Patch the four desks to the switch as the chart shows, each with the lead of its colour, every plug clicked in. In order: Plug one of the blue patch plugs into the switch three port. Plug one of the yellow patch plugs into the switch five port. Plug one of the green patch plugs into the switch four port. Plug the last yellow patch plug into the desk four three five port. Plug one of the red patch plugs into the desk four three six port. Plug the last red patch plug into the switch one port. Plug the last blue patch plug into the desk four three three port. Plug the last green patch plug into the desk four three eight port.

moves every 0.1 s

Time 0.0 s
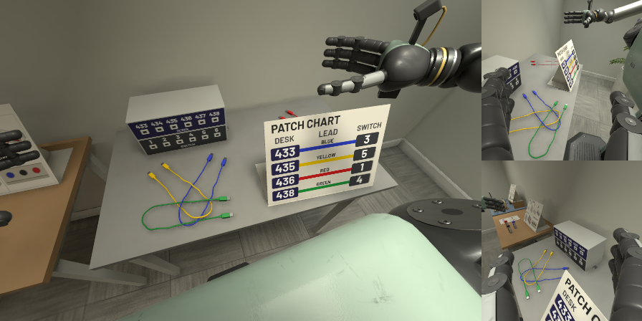C553 R546545343407517532532498595126t500425645i523574647m500574647r477574647e628503247 L414558288586518548550494413126t500576645i523426647m500426647r477426647e370587191 E480553

R501499499 L501499499
R500498499 L501498499
R500494499e500495500 L500495499e500495500
R501489498e500489500 L500489498e500489500
R501485498e500484500 L501484498e500484499
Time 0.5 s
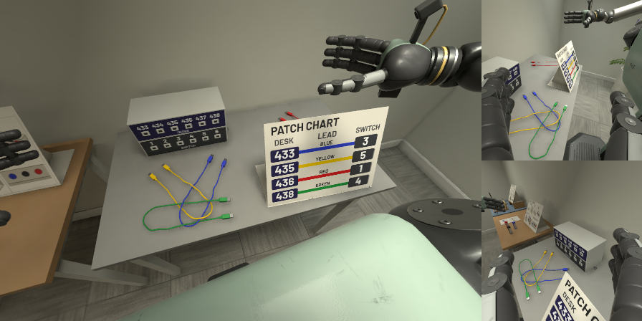C553 R546545343407517532532498595126t500425645i523574647m500574647r477574647e628504247 L414557288586518548550494413126t500576645i523426647m500426647r477426647e370588191 E480553

R500481498e500482500 L501480499e500481500
R500476499e500480499 L501476499e499479501
R501473499e499479498 L500474499e499478502
R501476499e500479499 L500477499e499479501
R501477499e500479500 L501477499e500478500
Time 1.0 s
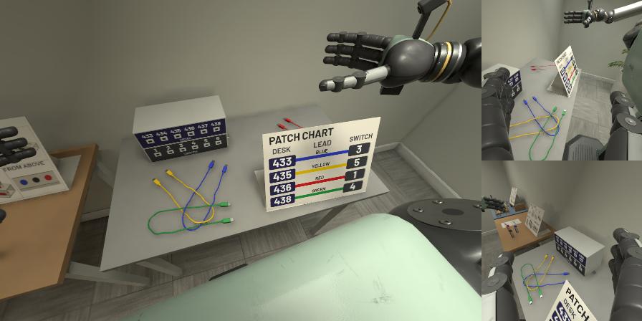C553 R546543343407517532532498595126t500425645i523574647m500574647r477574647e627504246 L414556288586518548550494413126t500576645i523426647m500426647r477426647e370587191 E480553

R501479499e500479500 L501478499e500479500
R501480499e500479500 L501480498e500480500
R500480499e500480500 L500480498e500480500
R500480498e500480500 L500479499e500480500
R501479498e500480500 L501478499e500480500
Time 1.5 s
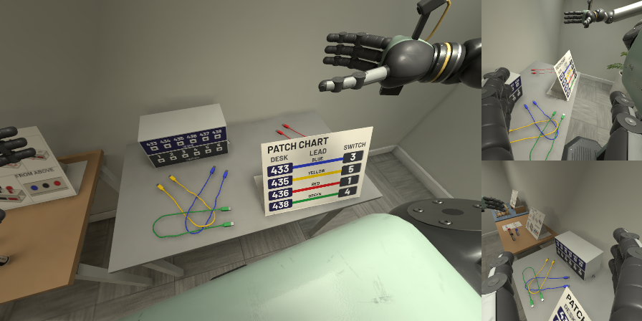C553 R546543343407517532532498595126t500425645i523574647m500574647r477574647e627504246 L414556288586518548550494413126t500576645i523426647m500426647r477426647e370587191 E480553

R501479499e500480500 L501479499e500480500
R501480499e500481500 L501481499e500481500
R501481499e500481500 L500482499e500481500
R500480499e500481500 L500480498e500481500
R500480499e500481500 L501480498e500481500
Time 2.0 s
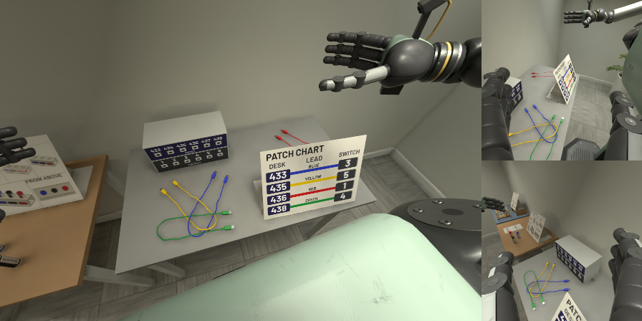C553 R546543343407517532532498595126t500425645i523574647m500574647r477574647e627504246 L414556288586518548550494413126t500576645i523426647m500426647r477426647e370587191 E480553

R501481498e500481500 L501481499e501482500
R501481498e501480500 L501481499e501481500
R501478499e500479500 L501478499e500479500
R501478499e500479500 L501478499e500479499
R500479498e500480500 L500479498e500479500
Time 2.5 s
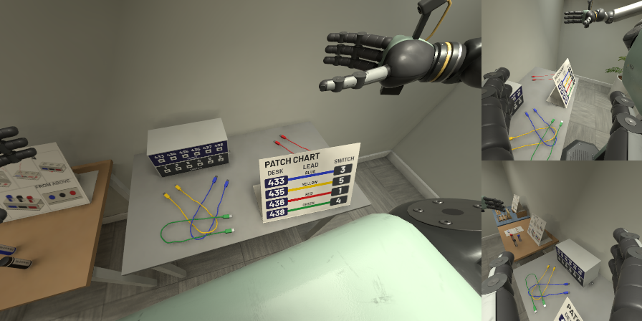C553 R546543343407517532532498595126t500425645i523574647m500574647r477574647e627504246 L414556288586518548550494413126t500576645i523426647m500426647r477426647e370587191 E480553

R500479498e500480500 L500479498e500480500
R501480499e500480500 L501479499e500480500
R501482499e500480501 L501482499e501481499
R501487499e501481503 L501487499e502483498
R501492498e501488502 L501492498e502490498
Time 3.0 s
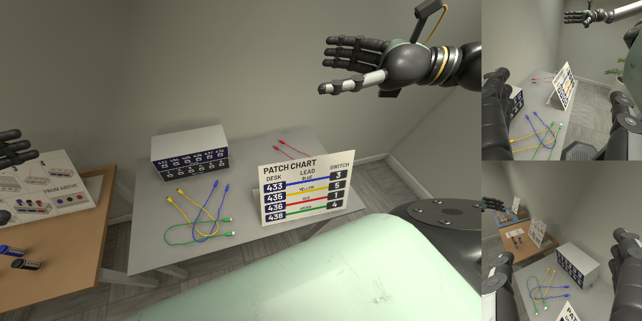C553 R546545343407517532532498595126t500425645i523574647m500574647r477574647e628504247 L414558288586518548550494413126t500576645i523426647m500426647r477426647e370587191 E480553

hold
L500499499
R500499499
hold
hold
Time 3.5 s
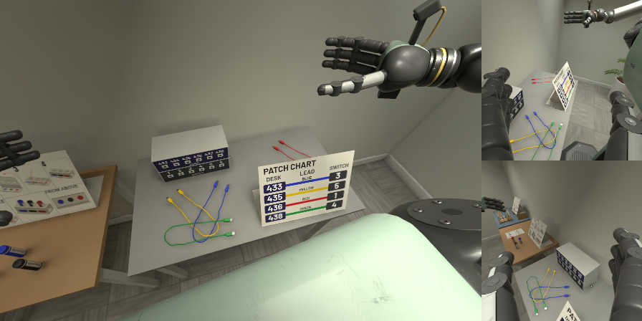C553 R546545343407517532532498595126t500425645i523574647m500574647r477574647e628503247 L414558288586518548550494413126t500576645i523426647m500426647r477426647e370587190 E480553

B500498498
B502489489
B504475474
B506461459
B507451448
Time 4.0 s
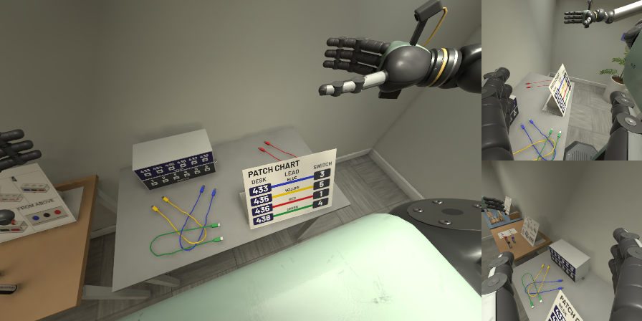C553 R547545343407517532532498595126t500425645i523574647m500574647r477574647e628503250 L415558289586518548550494413126t500576645i523426647m500426647r477426647e371587188 E480553

B507445443
B507446444
B506453451
B504465463
B502480478
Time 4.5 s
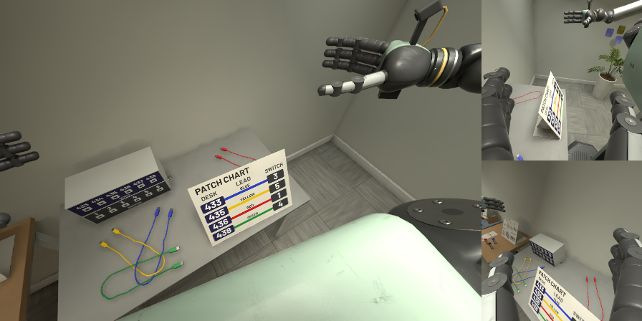C554 R545546342407516532532499595126t500425645i523574647m500574647r477574647e623503245 L413557287586519548550494413126t500576645i523426647m500426647r477426647e367587187 E480553

B502492491
B505491492
B511479484
B516466474
B521456467
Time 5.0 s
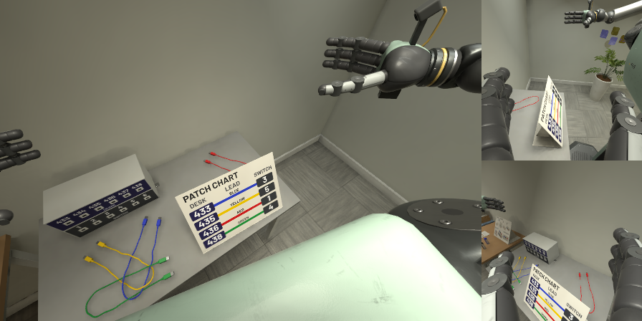C553 R547544343407518532532498595126t500425645i523574647m500574647r477574647e629503249 L415558289586517548550494413126t500576645i523426647m500426647r477426647e372587189 E480553

B524447462
B525443459
B525443458
B524447459
B522452463
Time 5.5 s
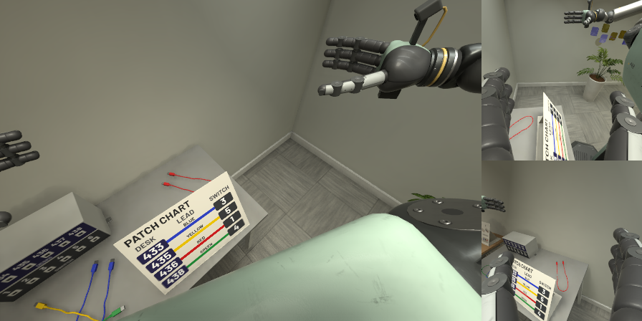C553 R546545342407517532532498595126t500425645i523574647m500574647r477574647e625503246 L414558288586518548550494413126t500576645i523426647m500426647r477426647e368587185 E480553

B518460469
B514469476
B509481485
hold
hold
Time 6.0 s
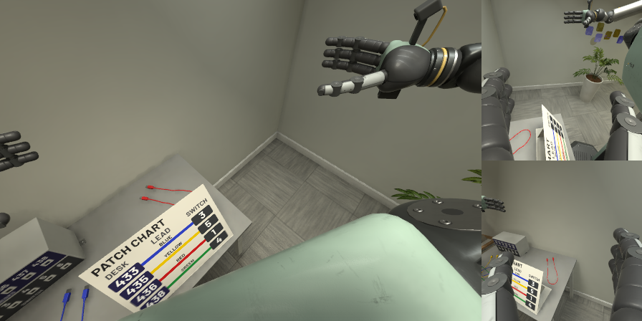C554 R545546342407517532532499595126t500425645i523574647m500574647r477574647e626503245 L414557287586519548550494413126t500576645i523426647m500426647r477426647e368587189 E480553

hold
hold
hold
hold
hold
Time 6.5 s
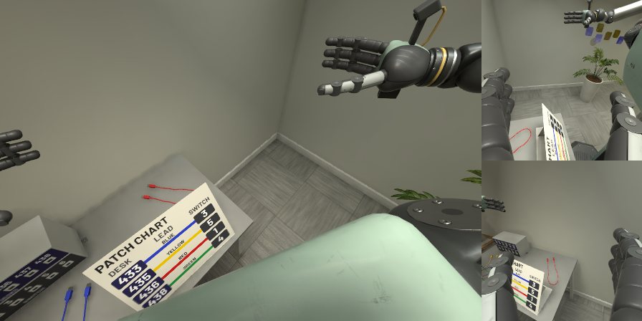C553 R546545343407517532532498595126t500425645i523574647m500574647r477574647e628503247 L414558288586518548550494413126t500576645i523426647m500426647r477426647e370587190 E480553

hold
hold
hold
E503500
E517500
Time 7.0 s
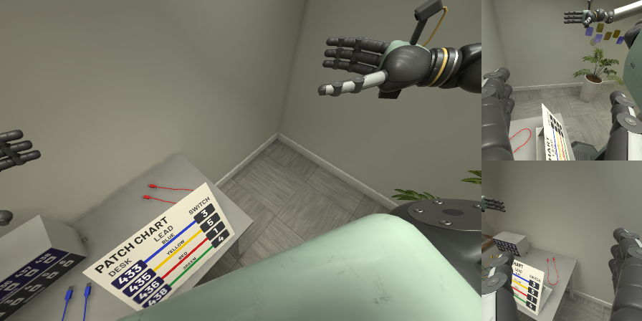C553 R547545342407517533533498594126t500425645i523574647m500574647r477574647e628503246 L415558289586518547549494413126t500576645i523426647m500426647r477426647e370587192 E480553

E543501
E574502
E604503
E629504
E648504
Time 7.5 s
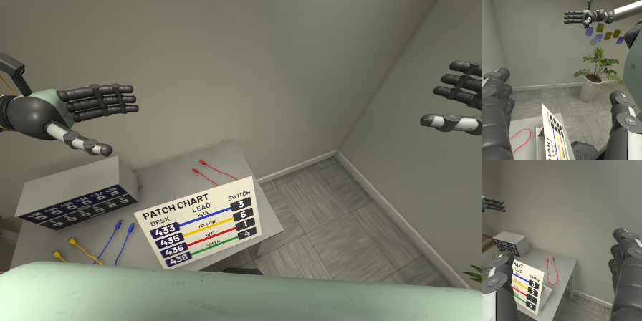C554 R592545310432517572573498569126t500425645i523574647m500574647r477574647e620503187 L450557323598518502504494400126t500576645i523426647m500426647r477426647e365587257 E508554

E660505
E662505
E656504
E641504
E618503
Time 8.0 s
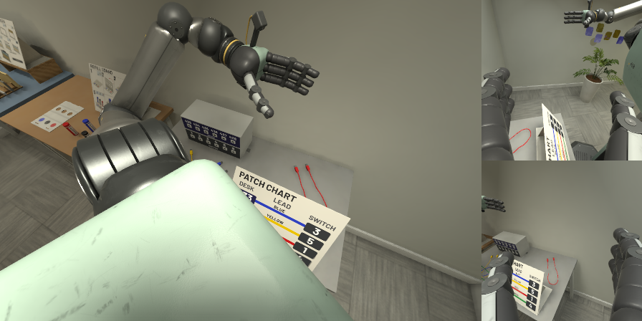C555 R618545218508517598600498492126t500425645i523574647m500574647r477574647e546503115 L533557332568518429428494431126t500576645i523426647m500426647r477426647e427586351 E556555

E590502
E557501
hold
hold
hold
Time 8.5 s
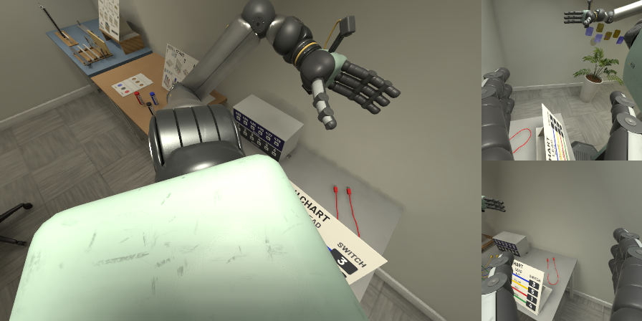C556 R610544189533517593594498467126t500425645i523574647m500574647r477574647e514502108 L557557321547518414413494451126t500576645i523426647m500426647r477426647e459586366 E570556

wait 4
Li500497499r500497499
Li500489495r500489495
Li500480489r500480489
Li500481489r500481489
Li500484489r500484489
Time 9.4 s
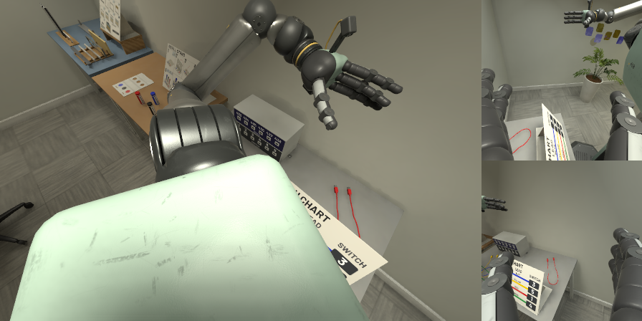C556 R610544188533517593594498467126t500425645i523574647m500574647r477574647e514502107 L557557321547518414413494451126t500576645i523408638m500426647r477408638e460586366 E571556

Li500489491r500489491
hold
hold
L495510507501500499500t500499500m500501500
L492521515503500498500t500496500m500504500
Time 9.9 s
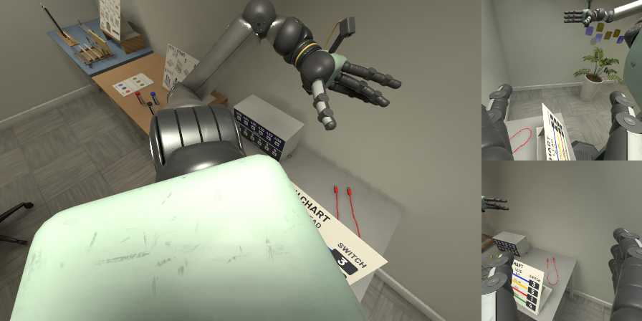C556 R610545188533517593594498467126t500425645i523574647m500574647r477574647e514502108 L556559322547518414413494451126t500575645i523398629m500426647r477398629e459586365 E571556

L489529520507499494500t500493500m500508500e476490495
L487533523512499490500t500490500m500509500e468480495
L486533522515500489500t500489500m500510500e472480495
L487532521516500489500t500491500m500510500e477481496
L489531520516500490500t500493500m500511500e479480496
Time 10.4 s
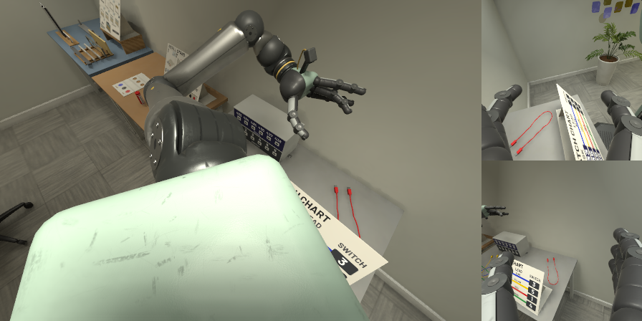C556 R610544188533517593594498467126t500425645i523574647m500574647r477574647e514502107 L550576334552528419415519452104t500562646i523397629m500440647r477397629e445579362 E571556

R500500499 L490530518516501490500t500494500m500511500e483483496
L491529517516501490500t500494499m500511500e487490495
L491528517516501490500t500493499m500511500
L490528517517502491500t500493500m500511500
L491527517517502491500t500492500m500512500
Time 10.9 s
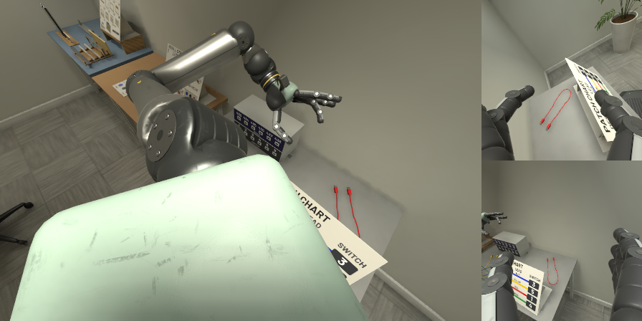C556 R610545188533517593594498467126t500425645i523574647m500574647r477574647e514503107 L545593344557541428420547464078t500553645i523397629m500457647r477397629e438574360 E571556

L491526515516502491500t500491500m500512500
L491526515516503492500t500491500m500512500
L492526515517503492500t500491500m500505500
L492526514517503493500t500491500m500505500
L492526514517504493500t500491500m500504500
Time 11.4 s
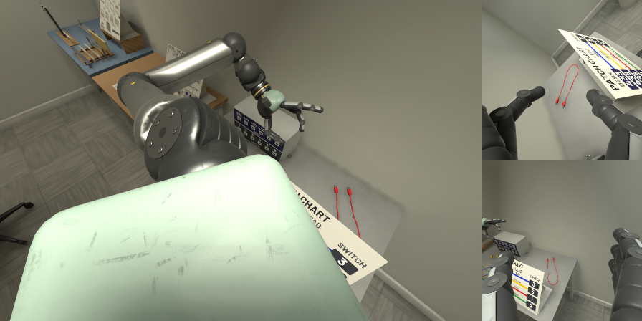C556 R610545188533517593594498467126t500425645i523574647m500574647r477574647e514503107 L541608353560552439427567486054t500542645i523397629m500470647r477397629e434574356 E571556

L492525514517504493500t500490500
L492526514517505494500t500489500
L492526514517505494500t500496499i500501501m500507498r500501501e496507494
L492526514517505494500t500487496i500503503m500521493r500503503e497513492
L492525514517505495500t500497500i500499500m500499500r500499500
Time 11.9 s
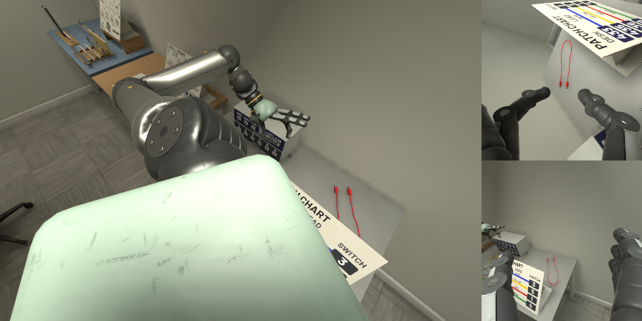C556 R610545188533517593594498467126t500425645i523574647m500574647r477574647e514502107 L537623361562562451436576515031t500530644i523398630m500481645r477398630e431576353 E571556

L493525513518505496500t500498501i500499499r500499499
L493526513518506496500i500499499r500499499e496508493
L492526513517506496500e497512492
L492526513517506496500e497509493
L493526514517507497500e497507493
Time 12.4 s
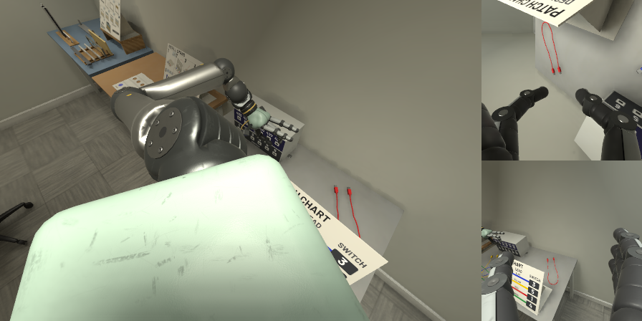C556 R610544188533517593594498467126t500425645i523574647m500574647r477574647e514502107 L533637369562570466446571546035t500528645i523398629m500474646r477398629e429580350 E571556

L492527514517507498500e499513492
L493528514517507498500e498511492
L493528513518507499500e497507493
L492528513517507499500e498509492
L492528513517508499500e499509493
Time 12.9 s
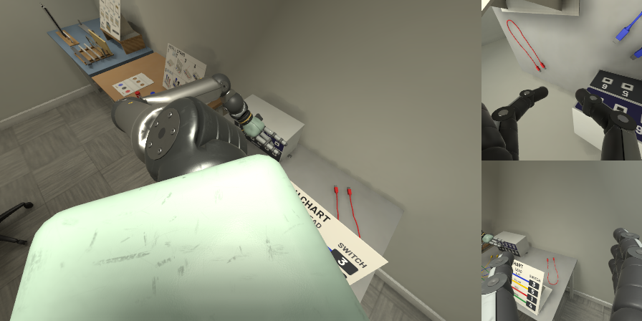C556 R610544188533517593594498467126t500425645i523574647m500574647r477574647e514503107 L529653377561577480456553573036t500528645i523398629m500474646r477398629e429585346 E571556

L492530514517508500500
L492531515517508501500
L493532515517508501500
L493533515517508501500
L492535515516508502500
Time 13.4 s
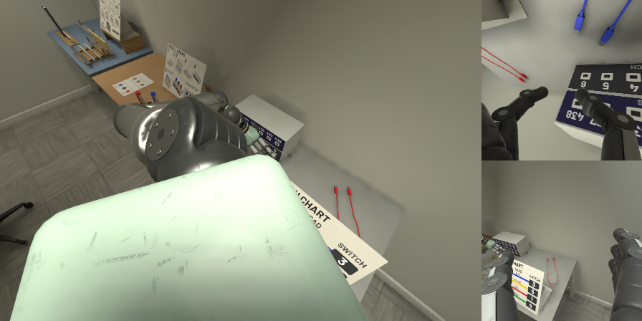C556 R610544188533517593594498467126t500425645i523574647m500574647r477574647e514502107 L525671386558582495470527591036t500528645i523398629m500474646r477398629e429588344 E571556

L491535515516508503500
L492535514515508503500
L493533512513507502500
L495528510509504501500
L496522507504501501500
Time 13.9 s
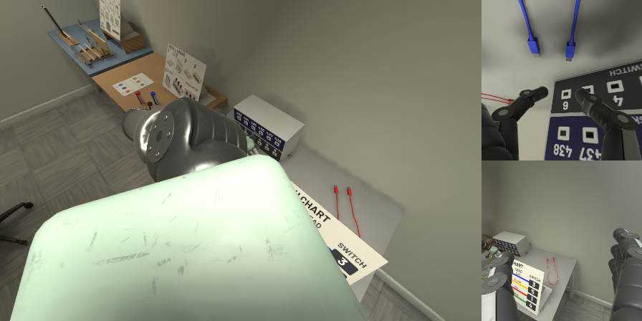C556 R610544188533517593594498467126t500425645i523574647m500574647r477574647e514502107 L521689393555584507482503598036t500528645i523398629m500474646r477398629e432592344 E571556

L498512503
L499503500501500500500
hold
hold
hold
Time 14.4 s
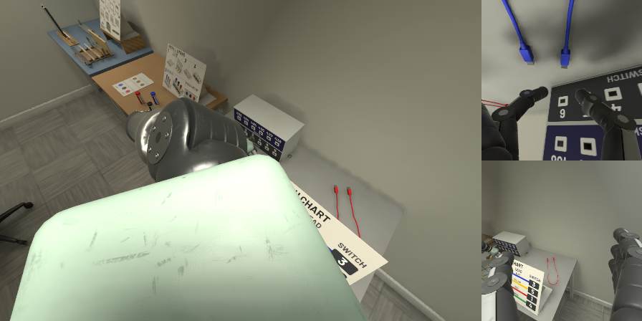C556 R610544188533517593594498467126t500425645i523574647m500574647r477574647e514502108 L521693394554584509482501598036t500528645i523398629m500474646r477398629e433594345 E571556

hold
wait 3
L498508498
L496517498500499500500
L495521498
L496521498500499500500
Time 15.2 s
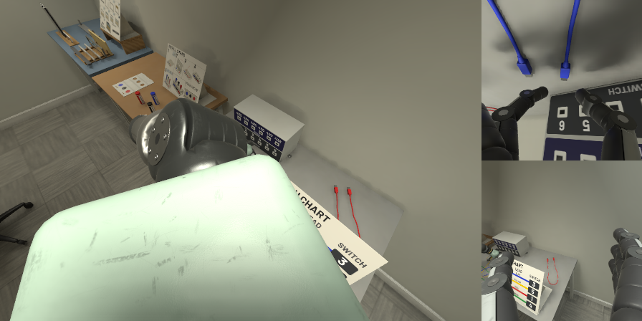C556 R610544188533517593594498467126t500425645i523574647m500574647r477574647e514503107 L520700393554584509481502598036t500528645i523398629m500474646r477398629e435596344 E571556

L498518499
L499513500
L499507499
hold
hold
hold
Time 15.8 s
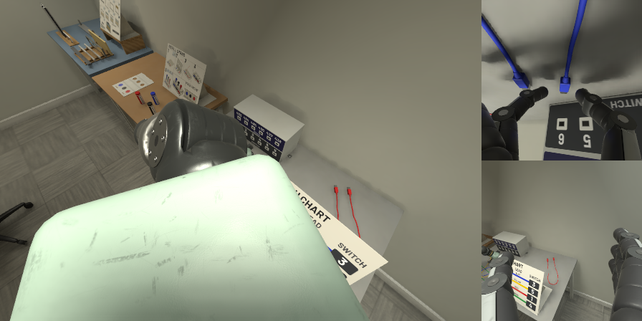C556 R610544188533517593594498467126t500425645i523574647m500574647r477574647e514502108 L519705393554584509481501598036t500528645i523398629m500474646r477398629e437600343 E571556

L500501500t500495499m500503500
L500502500t500496499m500504499
L500503500t500486496i500504503m500519494r500504503
L500504500t500498500i500499500m500502500r500499500
L501504500t500496499i500499500m500505499r500499500
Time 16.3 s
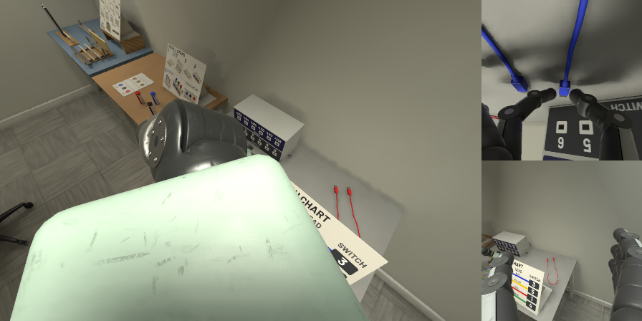C556 R610544188533517593594498467126t500425645i523574647m500574647r477574647e514503107 L519707393554584509481501598018t500520644i523398630m500484644r477398630e438600343 E571556

L501504500t500503502m500494503
L500504500
L499504500
L499503500t500501500i500498498r500498498
L500504500m500499500
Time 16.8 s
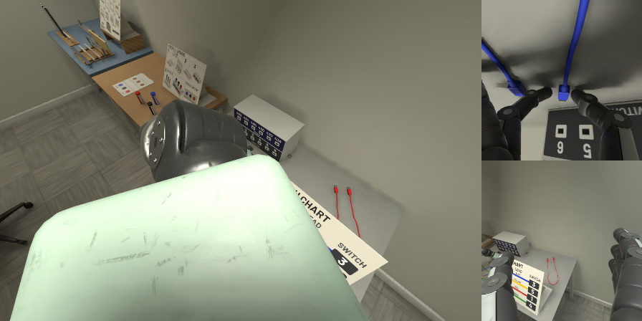C556 R610545188533517593594498467126t500425645i523574647m500574647r477574647e514503108 L520709393554584509481501598024t500521645i523399631m500480647r477399631e439602343 E571556

L500499499t500501500
Lt500502501
hold
hold
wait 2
Lt500496500i500498498m500503500r500498498
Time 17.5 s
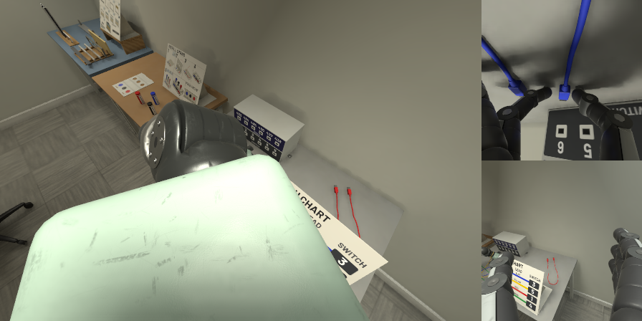C556 R610544188533517593594498467126t500425645i523574647m500574647r477574647e514503108 L520708393554584509481501598026t500523645i523399631m500479647r477399631e439602343 E571556

L500500500t500494500m500505500
L500501500
Lt500494500i500498498m500505500r500498498
Lt500494500m500505500
Lt500494500m500505500
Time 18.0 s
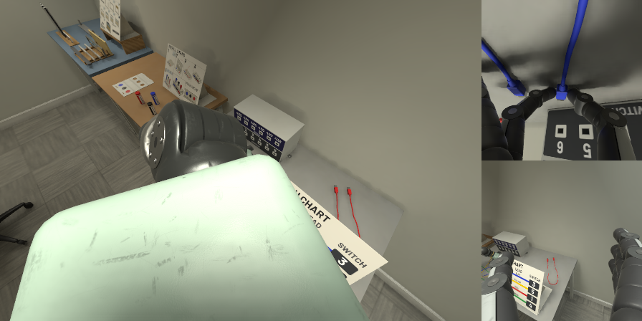C556 R610545188533517593594498467126t500425645i523574647m500574647r477574647e514503108 L520708393554584510481501598012t500516645i523400631m500485647r477400631e440602343 E571556

L499500499499500501500t500499499m500501499
Lt500488495i500499499m500518492r500499499
L500501499t500477488i500502502m500534480r500502502
Lt500476487i500506504m500535479r500505504
Lt500482491i500507506m500527485r500507506
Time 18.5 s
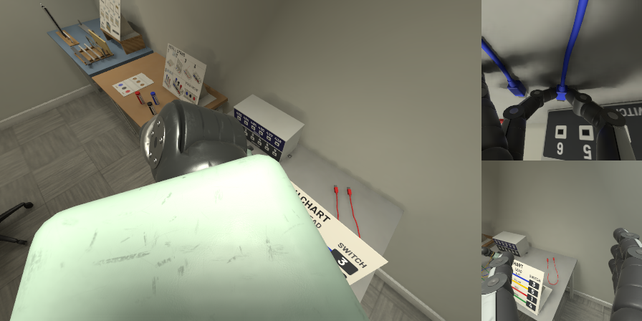C556 R610544188533517593594498467126t500425645i523574647m500574647r477574647e514503107 L520709393553584509481502598008t500513644i523405635m500487646r477404635e440602343 E571556

Lt500483492i500506505m500526486r500507505
Lt500487494i500507504m500521490r500506504
hold
Lt500486494i500503502m500523489
Lt500482491m500527485
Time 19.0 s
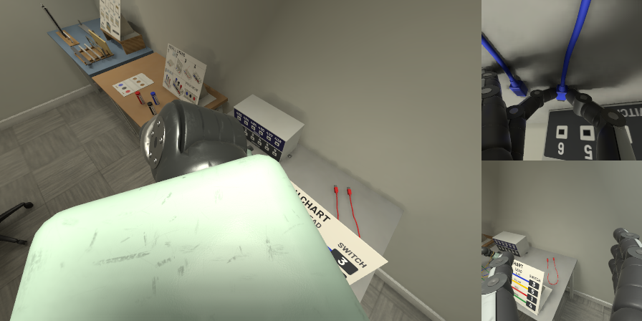C556 R610545188533517593594498467126t500425645i523574647m500574647r477574647e514503108 L520709393553584508481502598009t500514644i523411640m500487646r477415642e440602344 E571556

Lt500479490m500531482
Lt500476487m500535478r500496498
Lt500474485m500538474
L498494502t500472483m500542470
L495484503501499500500
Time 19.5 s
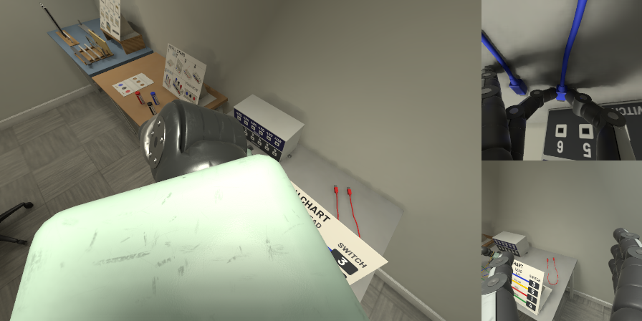C556 R610545188533517593594498467126t500425645i523574647m500574647r477574647e514503107 L519707393553584509481502598008t500513644i523413641m500487646r477412640e439601344 E571556

L491478506501495500500t500474486m500539474r500501500
L486479508500489500500t500480490i500500499m500532481r500502501
L483483510500485500500t500486494i500501500m500525488r500505503
L482486512500484501500t500488495i500499499m500521490r500505503
L482489513500484500500i500496497r500503502
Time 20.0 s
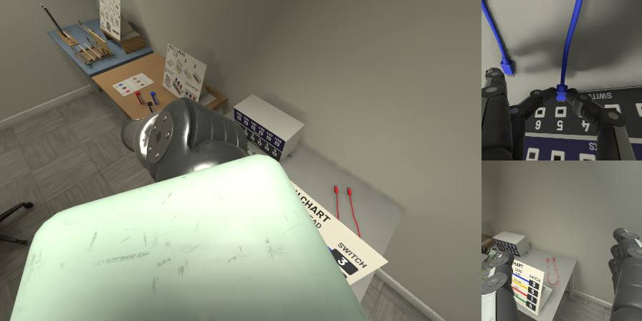C556 R610544188533517593594498467126t500425645i523574647m500574647r477574647e514503108 L511697399549585521459502591009t500514644i523418644m500487646r477417643e431596339 E571556

L484491514500484500500r500501500
L485494514500484499500
L485495516501484499500
L486497517501485499500i500494496r500502501
L490498519501487498500
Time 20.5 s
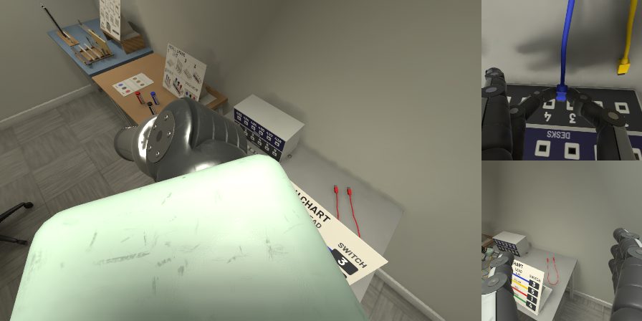C556 R610544188533517593594498467126t500425645i523574647m500574647r477574647e514503108 L503695408543584534434502575009t500514644i523418644m500487646r477418644e428598334 E571556

L496500520501490499500
L502502519500494500500
L505502514
L503501506
hold
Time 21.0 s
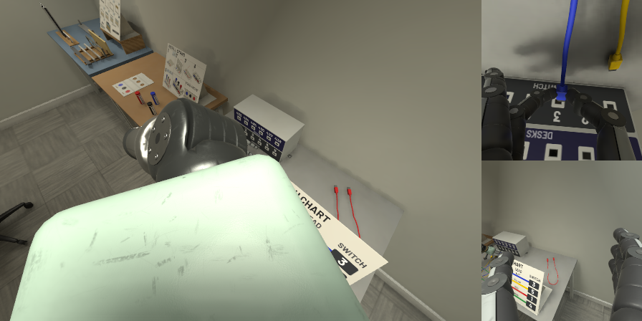C556 R610544188533517593594498467126t500425645i523574647m500574647r477574647e514502107 L503696415540583538429503570009t500514644i523417644m500487646r477419644e431600336 E571556

hold
hold
L503501502499500500500
L507503506498501501500
L510503509497502501500
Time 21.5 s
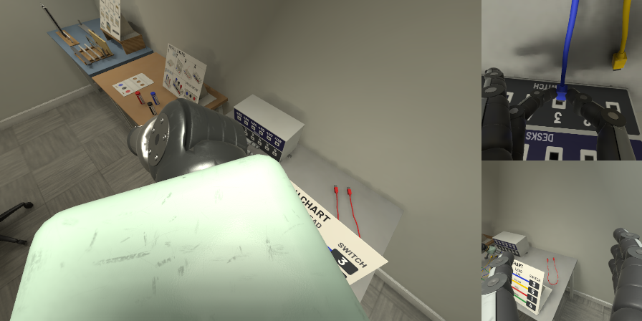C556 R610544188533517593594498467126t500425645i523574647m500574647r477574647e514503108 L506697417540584536430504571009t500514644i523417644m500487646r477419644e434601338 E571556

L511503509496502501500
L509502508497501502500
L507500506498501501500
hold
L501499500
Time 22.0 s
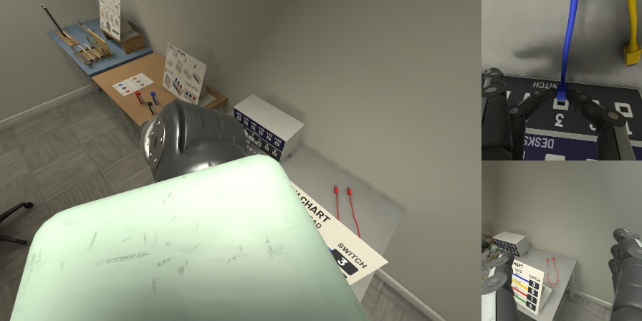C556 R610544188533517593594498467126t500425645i523574647m500574647r477574647e514503107 L509698420540586531431506572009t500514644i523417644m500487646r477419644e439601344 E571556

hold
hold
hold
L501499502500500499500
L502500504500500497500
L503500504
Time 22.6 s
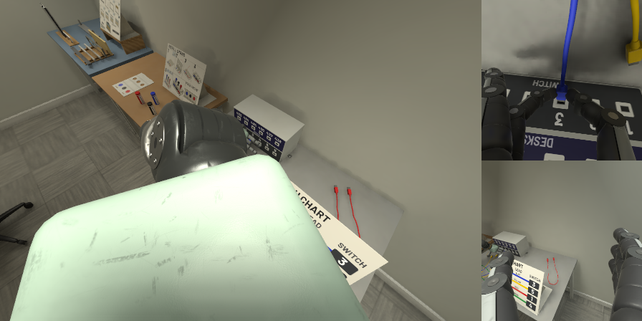C556 R610544188533517593594498467126t500425645i523574647m500574647r477574647e514503107 L510698421541586531431507572009t500514644i523417644m500487646r477419644e440601344 E571556

L503500503
L503499503
L503499502
L503499502
L503499503
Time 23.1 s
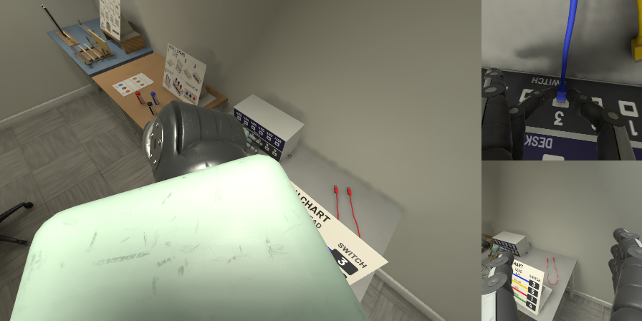C556 R610544188533517593594498467126t500425645i523574647m500574647r477574647e514503107 L512698422542585531431508572009t500514644i523417644m500487646r477419644e442602345 E571556

L503499503t500484493i500494496m500526486r500501500
L503499504t500481491m500530483
Lt500478489m500534479r500501500
Lt500476487m500537475r500502501
Lt500473485m500540472
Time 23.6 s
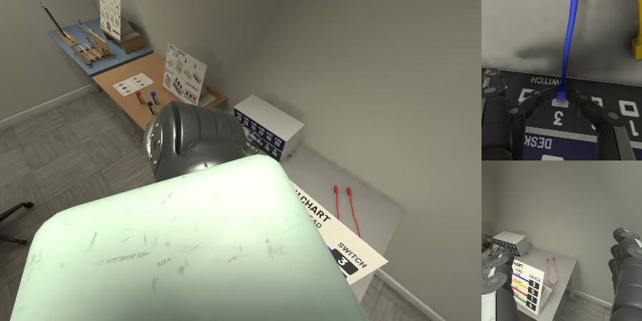C556 R610544188533517593594498467126t500425645i523574647m500574647r477574647e514503108 L512698423542585531431508572008t500514644i523416643m500488646r477421645e443602346 E571556

Lt500472484m500542470
L503499503
L505498504501501500500
L506498506501502500500
L506499507500502499500
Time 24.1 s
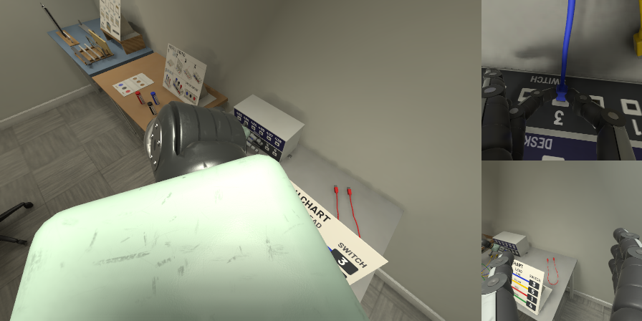C556 R610544188533517593594498467126t500425645i523574647m500574647r477574647e515503108 L513698424542586530432507573008t500513644i523416643m500488645r477422645e444601347 E571556

L508499508500502499500
L509498509
L510498509
L509500508
L509498508t500472484m500541471
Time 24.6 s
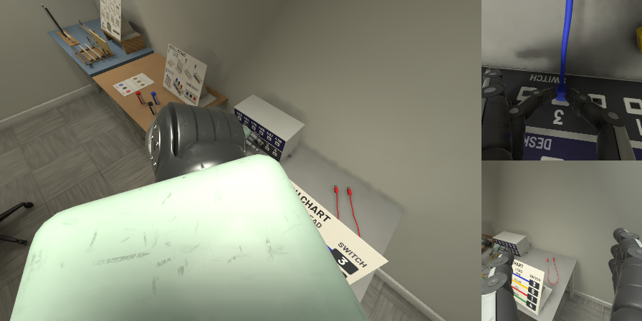C556 R611544188533517593594498467126t500425645i523574647m500574647r477574647e515503108 L514698425543586529434508575007t500513643i523416643m500487645r477422645e447601350 E571556

L509498508
L508499507
L505498504
L502498501
L501499500
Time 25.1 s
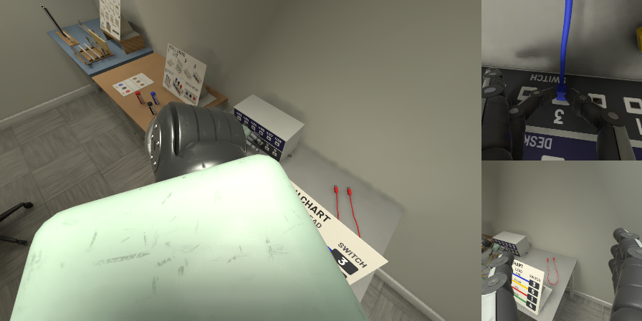C556 R610544188533517593594498467126t500425645i523574647m500574647r477574647e515503107 L513698425543585529434508574007t500513643i523416643m500487646r477422645e445601348 E571556

L501499499
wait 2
L501499500t500485493i500497498m500524488
L500498500500500500500t500501500i500499500m500501500
L500496499m500500501
L499491498m500501500
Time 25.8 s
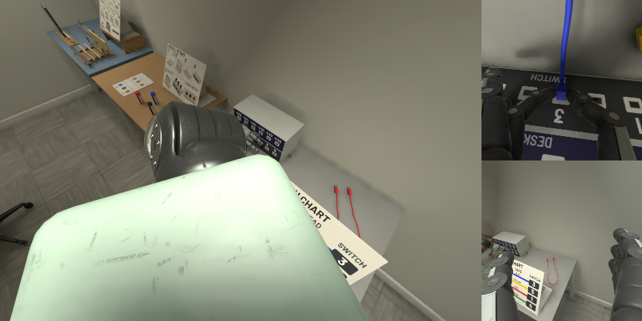C556 R610544188533517593594498467126t500425645i523574647m500574647r477574647e514502107 L513697424543585530434507574012t500515644i523416643m500485647r477422645e444601348 E571556

L497483496m500501499
L493477494t500500499m500500499r500498499
L486478494500499501500t500506501i500491494m500495500r500487493e482491493
L478483495500496501500t500510501i500487491m500491500r500483490
L473490498500490501500t500512501i500488491m500489500r500483489
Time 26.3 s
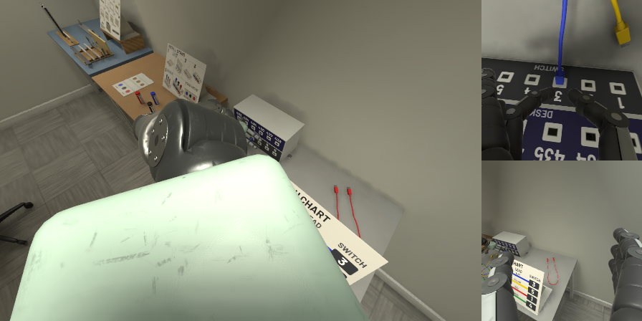C556 R610544188533517593594498467126t500425645i523574647m500574647r477574647e514503107 L507688422541586531431507572018t500518644i523409639m500482646r477412640e436596345 E571556

L470494501500485502500i500490492r500488491
L471497502500482502500i500493494r500491493
L474499503501482502500
L476502504501482502500
L476503505502481501500r500499499
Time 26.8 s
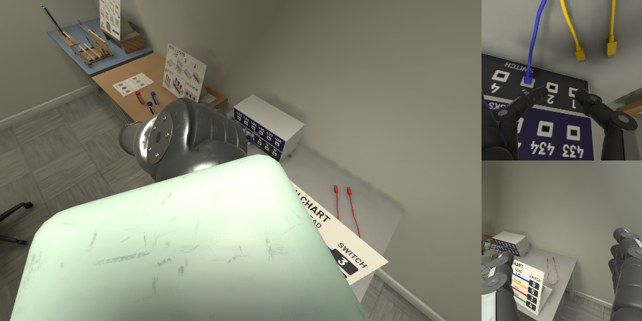C556 R610544188533517593594498467126t500425645i523574647m500574647r477574647e514503108 L492687424527587542412504548035t500527645i523398630m500474646r477398630e430598337 E571556

L475504505503481501500i500499499
L475505504503482501500
L476507505503484500500
L478509506503486500500
L481512505502491500500
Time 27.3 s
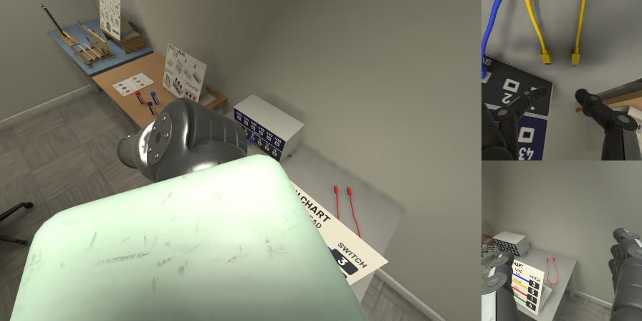C556 R610544188533517593594498467126t500425645i523574647m500574647r477574647e514503108 L479690427511584552402501518035t500527645i523398629m500474646r477398629e429603330 E571556

L486513503501496500500
L492510501
hold
hold
hold
L501508500500499500500
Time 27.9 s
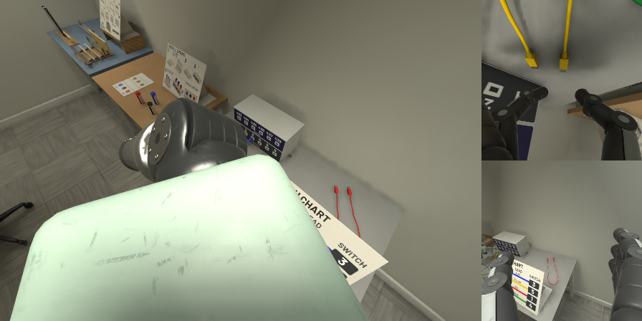C556 R610544188533517593594498467126t500425645i523574647m500574647r477574647e514502108 L475694428509584554401501514035t500527645i523398629m500474646r477398629e430604329 E571556

L501517500
L501521500501499500500
L501520500
L501517499
L501513499
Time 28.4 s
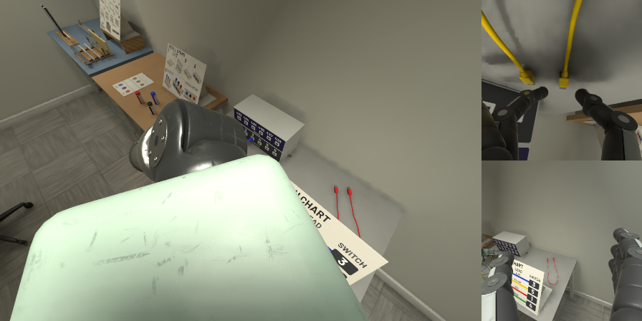C556 R610544188533517593594498467126t500425645i523574647m500574647r477574647e514502107 L476704428508584554401501513035t500527645i523397629m500474646r477398629e434608330 E571556

L500507499
hold
hold
L500502500t500499500m500501500
L500505501t500496500m500504500
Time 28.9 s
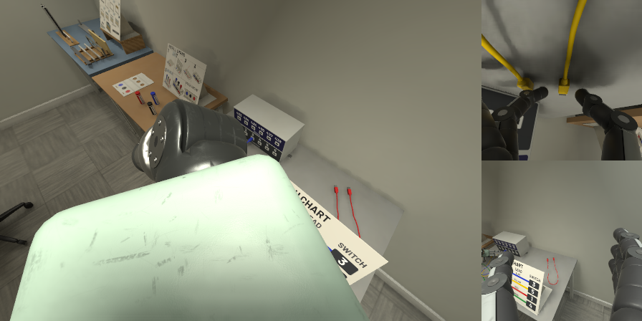C556 R610544188533517593594498467126t500425645i523574647m500574647r477574647e514502108 L476707428508584554401501513035t500527645i523397629m500474646r477398629e436609330 E571556

L500505501499500500500
L500505500t500496500m500504500
L500504499t500496500m500504500
L500502499t500496500
Lt500496500m500504500
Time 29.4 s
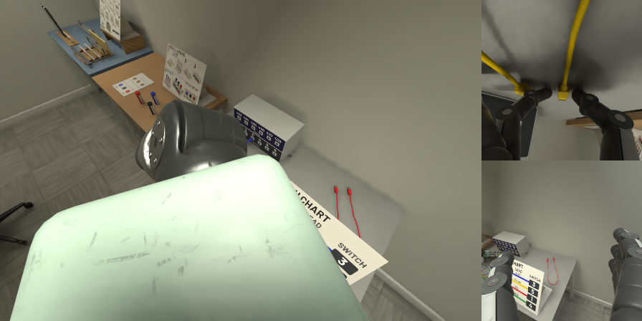C556 R610544188533517593594498467126t500425645i523574647m500574647r477574647e514502108 L476709429508584554401501513024t500522645i523397629m500480646r477398629e437609331 E571556

Lt500496500m500504500
Lt500496500
Lt500496500m500504500
Lt500496500m500504500
Lt500496500
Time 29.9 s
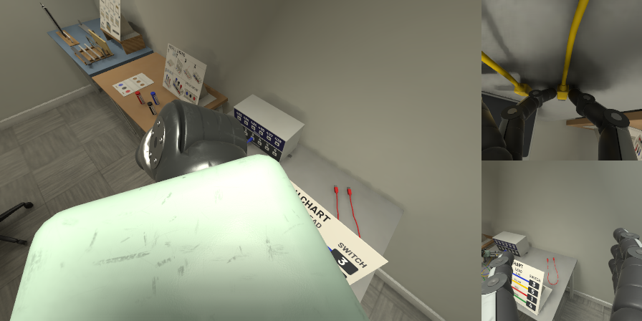C556 R610544188533517593594498467126t500425645i523574647m500574647r477574647e514503108 L476709429508584554401501513014t500518645i523397629m500486646r477398629e437609331 E571556

Lt500496500m500504500
Lt500501500m500501500
Lt500490496i500502502m500516493r500502502
Lt500478489i500506505m500532481r500506505
L500501499t500470483m500541471
Li500506505m500539472r500506505
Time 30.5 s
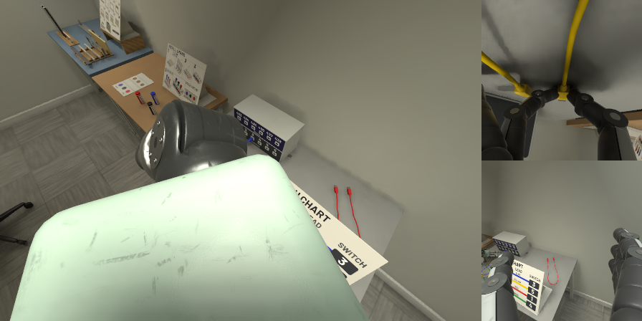C556 R610544188533517593594498467126t500425645i523574647m500574647r477574647e514503108 L476709428508584554401501513008t500515644i523402633m500489645r477402633e437609331 E571556

L500500499t500471484i500506505r500506505
L498499500t500476488i500507505m500534479r500507505
L495499500t500482492i500507505m500527486r500507505
L490498501t500488495i500507504m500519491r500506504
L485499501t500485494i500507504m500524488r500505503
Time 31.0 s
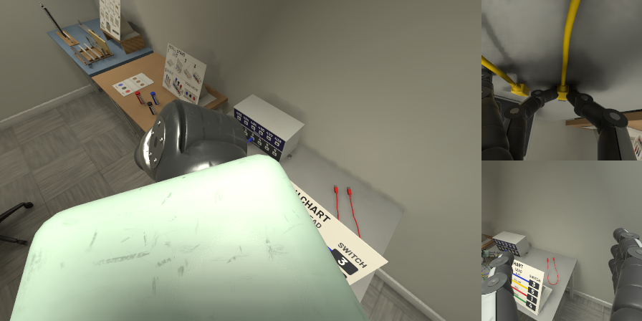C556 R610544188533517593594498467126t500425645i523574647m500574647r477574647e514503108 L474708428508584553401502513009t500515644i523410639m500489646r477411640e436609331 E571556

L479499502t500481492m500528484
L476499503t500478490i500506504m500532481
L474500503t500475487i500506503m500536477r500502501
L473500503t500472485m500539473r500502501
L474500503t500471484i500503502m500541471r500502501
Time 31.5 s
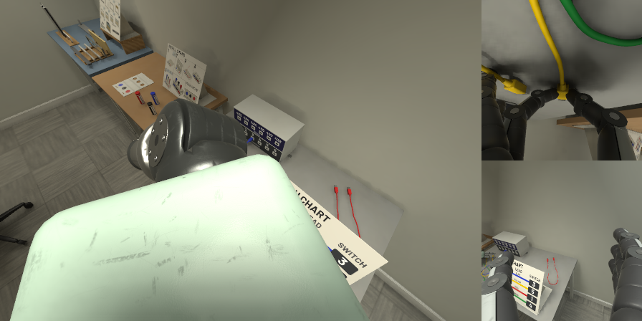C556 R610544188533517593594498467126t500425645i523574647m500574647r477574647e514503108 L461708430509584553401502513008t500514644i523414641m500489646r477416642e433606331 E571556

L476500502i500505503r500502501
L481497502r500502501
L487493502i500503502r500502501
L495484500501501501500
L505475496500502501500t500476488i500501500m500536478r500503501
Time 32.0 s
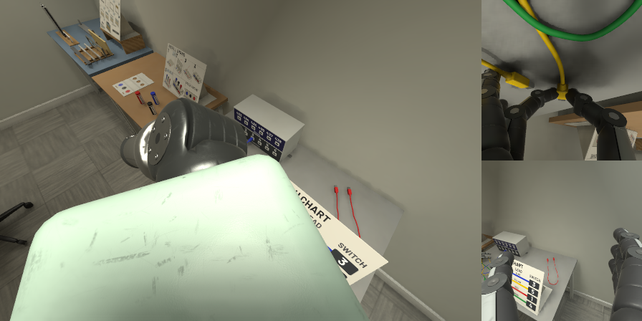C556 R610544188533517593594498467126t500425645i523574647m500574647r477574647e514503107 L453705430508584554401501513008t500514644i523416643m500489646r477418644e429602330 E571556

L518469489500505500500t500482492m500528485r500504502
L529469483499508500500t500487495i500502501m500521490r500504502
L535475478499509500500t500486494i500503501m500523489r500503501
L539481477499510500500t500482492m500527485r500501500
L541488476499511500500t500479490m500531482
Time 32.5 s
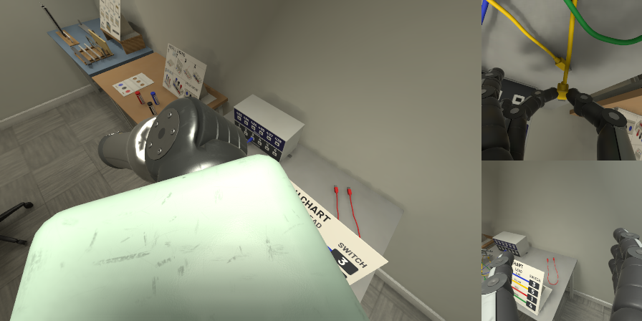C556 R610544188533517593594498467126t500425645i523574647m500574647r477574647e514503108 L468691422515585551404501527009t500515644i523421645m500488646r477423646e422596326 E571556

L542491476499512500500t500484493i500503501m500524488r500501500
L542495476499513500500t500487494m500521490
L542497476500513500500r500501500
L542500475500512499500r500499500
L542503476500512499500
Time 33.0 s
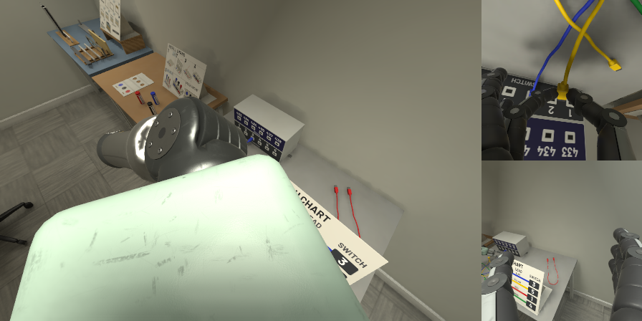C556 R610544188533517593594498467126t500425645i523574647m500574647r477574647e514502108 L491689409526585546412501548009t500515644i523423646m500488646r477424646e422596327 E571556

L543506477500512499500
L542507479500512499500t500486494i500499500
L544509481501512499500
L543511485501511499500
L541512492501509499500
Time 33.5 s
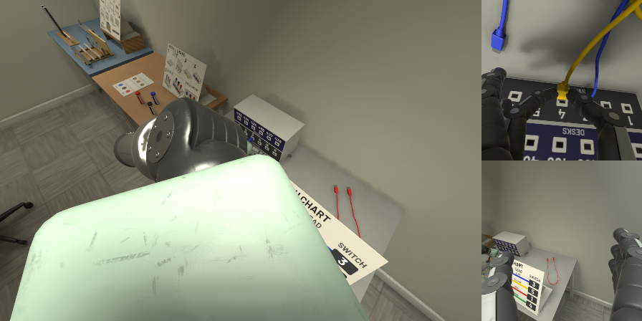C556 R610544188533517593594498467126t500425645i523574647m500574647r477574647e514502108 L515693398537584540425502566009t500515644i523422645m500488646r477423646e429601331 E571556

L536511498501507499500t500485493m500523488
L528509504500504499500
L519507508t500482491m500527485r500499499
L510503506t500482492i500501500m500526486r500501500
Lt500486494m500521490
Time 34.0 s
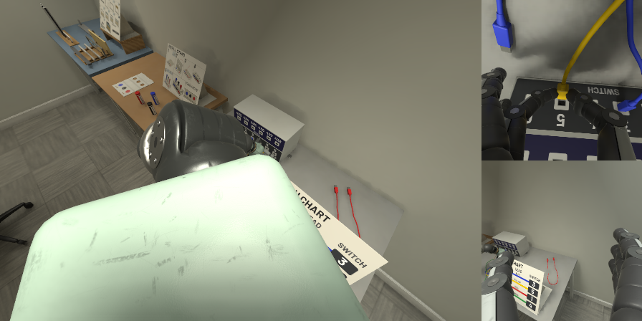C556 R610544188533517593594498467126t500425645i523574647m500574647r477574647e514502107 L528698400540584537430502571009t500515644i523423646m500488646r477423645e438607336 E571556

L499499500
Lr500499500
Li500499500
hold
hold
L501499502
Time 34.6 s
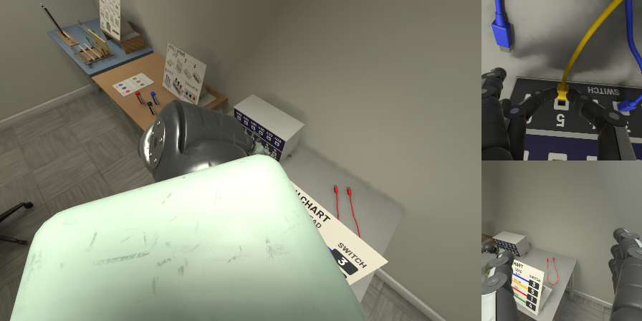C556 R610544188533517593594498467126t500425645i523574647m500574647r477574647e514503108 L528698400540584537430502571009t500515644i523422645m500488646r477422645e438607336 E571556

L503498504499500499500
L504498505497501498500
L503499505
L503499505498500499500
L504499504
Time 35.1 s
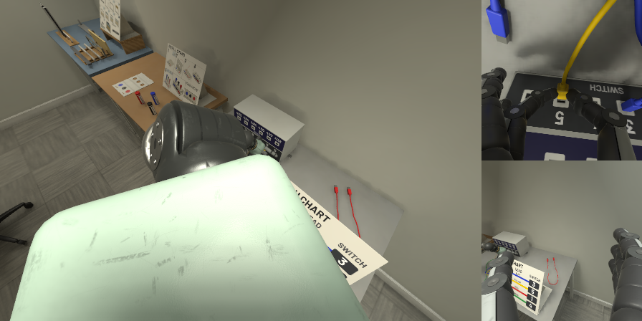C556 R610544188533517593594498467126t500425645i523574647m500574647r477574647e514503107 L530698403542584534430506571009t500515644i523422646m500488646r477422645e441607338 E571556

L504499504500500500500e505503500
L503500502
L503499502
L503499503
L503499504t500484493m500525487
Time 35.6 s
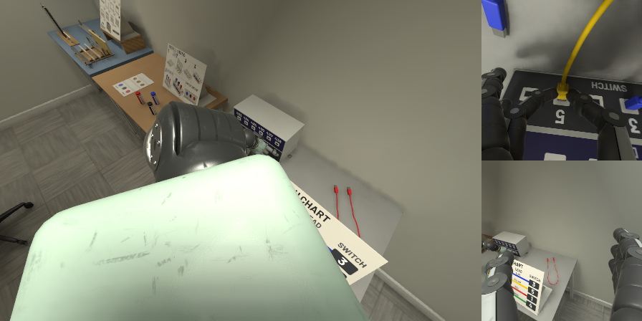C556 R610545188533517593594498467126t500425645i523574647m500574647r477574647e514503108 L532698404542584534430506571009t500515644i523422646m500488646r477422645e443608339 E571556

L503499504t500481491m500529484
Lt500478489m500533480
Lt500475486m500537476
Lt500472484m500540472
Lt500472483m500542470
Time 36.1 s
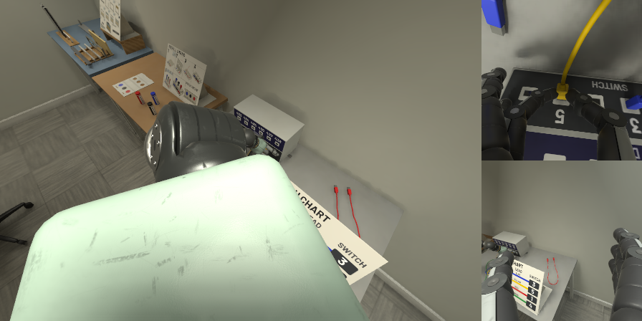C556 R610545188533517593594498467126t500425645i523574647m500574647r477574647e514503108 L532698405542584534430506571008t500514644i523422646m500488646r477422645e443608340 E571556

Lt500472484
L502499502
L503499503500501500500
L505499505500503500500
L506499507501504499500
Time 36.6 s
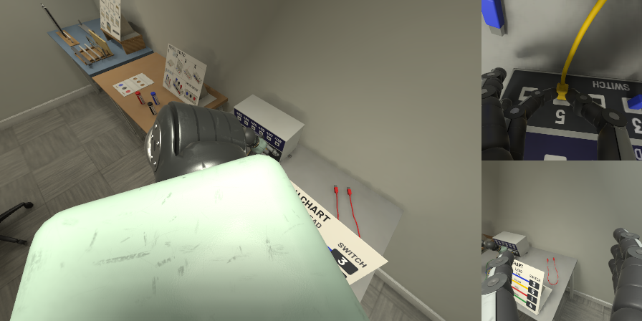C556 R610545188533517593594498467126t500425645i523574647m500574647r477574647e515503108 L533698405542584533432506573008t500514643i523422646m500488646r477422645e445608341 E571556

L507499508501503499500
L509499509
L510498509
L509499509
L509499508
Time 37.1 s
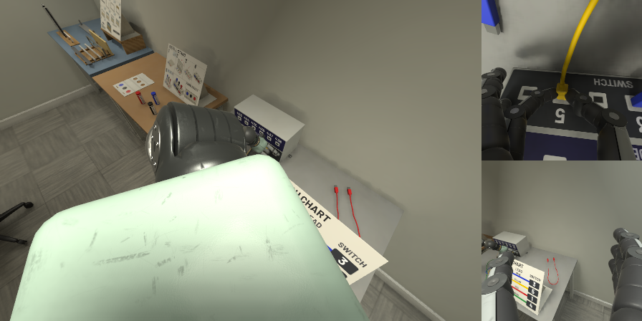C556 R611544188533517593594498467126t500425645i523574647m500574647r477574647e515503108 L534698407543584531435506575007t500513643i523422646m500488646r477422645e446607343 E571556

hold
hold
L506499505
L502498501
L501499500
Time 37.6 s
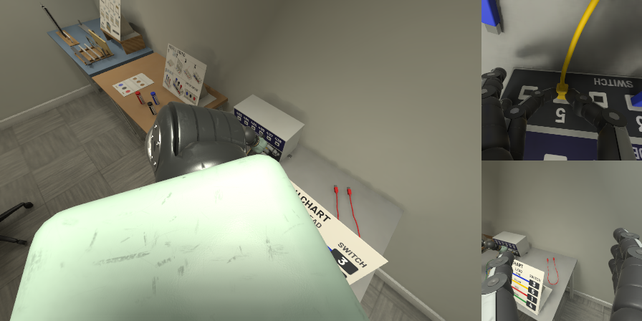C556 R610545188533517593594498467126t500425645i523574647m500574647r477574647e515503108 L533698406544584532434506575007t500513643i523422646m500488646r477422645e445607342 E571556

L501499499
hold
hold
L500499499500500500500
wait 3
Lt500475486m500539474
Lt500488495m500520491
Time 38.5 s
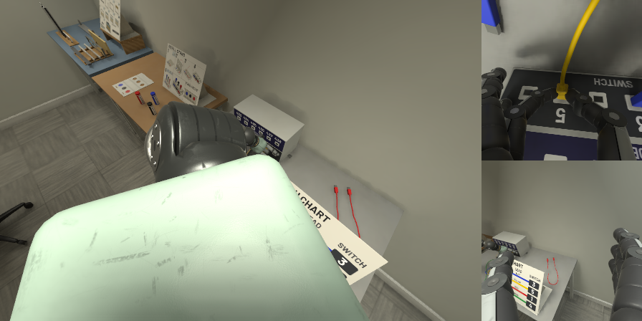C556 R610545188533517593594498467126t500425645i523574647m500574647r477574647e514503107 L533698406544584532434506575008t500514643i523422646m500488646r477422645e444607341 E571556

L499496499t500501500m500501500
L498492498m500501500
L496483497m500500499
L494476495501500500500t500500499m500500499
L488478495501501501500t500504500i500490495m500494500r500490495
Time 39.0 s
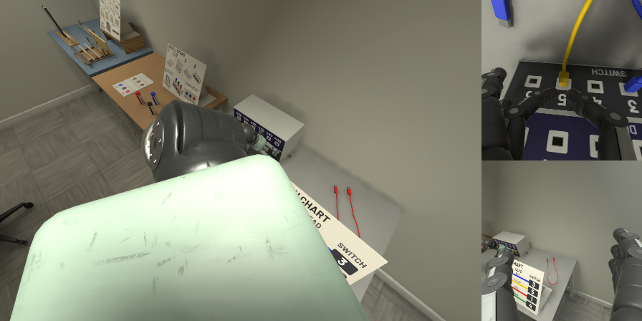C556 R610545188533517593594498467126t500425645i523574647m500574647r477574647e514503107 L531690404544584533434505575010t500515643i523422645m500487646r477422645e440604341 E571556

L482484497500503502500t500509501i500486492m500490500r500486492
L482490500500508504500t500512502i500486492m500488501r500486492
L483494503500513507500t500510501i500487491r500487491
L485496504501516509500t500506501i500489492r500488491
L486498504501516509500i500492493
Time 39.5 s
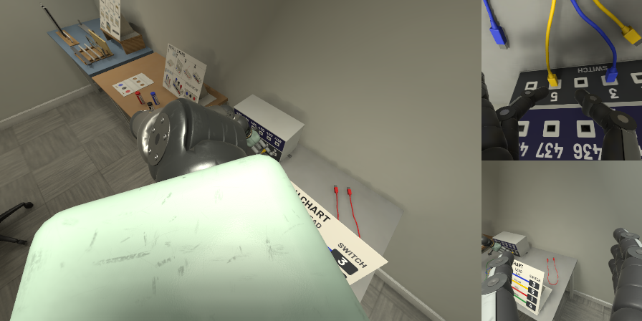C556 R610545188533517593594498467126t500425645i523574647m500574647r477574647e514503107 L522686405540588525451497587034t500527645i523401633m500475647r477401632e436594346 E571556

L487498505500516508500i500495495r500495496
L488498505500516508500r500498498
L488499505500516508500i500498498
L488499504500517507500r500499499
L488499504499517506500
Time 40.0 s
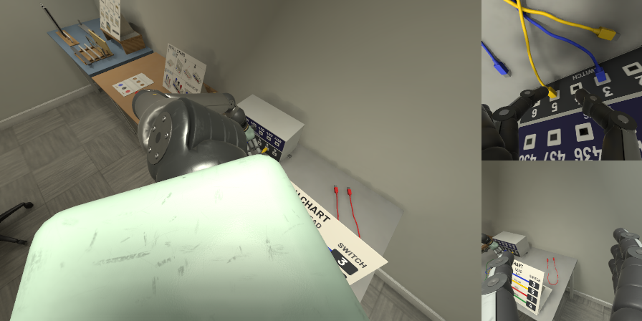C556 R610545188533517593594498467126t500425645i523574647m500574647r477574647e514503107 L515686407533593514480493598035t500527645i523398629m500475647r477400631e439585355 E571556

L489500505499517506500r500497497
L489500505499517506500
L489500505499517506500
L489501504499517505500
L490501505498517505500
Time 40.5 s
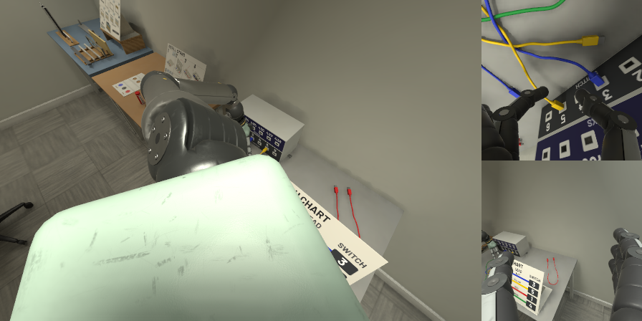C556 R610545188533517593594498467126t500425645i523574647m500574647r477574647e514503107 L509687410526597502513495599035t500527645i523398629m500475647r477400631e446576363 E571556

L489501505498517504500
L489500506498518504500
L488502505498518504500
L488501507498517503500
L487503507497517503500
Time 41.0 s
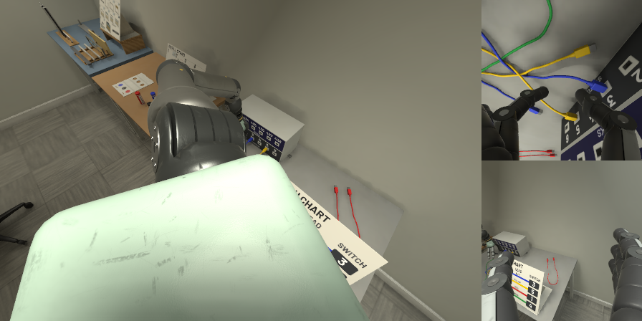C556 R610545188533517593594498467126t500425645i523574647m500574647r477574647e514503107 L503688414518598490544501590035t500527645i523398629m500475647r477400631e456572369 E571556

L488503508497517502500
L489504508497516502500
L490506507497514502500
L493509508498509501500
L495511508500504500500
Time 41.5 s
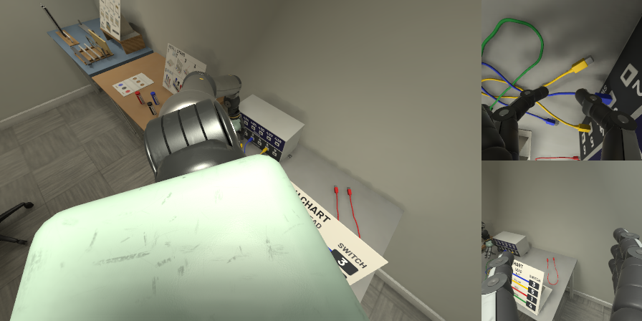C556 R610545188533517593594498467126t500425645i523574647m500574647r477574647e514502107 L498692418512598481564507576035t500527645i523398629m500475647r477400631e471581371 E571556

L498507506
L499501502
hold
hold
hold
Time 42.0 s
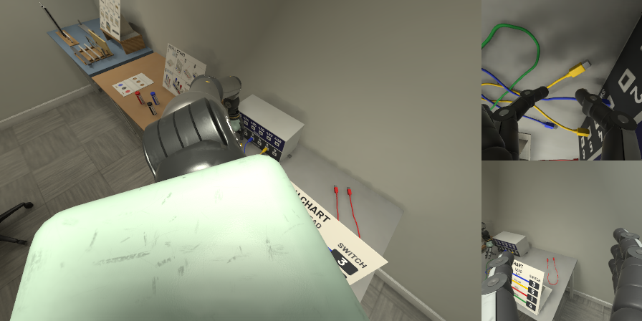C556 R610545188533517593594498467126t500425645i523574647m500574647r477574647e514502107 L498693419512598482564506576035t500527645i523398629m500475647r477400631e476583370 E571556

hold
L500506498
L500513496
L500517495499500500500
L500518496
L502516498500501501500
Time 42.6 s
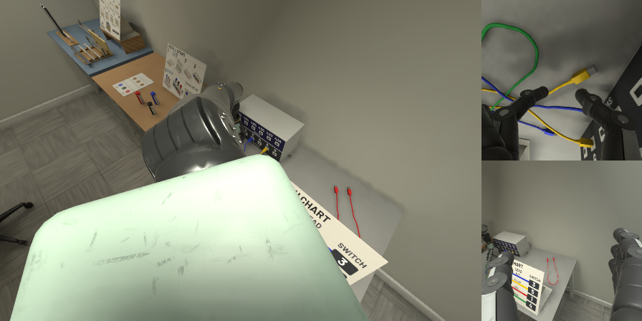C556 R610545188533517593594498467126t500425645i523574647m500574647r477574647e514502107 L498700418512597481564507576035t500527645i523398629m500475647r477400631e486589369 E571556

L500514498
L499511498
L498509498
L498506498500500500500
hold
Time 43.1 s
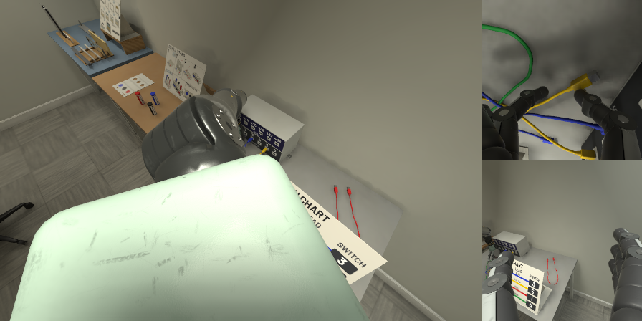C556 R610545188533517593594498467126t500425645i523574647m500574647r477574647e514503108 L498704419512598482565506576033t500526644i523398629m500475647r477400631e490592368 E571556

Lt500502501
Lt500503501
L497504497
L497502497t500505502
L497500497
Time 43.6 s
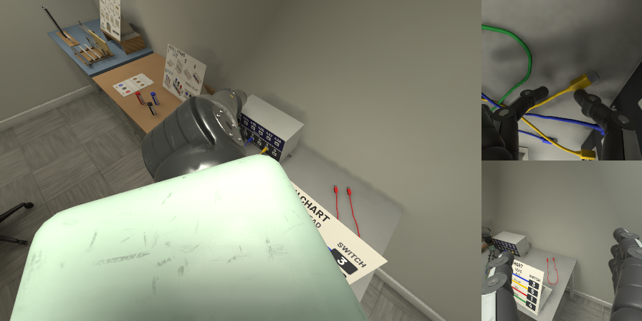C556 R610545188533517593594498467126t500425645i523574647m500574647r477574647e514503108 L498704419512598482565506576033t500525644i523398629m500475647r477400631e490592368 E571556

L495500498499498501500t500505502
L491500499499496501500t500505502
L485500500500492501500t500505502
L479500501500489502500
L477500501499487501500
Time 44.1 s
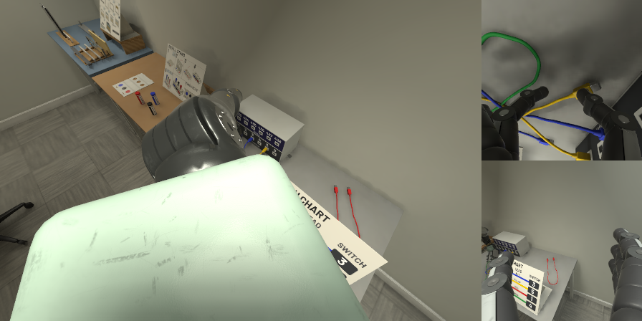C556 R610545188533517593594498467126t500425645i523574647m500574647r477574647e514503108 L493704419513598483557507582038t500530646i523398629m500475647r477400631e487592367 E571556

L478499502500485501500t500500499
L478498502500484501500t500497499
L480499501500485500500
L479499502500485500500
L479500501500485500500
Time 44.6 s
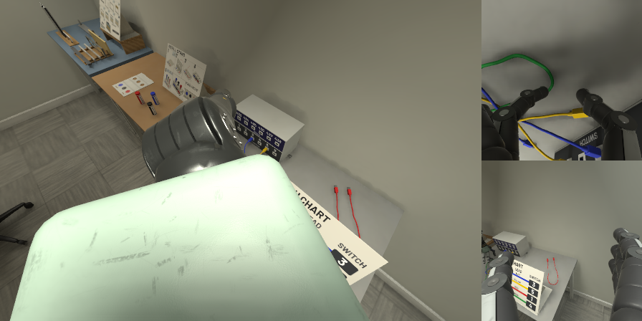C556 R610545188533517593594498467126t500425645i523574647m500574647r477574647e514502107 L482704420516598487531507595036t500529645i523398629m500475647r477400631e485595365 E571556

L480500502500487500500
L482500501499490500500
L485500501499492500500
L489500500500494500500
L494500500
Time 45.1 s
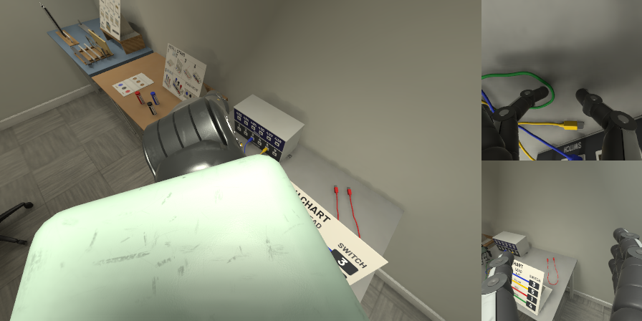C556 R610544188533517593594498467126t500425645i523574647m500574647r477574647e514503107 L474705421519598489513508599036t500528645i523398629m500475647r477400631e480595365 E571556

hold
hold
hold
hold
Le491495502
Le483491503
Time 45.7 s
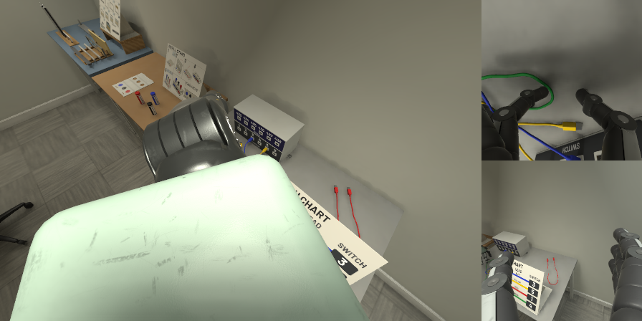C556 R610545188533517593594498467126t500425645i523574647m500574647r477574647e514502107 L473705421518598490513508599036t500528645i523398629m500475647r477400631e478595365 E571556

Le481490503
Le482491502
Le482490501
L503497498501502500500
L511491496502507500500
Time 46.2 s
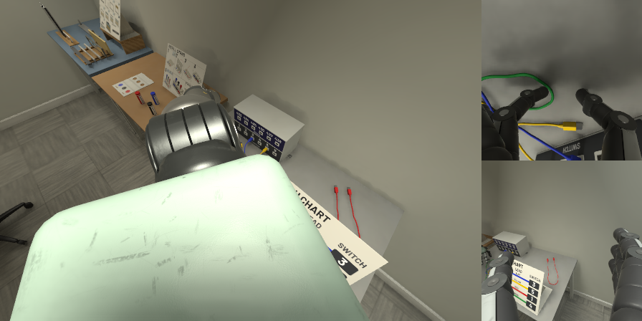C556 R610544188533517593594498467126t500425645i523574647m500574647r477574647e514503107 L474705421518598490514508599036t500528645i523398629m500475647r477400631e469589366 E571556

L518487497503512500500
L521487497504515501500
L522491496504516501500
L523493495504517500500
L523495495504517500500
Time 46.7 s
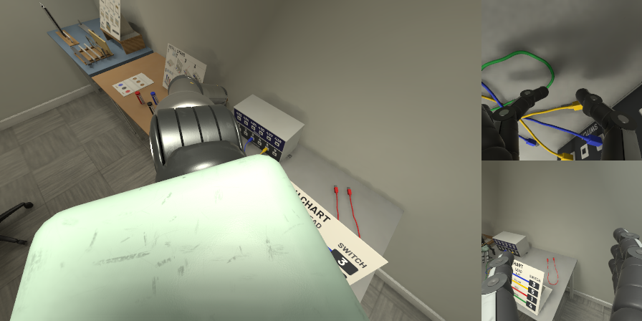C556 R610545188533517593594498467126t500425645i523574647m500574647r477574647e514503107 L485700420514599492540502591036t500528645i523398629m500475647r477400631e461581368 E571556

L524498495504517501500
L524501495503515501500
L523504494502510501500
L519507494501506501500
L513507496
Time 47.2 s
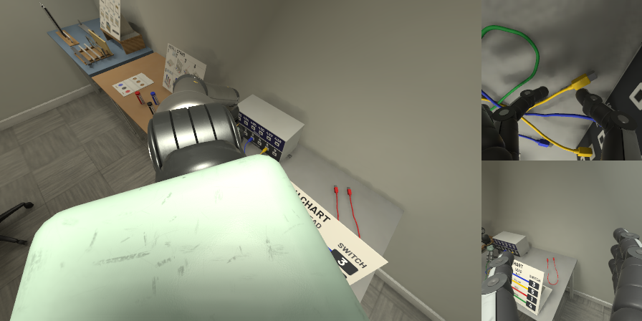C556 R610545188533517593594498467126t500425645i523574647m500574647r477574647e514502107 L497701417511599494560499580036t500528645i523398629m500475647r477400631e465583369 E571556

L506506497
L501503498
hold
hold
hold
hold
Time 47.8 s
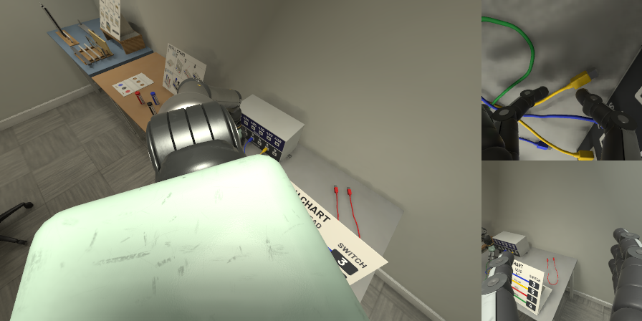C556 R610545188533517593594498467126t500425645i523574647m500574647r477574647e514503107 L499703417511599494561499580036t500528645i523398629m500475647r477400631e467585368 E571556

L499501499
L498503500
L499504499
L499503499
L499502499501500500500
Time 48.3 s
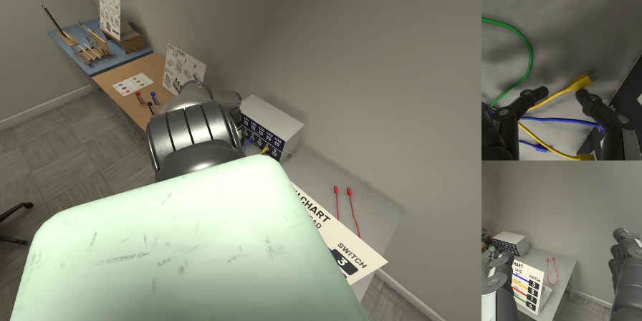C556 R610545188533517593594498467126t500425645i523574647m500574647r477574647e514503107 L499705417511599494561498580035t500528645i523398629m500475647r477400631e468586368 E571556

L499499499500500500500
hold
hold
hold
hold
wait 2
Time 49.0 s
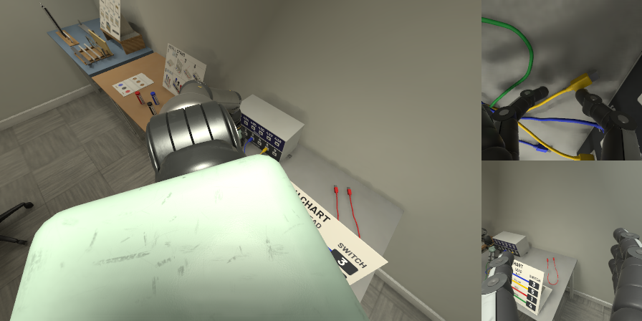C556 R610545188533517593594498467126t500425645i523574647m500574647r477574647e514503107 L499705417511599494561499580035t500528645i523398629m500475647r477400631e468586368 E571556

L500500500
L499501500
L496501500501499500500
L492501501501497500500t500501500
L487500502500494500500
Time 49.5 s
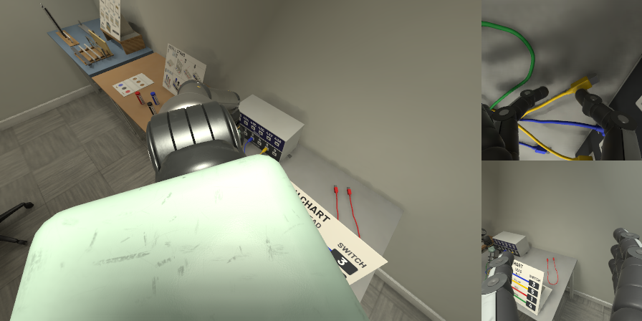C556 R610545188533517593594498467126t500425645i523574647m500574647r477574647e514503108 L497705418511599495558498581035t500528645i523398629m500475647r477400631e467586368 E571556

L483500503499492500500
L481501504500490500500
L482500504500489500500
L483499503500489500500
L483499503500489500500
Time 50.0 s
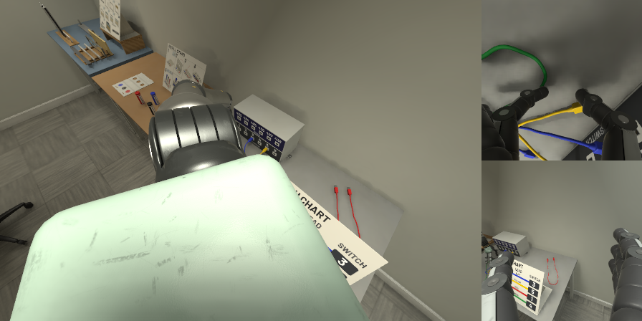C556 R610545188533517593594498467126t500425645i523574647m500574647r477574647e514503107 L488705420512599497542498591035t500528645i523398629m500475647r477400631e463585367 E571556

L482500502500489500500
L482500503500489500500
L482501503500490500500
L483501502500491500500
L484500501500492500500
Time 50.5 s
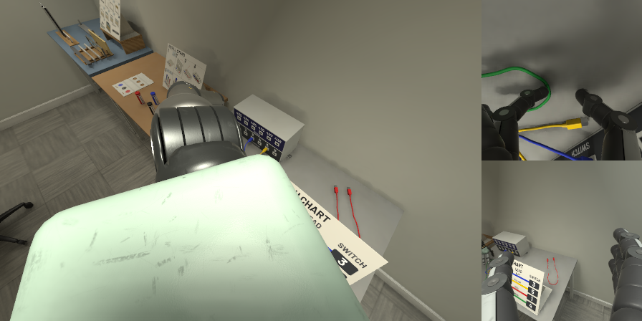C556 R610545188533517593594498467126t500425645i523574647m500574647r477574647e514503107 L478706421512599499524498597035t500528645i523398629m500475647r477400631e460586366 E571556

L486500501501493500500
L488500501501494500500
L491500501500496500500
hold
hold
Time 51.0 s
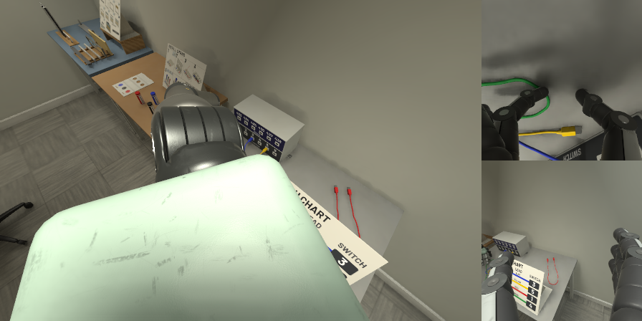C556 R610545188533517593594498467126t500425645i523574647m500574647r477574647e514503107 L474707422512599500516498599035t500528645i523398629m500475647r477400631e458586365 E571556

hold
hold
L505486498499503499500
L511473497497507498500
L515468497496511498500
L517471496495513497500
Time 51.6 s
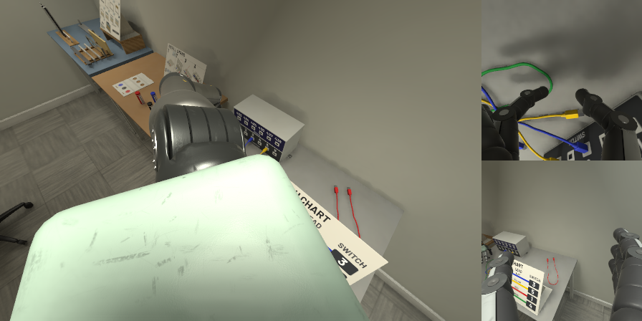C556 R610544188533517593594498467126t500425645i523574647m500574647r477574647e514503107 L478698422514599495525501597035t500528645i523398629m500475647r477400631e456578367 E571556

L519473497494514496500
L519476497494514495500
L519477498494514495500
L519480496494514495500
L520480497495513494500
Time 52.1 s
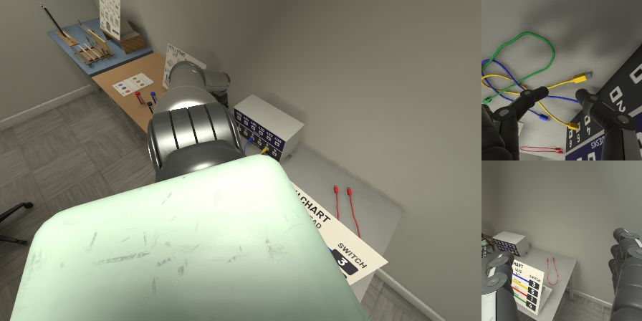C556 R610545188533517593594498467126t500425645i523574647m500574647r477574647e514502107 L489685420519596480550507586035t500528645i523398629m500475647r477400631e465574372 E571556

L519482496496511495500
L520483496496510495500
L520483495496510495500
L516486497497507496500
L507493498499503499500
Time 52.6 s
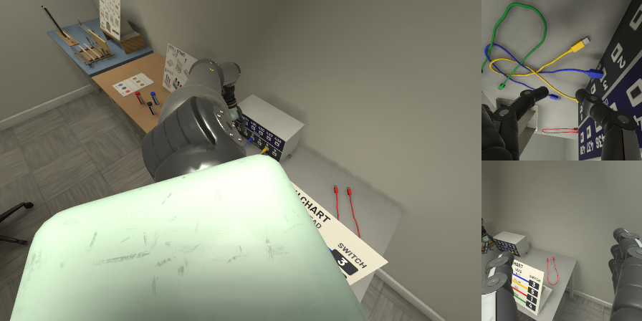C556 R610545188533517593594498467126t500425645i523574647m500574647r477574647e514502107 L499677419523593470566508575035t500528645i523398629m500475647r477400631e478574374 E571556

L501498498
hold
hold
hold
hold
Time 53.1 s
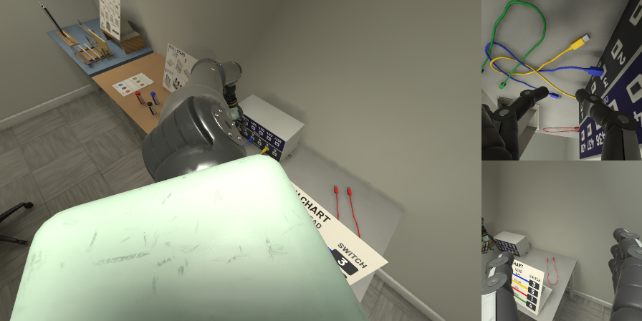C556 R610544188533517593594498467126t500425645i523574647m500574647r477574647e514502107 L499677419523593470566508575035t500528645i523398629m500475647r477400631e478574374 E571556

R500505498e500505500 L500504499e500506500
R499513498e500513500 L499512499e500514500
R499520498e500520500 L499520498e501521500
R499525499e502522499 L499524499e504524499
R499525499e502522499 L500524499e505525499
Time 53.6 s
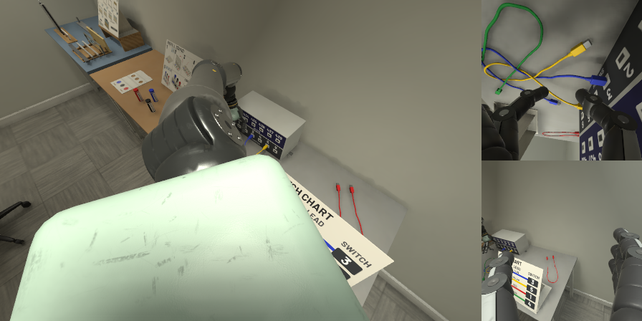C556 R611546188533517593594498467126t500425645i523574647m500574647r477574647e515503107 L499678418523593470566508575035t500528645i523398629m500475647r477400631e479575374 E571556

R499522499e500521500 L500521499e502522500
R499521498e500520500 L499520499e501521500
R498519498e499520500 L499518499e500519500
R498515498e498519501 L499514499e496516501
R499508498e497514501 L499507499e493510501
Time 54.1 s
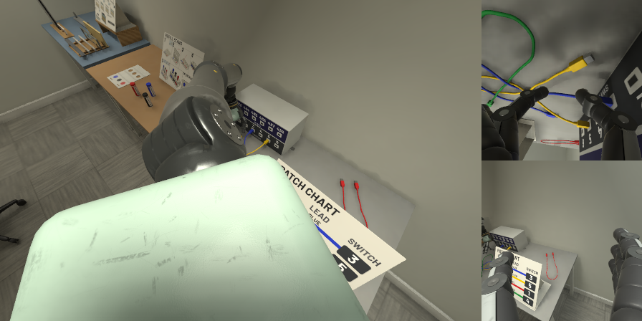C556 R610546188533517593594498467126t500425645i523574647m500574647r477574647e514503107 L499678419523593470566508575035t500528645i523398629m500475647r477400631e479575374 E571556

Le496504501
hold
hold
hold
L503506497e501502500
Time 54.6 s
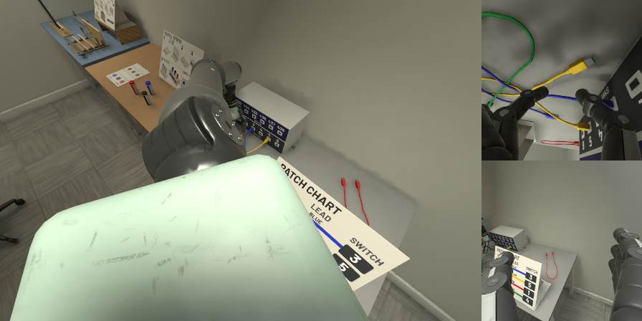C556 R610544188533517593594498467126t500425645i523574647m500574647r477574647e514503107 L499676419523593470566508575035t500528645i523398629m500475647r477400631e478574374 E571556

L505512495500500499500e503506500
L505515495e506508498
L503514496e507509498
L503513496500500500500e509510497
L501511498e509509498
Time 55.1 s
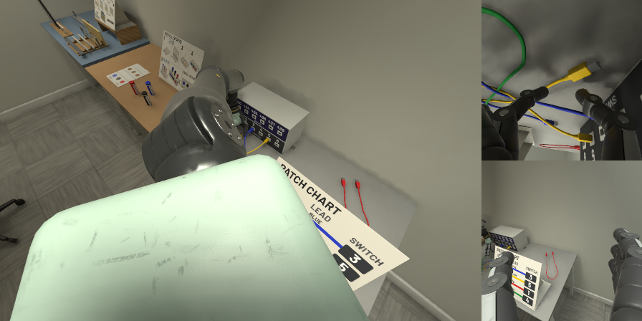C556 R610545188533517593594498467126t500425645i523574647m500574647r477574647e514503107 L502684417523592469566508575035t500528645i523398629m500475647r477400631e481578373 E571556

L500508499e508507498
L499504499
hold
L500500499
hold
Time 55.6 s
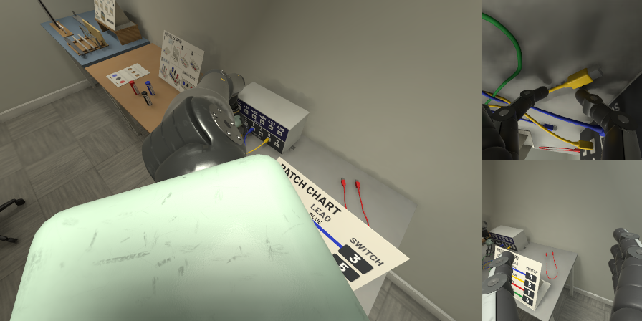C556 R610545188533517593594498467126t500425645i523574647m500574647r477574647e514503107 L502687417523592469566508575035t500528645i523398629m500475647r477400631e483580372 E571556

hold
hold
hold
L498499499
hold
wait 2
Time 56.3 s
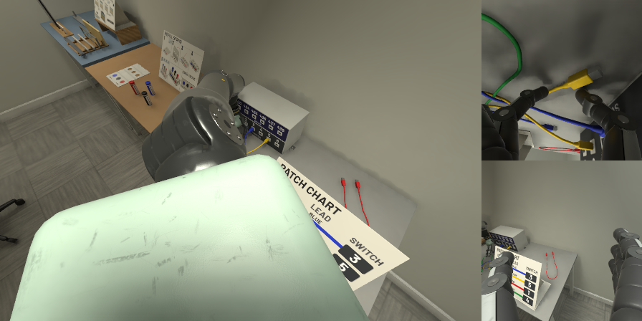C556 R610545188533517593594498467126t500425645i523574647m500574647r477574647e514503107 L502687417523592470566508575035t500528645i523398629m500475647r477400631e483581372 E571556

L496499500
L492499501501500501500
L488499500501499502500
L485499498501498502500
L483499496502497502500
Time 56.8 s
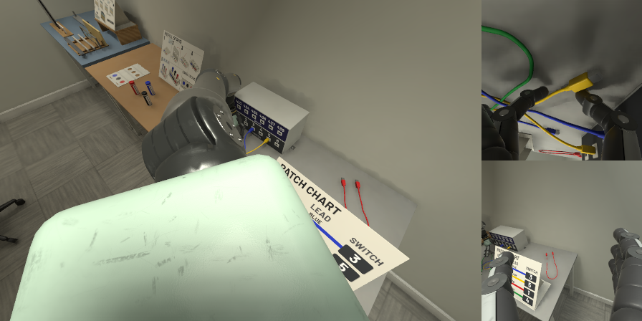C556 R610545188533517593594498467126t500425645i523574647m500574647r477574647e514503107 L496687417522593471564509576035t500528645i523398629m500475647r477400631e480580372 E571556

L481498496503497502500
L481497494502498502500
L483497493501498502500e472492496
L486498491501498501500e473491496
L487499490501498501500e475489496
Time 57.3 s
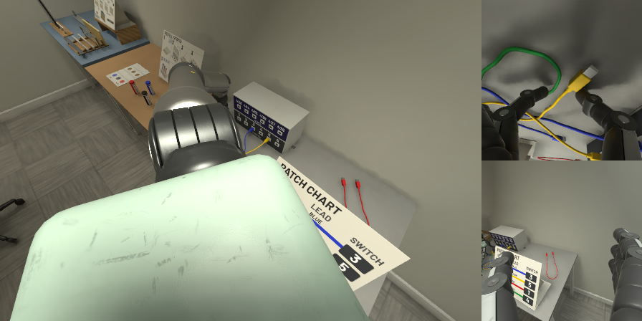C556 R610544188533517593594498467126t500425645i523574647m500574647r477574647e514503107 L488686413519595475561508579035t500528645i523398629m500475647r477400631e463575371 E571556

L488498489501498501500e477491495
L488498489501498501500e478493494
L488499489501498501500
L491499489
L493499491501500501500
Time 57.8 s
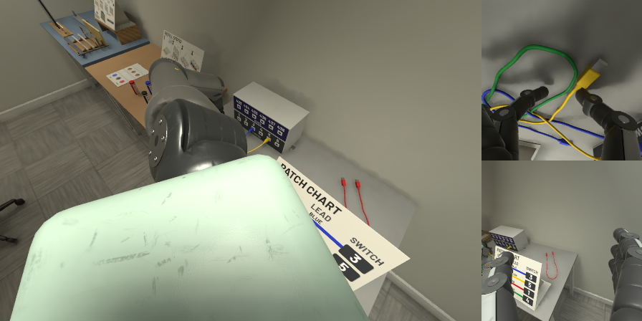C556 R610544188533517593594498467126t500425645i523574647m500574647r477574647e514503107 L482686408518596477558508581035t500528645i523398629m500475647r477400631e452571368 E571556

hold
L499499498500500500500
hold
hold
L497500501
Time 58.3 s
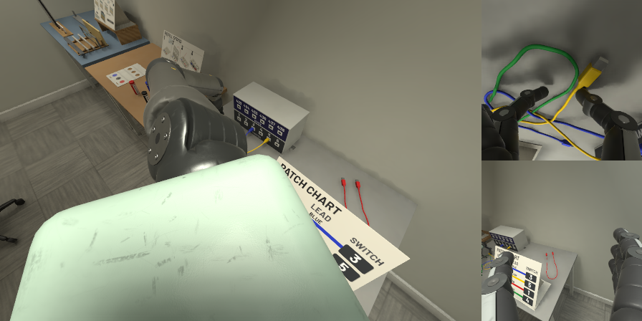C556 R610544188533517593594498467126t500425645i523574647m500574647r477574647e514503107 L482686408518596477558508581035t500528645i523398629m500475647r477400631e451570368 E571556

L494500504
L492500506500498500500
L490499507500496500500
L489499507500495500500
L489499508500494500500
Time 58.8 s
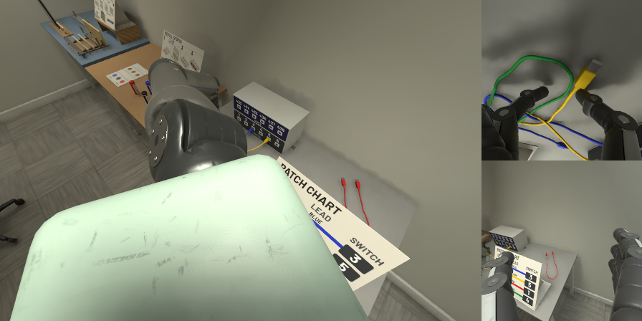C556 R610544188533517593594498467126t500425645i523574647m500574647r477574647e514503107 L477686411519596478553508584035t500528645i523398629m500475647r477400631e452571368 E571556

L489500508500493500500
L490499506500493500500
L494497504
L496495502
L498488501500503500500t500499500
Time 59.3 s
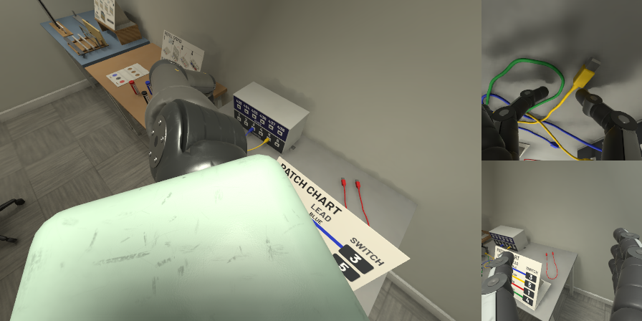C556 R610544188533517593594498467126t500425645i523574647m500574647r477574647e514503107 L473685414521596479547509588035t500528645i523398629m500475647r477400631e452572368 E571556

L499483499500507500500
L500487499t500499500
L500494499t500501500
Lt500501500
hold
hold
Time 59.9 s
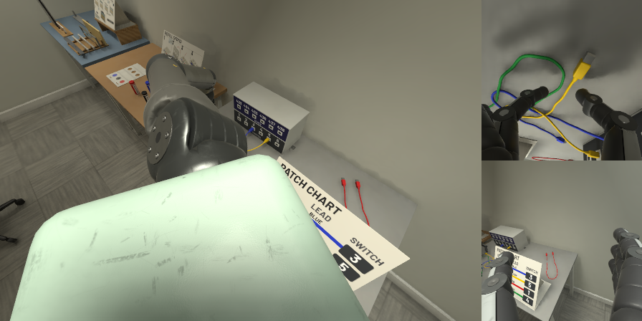C556 R610544188533517593594498467126t500425645i523574647m500574647r477574647e514503107 L473681414520596478552509585036t500528645i523398629m500475647r477400631e451568368 E571556

hold
hold
L501499499
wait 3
R499498499 L499497499
R499492499e500491500 L499491499e500492500
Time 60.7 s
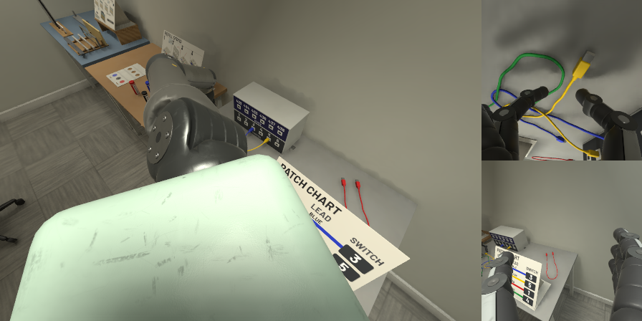C556 R610544188533517593594498467126t500425645i523574647m500574647r477574647e514503107 L474681414520596478552509585036t500528645i523398629m500475647r477400631e451568368 E571556

R499483498e501482500 L500483499e501483500
R500477498e500477500 L500476499e499477500
R500474498e498479501 L500473498e496477499
R500476498e498480500 L499475499e497479499
R499479498e499480500 L499478499e499480500
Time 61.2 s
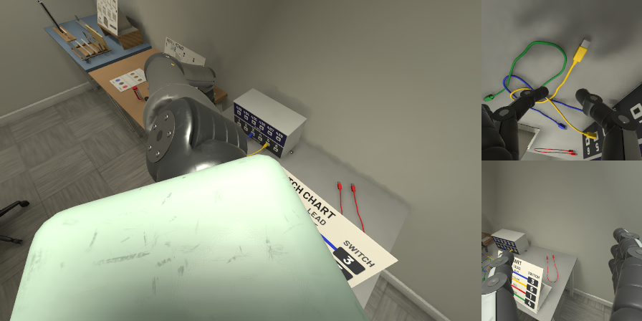C556 R610543188533517593594498467126t500425645i523574647m500574647r477574647e514503108 L473679414520596478552509585036t500528645i523398629m500475647r477400631e451569368 E571556

R499481499e500481500 L500480499e500481500
R500481499e500481500 L500480499e500481500
R500482499e501481499 L500481499e501481500
R500488498e503482499 L500487499e504484501
hold
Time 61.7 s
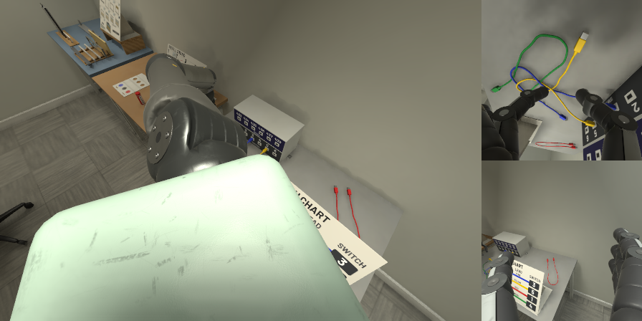C556 R611544188533517593594498467126t500425645i523574647m500574647r477574647e514503107 L474681414520596478552509585036t500528645i523398629m500475647r477400631e451569368 E571556

hold
hold
hold
hold
L504500487500501500500
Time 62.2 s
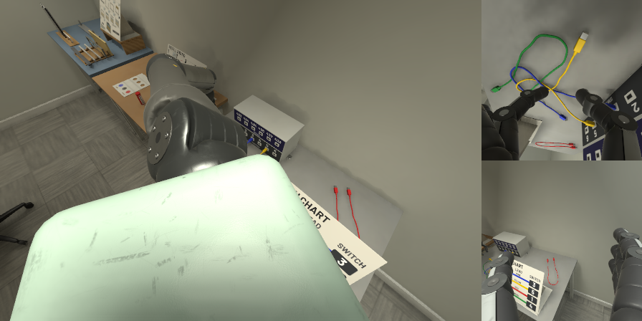C556 R610544188533517593594498467126t500425645i523574647m500574647r477574647e514502107 L474681414520596478552509585036t500528645i523398629m500475647r477400631e452568368 E571556

L510501474500503500500
L513502464499507499500e476510484
L516503458497511497500e482512486
L518505455496514496500
L518505456495516496500
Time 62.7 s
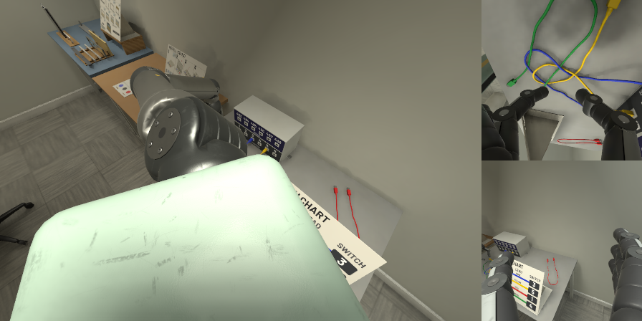C556 R611545188533517593594498467126t500425645i523574647m500574647r477574647e515502107 L482684393518594470568510573036t500528645i523398629m500475647r477400631e442573362 E571556

L519505457495516495500
L517506459495516494500
L516506459495515494500
R499499499 L517506459495515494500
L517508458495515494500
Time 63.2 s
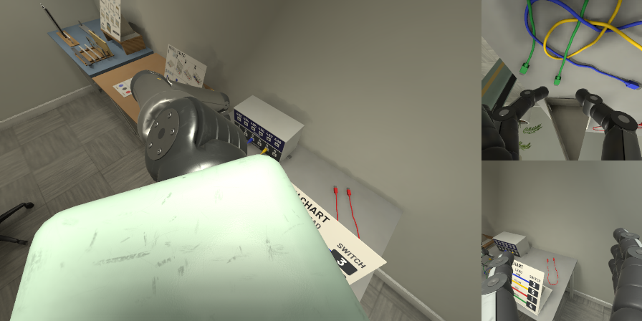C556 R610545188533517593594498467126t500425645i523574647m500574647r477574647e515502107 L492688371517589457587507549036t500528645i523398629m500475647r477400631e441575361 E571556

L517510457495515493500
L516510460496512494500
L514511465497509495500
L510513474498506496500
L506513483499503498500
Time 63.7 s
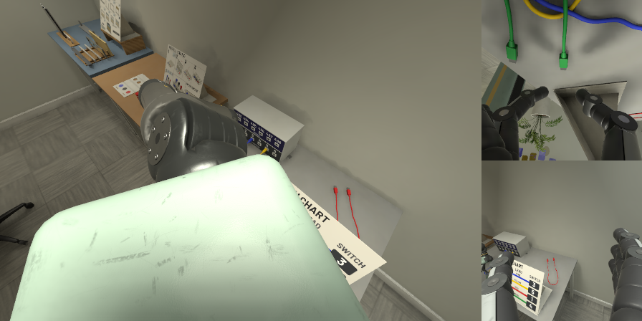C556 R610545188533517593594498467126t500425645i523574647m500574647r477574647e514502108 L499695353516584449595502532036t500528645i523398629m500475647r477400631e443581360 E571556

L503508491
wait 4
L499500500
hold
L499499500
L499499500
hold
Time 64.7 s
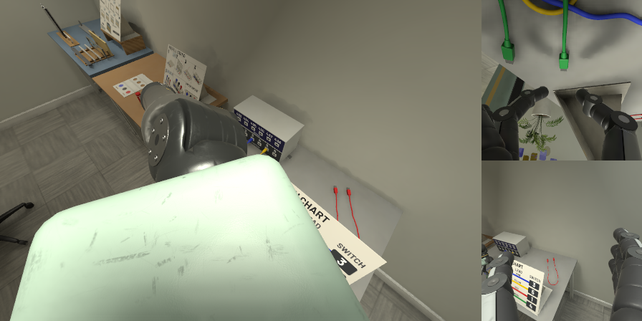C556 R610545188533517593594498467126t500425645i523574647m500574647r477574647e514502107 L500696352516584449595501532036t500528645i523398629m500475647r477400631e444582360 E571556

hold
L499508500499498500500
L497516501499497500500
L497520501500496500500
L498519502500496500500
L498517500
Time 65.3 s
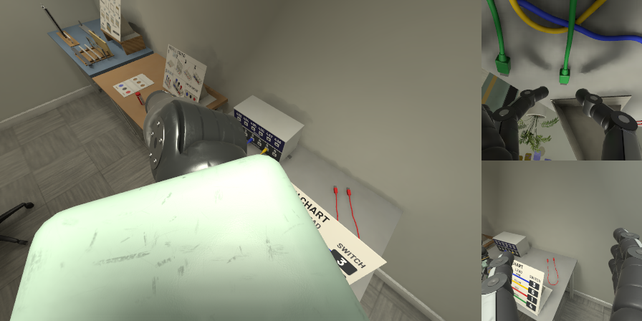C556 R610545188533517593594498467126t500425645i523574647m500574647r477574647e514502107 L499704352519584448593502537036t500528645i523398629m500475647r477400631e446589358 E571556

L499513500
L499507499
hold
hold
hold
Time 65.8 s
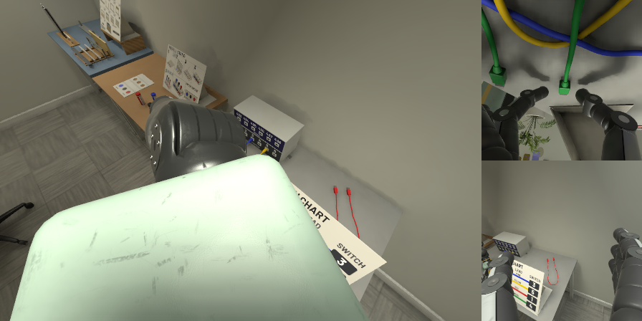C556 R610545188533517593594498467126t500425645i523574647m500574647r477574647e514502108 L498708352519584448593502537036t500528645i523398629m500475647r477400631e448591357 E571556

L499501502t500498500m500502500r500498498
L498502503t500495500m500504500
L499503502501500499500m500504500
L499504501t500493498i500501502m500511497r500498498
L499504500t500499500i500499500m500502500r500497497
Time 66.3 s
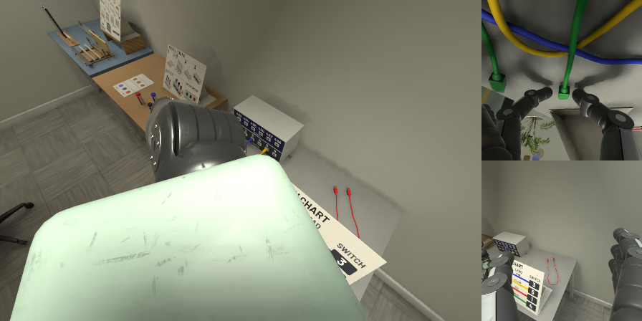C556 R610545188533517593594498467126t500425645i523574647m500574647r477574647e514502107 L498709353519584449593501537022t500522644i523398629m500482646r477401632e448592357 E571556

Lt500497500m500503500
Lt500497501m500503501
hold
L499500500t500496500m500505500
Lt500495500m500505500
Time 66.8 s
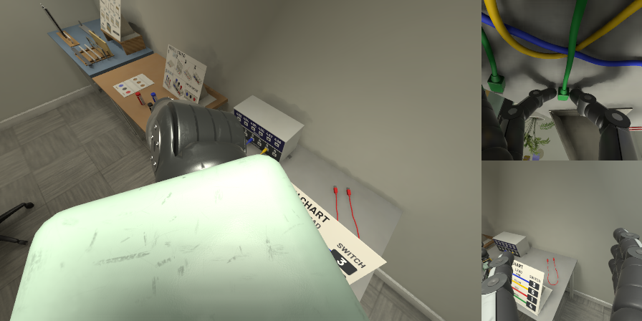C556 R610545188533517593594498467126t500425645i523574647m500574647r477574647e514502108 L498710353520584449593501537015t500519645i523398630m500486647r477401632e448592357 E571556

Lt500495500m500505500
Lt500495500m500505500
Lt500491497i500501500m500514494r500498498
Lt500480490i500503503m500530482r500501500
Lt500470482i500506505m500542468r500503503
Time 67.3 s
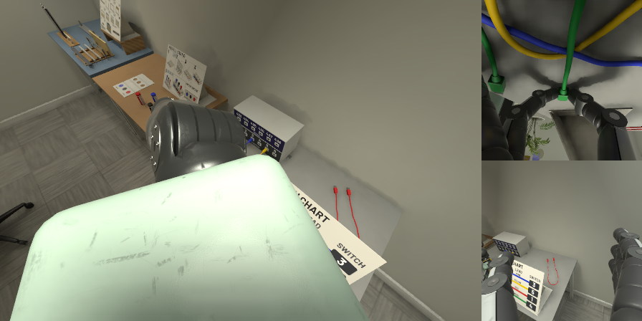C556 R610545188533517593594498467126t500425645i523574647m500574647r477574647e514502108 L498710353520584449593501537008t500516645i523401633m500490646r477404635e448592357 E571556

L499499499i500506505r500505504
L500497499t500475487i500507505m500537476r500505504
L500493500t500482492i500507505m500530483r500507505
L500489500t500487495i500507504m500522489
L501482502500499500500i500506504
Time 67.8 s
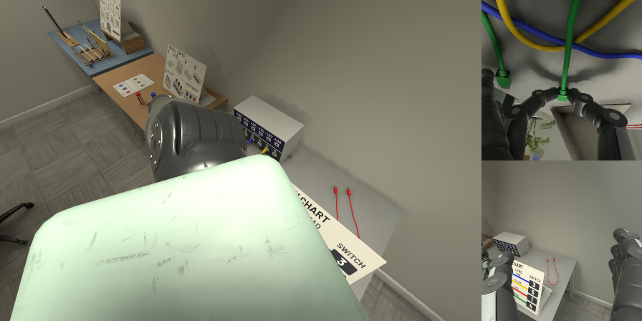C556 R610545188533517593594498467126t500425645i523574647m500574647r477574647e514502107 L498706353520584449593501537009t500516644i523412640m500489646r477411640e447590357 E571556

L501476504501497501500i500506503
L502475508502492503500i500505503
L502477511503486504500
L503481513504483504500i500503502r500499499
L503484513505483504500
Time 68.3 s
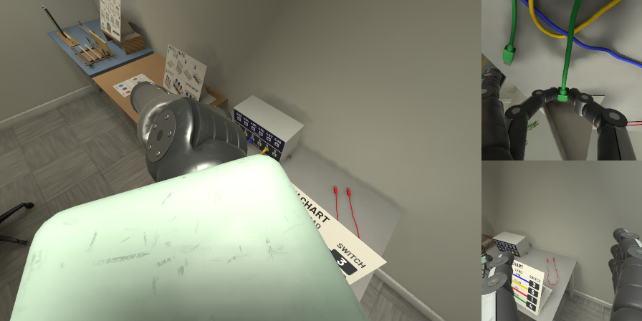C556 R610545188533517593594498467126t500425645i523574647m500574647r477574647e514502107 L500695359524588459582504557009t500516645i523418644m500489646r477412641e439581357 E571556

L504486514504483504500i500501500
L504487514504483503500i500499499r500502501
L504488515504482502500i500499499r500504502e484504485
L503490515504482502500i500502500r500504502e485511482
L503491515503482502500i500503501r500504502e487516479
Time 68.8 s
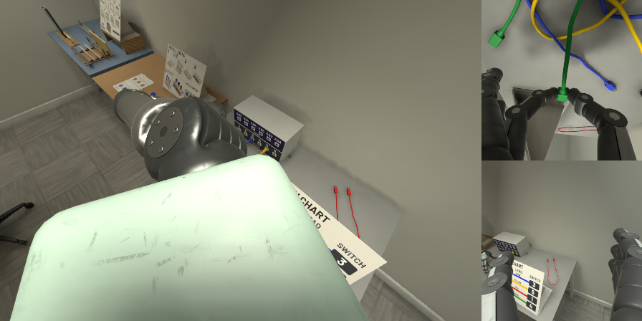C556 R610544188533517593594498467126t500425645i523574647m500574647r477574647e514502107 L502688368530592475559502581009t500516645i523420644m500489646r477416642e430581350 E571556

L503492515503482501500i500504501r500504502e490519478
L503493515503482501500e492519478
L504495515503483500500r500504502e494515482
L505495515503482499500
L504495515503482499500
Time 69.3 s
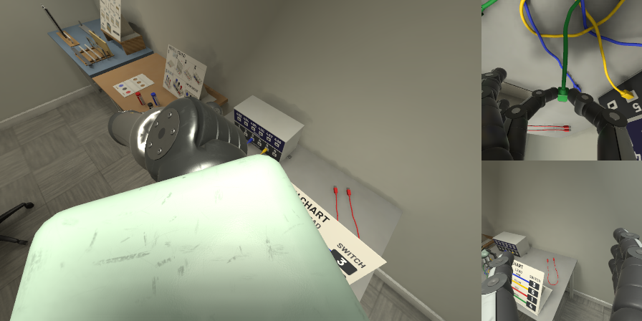C556 R610545188533517593594498467126t500425645i523574647m500574647r477574647e514502108 L504686376536593491529498596009t500516645i523423645m500489646r477420645e426590340 E571556

L503496515503482499500
L504497516503482498500
L504499515502482498500
L504499515502482497500
L505500516502483496500
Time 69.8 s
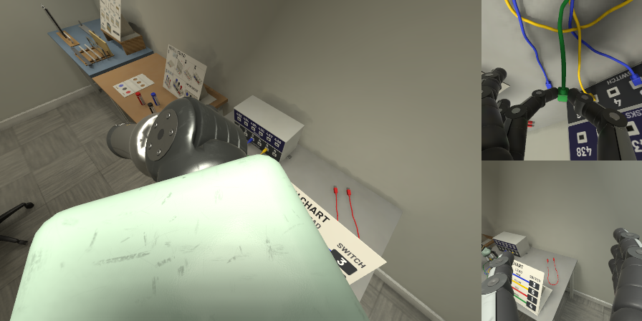C556 R610545188533517593594498467126t500425645i523574647m500574647r477574647e515502108 L507685385540591508495494600009t500516645i523423645m500489646r477421645e425595333 E571556

L505501516502483496500
L505502516502482496500
L505503516502482495500
L505505515502483494500
L505506515502483494500
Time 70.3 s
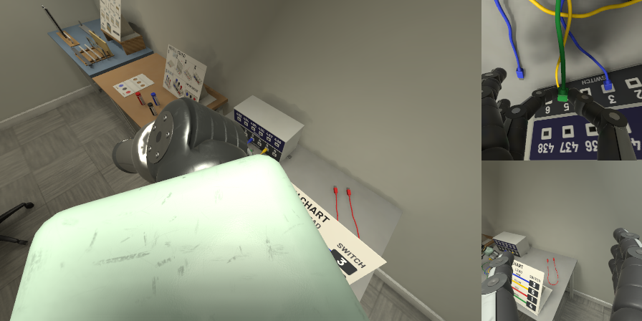C556 R610545188533517593594498467126t500425645i523574647m500574647r477574647e515502108 L510687394543587524463493593009t500516645i523423645m500489646r477421645e427603327 E571556

L506508516502483493500
L507510516501483493500
L508511515501484492500t500484493m500524487r500501500e511517489
L509512515502484492500t500485494m500523488e512516490
L509515515502486493500t500483492m500527485r500501500e515517492
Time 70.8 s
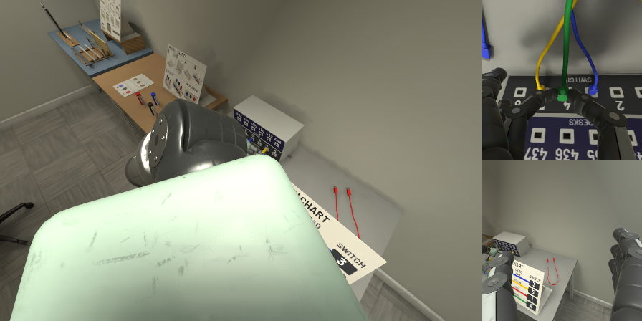C556 R610545188533517593594498467126t500425645i523574647m500574647r477574647e514502108 L514693403545580540436498577009t500516645i523423645m500489646r477422645e433612320 E571556

L509516514501490494500t500484493m500524487r500501500e518516496
L510516513501494497500t500485494i500500501m500523488
L509515512t500486494m500522489
L505509507
L501503502
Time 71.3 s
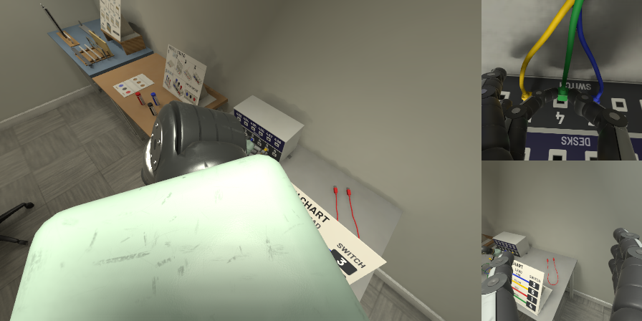C556 R610545188533517593594498467126t500425645i523574647m500574647r477574647e514502107 L518700409545578544430500572009t500516645i523423646m500489646r477423645e441618321 E571556

hold
hold
L503499502498501498500
L506499504497501497500
L506499505t500484493m500525487
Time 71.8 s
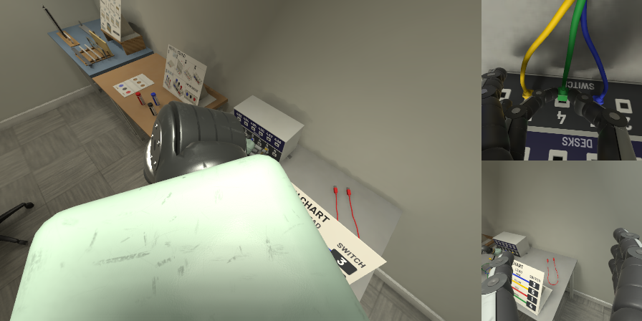C556 R610545188533517593594498467126t500425645i523574647m500574647r477574647e514502108 L520700410547578541431504572009t500516645i523423646m500489646r477423645e442618323 E571556

L504499505499500499500t500486494m500522488
L504499504
L503499503m500522489
L503500502
L503499503
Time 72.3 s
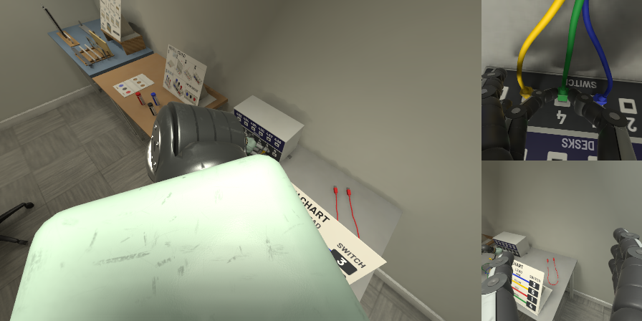C556 R610545188533517593594498467126t500425645i523574647m500574647r477574647e515502108 L522700412548578541431504572009t500516645i523423646m500489646r477423645e444618325 E571556

L503499504t500483492i500500499m500527485
L503499504t500480491m500531482
L503499503t500477489m500535478
Lt500475487i500499500m500538475
Lt500472484m500541470
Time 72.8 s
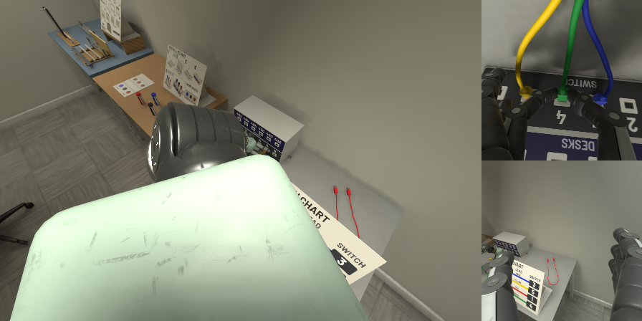C556 R610545188533517593594498467126t500425645i523574647m500574647r477574647e515502108 L522700412547578541431504572008t500515644i523422645m500489646r477423645e445618326 E571556

Lt500471483m500543468
L503499503t500471484
L504499504501501500500t500472484
L505499505501502500500
L507498507
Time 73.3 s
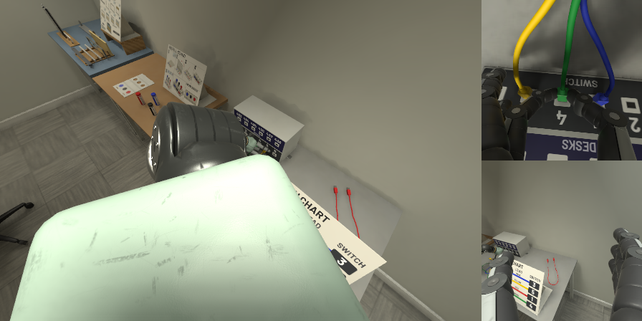C556 R610545188533517593594498467126t500425645i523574647m500574647r477574647e515502108 L523701413548578540432504573007t500515644i523422645m500489646r477423645e445618327 E571556

L508498508500502499500
L509498509
L510498509
L509499508
L509498507
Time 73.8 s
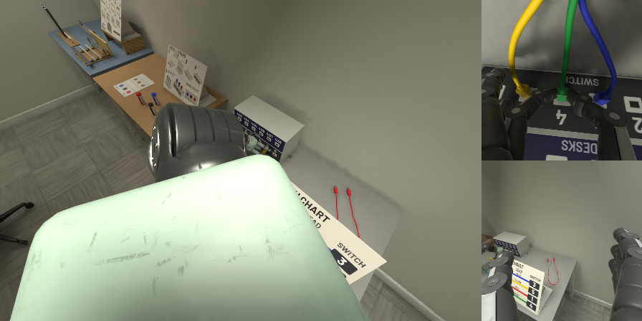C556 R611545188533517593594498467126t500425645i523574647m500574647r477574647e515502108 L524701415548578539433504574007t500514643i523422645m500489646r477423645e447617329 E571556

hold
L508498507
L505498504
L502498501
L501499500
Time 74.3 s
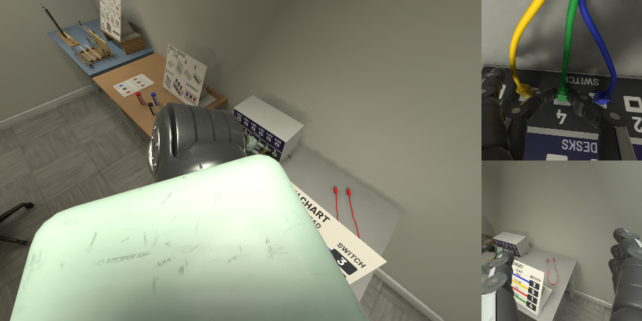C556 R610545188533517593594498467126t500425645i523574647m500574647r477574647e515502108 L523700414549578539433504574007t500514644i523422645m500489646r477423645e446617328 E571556

L501499499
L501499499
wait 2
Lt500485493m500524487
L501498500t500499500m500501500
L500496499t500501500m500499500
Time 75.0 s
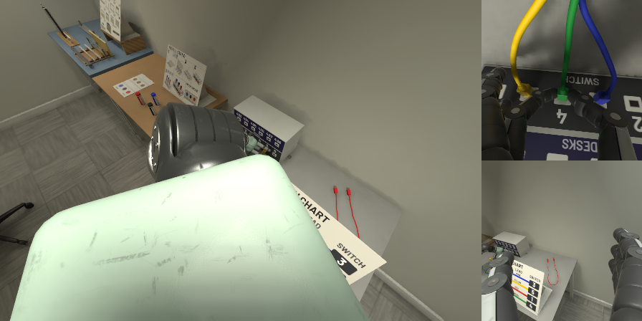C556 R610545188533517593594498467126t500425645i523574647m500574647r477574647e514502108 L523700414549578539433504574011t500516644i523422645m500488647r477423645e445617328 E571556

L499491498m500501500
L497483497m500501499
L494477495t500500499i500498499m500500499r500498499
L488477492499499500500t500505500i500491495m500493500r500490495
L483480491498497500500t500509501i500486492m500489501r500486493e485496489
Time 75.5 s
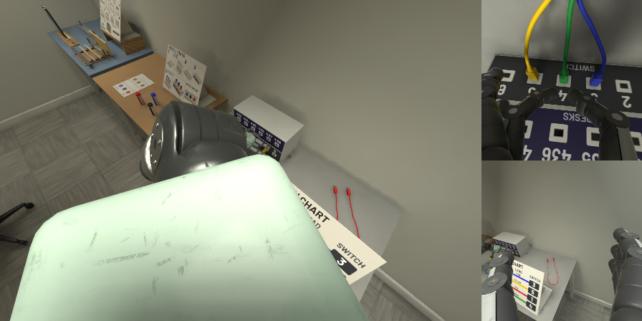C556 R610545188533517593594498467126t500425645i523574647m500574647r477574647e514502108 L520690411548578540432505573016t500519644i523417643m500485646r477417642e439614326 E571556

L480485492495491501500t500512501i500486492m500488500r500483490
L479490493493486502500t500509501i500488492r500485490
L479494495493484502500t500505501i500490492m500495500r500489492
L479497497493483502500t500501500i500491493r500494495
L480498498493482502500r500497497
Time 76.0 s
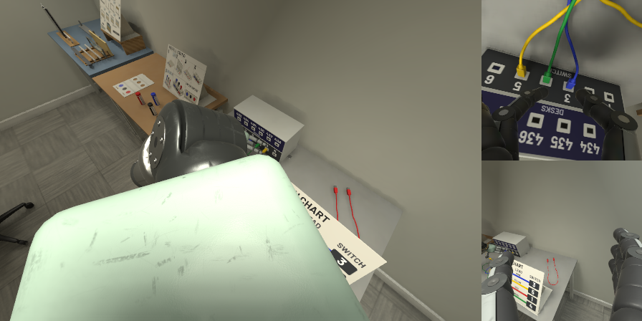C556 R610545188533517593594498467126t500425645i523574647m500574647r477574647e514502108 L508686408535584541415510551035t500528645i523399630m500475647r477399631e435614320 E571556

L481498498493482502500
L482498499494482502500r500497497
L482499499495482502500
L482500500495482502500
L482501501496482502500
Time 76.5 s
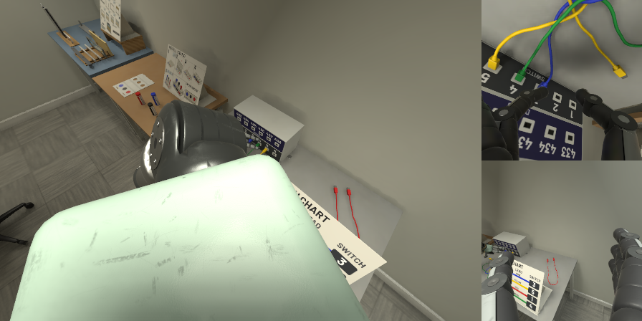C556 R610545188533517593594498467126t500425645i523574647m500574647r477574647e514502108 L498686408518589541402511519035t500527645i523398629m500474647r477400632e437617317 E571556

L483501502496482502500
L483501502497482503500
L483501504498482503500
L483501505498481502500
L483501506499481502500
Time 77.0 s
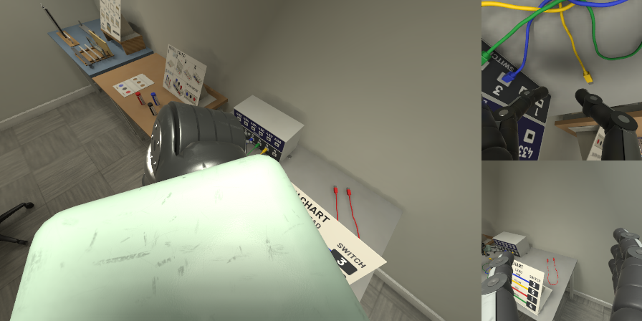C556 R610545188533517593594498467126t500425645i523574647m500574647r477574647e514502108 L488687410500592540402507484035t500527645i523398629m500474647r477400632e442620317 E571556

L483501507499482503500
L483502509500481503500
L484502511501481502500
L485504513501482503500
L486505515502482503500
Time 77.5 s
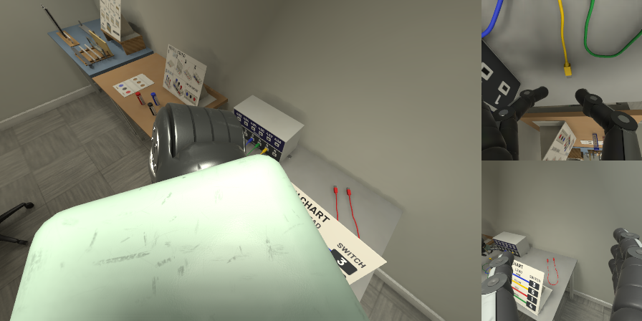C556 R610545188533517593594498467126t500425645i523574647m500574647r477574647e514502108 L480689416482591537413502451035t500527645i523398629m500474647r477400632e447622319 E571556

L488508515502483502500
L491511513502486502500r500496496
L494514511502491502500
L496515508501496501500
L498510504501499500500
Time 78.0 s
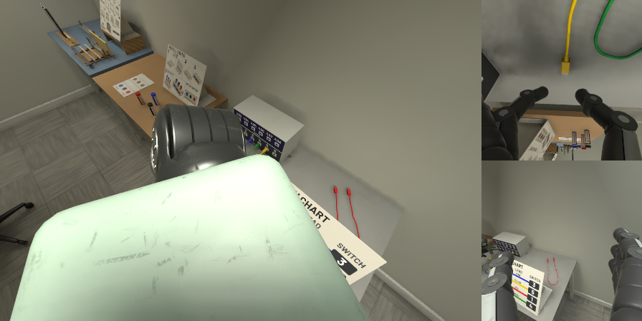C556 R610545188533517593594498467126t500425645i523574647m500574647r477574647e514502107 L475695422472589535423501436035t500527645i523398629m500474647r477400632e449620327 E571556

hold
hold
L500499498500500500500
hold
L500501500
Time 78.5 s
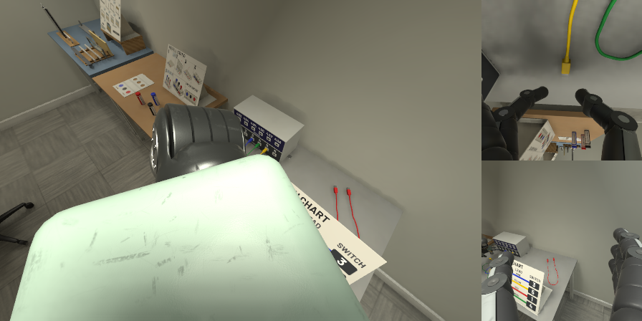C556 R610545188533517593594498467126t500425645i523574647m500574647r477574647e514502108 L476696422472589536423502436035t500527645i523398629m500474647r477400632e449620327 E571556

L499508500
L498516499500499500500
L498520499500498500500
L499519500
L500516500
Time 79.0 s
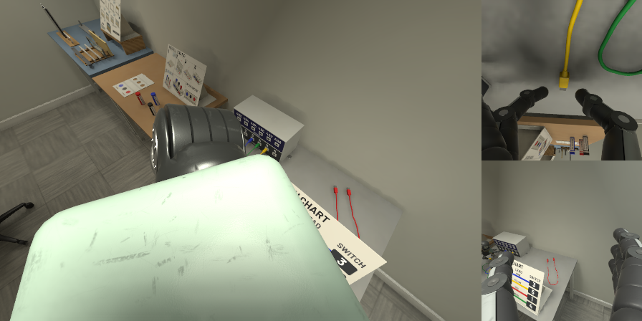C556 R610545188533517593594498467126t500425645i523574647m500574647r477574647e514502108 L475705421471589535424501435035t500527645i523398629m500474647r477400632e450619329 E571556

L500513499
L500507499
hold
hold
hold
L499504499500499500500t500497500m500504500r500497498
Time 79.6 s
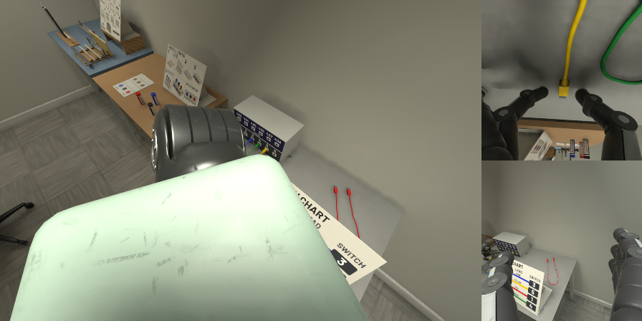C556 R610545188533517593594498467126t500425645i523574647m500574647r477574647e514502108 L475708421472589535424502434035t500527645i523398629m500474647r477400631e451619330 E571556

L499507500t500496500m500505500
L499506500t500496500m500505500
Lt500496500m500505500
L500500500t500496500m500505500
Lt500496500m500505500
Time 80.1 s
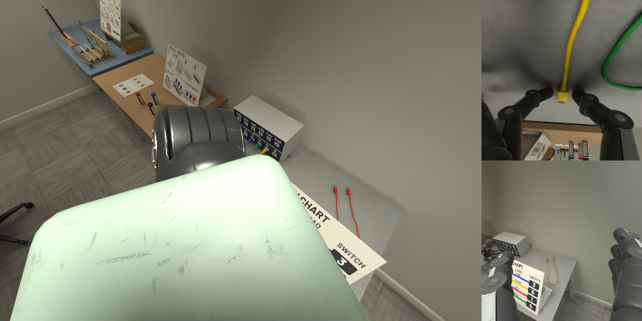C556 R610545188533517593594498467126t500425645i523574647m500574647r477574647e514502108 L475710421471589535425501434022t500522645i523398629m500482647r477398629e452619331 E571556

Lt500496500m500505500
Lt500496500m500505500
Lt500496500m500505500
Lt500496500m500505500
Lt500496500m500505500
Lt500495498i500501501m500509496r500501501
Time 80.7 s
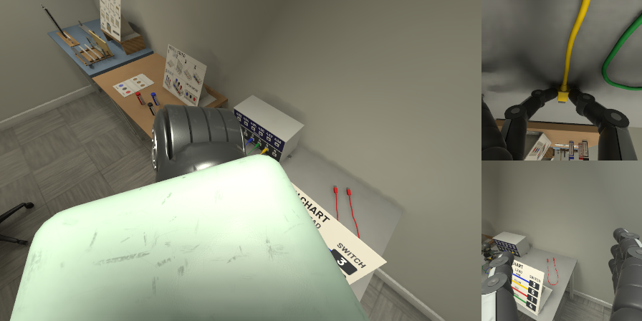C556 R610545188533517593594498467126t500425645i523574647m500574647r477574647e514502108 L475710421471589535425501434012t500518645i523398629m500488647r477398629e452619331 E571556

Lt500483492i500504504m500526485r500505504
Lt500474486i500506505m500538473r500506505
Lt500480490i500507505m500530482r500506505
Lt500487494i500509507m500521489r500506505
L500493499t500488495i500506504m500520490r500506505
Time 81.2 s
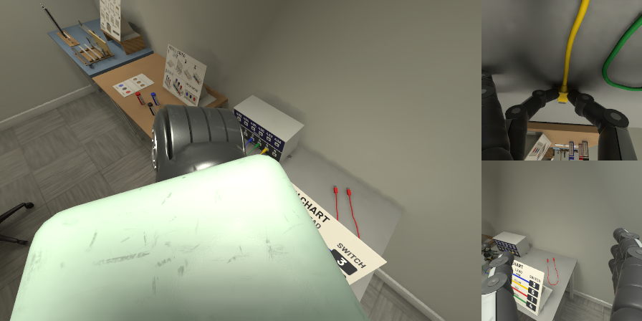C556 R610545188533517593594498467126t500425645i523574647m500574647r477574647e514502108 L475710421471589535425501434008t500516644i523408638m500490646r477404635e452619331 E571556

L501482499500502500500r500507505
L502475498499506500500r500507504
L503473497497512499500i500503502r500504502
L505475497495517499500i500505503r500505503
L505477497495518499500t500486494m500522488r500506503
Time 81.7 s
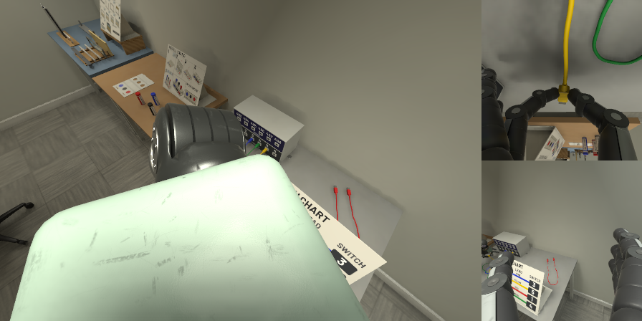C556 R610545188533517593594498467126t500425645i523574647m500574647r477574647e514502108 L477698421478591535415500447009t500517644i523413641m500490646r477413641e448619327 E571556

L506480497496518499500t500483492i500502501m500526485r500506503
L507482496497518499500t500480491i500501501m500530482
L508483496497518498500t500477489i500501501m500534478r500504502
L508484496497518498500t500474486i500501500m500537474r500504502
L509484496498519499500t500472484i500497498m500541470
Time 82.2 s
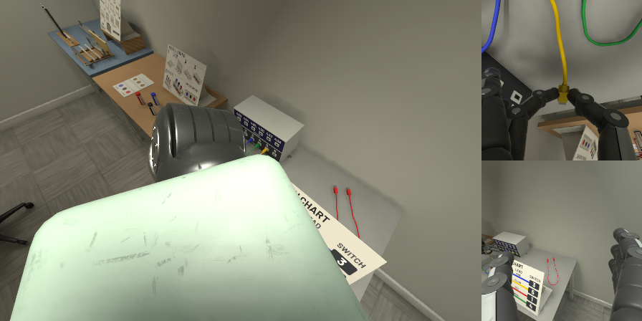C556 R610545188533517593594498467126t500425645i523574647m500574647r477574647e514502108 L481689418493593535402500479008t500516644i523417643m500490646r477421645e445618326 E571556

L510485496499519499500i500497498
L510486496499518498500t500475487i500501500m500538473
L510486495499518498500t500478489i500502501m500535477r500501500
L511487495500519498500t500481491i500503502m500532481r500502500
L512488495501519498500t500487495i500505502m500524488r500503501
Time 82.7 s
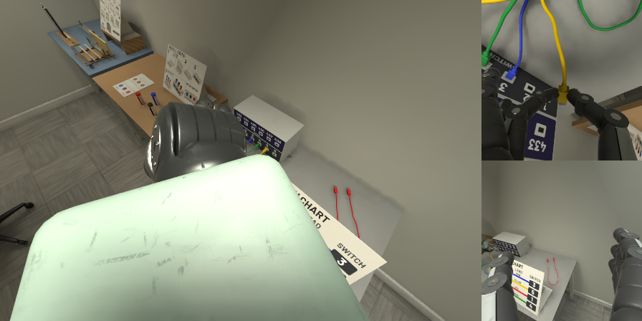C556 R610545188533517593594498467126t500425645i523574647m500574647r477574647e514502107 L488681416508594534401503514008t500515643i523416643m500490646r477423645e441615327 E571556

L513489494501519498500t500489496i500503501m500520490r500501500
L515490494502519498500i500501500r500499500
L515493494502518498500i500502501
L517495495503518498500
L519496498503518498500
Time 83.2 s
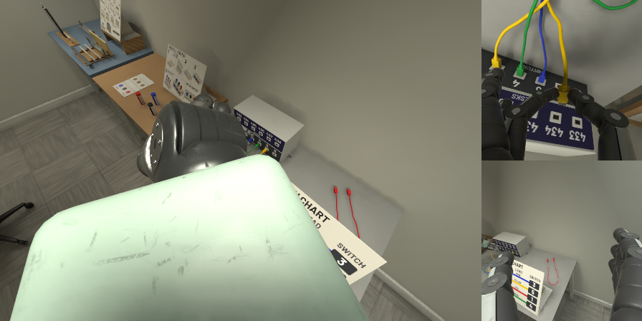C556 R610545188533517593594498467126t500425645i523574647m500574647r477574647e514502108 L496677413523592533412505548009t500516644i523421645m500490646r477423645e438612328 E571556

L520498500504518498500
L520501503504517497500
L517503506504515497500
L516503510503512498500e509500509
L516504512502507499500
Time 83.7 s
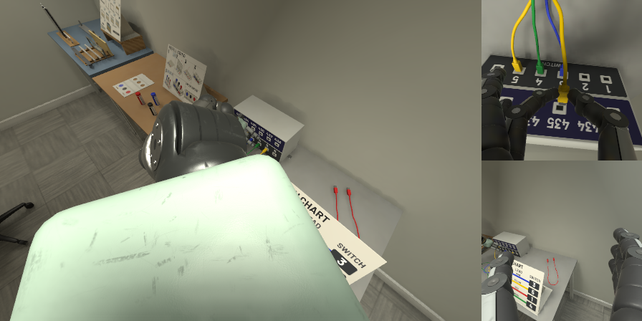C556 R610545188533517593594498467126t500425645i523574647m500574647r477574647e514502108 L506678416536589530430504571009t500516644i523422645m500490646r477423646e440611332 E571556

L512503510
L505501504
Lr500499500
hold
L499499499
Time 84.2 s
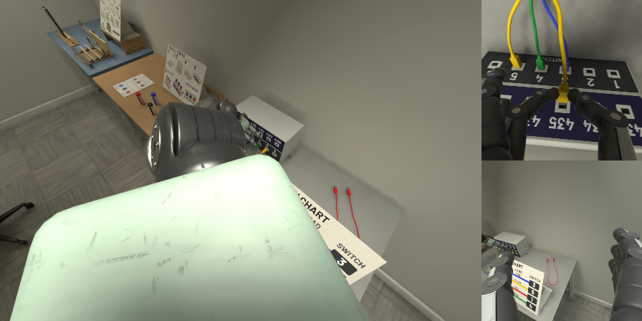C556 R610545188533517593594498467126t500425645i523574647m500574647r477574647e514502107 L510679418537588530431504573009t500516644i523422645m500490646r477422645e442611334 E571556

hold
L502499501499500501500
L503499503497500502500
L504498504495499503500
L503498504495499504500
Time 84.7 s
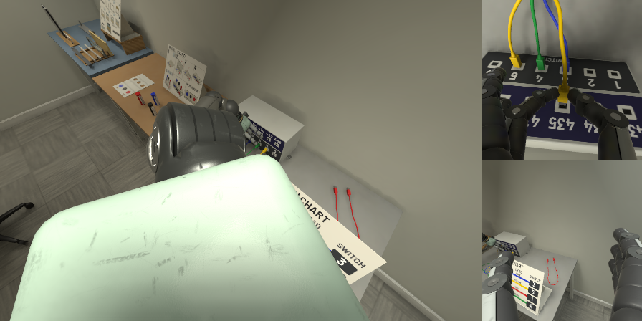C556 R610545188533517593594498467126t500425645i523574647m500574647r477574647e514502108 L511679420534590526431505572009t500516644i523422645m500490646r477422645e445610339 E571556

L503498504t500487495m500521489
L503499503
L503499502
L503498503
L503498503
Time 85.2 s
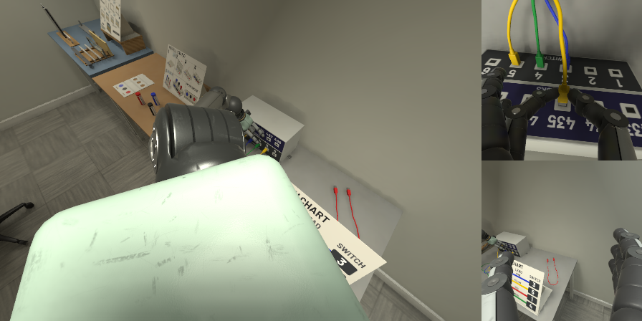C556 R610545188533517593594498467126t500425645i523574647m500574647r477574647e514502107 L512678421532592524431505572009t500516644i523422645m500490646r477422645e448608343 E571556

L503499503m500522488
L504500503t500483493m500526485
L504500503t500480490m500531481
L503500503t500477489m500534478
L502499502t500474486m500537474
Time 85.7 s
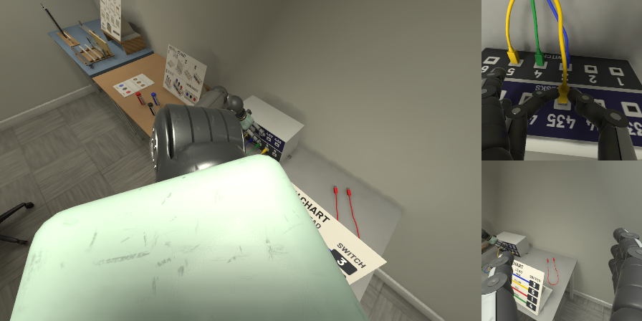C556 R610545188533517593594498467126t500425645i523574647m500574647r477574647e515502108 L513679423532592524431505572008t500516644i523422645m500490646r477422645e449608344 E571556

Lt500472485m500541470
hold
hold
L504499503500501500500t500473485
L505499505500503500500
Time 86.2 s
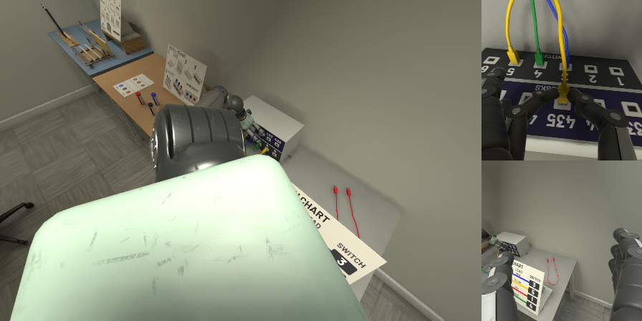C556 R610545188533517593594498467126t500425645i523574647m500574647r477574647e515502108 L514679423531592524431505572008t500516643i523422645m500490646r477422645e449608344 E571556

L507499507500504499500
L508499508500504499500
L510499508
L511499509
L509500507
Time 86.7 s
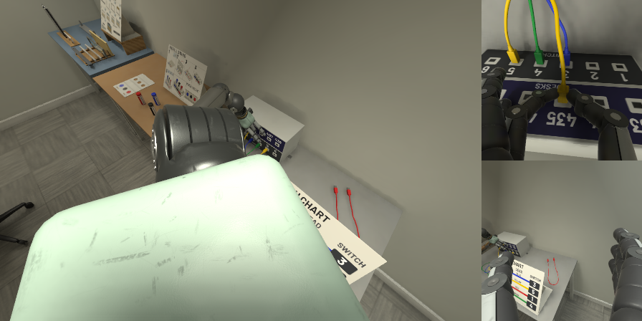C556 R611545188533517593594498467126t500425645i523574647m500574647r477574647e515502108 L515678425532592521435506575007t500515643i523422645m500490646r477422645e452606348 E571556

L509499508
hold
hold
L506500505
L503500501
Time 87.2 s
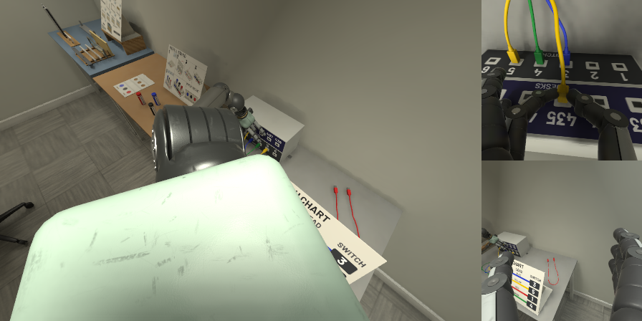C556 R611545188533517593594498467126t500425645i523574647m500574647r477574647e515503108 L515678425533592521435505576007t500515643i523422645m500490646r477422645e452606348 E571556

L502500500501500499500
L502500499
hold
hold
L502500499t500477489m500536476r500499499
L501499499t500490496m500517492r500500499
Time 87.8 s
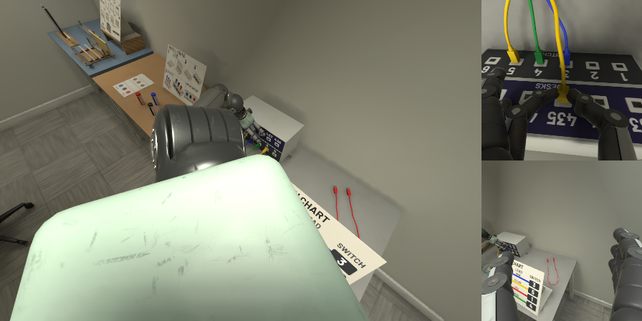C556 R610545188533517593594498467126t500425645i523574647m500574647r477574647e515502108 L514678424533592522435505575008t500515643i523422645m500490646r477422645e450607346 E571556

L500496499t500501500m500501500r500499500
L499492498t500500499m500501500r500500501
L497483496m500500499r500500501
L496475493t500499499m500500499
L498473488t500504501i500492496m500495500r500493496e487490501
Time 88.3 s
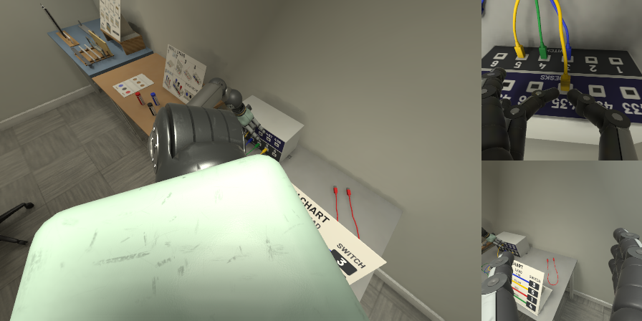C556 R610545188533517593594498467126t500425645i523574647m500574647r477574647e514502107 L513670422533592523435505575010t500516643i523422645m500489646r477421646e447605345 E571556

L504474482t500509502i500486492m500489501r500486491e483484504
L517475474500498501500t500513502i500483489m500487501r500487492e483478507
L529477466500496501500i500484489m500490500r500488492e487474512
L536481464499495500500t500506501i500489491m500494500r500488491e497478516
L540485464499495500500t500502500i500493495e506480520
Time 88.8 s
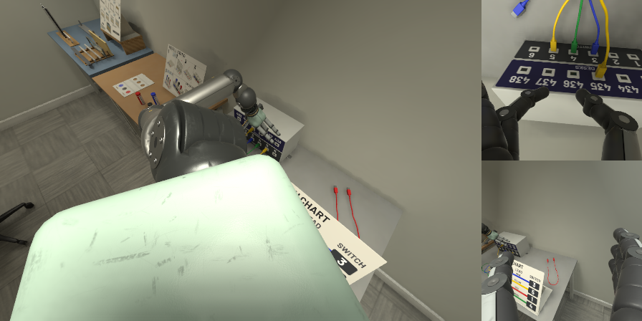C556 R610544188533517593594498467126t500425645i523574647m500574647r477574647e514502108 L526658407531592525430504571035t500528645i523400632m500475647r477402633e440594350 E571556

L542489466499494500500t500499500r500494495e515480524
L543491467499494500500t500499500i500497497e524483526
L543493469499494500500i500498498e531483527
L542495471499494500500
L539498474500494500500
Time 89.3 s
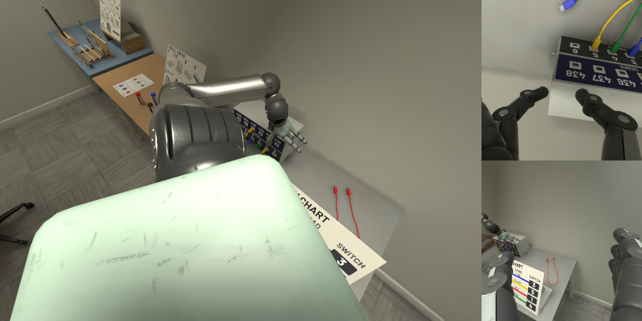C556 R610545188533517593594498467126t500425645i523574647m500574647r477574647e514502107 L549655390527592529422503563035t500528645i523398629m500475647r477398629e454585364 E571556

L534500478500494500500e539504513
L534501479500494500500
L538504477499494500500
L543507475500494500500e554521497
L545510474500494500500e557506500
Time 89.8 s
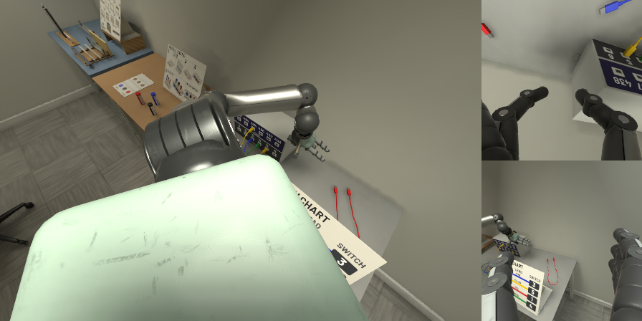C556 R610544188533517593594498467126t500425645i523574647m500574647r477574647e514502108 L571657378523592532415503553035t500527645i523398629m500474647r477398629e479593366 E571556

L546512474501493500500e557500500
L544516475501493500500e556501495
L543519475501494500500e554501490
L542522475500494500500e552500487
L541524476501493499500e548503482
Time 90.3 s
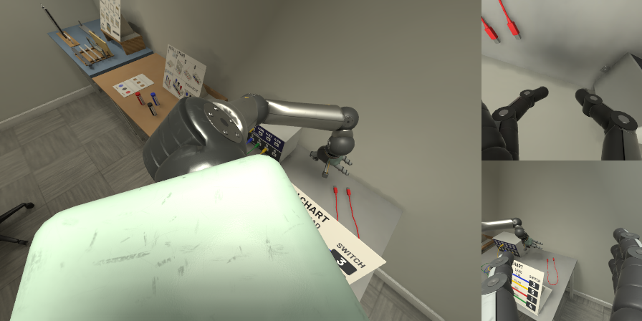C556 R610545188533517593594498467126t500425645i523574647m500574647r477574647e513502108 L594667366518592536409501542035t500527645i523398629m500474647r477398629e509593363 E571556

L539527477501493499500
L538529478501494499500
L535532478501495499500
L533534479501495499500
L527534482500496499500
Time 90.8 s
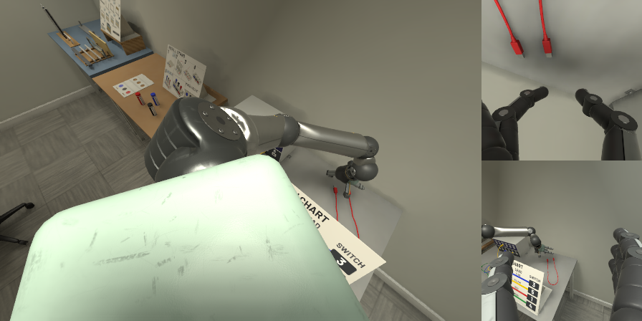C556 R610545188533517593594498467126t500425645i523574647m500574647r477574647e513502108 L614685354514591540405501531035t500527645i523398629m500474647r477398629e530599347 E571556

L522532485500497499500
L514528491
L507523494500500499500
L501513498
hold
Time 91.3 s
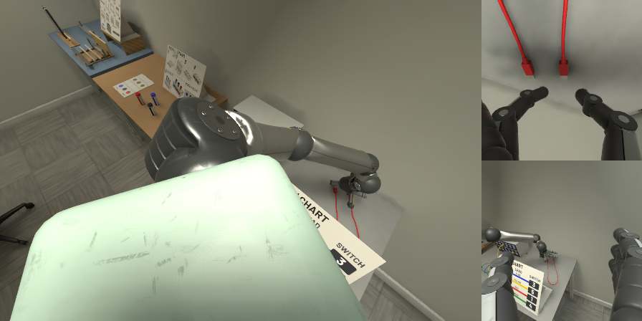C556 R610545188533517593594498467126t500425645i523574647m500574647r477574647e513502108 L620696351513590541404501529035t500527645i523398629m500474647r477398629e539602336 E571556

hold
hold
hold
L499501500500499500500
L500507500500496500500
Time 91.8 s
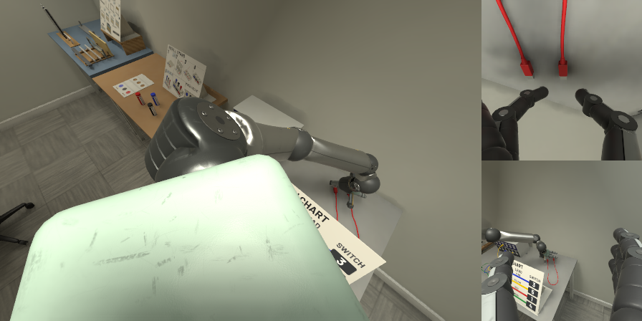C556 R610545188533517593594498467126t500425645i523574647m500574647r477574647e513502108 L620697351513590541404501528035t500527645i523398629m500474647r477398629e539602336 E571556

L501514499500494500500
L501517499500493500500
L501518500500493500500
L500515500
L499511500
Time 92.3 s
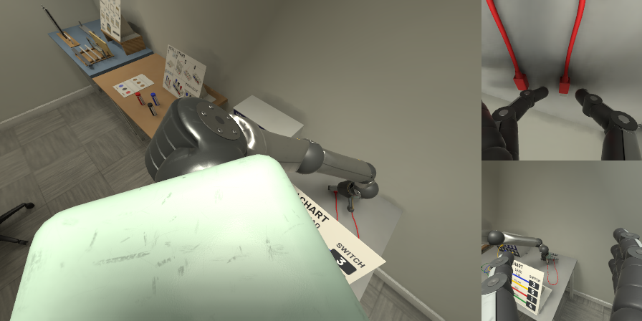C556 R610545188533517593594498467126t500425645i523574647m500574647r477574647e513502108 L621706351508591542402501518035t500527645i523398629m500474647r477398629e545603326 E571556

L499505501500500499500
hold
hold
hold
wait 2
L498499500
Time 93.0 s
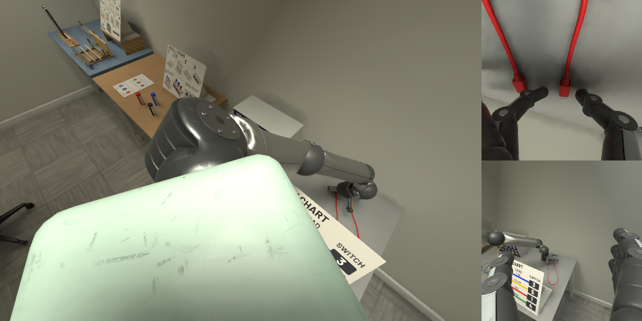C556 R610545188533517593594498467126t500425645i523574647m500574647r477574647e513502108 L621707351509590542402502518035t500527645i523398629m500474647r477398629e545603325 E571556

L497499501
hold
hold
hold
hold
L499501499t500497500m500503500
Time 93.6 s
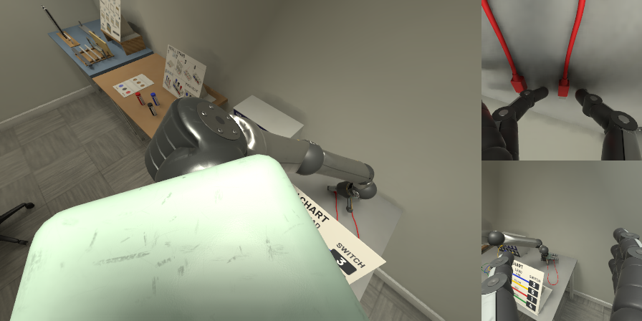C556 R610545188533517593594498467126t500425645i523574647m500574647r477574647e513502108 L621707351509590542402502518035t500527645i523398629m500474647r477398629e545603326 E571556

L499503499m500504499
L499505499t500487497i500504503m500519494r500502502
L499504500499500500500t500498500i500499500m500502500r500500499
L499502500t500497501i500499499m500501502
L499501500t500498501m500499503
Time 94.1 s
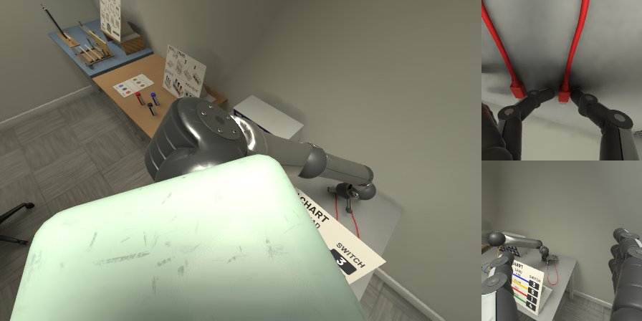C556 R610545188533517593594498467126t500425645i523574647m500574647r477574647e513502108 L621709350509591541402501518020t500521644i523398630m500482646r477400632e546603323 E571556

L498502500t500497501m500503501
Lt500496501m500505500
Lm500505500
Lt500495500m500505500
Lt500494500m500505500
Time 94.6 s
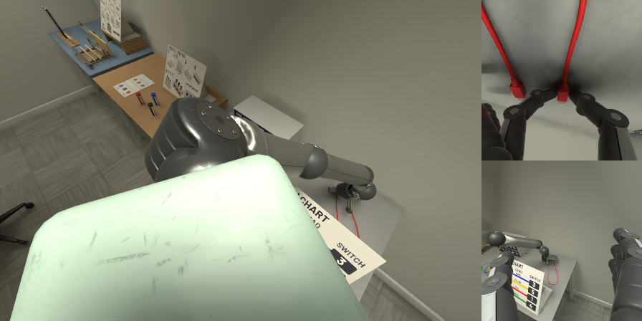C556 R610545188533517593594498467126t500425645i523574647m500574647r477574647e514502108 L621709351508591541402501518013t500518645i523398629m500487647r477402633e547603323 E571556

Lt500497499m500504498
Lt500485494i500503503m500522489r500498498
Lt500474486i500505505m500536476r500501501
Lt500469482i500506505m500542469r500504503
L499501500i500506505m500541470r500505504
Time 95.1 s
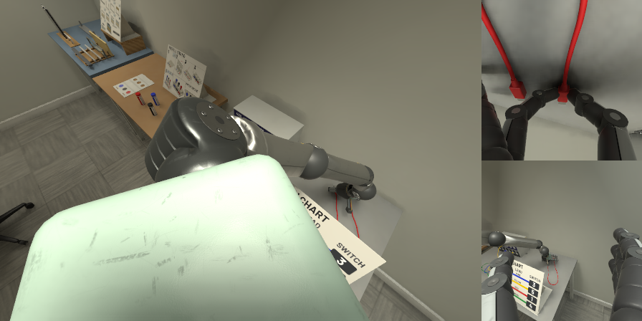C556 R610545188533517593594498467126t500425645i523574647m500574647r477574647e514502108 L621709351508591541402501518008t500516644i523402633m500490646r477404635e547603322 E571556

L499498500t500471484i500506505r500505504
L498494500i500507505r500505504
L498489501t500474486i500507505m500539473
L496480502t500479490m500532480r500504502
L492470504500501500500t500485494i500502501m500525487r500503502
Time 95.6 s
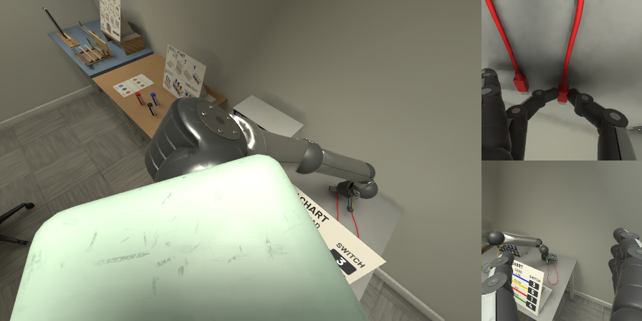C556 R610545188533517593594498467126t500425645i523574647m500574647r477574647e513502108 L621704350509591541402502518008t500515644i523413641m500490646r477412641e543603328 E571556

L484462509499504500500t500486494m500523488
L476457513499507500500t500482492i500498499m500528484r500498498
L469456518499509500500t500479490m500532481r500497498
L465460520499511501500t500476488i500495497m500535477
L463464521499512501500t500473486m500539473e463486537
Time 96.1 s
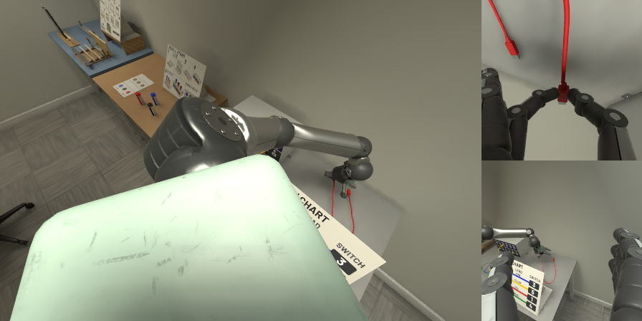C556 R610545188533517593594498467126t500425645i523574647m500574647r477574647e513502108 L608683357515591538405502532008t500516644i523413642m500490646r477415642e525601349 E571556

L461468522499512501500t500471483m500542469
L459470523499512501500t500471484
L457473524500513500500
L456475524500513500500
L454478523500513500500
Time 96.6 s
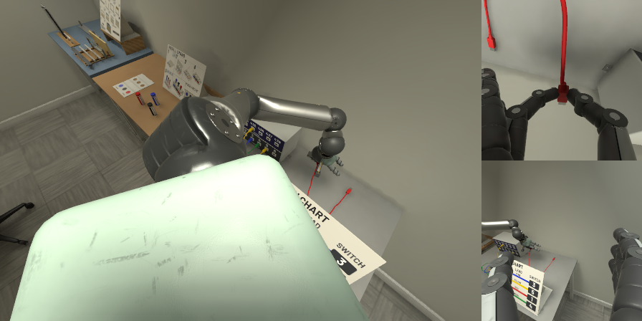C556 R610545188533517593594498467126t500425645i523574647m500574647r477574647e513502108 L587667369523591534415502553008t500515644i523412640m500490646r477414642e499589367 E571556

L453481522500512499500
L451485520500512499500
L449489516500511500500
L449493512500510500500
L447499509t500474486m500539473
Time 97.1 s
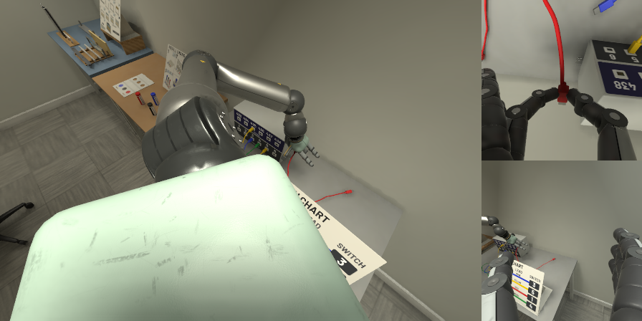C556 R610544188533517593594498467126t500425645i523574647m500574647r477574647e514502107 L561660379530591528428502570008t500515644i523412640m500490646r477414642e471566375 E571556

L447505508499503499500t500475487m500538474
L448510510t500478489m500534478
L450513514t500483493i500501500m500528485r500499499
L452515519t500484493m500527485
L454517524t500487495m500522489r500498499
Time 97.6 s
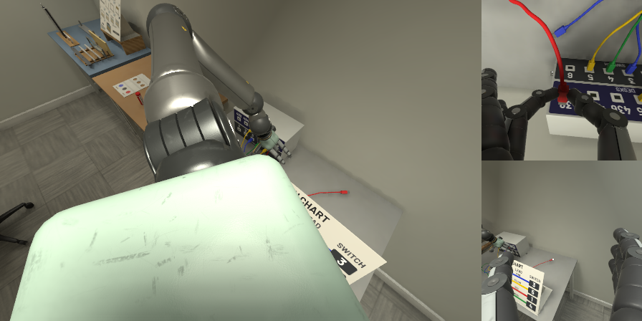C556 R610545188533517593594498467126t500425645i523574647m500574647r477574647e514502108 L534666386532591527430503571008t500516644i523413641m500489646r477416643e460543374 E571556

L459518529i500504502
L463519532i500505503r500495497
L472518534i500505503
L483518533
L495515527
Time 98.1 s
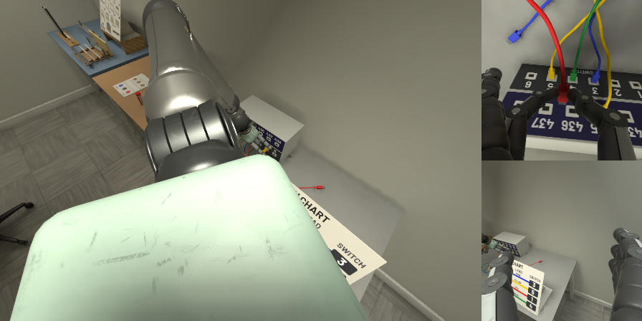C556 R610544188533517593594498467126t500425645i523574647m500574647r477574647e514502107 L517676403532591527430503572009t500516644i523418644m500489646r477412641e459543374 E571556

L504510519
L505504511
L502500503501499500500
hold
L499499498
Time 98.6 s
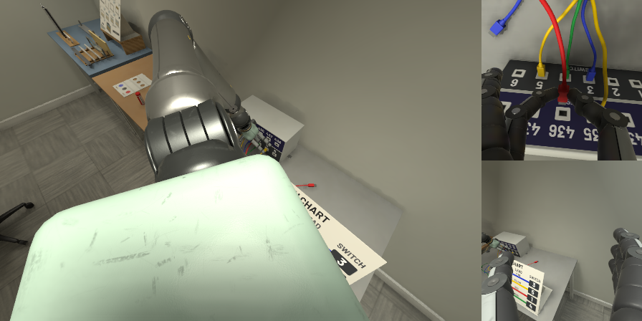C556 R610544188533517593594498467126t500425645i523574647m500574647r477574647e514502107 L518679409532591527430503571009t500516644i523419644m500489646r477412640e460548374 E571556

hold
hold
L500500499
L500500498
hold
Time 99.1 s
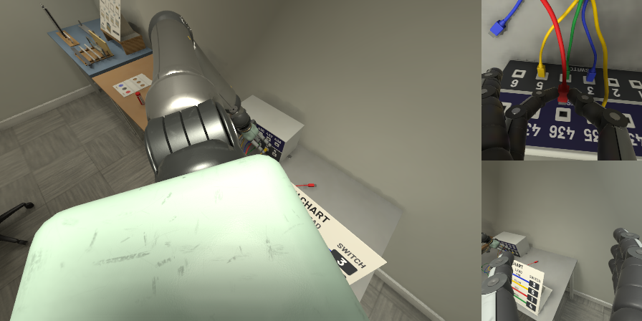C556 R610544188533517593594498467126t500425645i523574647m500574647r477574647e514502107 L518680409532591528430503571009t500516644i523419644m500489646r477412640e460548374 E571556

hold
hold
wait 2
L499496501
L499494502499500500500
L500492503498500501500
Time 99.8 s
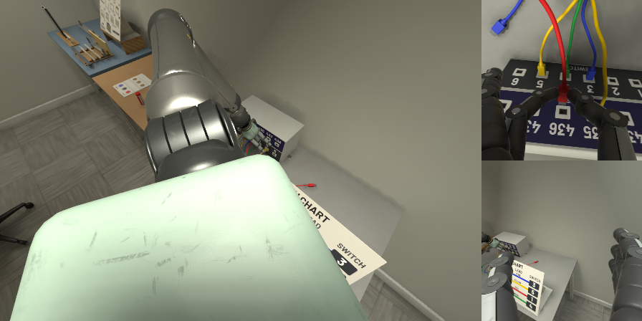C556 R610544188533517593594498467126t500425645i523574647m500574647r477574647e514502107 L518678409531591526430504571009t500516644i523419644m500489646r477412640e460547374 E571556

L501493505498500501500
L502495505
L502497503499500500500
L502498501
L500498500
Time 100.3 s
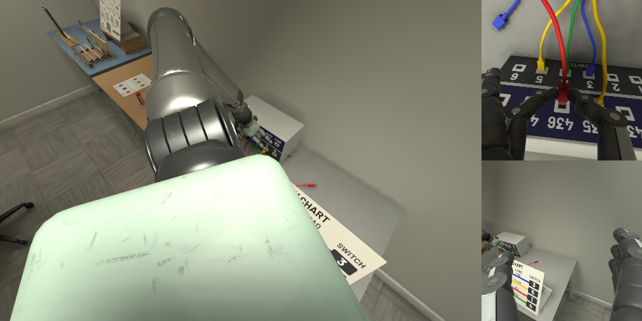C556 R610544188533517593594498467126t500425645i523574647m500574647r477574647e514502107 L519677411531592524430505571009t500516644i523419644m500489646r477412640e460546374 E571556

hold
hold
L501500502500501500500
L503500504
L503500504
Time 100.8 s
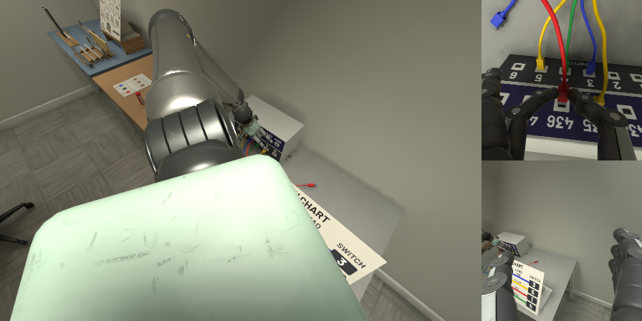C556 R610544188533517593594498467126t500425645i523574647m500574647r477574647e514502107 L520677413531592524430505571009t500516644i523419644m500489646r477412640e460547374 E571556

L503499503
L503499502
L503499502
L502499502
L503499503
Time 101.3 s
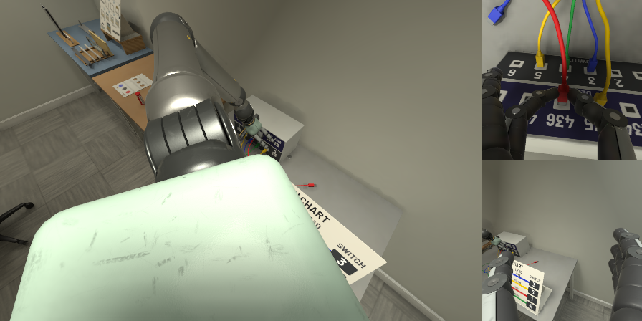C556 R610544188533517593594498467126t500425645i523574647m500574647r477574647e514502107 L522677414531592524430505571009t500516644i523419644m500489646r477412640e460549374 E571556

L503499503t500485494m500524487
L503498503t500482492m500528484
Lt500479490m500532480
L502499503t500476488m500536477
Lt500473486m500539473
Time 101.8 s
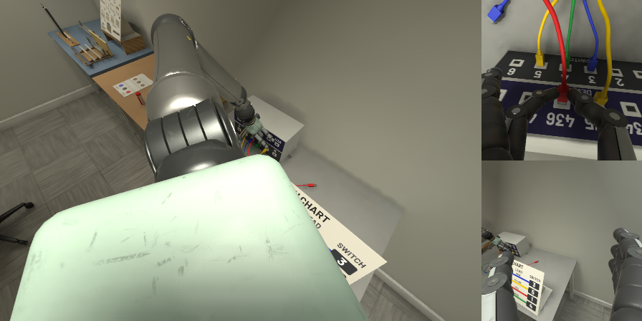C556 R610544188533517593594498467126t500425645i523574647m500574647r477574647e514502108 L522677415531592524430505571008t500516644i523419644m500490646r477412640e461549374 E571556

Lt500471484m500542469
hold
hold
L503499503500502500500
L505499505500503500500
L506498506501503499500
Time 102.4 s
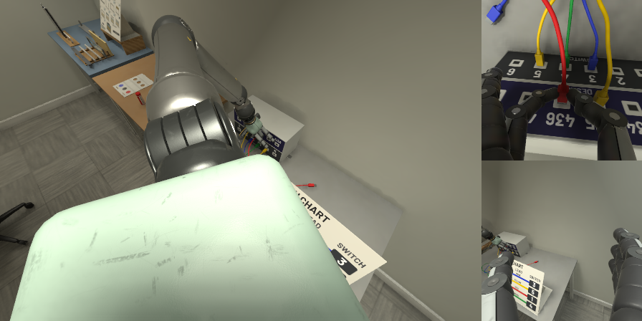C556 R610544188533517593594498467126t500425645i523574647m500574647r477574647e514502108 L523677415531592523432505573008t500515644i523419644m500490646r477412640e461550375 E571556

L508498507501502499500
L509499508
L510499509
L509499508
L508498508
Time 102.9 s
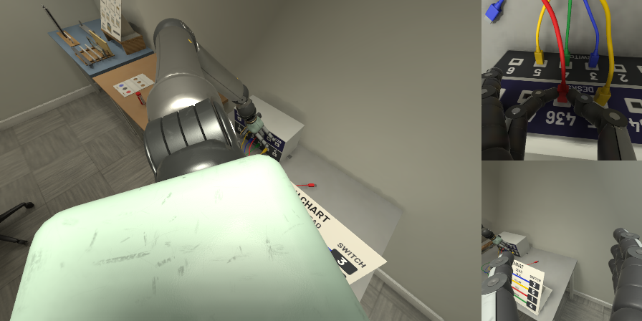C556 R611544188533517593594498467126t500425645i523574647m500574647r477574647e515502108 L524677417531593522433505574007t500515644i523419644m500489646r477411640e462552375 E571556

hold
L507498507
L504498504
L501499501
L500499500
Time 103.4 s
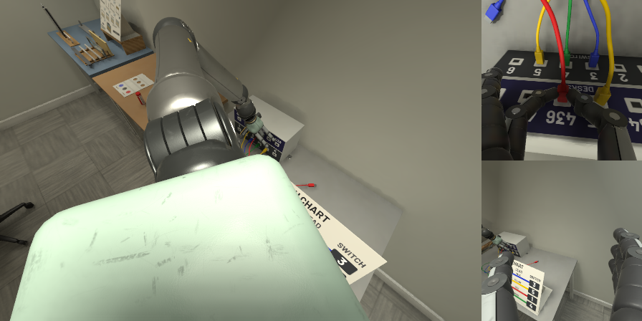C556 R610544188533517593594498467126t500425645i523574647m500574647r477574647e515502108 L524677416531592522433505574008t500515644i523419644m500489646r477411640e461551375 E571556

L500499499
hold
hold
Lt500479490m500532481
L500499499t500494498m500510496
L499496499t500501500m500501500
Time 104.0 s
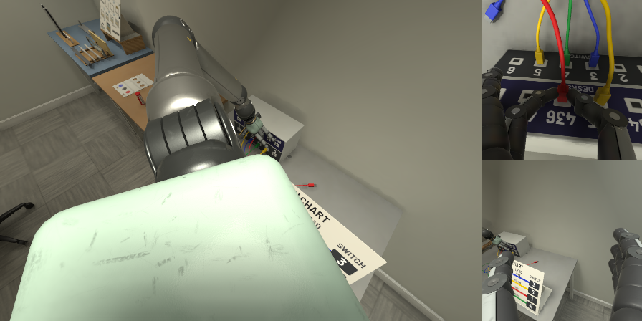C556 R610544188533517593594498467126t500425645i523574647m500574647r477574647e514502107 L523677416532592523433505574009t500515644i523419644m500489646r477411640e461550374 E571556

L498492498m500501500
L496483496m500501499
L495476493t500499499m500501499
L497477485500501501500t500503500i500493496m500495500r500495497
L502483477500502501500t500508501i500488493m500490501r500494496
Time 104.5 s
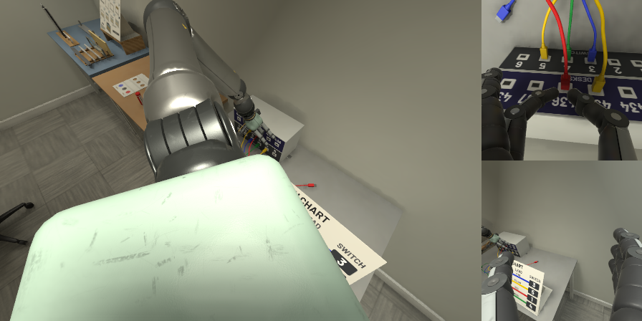C556 R610544188533517593594498467126t500425645i523574647m500574647r477574647e514502107 L522668413531592523433504574011t500517644i523417643m500488646r477411640e459541373 E571556

L513493467500505500500t500512501i500488492m500488500r500489492
L522501460500509499500i500491493m500490500
L527507459500512498500i500495496r500493494
L530510460500513498500t500502500
L532513462500513498500m500498500
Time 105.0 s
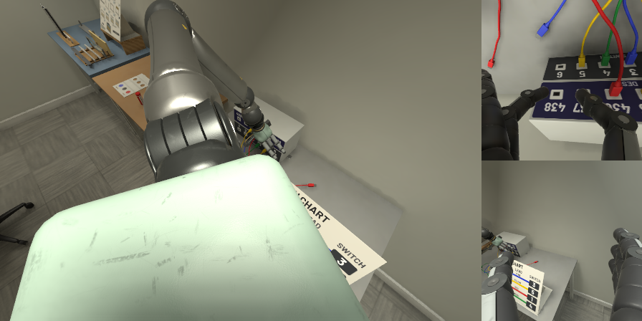C556 R610544188533517593594498467126t500425645i523574647m500574647r477574647e514502107 L534670393536592517447505585035t500528645i523406637m500475647r477402633e460544374 E571556

L534513465501513498500i500495496r500496496
L536514467501514498500
L537514469501514498500i500496497
L539514472501514497500i500496497
L540514474502514497500i500496496
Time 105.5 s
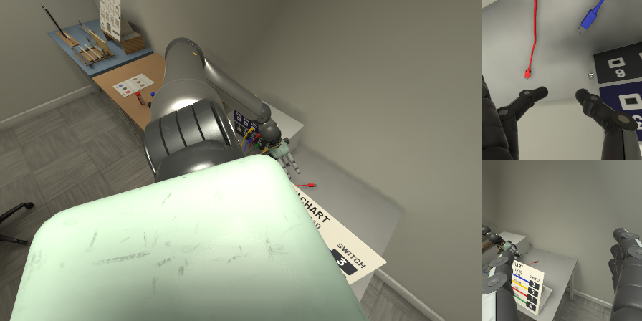C556 R610545188533517593594498467126t500425645i523574647m500574647r477574647e514502107 L554678376543590508471505595036t500528645i523401633m500474647r477402633e465564374 E571556

L541514476502514497500i500496496e520537496
L542514479502513496500r500496496e524534495
L543516480502512496500i500498498
L541518481502511497500
L538518484502510497500
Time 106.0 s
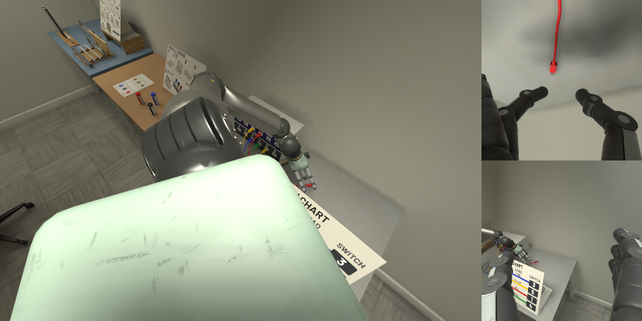C556 R610545188533517593594498467126t500425645i523574647m500574647r477574647e514502108 L578687364549587500495503600036t500528645i523402634m500474647r477403634e478584371 E571556

L532518488501508497500i500495495r500496496
L522519492501505498500
L513518495
L505511498
L501502499r500496497
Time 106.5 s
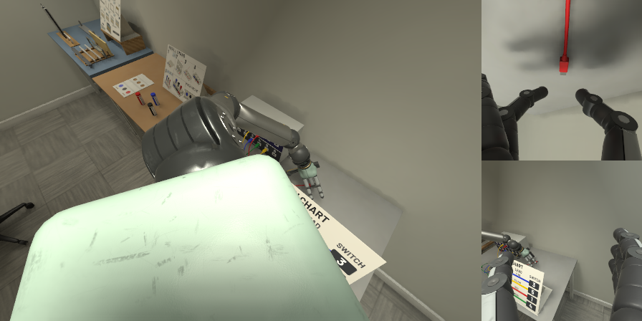C556 R610545188533517593594498467126t500425645i523574647m500574647r477574647e513502108 L589696360551586497503501600036t500528645i523402633m500474647r477403634e487594366 E571556

hold
hold
Lr500496496
hold
L499499501r500496497
Lr500498498
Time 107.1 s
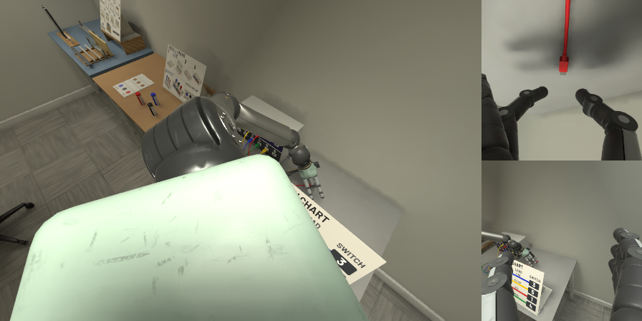C556 R610545188533517593594498467126t500425645i523574647m500574647r477574647e514502108 L589696360551586497503501600036t500528645i523402633m500474647r477399631e487594366 E571556

Lr500497497
hold
hold
L499507499
L499515498
L499519497
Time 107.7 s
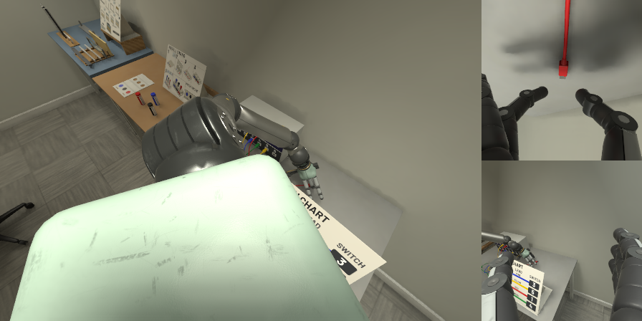C556 R610545188533517593594498467126t500425645i523574647m500574647r477574647e514502108 L589699360551586497503501600036t500528645i523402633m500474647r477397629e488596365 E571556

L499518498500499499500
L498516499
L498512499500500500500
L499506499
hold
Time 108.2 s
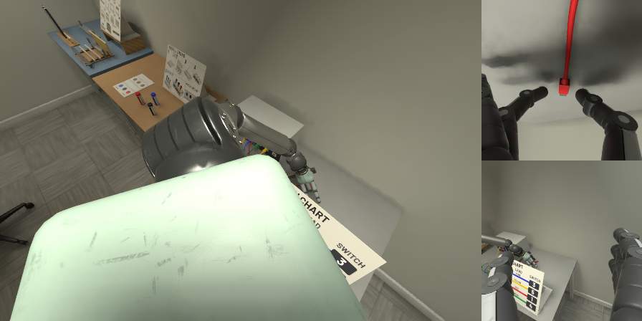C556 R610545188533517593594498467126t500425645i523574647m500574647r477574647e514502108 L589707359551586497503501600036t500528645i523402633m500474647r477397629e490600362 E571556

hold
L500501500t500499500m500502500
L500504500t500495500m500505500
L499506500
L499505500t500495500m500505500
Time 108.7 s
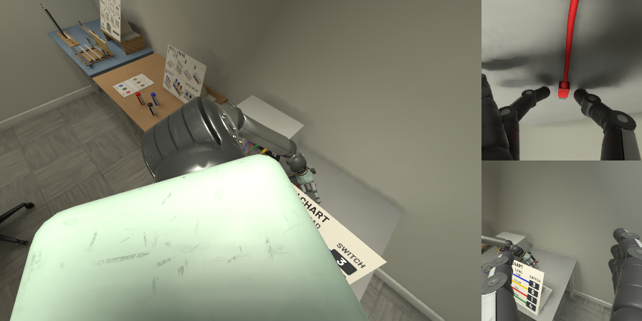C556 R610545188533517593594498467126t500425645i523574647m500574647r477574647e514502108 L589709359551586497503501600029t500525645i523402633m500477647r477397629e491601361 E571556

L500503500t500496500m500505500
L500502500t500496500m500505500
Lt500496500m500505500
Lt500496500m500505500
Lt500496500m500505500
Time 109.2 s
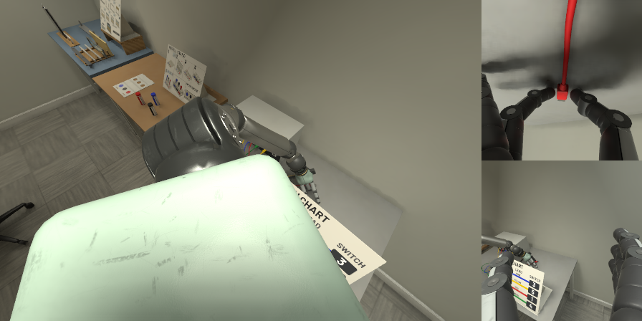C556 R610545188533517593594498467126t500425645i523574647m500574647r477574647e514502108 L589710360552586498503501600018t500520645i523402633m500484647r477397629e491602361 E571556

Lt500496500m500505500
Lt500496500m500505500
Lt500496500m500502500
Lt500490496i500497497m500517492r500502502
Lt500479490i500499500m500532480r500506505
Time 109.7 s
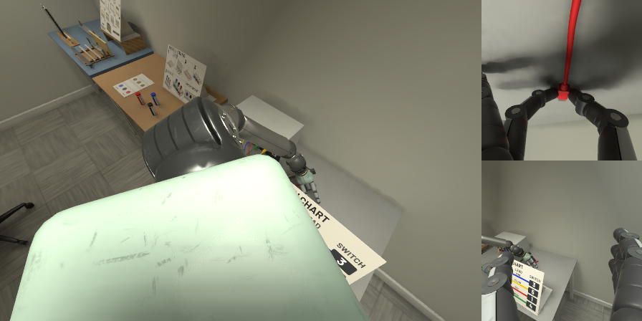C556 R610545188533517593594498467126t500425645i523574647m500574647r477574647e514502108 L589710360552586498503501600010t500517645i523403634m500489646r477398630e491601361 E571556

L498501498t500470483i500503502m500542468
L498500498t500471484i500505504m500541470r500506505
L498497499i500506505m500541470r500506505
L499493500t500474486i500507505m500539473r500507505
L499488501t500479490i500506504m500532480r500507505
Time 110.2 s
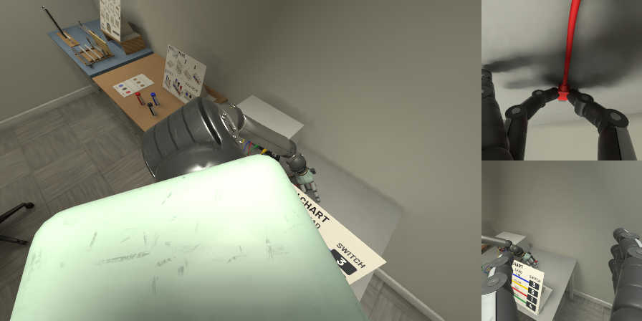C556 R610545188533517593594498467126t500425645i523574647m500574647r477574647e514502108 L589708359551586498503501600008t500516644i523410639m500490646r477408638e490601361 E571556

L497480501t500485494i500506504m500524488r500507504
L493471502500499500500t500488495i500505503m500521490r500507504
L485462505499497500500i500503501r500507504
L476457509499495501500t500487495i500500499r500506503
L467459511500494501500t500485494i500501500m500523488r500505502
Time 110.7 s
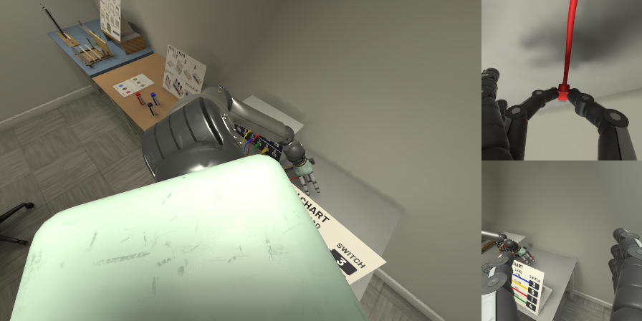C556 R610545188533517593594498467126t500425645i523574647m500574647r477574647e514502108 L581690362551586500497502600009t500516644i523415642m500490646r477418644e481590368 E571556

L464462513500493501500t500482492i500505502m500528484
L461466515499493501500t500479490i500506503m500532481r500503501
L460469517499492501500t500477488i500505503m500535477
L458473518499492501500t500474486i500503502m500538473
L457477520500492501500t500471484i500502501m500541469
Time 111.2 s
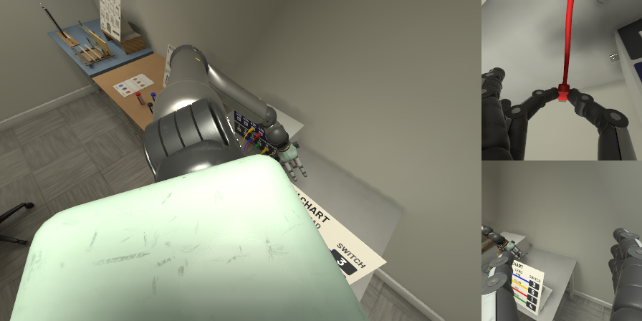C556 R610545188533517593594498467126t500425645i523574647m500574647r477574647e514502107 L560673372549587507482502598008t500516644i523421645m500490646r477422645e466566374 E571556

L455481523500491501500t500474486i500501500m500539473r500501501
L455486524499491501500t500479490i500502500m500532480r500503502
L455490526499491501500t500485494i500503501m500525487r500505502
L455494528500490501500t500488496m500521490r500503501
L455496530501490500500t500488495i500501500r500500499
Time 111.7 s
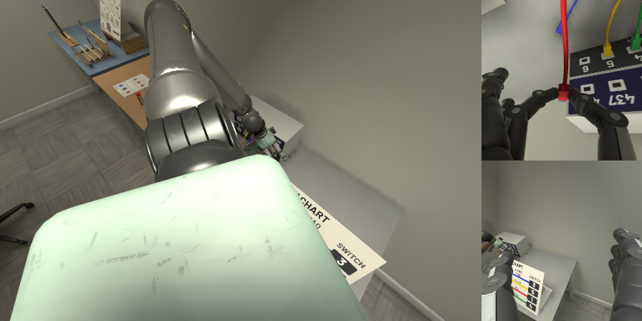C556 R610545188533517593594498467126t500425645i523574647m500574647r477574647e514502107 L536667386545588515465502594009t500516644i523425646m500490646r477426647e460542374 E571556

L456497530500490500500t500487495i500499500r500498499e493478495
L456498531500490500500
L457499531501491500500
L456501531501491500500i500499499r500498500
L457502532501490500500
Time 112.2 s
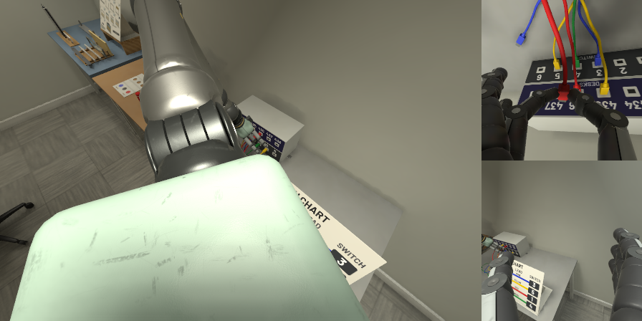C556 R610545188533517593594498467126t500425645i523574647m500574647r477574647e514502107 L512667404542587524449501586009t500516644i523423646m500490646r477423645e458533372 E571556

L457504532501490500500
L457506531500491499500
L457508530500492499500
L457510529501492499500
L457514528501492499500
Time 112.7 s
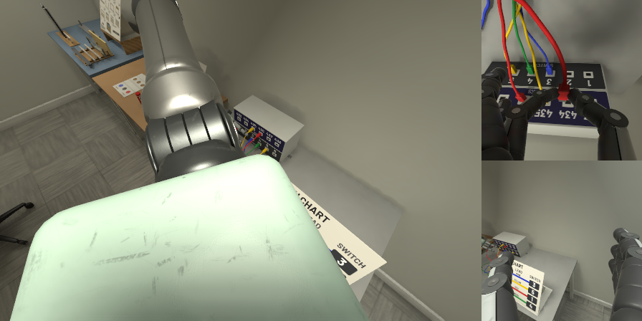C556 R610545188533517593594498467126t500425645i523574647m500574647r477574647e514502107 L489671421539587531435502576009t500516644i523423645m500490646r477422646e457536372 E571556

L458518527501492500500t500485494m500523488r500499499
L462525525501492500500t500486495m500521490
L470533522501493499500r500500499
L488541515t500485494m500523488
L506543509501498500500t500482491m500528484
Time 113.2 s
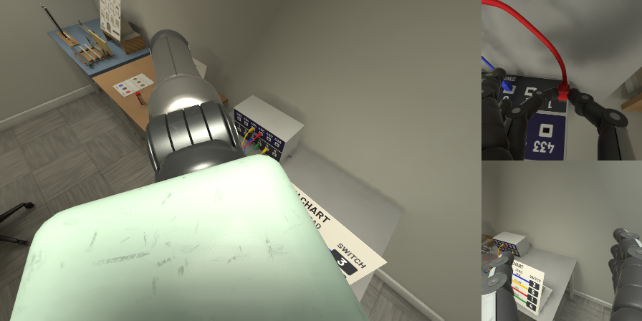C556 R610544188533517593594498467126t500425645i523574647m500574647r477574647e515502107 L476689432537586535428503569009t500516644i523423645m500489646r477422645e458557373 E571556

L522536507t500479490m500532481
L531523508t500477488m500535477
L530512510t500474486m500539473
L521506510t500472484m500542469
L511502506t500477488i500501501m500536476r500501501
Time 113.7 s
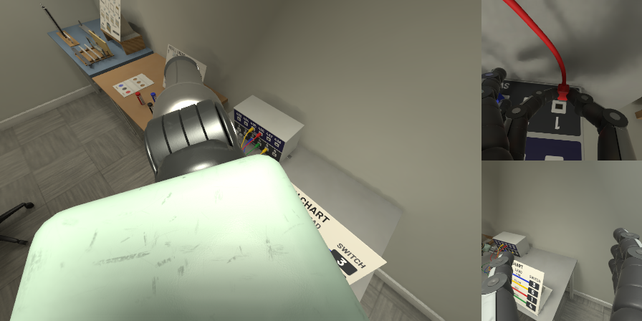C556 R610545188533517593594498467126t500425645i523574647m500574647r477574647e514502107 L488699438536586536427502568008t500515644i523423645m500490646r477422645e461571372 E571556

Lt500483492i500504502m500529483r500504502
Lt500488495m500521489
Li500501500r500502501
L499499500i500499499r500499500
hold
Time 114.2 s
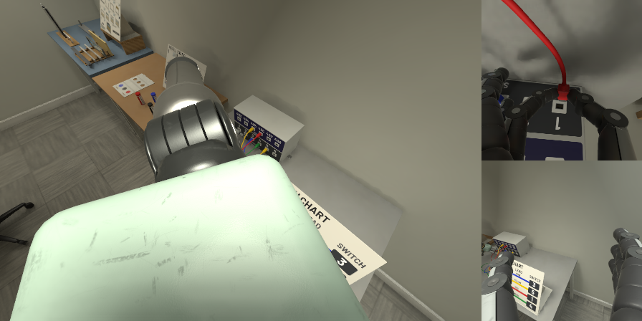C556 R610545188533517593594498467126t500425645i523574647m500574647r477574647e514502107 L489699438536586536427502568009t500516644i523425646m500489646r477424646e462572372 E571556

L501499500500501500500
L502498502499502499500i500498500r500499499
L503497503499502499500
L504497504499503498500
L504497504499503498500
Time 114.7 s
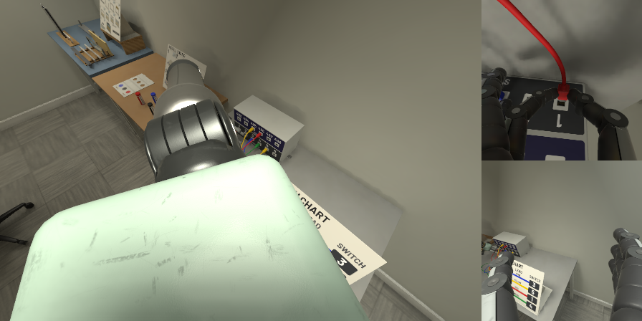C556 R610545188533517593594498467126t500425645i523574647m500574647r477574647e514502107 L490698440539586533430505571009t500516644i523423645m500489646r477423645e462573371 E571556

L504498503499502499500
L504498503499502499500
L504498504
L503499504
L503499503
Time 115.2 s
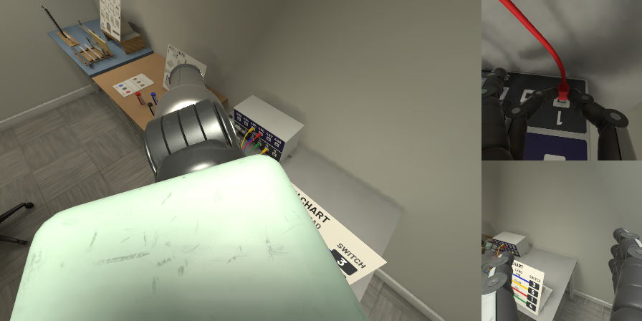C556 R610545188533517593594498467126t500425645i523574647m500574647r477574647e514502107 L492698442541586531432506573009t500516644i523423646m500489646r477423645e464576371 E571556

L503499502
L503499502
L503499502t500486494m500524487r500499500
L503499503t500483492m500528484
L503499503t500480491m500532481
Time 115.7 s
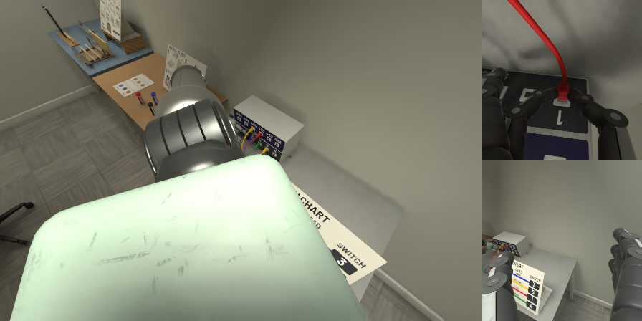C556 R610545188533517593594498467126t500425645i523574647m500574647r477574647e515502108 L494698443541586531432506573008t500516644i523423646m500489646r477422645e465577371 E571556

Lt500477489m500536477
Lt500475487m500539473
Lt500472485m500542469
hold
L502498502
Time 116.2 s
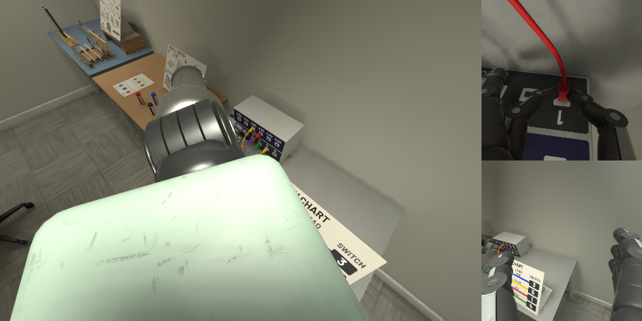C556 R610545188533517593594498467126t500425645i523574647m500574647r477574647e514502107 L494698443541586531432506573008t500515644i523423646m500489646r477422645e465577371 E571556

L503498504501502500500
L505499505501503500500
L507499506
L508499507500502499500
L509499508
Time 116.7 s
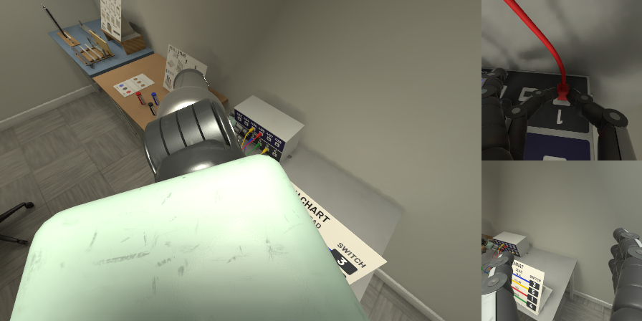C556 R611544188533517593594498467126t500425645i523574647m500574647r477574647e515502108 L495698445541586529434506575008t500515643i523423646m500489646r477422645e466579371 E571556

L509499508501500499500
L508499507
L508499507
hold
L506499505
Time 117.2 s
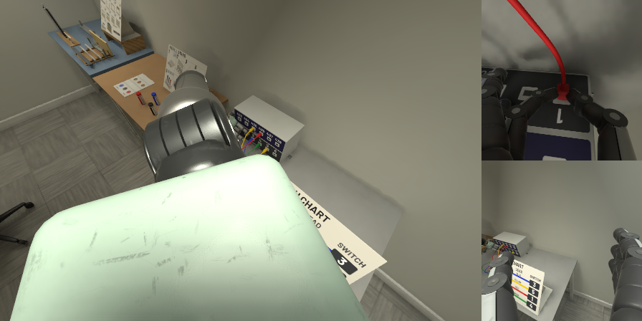C556 R611544188533517593594498467126t500425645i523574647m500574647r477574647e515502108 L496698446542586529435506576008t500515643i523423646m500489646r477421645e467580371 E571556

L503499501
L501499499
L500499499
hold
L501499499
hold
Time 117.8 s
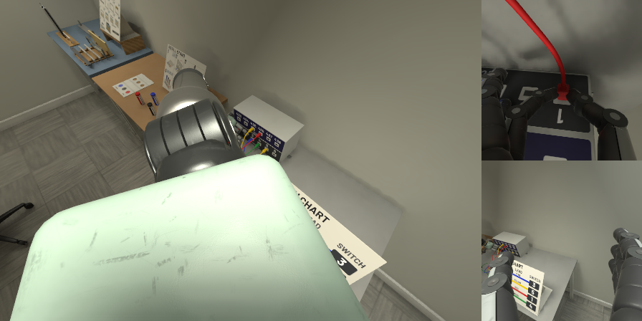C556 R610545188533517593594498467126t500425645i523574647m500574647r477574647e514502107 L494698444542586530434506575008t500515643i523423646m500489646r477422645e465579370 E571556

hold
L501499499500500500500t500479489m500534479
L500498500t500493497m500513495
L497493500t500501500m500500501
L493487500500500500500m500501500
L486485503m500501499
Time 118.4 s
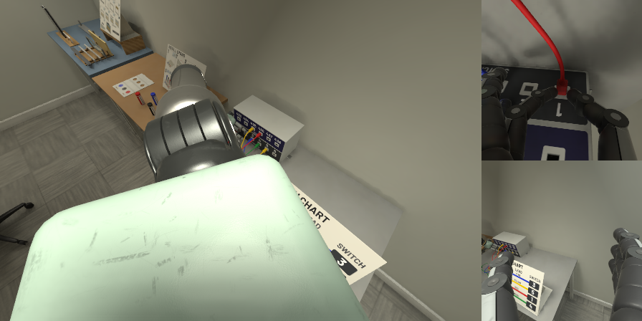C556 R610545188533517593594498467126t500425645i523574647m500574647r477574647e514502107 L493695445542586530435506575010t500516643i523423646m500488647r477422645e464576371 E571556

L479487504t500501500m500501499
L479485503t500505501i500490495m500493500r500490495
L482479503t500510501i500486492m500489500r500484491
L488472501t500513501i500486492m500487500r500481488
L494467498t500510501i500487491r500487491
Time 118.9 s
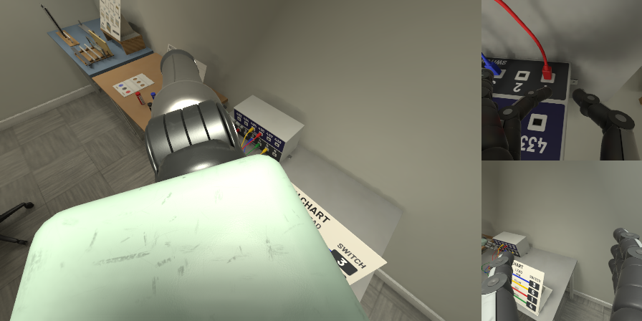C556 R610544188533517593594498467126t500425645i523574647m500574647r477574647e515502107 L484684446542586530435506575030t500525645i523409638m500478647r477405635e460567372 E571556

L500466495500501500500t500505501i500488491r500491493
L506468490500502500500t500501500i500491493
L514466482500504501500r500497497
L521463475500507501500i500498498r500498498
L526466469500510501500i500499499e494457495
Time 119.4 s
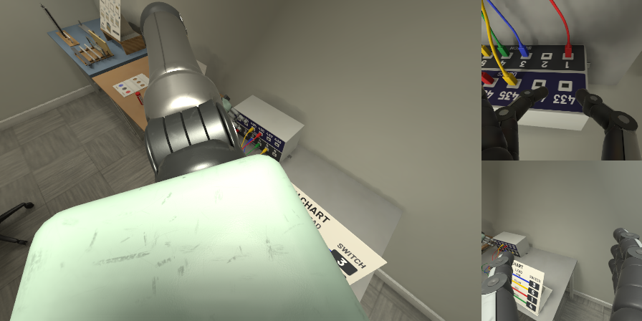C556 R610544188533517593594498467126t500425645i523574647m500574647r477574647e514502107 L491666438543586527441505580035t500528645i523399630m500474647r477398630e458544373 E571556

L529472465500511502500e493464493
L532478463500511502500i500497497e498470494
L533484461499512501500
L533492460499512501500
L534499461500512501500
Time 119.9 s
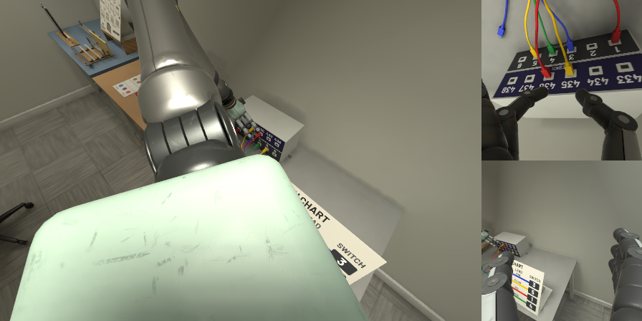C556 R610545188533517593594498467126t500425645i523574647m500574647r477574647e514502107 L509658418545588518459503591035t500528645i523399631m500474647r477398629e456529370 E571556

L533507461500513501500
L532514462500513500500
L530520463500512500500
L529525464500512500500
L527529467500512500500
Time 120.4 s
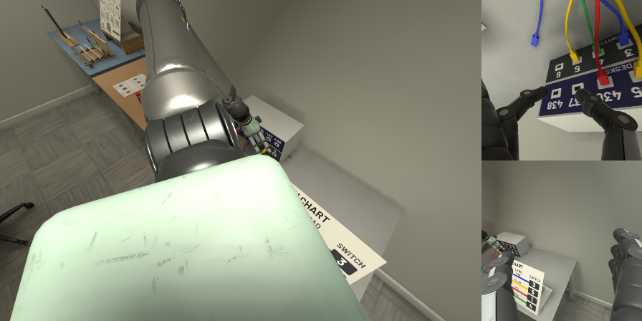C556 R610545188533517593594498467126t500425645i523574647m500574647r477574647e514502107 L526668398547588507481502598035t500528645i523399631m500474647r477398629e459537373 E571556

L525532468500511499500
L523534470501510499500
L520536472501510500500
L516535475500509500500
L512533479500507499500
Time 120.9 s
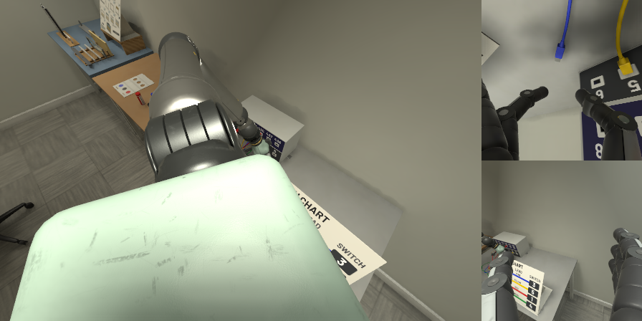C556 R610545188533517593594498467126t500425645i523574647m500574647r477574647e514502107 L537688383548588498500502600035t500528645i523399631m500474647r477398629e462558374 E571556

L506528485501504499500
L501522489
L499512494500500500500
hold
hold
hold
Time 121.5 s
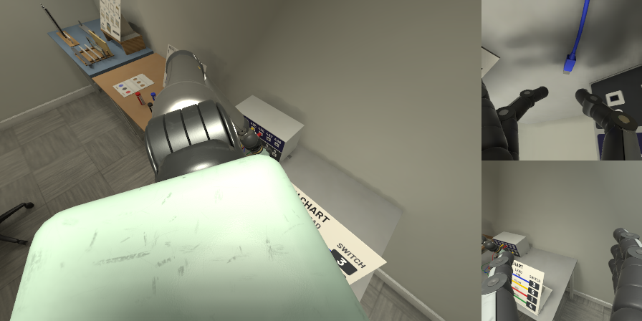C556 R610545188533517593594498467126t500425645i523574647m500574647r477574647e514502107 L538696379548587497502502600035t500528645i523399631m500474647r477398629e463568373 E571556

L498507502500501500500
L496515504500502500500
L496518504500502500500
L497518503
L498516501501501500500
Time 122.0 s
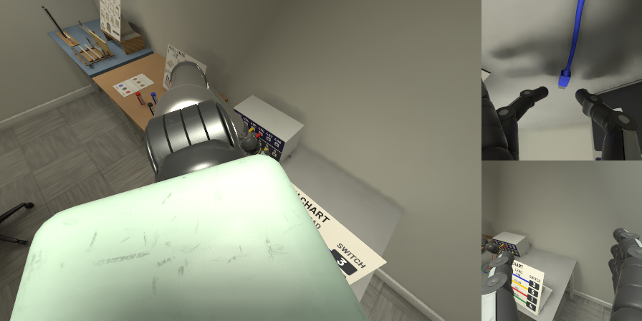C556 R610545188533517593594498467126t500425645i523574647m500574647r477574647e514502107 L537704381548588496505502600035t500528645i523399631m500474647r477398629e464575371 E571556

L499512500
L499506500
hold
hold
hold
L499502499t500497500i500498498m500504500
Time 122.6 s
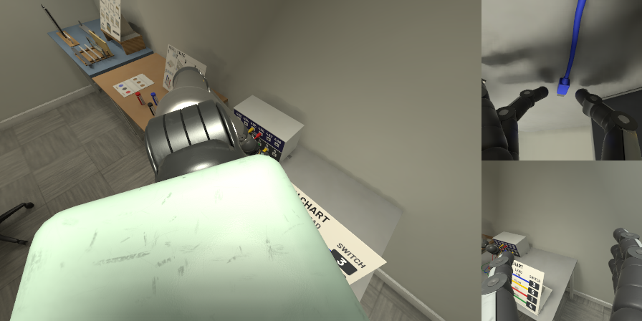C556 R610545188533517593594498467126t500425645i523574647m500574647r477574647e514502107 L537707381548588496505501600035t500528645i523399631m500474647r477398629e465578371 E571556

L499504499m500506499
L499505499499500499500t500487496i500501500m500520493r500504503
L499505499t500498500i500498498m500502500r500499500
L499504499t500497501m500500502
Lt500499502m500498503
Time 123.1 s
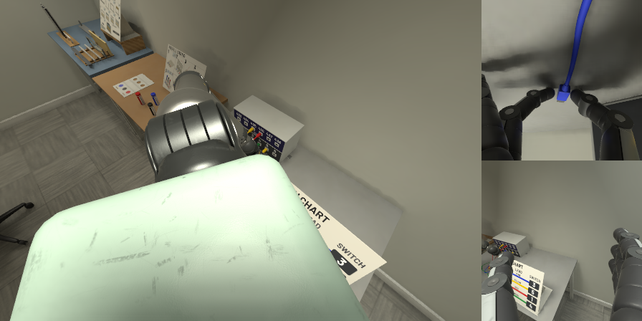C556 R610545188533517593594498467126t500425645i523574647m500574647r477574647e514502107 L537710381549587496505502600020t500520644i523401633m500483646r477398629e466580370 E571556

Lt500498501m500503501
L499501499t500496501m500505500
Lt500496500m500505500
Lt500496500m500505500
Lt500498500m500501500
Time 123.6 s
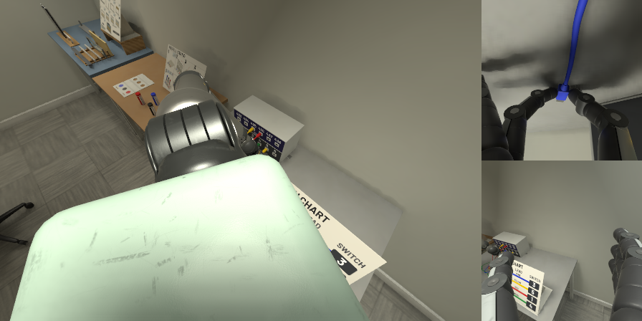C556 R610545188533517593594498467126t500425645i523574647m500574647r477574647e514502108 L537709381549587496505501600013t500518645i523401632m500487647r477397629e466580370 E571556

Lt500488495i500498498m500518491r500503503
Lt500477489i500501501m500533479r500506505
Lt500470482i500504503m500542469r500506505
L500498498t500471484i500506504m500540471r500506505
L501487499i500506505r500506505
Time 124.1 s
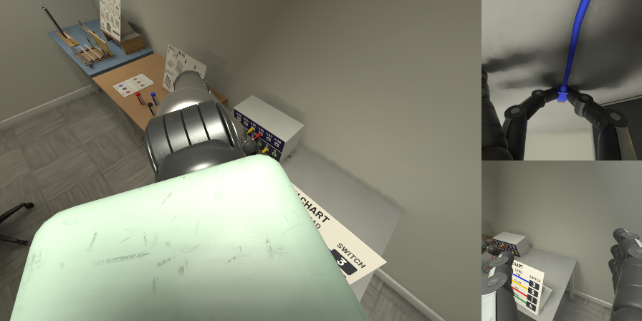C556 R610545188533517593594498467126t500425645i523574647m500574647r477574647e514502107 L537709381549587496505502600008t500515643i523406636m500489645r477404635e465580370 E571556

L502472502500499500500t500474486i500507504m500538474r500506505
L501458504500497501500t500480490i500507504m500531481r500507505
L500449504500495501500t500485494i500507504m500524488r500507504
L498445503500493501500t500488496i500507504m500520491r500504503
L493447503499491501500t500486495i500507504m500523489r500503502
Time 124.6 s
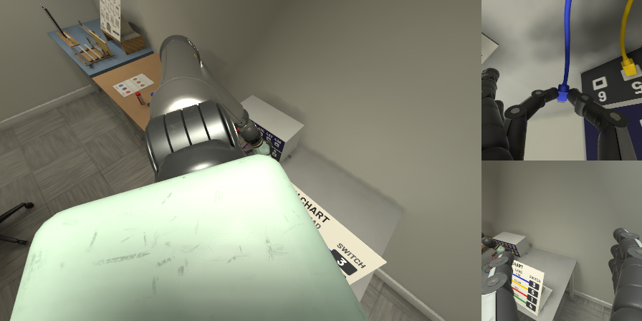C556 R610545188533517593594498467126t500425645i523574647m500574647r477574647e514502107 L537684383548588501496501600009t500516644i523417643m500489646r477413641e462560374 E571556

L485449506499489501500t500483492i500506503m500527485r500503502
L478453509500487501500t500479490m500531481r500501500
L470460514500487500500t500477488m500535478r500499499e493451493
L465467520500486500500t500474486i500502501m500538474r500500499
L461474526499486500500t500472484m500541470r500503501
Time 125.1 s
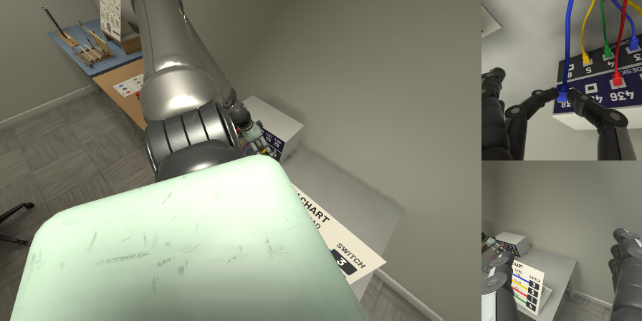C556 R610545188533517593594498467126t500425645i523574647m500574647r477574647e514502107 L522663392545588512471501596008t500515644i523422645m500489646r477415642e458532372 E571556

L459481529499486500500i500501500r500504502
L459487532500486500500t500475486i500501500m500539473r500506503
L460492534501485499500t500480491i500503501m500532481r500507503
L461497536501485499500t500486494i500504502m500524487r500507503
L461500537501486499500t500489496i500502501m500521490
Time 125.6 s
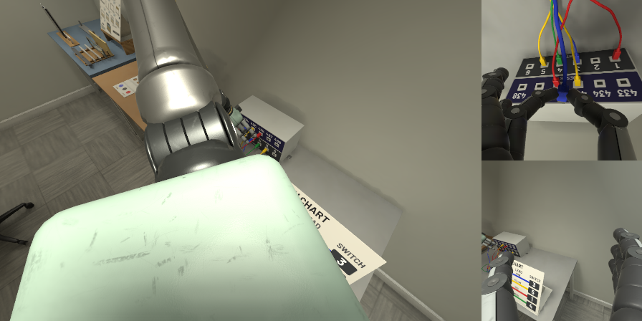C556 R610545188533517593594498467126t500425645i523574647m500574647r477574647e514502107 L500658410541588524446502584008t500515644i523425646m500489646r477424646e456523368 E571556

L463504538501487498500i500499500r500501501
L465509538501487498500t500488495i500498499r500499500
L471517538501487498500t500487495i500498499
L477524537501488498500r500499499
L491530530501490499500t500484493i500499499m500525486
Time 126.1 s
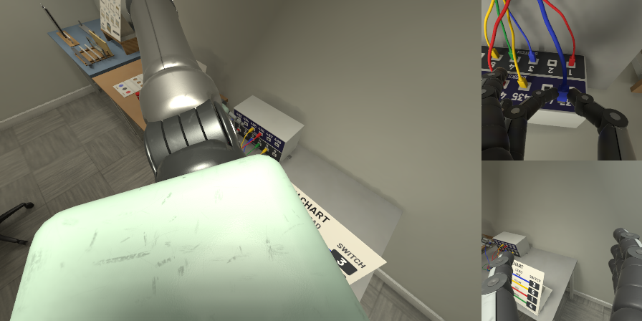C556 R610545188533517593594498467126t500425645i523574647m500574647r477574647e515502107 L485667431538586534429504570009t500516644i523423646m500489646r477423646e455535371 E571556

L505531523501492499500t500481491m500529483
L512526517t500478489m500533479
L510519511501498500500t500475487i500499500m500536476
L505509505t500473485m500540472
L502502501t500474486m500539473
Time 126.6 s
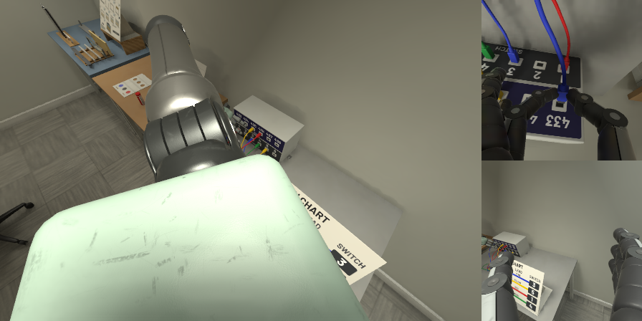C556 R610545188533517593594498467126t500425645i523574647m500574647r477574647e514502107 L489678438537585537425504565008t500515644i523422645m500489646r477423645e457550373 E571556

Lt500480490i500503501m500532480r500502501
Lt500486494i500505502m500525487r500504502
Lt500489496i500503501m500521490r500502501
L499499499i500499500
L499499498t500488495r500498499
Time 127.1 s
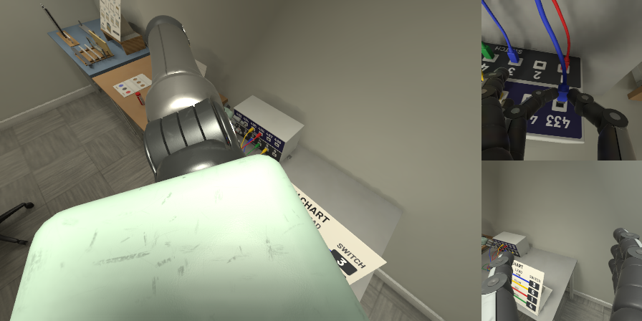C556 R610545188533517593594498467126t500425645i523574647m500574647r477574647e514502107 L489678438537585537425504565009t500516644i523424646m500489646r477425646e458550373 E571556

hold
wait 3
L502498502498502502500t500487495i500499499r500499500
L504498505496503503500
L505497506495503503500t500486494m500523488
L504497506495503503500t500487495m500521490
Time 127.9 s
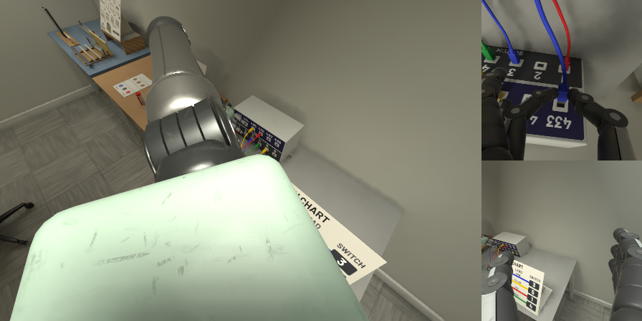C556 R610545188533517593594498467126t500425645i523574647m500574647r477574647e514502107 L490677439535588532427505568009t500516644i523423645m500489646r477422645e458550373 E571556

L504497505
L504499503
L504499502
L503499503
L503498503
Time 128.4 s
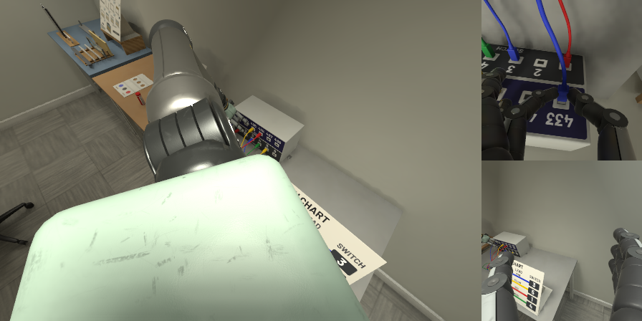C556 R610545188533517593594498467126t500425645i523574647m500574647r477574647e514502107 L492677442534590529427505569009t500516644i523423645m500489646r477422645e459552373 E571556

L503498503
L503498503t500484493m500525486
L504499503t500481491m500530483
Lt500478489m500533479
Lt500476488m500537476
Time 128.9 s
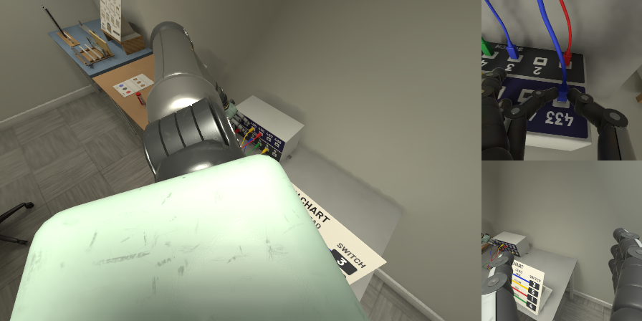C556 R610545188533517593594498467126t500425645i523574647m500574647r477574647e515502108 L494677443534590529427505569008t500515644i523423645m500489646r477422645e459553374 E571556

Lt500473486m500540472
Lt500472485m500541470
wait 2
L503499503500503500500
L505499505500505500500
L507498506501505499500
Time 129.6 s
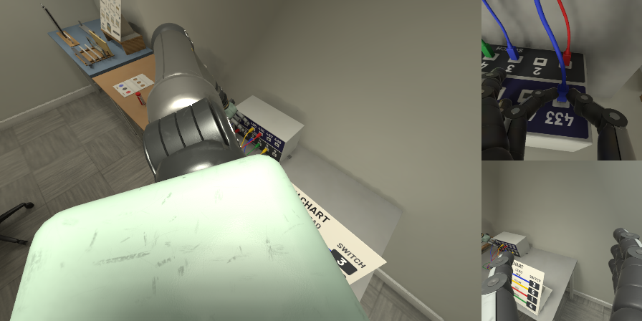C556 R610545188533517593594498467126t500425645i523574647m500574647r477574647e515502108 L494677444534590527430505572008t500515644i523423645m500489646r477422645e460554374 E571556

L508498507501505499500
L509499508
L511499508
L510499507
L510499507
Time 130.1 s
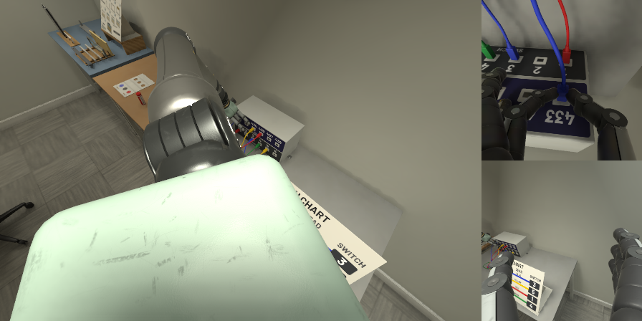C556 R611545188533517593594498467126t500425645i523574647m500574647r477574647e515502108 L495677445536590525434505575008t500514644i523423645m500489646r477422645e461556374 E571556

hold
hold
L506499504
L503499500
L502499499
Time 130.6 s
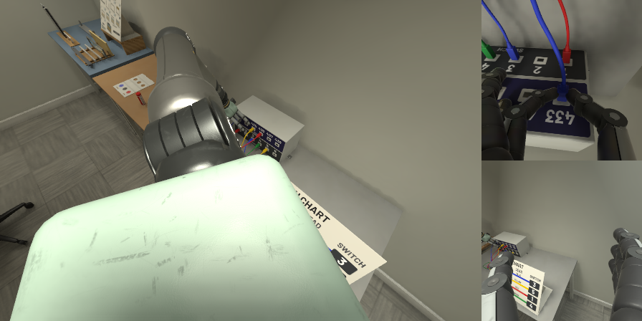C556 R611545188533517593594498467126t500425645i523574647m500574647r477574647e515502108 L495677445536590525434505575008t500514644i523423645m500489646r477422645e461555374 E571556

L502499499
L502498499
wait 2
L501499499t500484493m500526487
L500498499500500500500t500498499m500503499
L498492499t500501500m500499500
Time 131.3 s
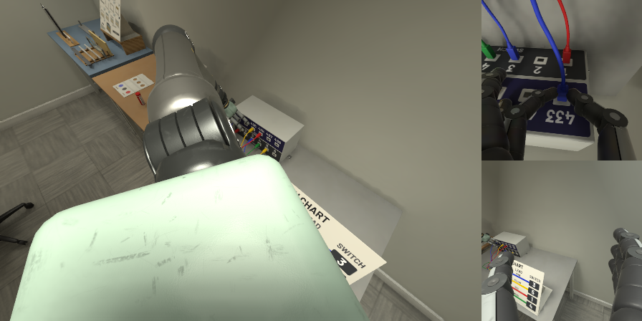C556 R610545188533517593594498467126t500425645i523574647m500574647r477574647e515502107 L494677444536590526434505575010t500516644i523423645m500487647r477422645e460554374 E571556

L495487499t500499500m500501500
L489483501t500499500m500502499
L485482501t500502500i500495498m500499499r500495498
L485478496t500507501i500487493m500493500r500486492
L486476490t500511501i500486492m500489501r500483489
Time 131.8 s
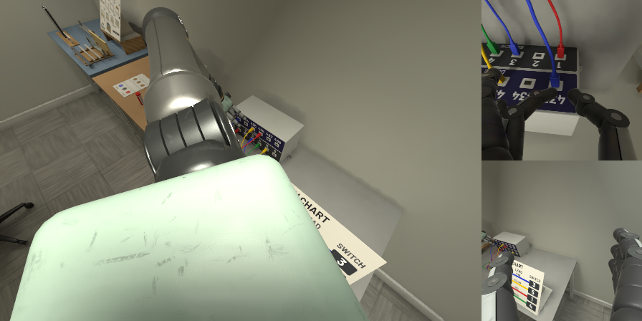C556 R610545188533517593594498467126t500425645i523574647m500574647r477574647e515502107 L488667444536590526434505575016t500519644i523415641m500485646r477414641e458546373 E571556

L489483481500501501500t500512501i500487492m500488501r500484489
L494493473500504501500t500508500i500489492r500488492
L496499468500509503500t500504500i500491493r500493494
L497500467500514505500i500493495r500496496
L497501468499517506500r500497498
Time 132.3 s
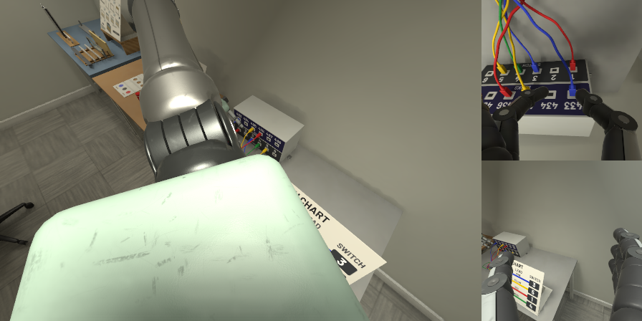C556 R610545188533517593594498467126t500425645i523574647m500574647r477574647e515502107 L485665429534592521446501584035t500528645i523399630m500475647r477399630e456535371 E571556

L498501469499518505500i500498498
L498501471499518505500
L499502472499518504500i500499499
L499502473499517504500i500498498
L499502474499517504500
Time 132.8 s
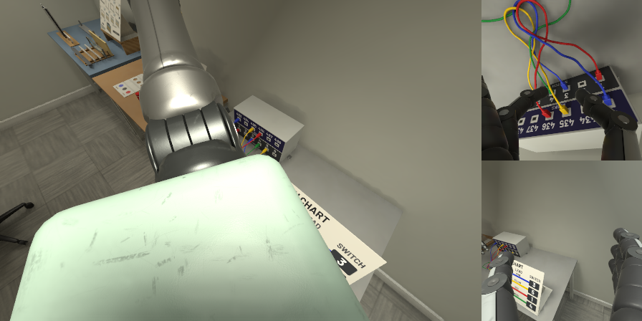C556 R610545188533517593594498467126t500425645i523574647m500574647r477574647e514502107 L484666413530595508476499597035t500528645i523401632m500474647r477398629e457530371 E571556

L500502475499518503500i500496496
L500503475498518503500i500497497
L500504476498518503500i500497498
L501504477498518502500
L501504477498518501500i500496497
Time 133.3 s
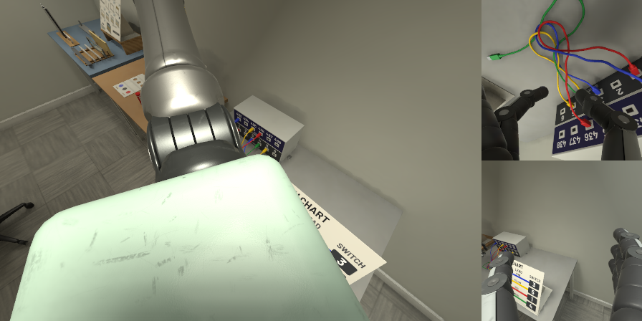C556 R610545188533517593594498467126t500425645i523574647m500574647r477574647e514502107 L485669401526596496511502599035t500528645i523399631m500474647r477398629e460529371 E571556

L502504477498518501500
L501505477498518501500
L502505477498518500500
L501505477498518500500
L502506478498518500500
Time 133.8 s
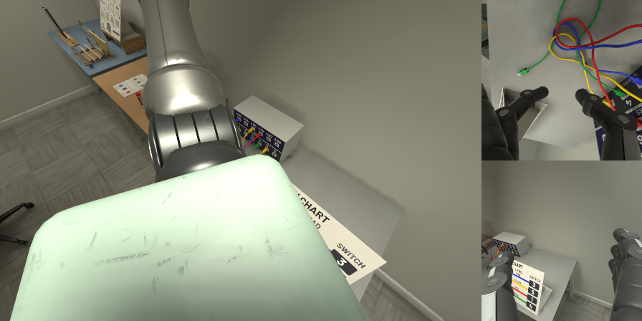C556 R610545188533517593594498467126t500425645i523574647m500574647r477574647e514502107 L486672388521596484543505590035t500528645i523399630m500474647r477398629e462530372 E571556

L503507478497518499500
L503507478497517499500
L502507478497517499500
L504508478497518498500
L504509478496518497500
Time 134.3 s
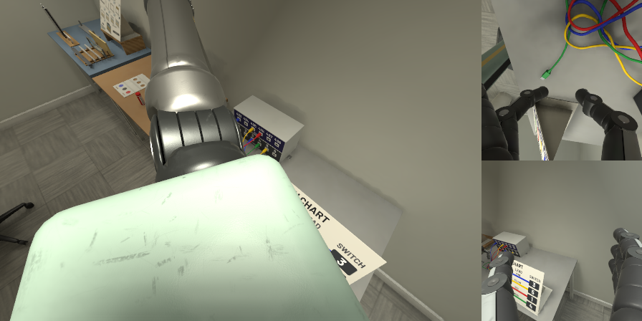C556 R610545188533517593594498467126t500425645i523574647m500574647r477574647e514502107 L488677376516595472571509570035t500528645i523399630m500474647r477398629e463534374 E571556

L504509478496517497500
L504509477496517497500
L505510477497517497500
L505512477496517496500
L506513477496517496500
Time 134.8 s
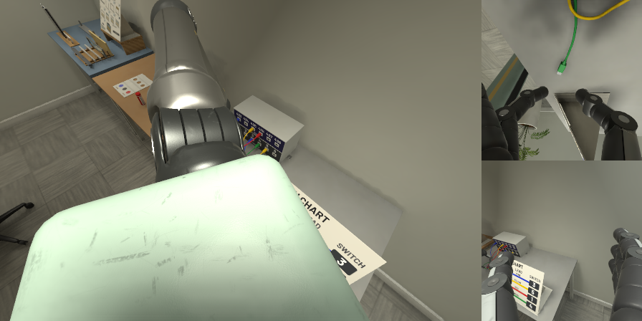C556 R610545188533517593594498467126t500425645i523574647m500574647r477574647e514502107 L490683364511591460590508543035t500528645i523399630m500474647r477398629e463542375 E571556

L507515477496517495500
L507516478496517495500
L507517478496515495500
L507518480496513496500
L506518485497508498500
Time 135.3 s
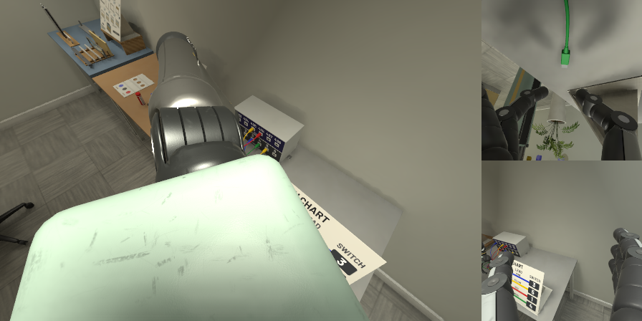C556 R610545188533517593594498467126t500425645i523574647m500574647r477574647e514502107 L494692353506587451599502516035t500528645i523399630m500474647r477398629e460558374 E571556

L504517490499504499500
L502510495
L500503497
hold
hold
L498508502500499500500
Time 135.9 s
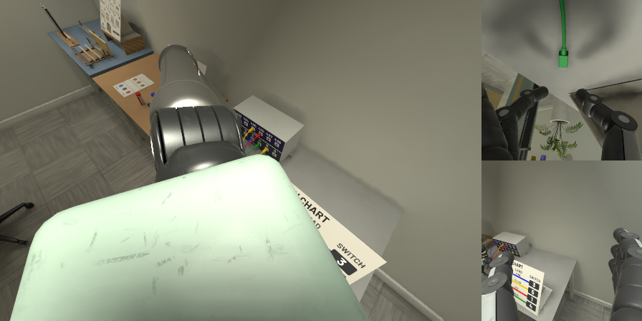C556 R610545188533517593594498467126t500425645i523574647m500574647r477574647e514502107 L495696351505587450599502514035t500528645i523399630m500474647r477398629e460565373 E571556

L496516505500497499500
L495520505500496499500
L496520503500497500500
L498517502
L499513501
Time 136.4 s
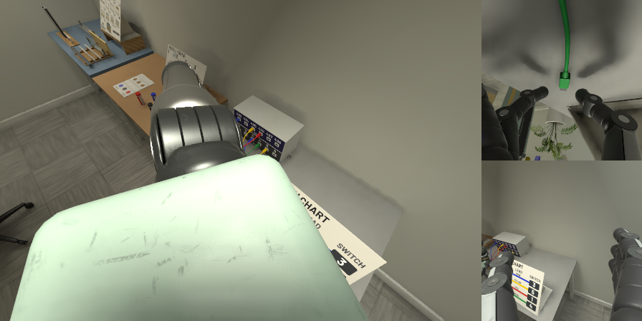C556 R610545188533517593594498467126t500425645i523574647m500574647r477574647e515502107 L494706353508586450598502519035t500528645i523399630m500474647r477398629e459574370 E571556

L500507500
L500502499
hold
hold
L499503500t500497500m500504500
L499506501t500495500m500506500
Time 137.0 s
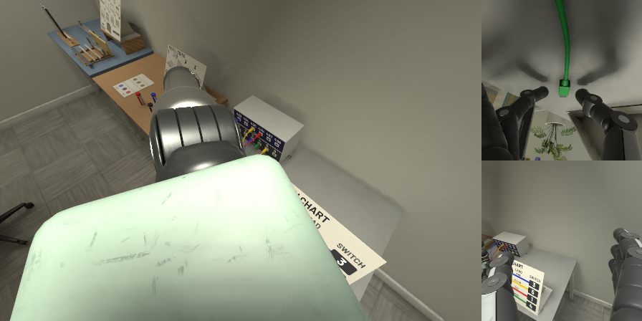C556 R610545188533517593594498467126t500425645i523574647m500574647r477574647e514502107 L493708353508587451598502519034t500527645i523399630m500475647r477398629e459577369 E571556

L499506500501501499500
Lt500495500m500506500
L499501500500500500500t500495500m500506500
Lm500506500
Lt500495500m500506500
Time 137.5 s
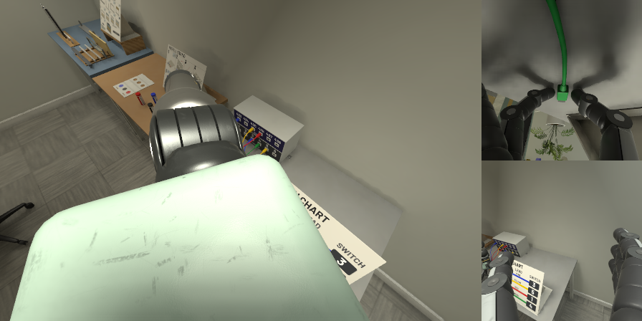C556 R610545188533517593594498467126t500425645i523574647m500574647r477574647e514502108 L494710354509587451598500518019t500521645i523399630m500484647r477398629e460579369 E571556

Lm500506500
L497501499t500495500m500506500
Lt500495500m500506499
Lt500495498i500499499m500509496
Lt500483492i500501501m500526485r500503502
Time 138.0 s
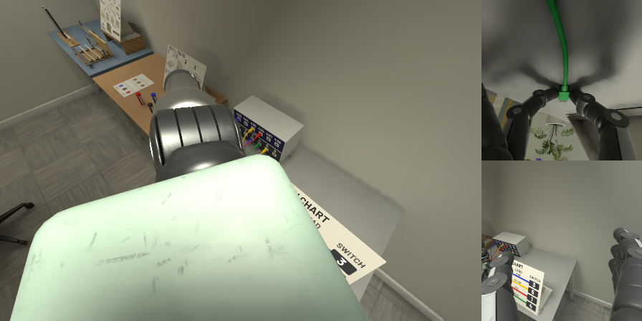C556 R610545188533517593594498467126t500425645i523574647m500574647r477574647e514502108 L494710354509587451598500518011t500519645i523399631m500490647r477398629e459579369 E571556

Lt500472485i500504504m500539472r500506505
Lt500470483i500507506m500541469r500506505
Li500507506m500541469r500506505
L498498500i500506505r500506505
L499486500t500472485i500505504r500507505
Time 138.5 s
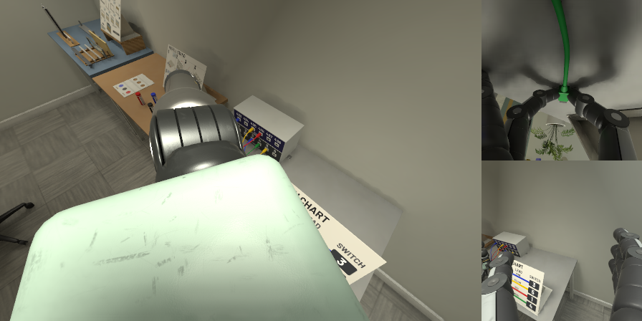C556 R610545188533517593594498467126t500425645i523574647m500574647r477574647e514502107 L493710353508587451598501518008t500516643i523407637m500491646r477406636e459579369 E571556

L502473502501499501500t500474487i500504503m500539472r500507504
L504467504502495502500t500480491i500504503m500533480r500506504
L505468506503490503500t500485494i500504503m500525486r500507504
L506472506504486504500t500488495i500502501m500521489r500507504
L507477506504484504500t500487495r500504502
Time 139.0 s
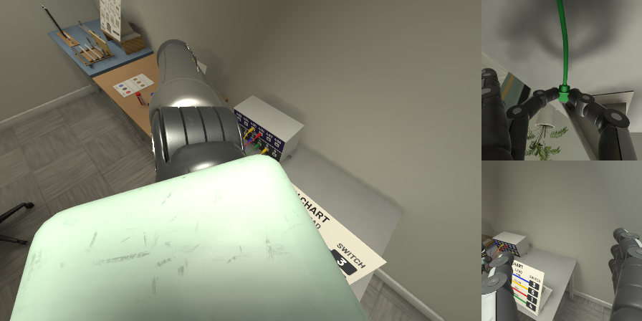C556 R610545188533517593594498467126t500425645i523574647m500574647r477574647e514502107 L496695356510589456595504531009t500517644i523414642m500491646r477416643e460560373 E571556

L507482507504483504500i500498499r500502501
L506484508505482504500
L507485509505482504500r500502501
L508486509504482503500
L508487509504481503500
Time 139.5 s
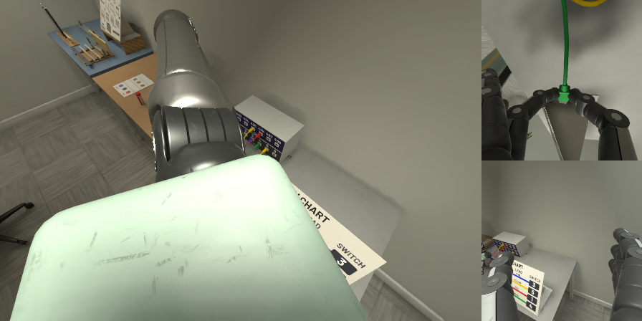C556 R610545188533517593594498467126t500425645i523574647m500574647r477574647e514502107 L500686361516594469579507561009t500517644i523413641m500491646r477419644e463547375 E571556

L508488509504481502500
L508490509504482502500t500485494m500523488
L509491509504482501500t500486495m500522489
L509491510504482501500m500521489
L509492509504482500500
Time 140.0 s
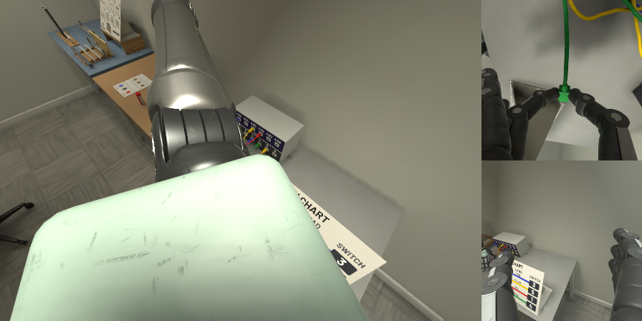C556 R610545188533517593594498467126t500425645i523574647m500574647r477574647e514502107 L505681367522596483553503585009t500517644i523413641m500491646r477420644e464540375 E571556

L510492509504481500500
L510493509503481500500
L510494509503482499500t500485494m500523488
L510494509503482498500t500486494m500521489
L511494509502482498500
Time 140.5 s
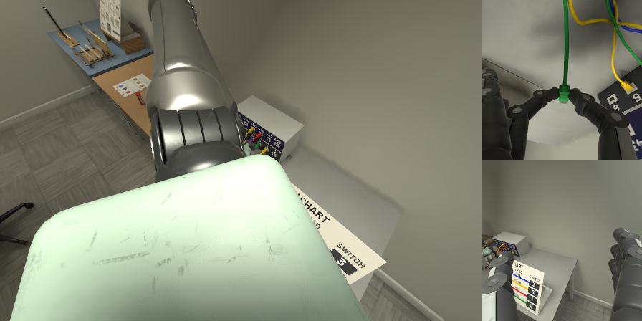C556 R610545188533517593594498467126t500425645i523574647m500574647r477574647e514502107 L511678373527596497521497598009t500517644i523413641m500491646r477420644e464537374 E571556

L512495508502482497500
L512495508503481497500
L512496508502481497500
L513496508502482496500
L513497508502482495500
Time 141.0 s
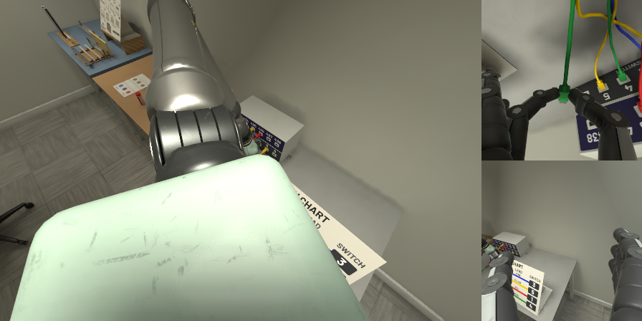C556 R610545188533517593594498467126t500425645i523574647m500574647r477574647e514502107 L518676378531594511486493599009t500517644i523413641m500491646r477420644e463538374 E571556

L514498508502482495500
L515498508502482495500
L515499508502482494500
L515500508501483494500
L516500510501483493500
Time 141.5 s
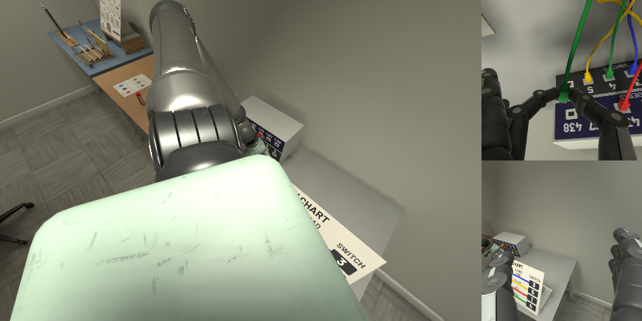C556 R610545188533517593594498467126t500425645i523574647m500574647r477574647e514502107 L526675383535590525453494588009t500517644i523413641m500491646r477420644e462544375 E571556

L517501510502483493500
L516503510501484493500
L514503510501487494500
L514503511501491496500
L513504511501495498500
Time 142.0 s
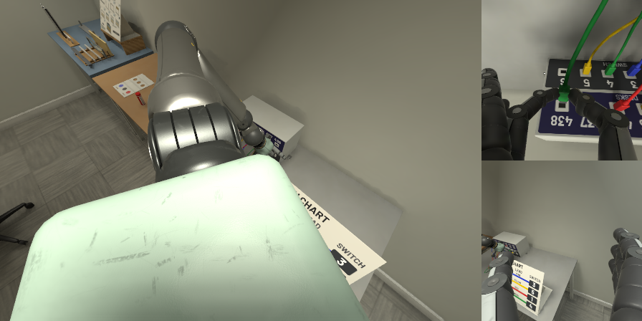C556 R610545188533517593594498467126t500425645i523574647m500574647r477574647e514502107 L535677389537585536431499573009t500517644i523413641m500491646r477420644e461554374 E571556

L508503507
L503500502500500499500
hold
hold
hold
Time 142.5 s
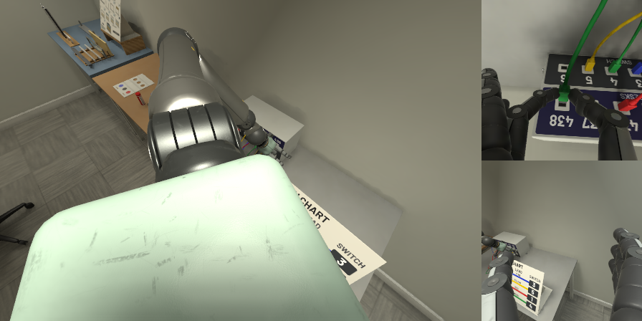C556 R610545188533517593594498467126t500425645i523574647m500574647r477574647e514502107 L538678391538585537430500572009t500517644i523413641m500491646r477420644e462556374 E571556

hold
L501499501498500502500
L503499503496499503500
L505498505495499503500t500485494m500523488
L505498505495499503500t500486495m500521490
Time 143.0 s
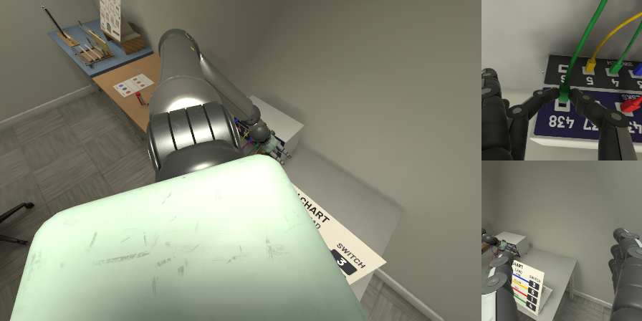C556 R610545188533517593594498467126t500425645i523574647m500574647r477574647e514502107 L539678392534588532430501571009t500517644i523413641m500491646r477420644e462557374 E571556

L504498504497499502500
L503498504
L503499503
L502499502
L502499502
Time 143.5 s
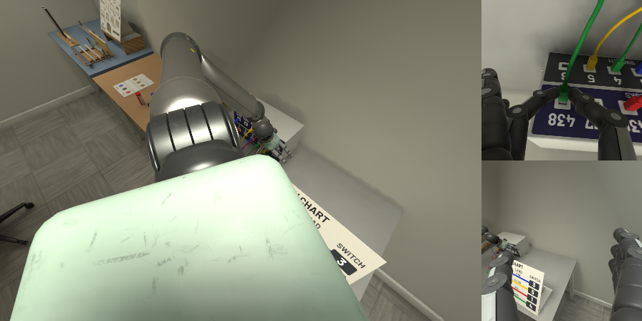C556 R610545188533517593594498467126t500425645i523574647m500574647r477574647e514502107 L541677394533589531429501571009t500517644i523413641m500490646r477420644e463559374 E571556

L503499503
L503499503
L502498503t500483493m500526486
Lt500480491m500530483
L502499502t500477489m500534479
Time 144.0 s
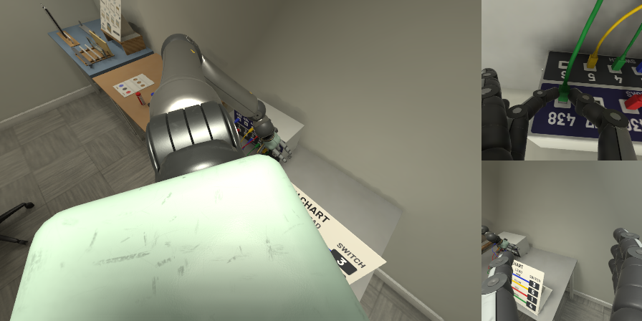C556 R610545188533517593594498467126t500425645i523574647m500574647r477574647e515502108 L542677395532590531429501571008t500517644i523413641m500491646r477420644e463559375 E571556

Lt500475487m500537475
Lt500472485m500540471
Lt500471484m500542469
hold
Lt500472484
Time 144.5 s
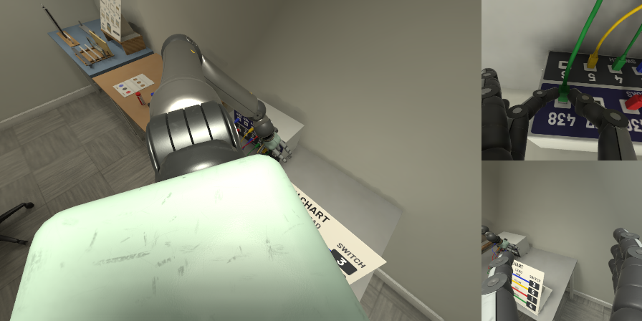C556 R610545188533517593594498467126t500425645i523574647m500574647r477574647e515502108 L542677395532590531429501571008t500516644i523413641m500491646r477420644e463560375 E571556

hold
hold
hold
L503499504500501500500
L505498506500503500500
L507498507501503499500
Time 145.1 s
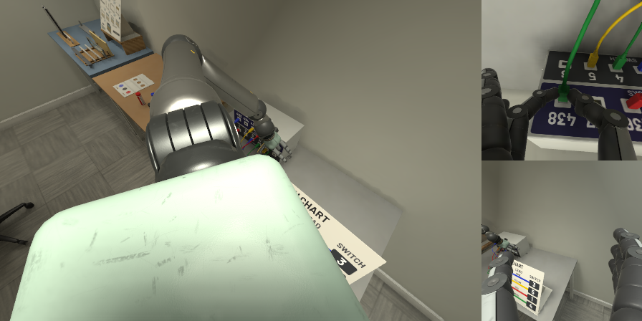C556 R610545188533517593594498467126t500425645i523574647m500574647r477574647e515502108 L542677396532590530431501572007t500516644i523413641m500490646r477420644e463560375 E571556

L507498508501503499500
L509498509
L510498509
L510498510
L510498510
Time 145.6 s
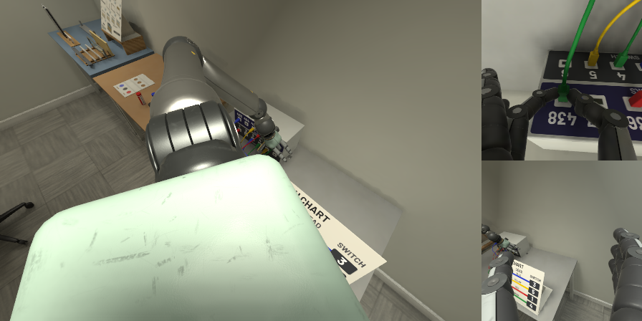C556 R611545188533517593594498467126t500425645i523574647m500574647r477574647e515503108 L544678397533590528433501574007t500515643i523413641m500490646r477420644e464561375 E571556

L510498510
L510498509
L506499505
L501498500
L500498499
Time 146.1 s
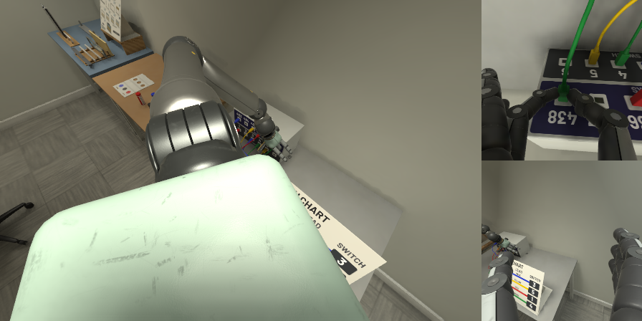C556 R610545188533517593594498467126t500425645i523574647m500574647r477574647e515502108 L543677397533590529432501574007t500516643i523413641m500490646r477420644e464560375 E571556

L500498499
L500498499
hold
hold
L500499499t500485494m500524487
L499499499t500499500i500499500m500501500
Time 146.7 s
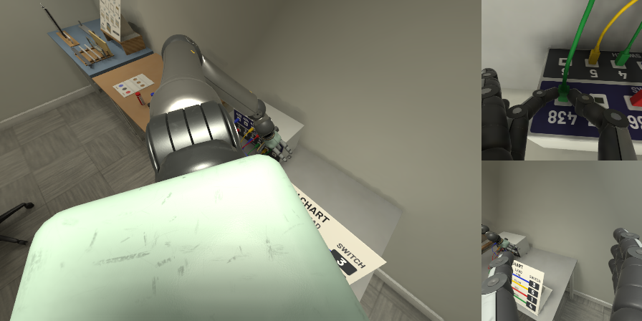C556 R610545188533517593594498467126t500425645i523574647m500574647r477574647e514502107 L543677397534589529432501574008t500516644i523413641m500490647r477420644e463560374 E571556

L498496498t500501500m500499500
L497492497t500500499m500501500
L496483495t500499499i500500501m500501499
L495476494t500500499i500501501
L492474496t500505501i500494496m500493500r500491495
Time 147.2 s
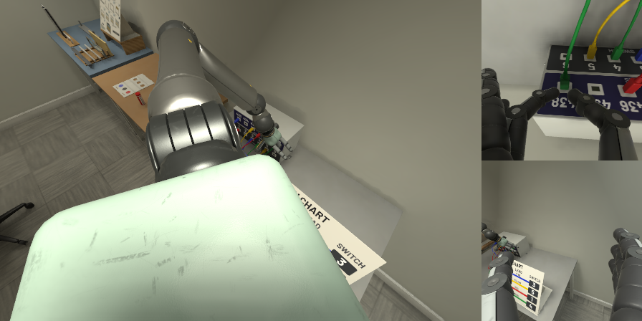C556 R610545188533517593594498467126t500425645i523574647m500574647r477574647e514502107 L541670395534589530432501574010t500517643i523413641m500489646r477419644e462553375 E571556

L489475499t500510501m500488500r500487492
L482474504501499499500t500513501i500489491m500486500r500487492
L475472508503498498500t500510501r500489492
L469474510504497497500t500505501i500493494r500490492
L467477511504497496500i500493495
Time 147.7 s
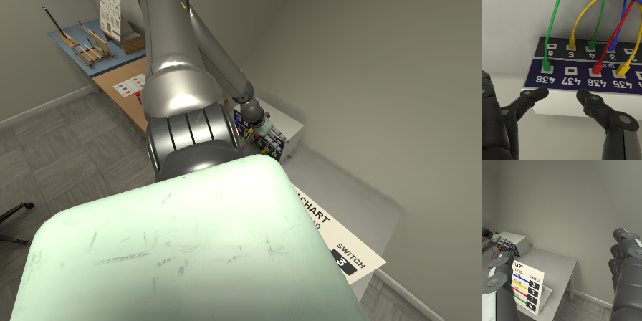C556 R610545188533517593594498467126t500425645i523574647m500574647r477574647e514502107 L529656399536587535430500571037t500529645i523404635m500474647r477401632e462531372 E571556

L468480512504498496500t500499500r500495496
L472483512503499497500i500494495e495476490
L477487510502499498500r500499499
L483491507
L490495504t500499500
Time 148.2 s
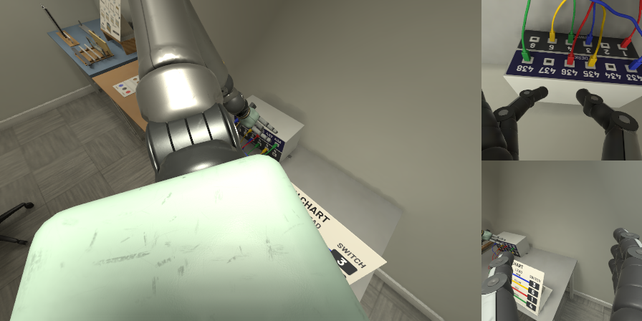C556 R610544188533517593594498467126t500425645i523574647m500574647r477574647e514502107 L517648404538584539429500570037t500529645i523397629m500474647r477399631e460518368 E571556

Lr500498498
Lr500497497
hold
hold
hold
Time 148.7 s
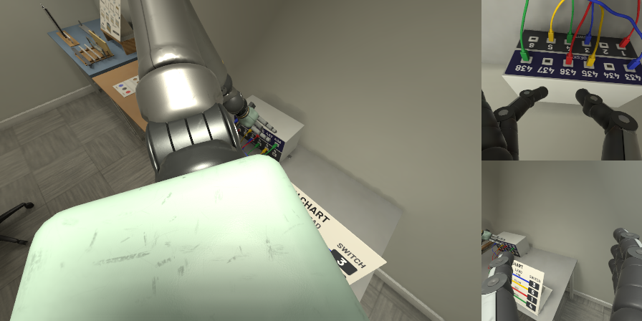C556 R610545188533517593594498467126t500425645i523574647m500574647r477574647e514502107 L517648405538584539429500570036t500528645i523397629m500474647r477400631e460517368 E571556

hold
hold
hold
hold
hold
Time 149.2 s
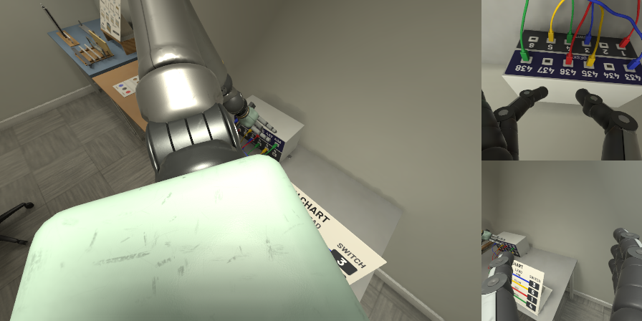C556 R610544188533517593594498467126t500425645i523574647m500574647r477574647e514502107 L517648405538584539429500570036t500528645i523397629m500474647r477400631e460517368 E571556

done
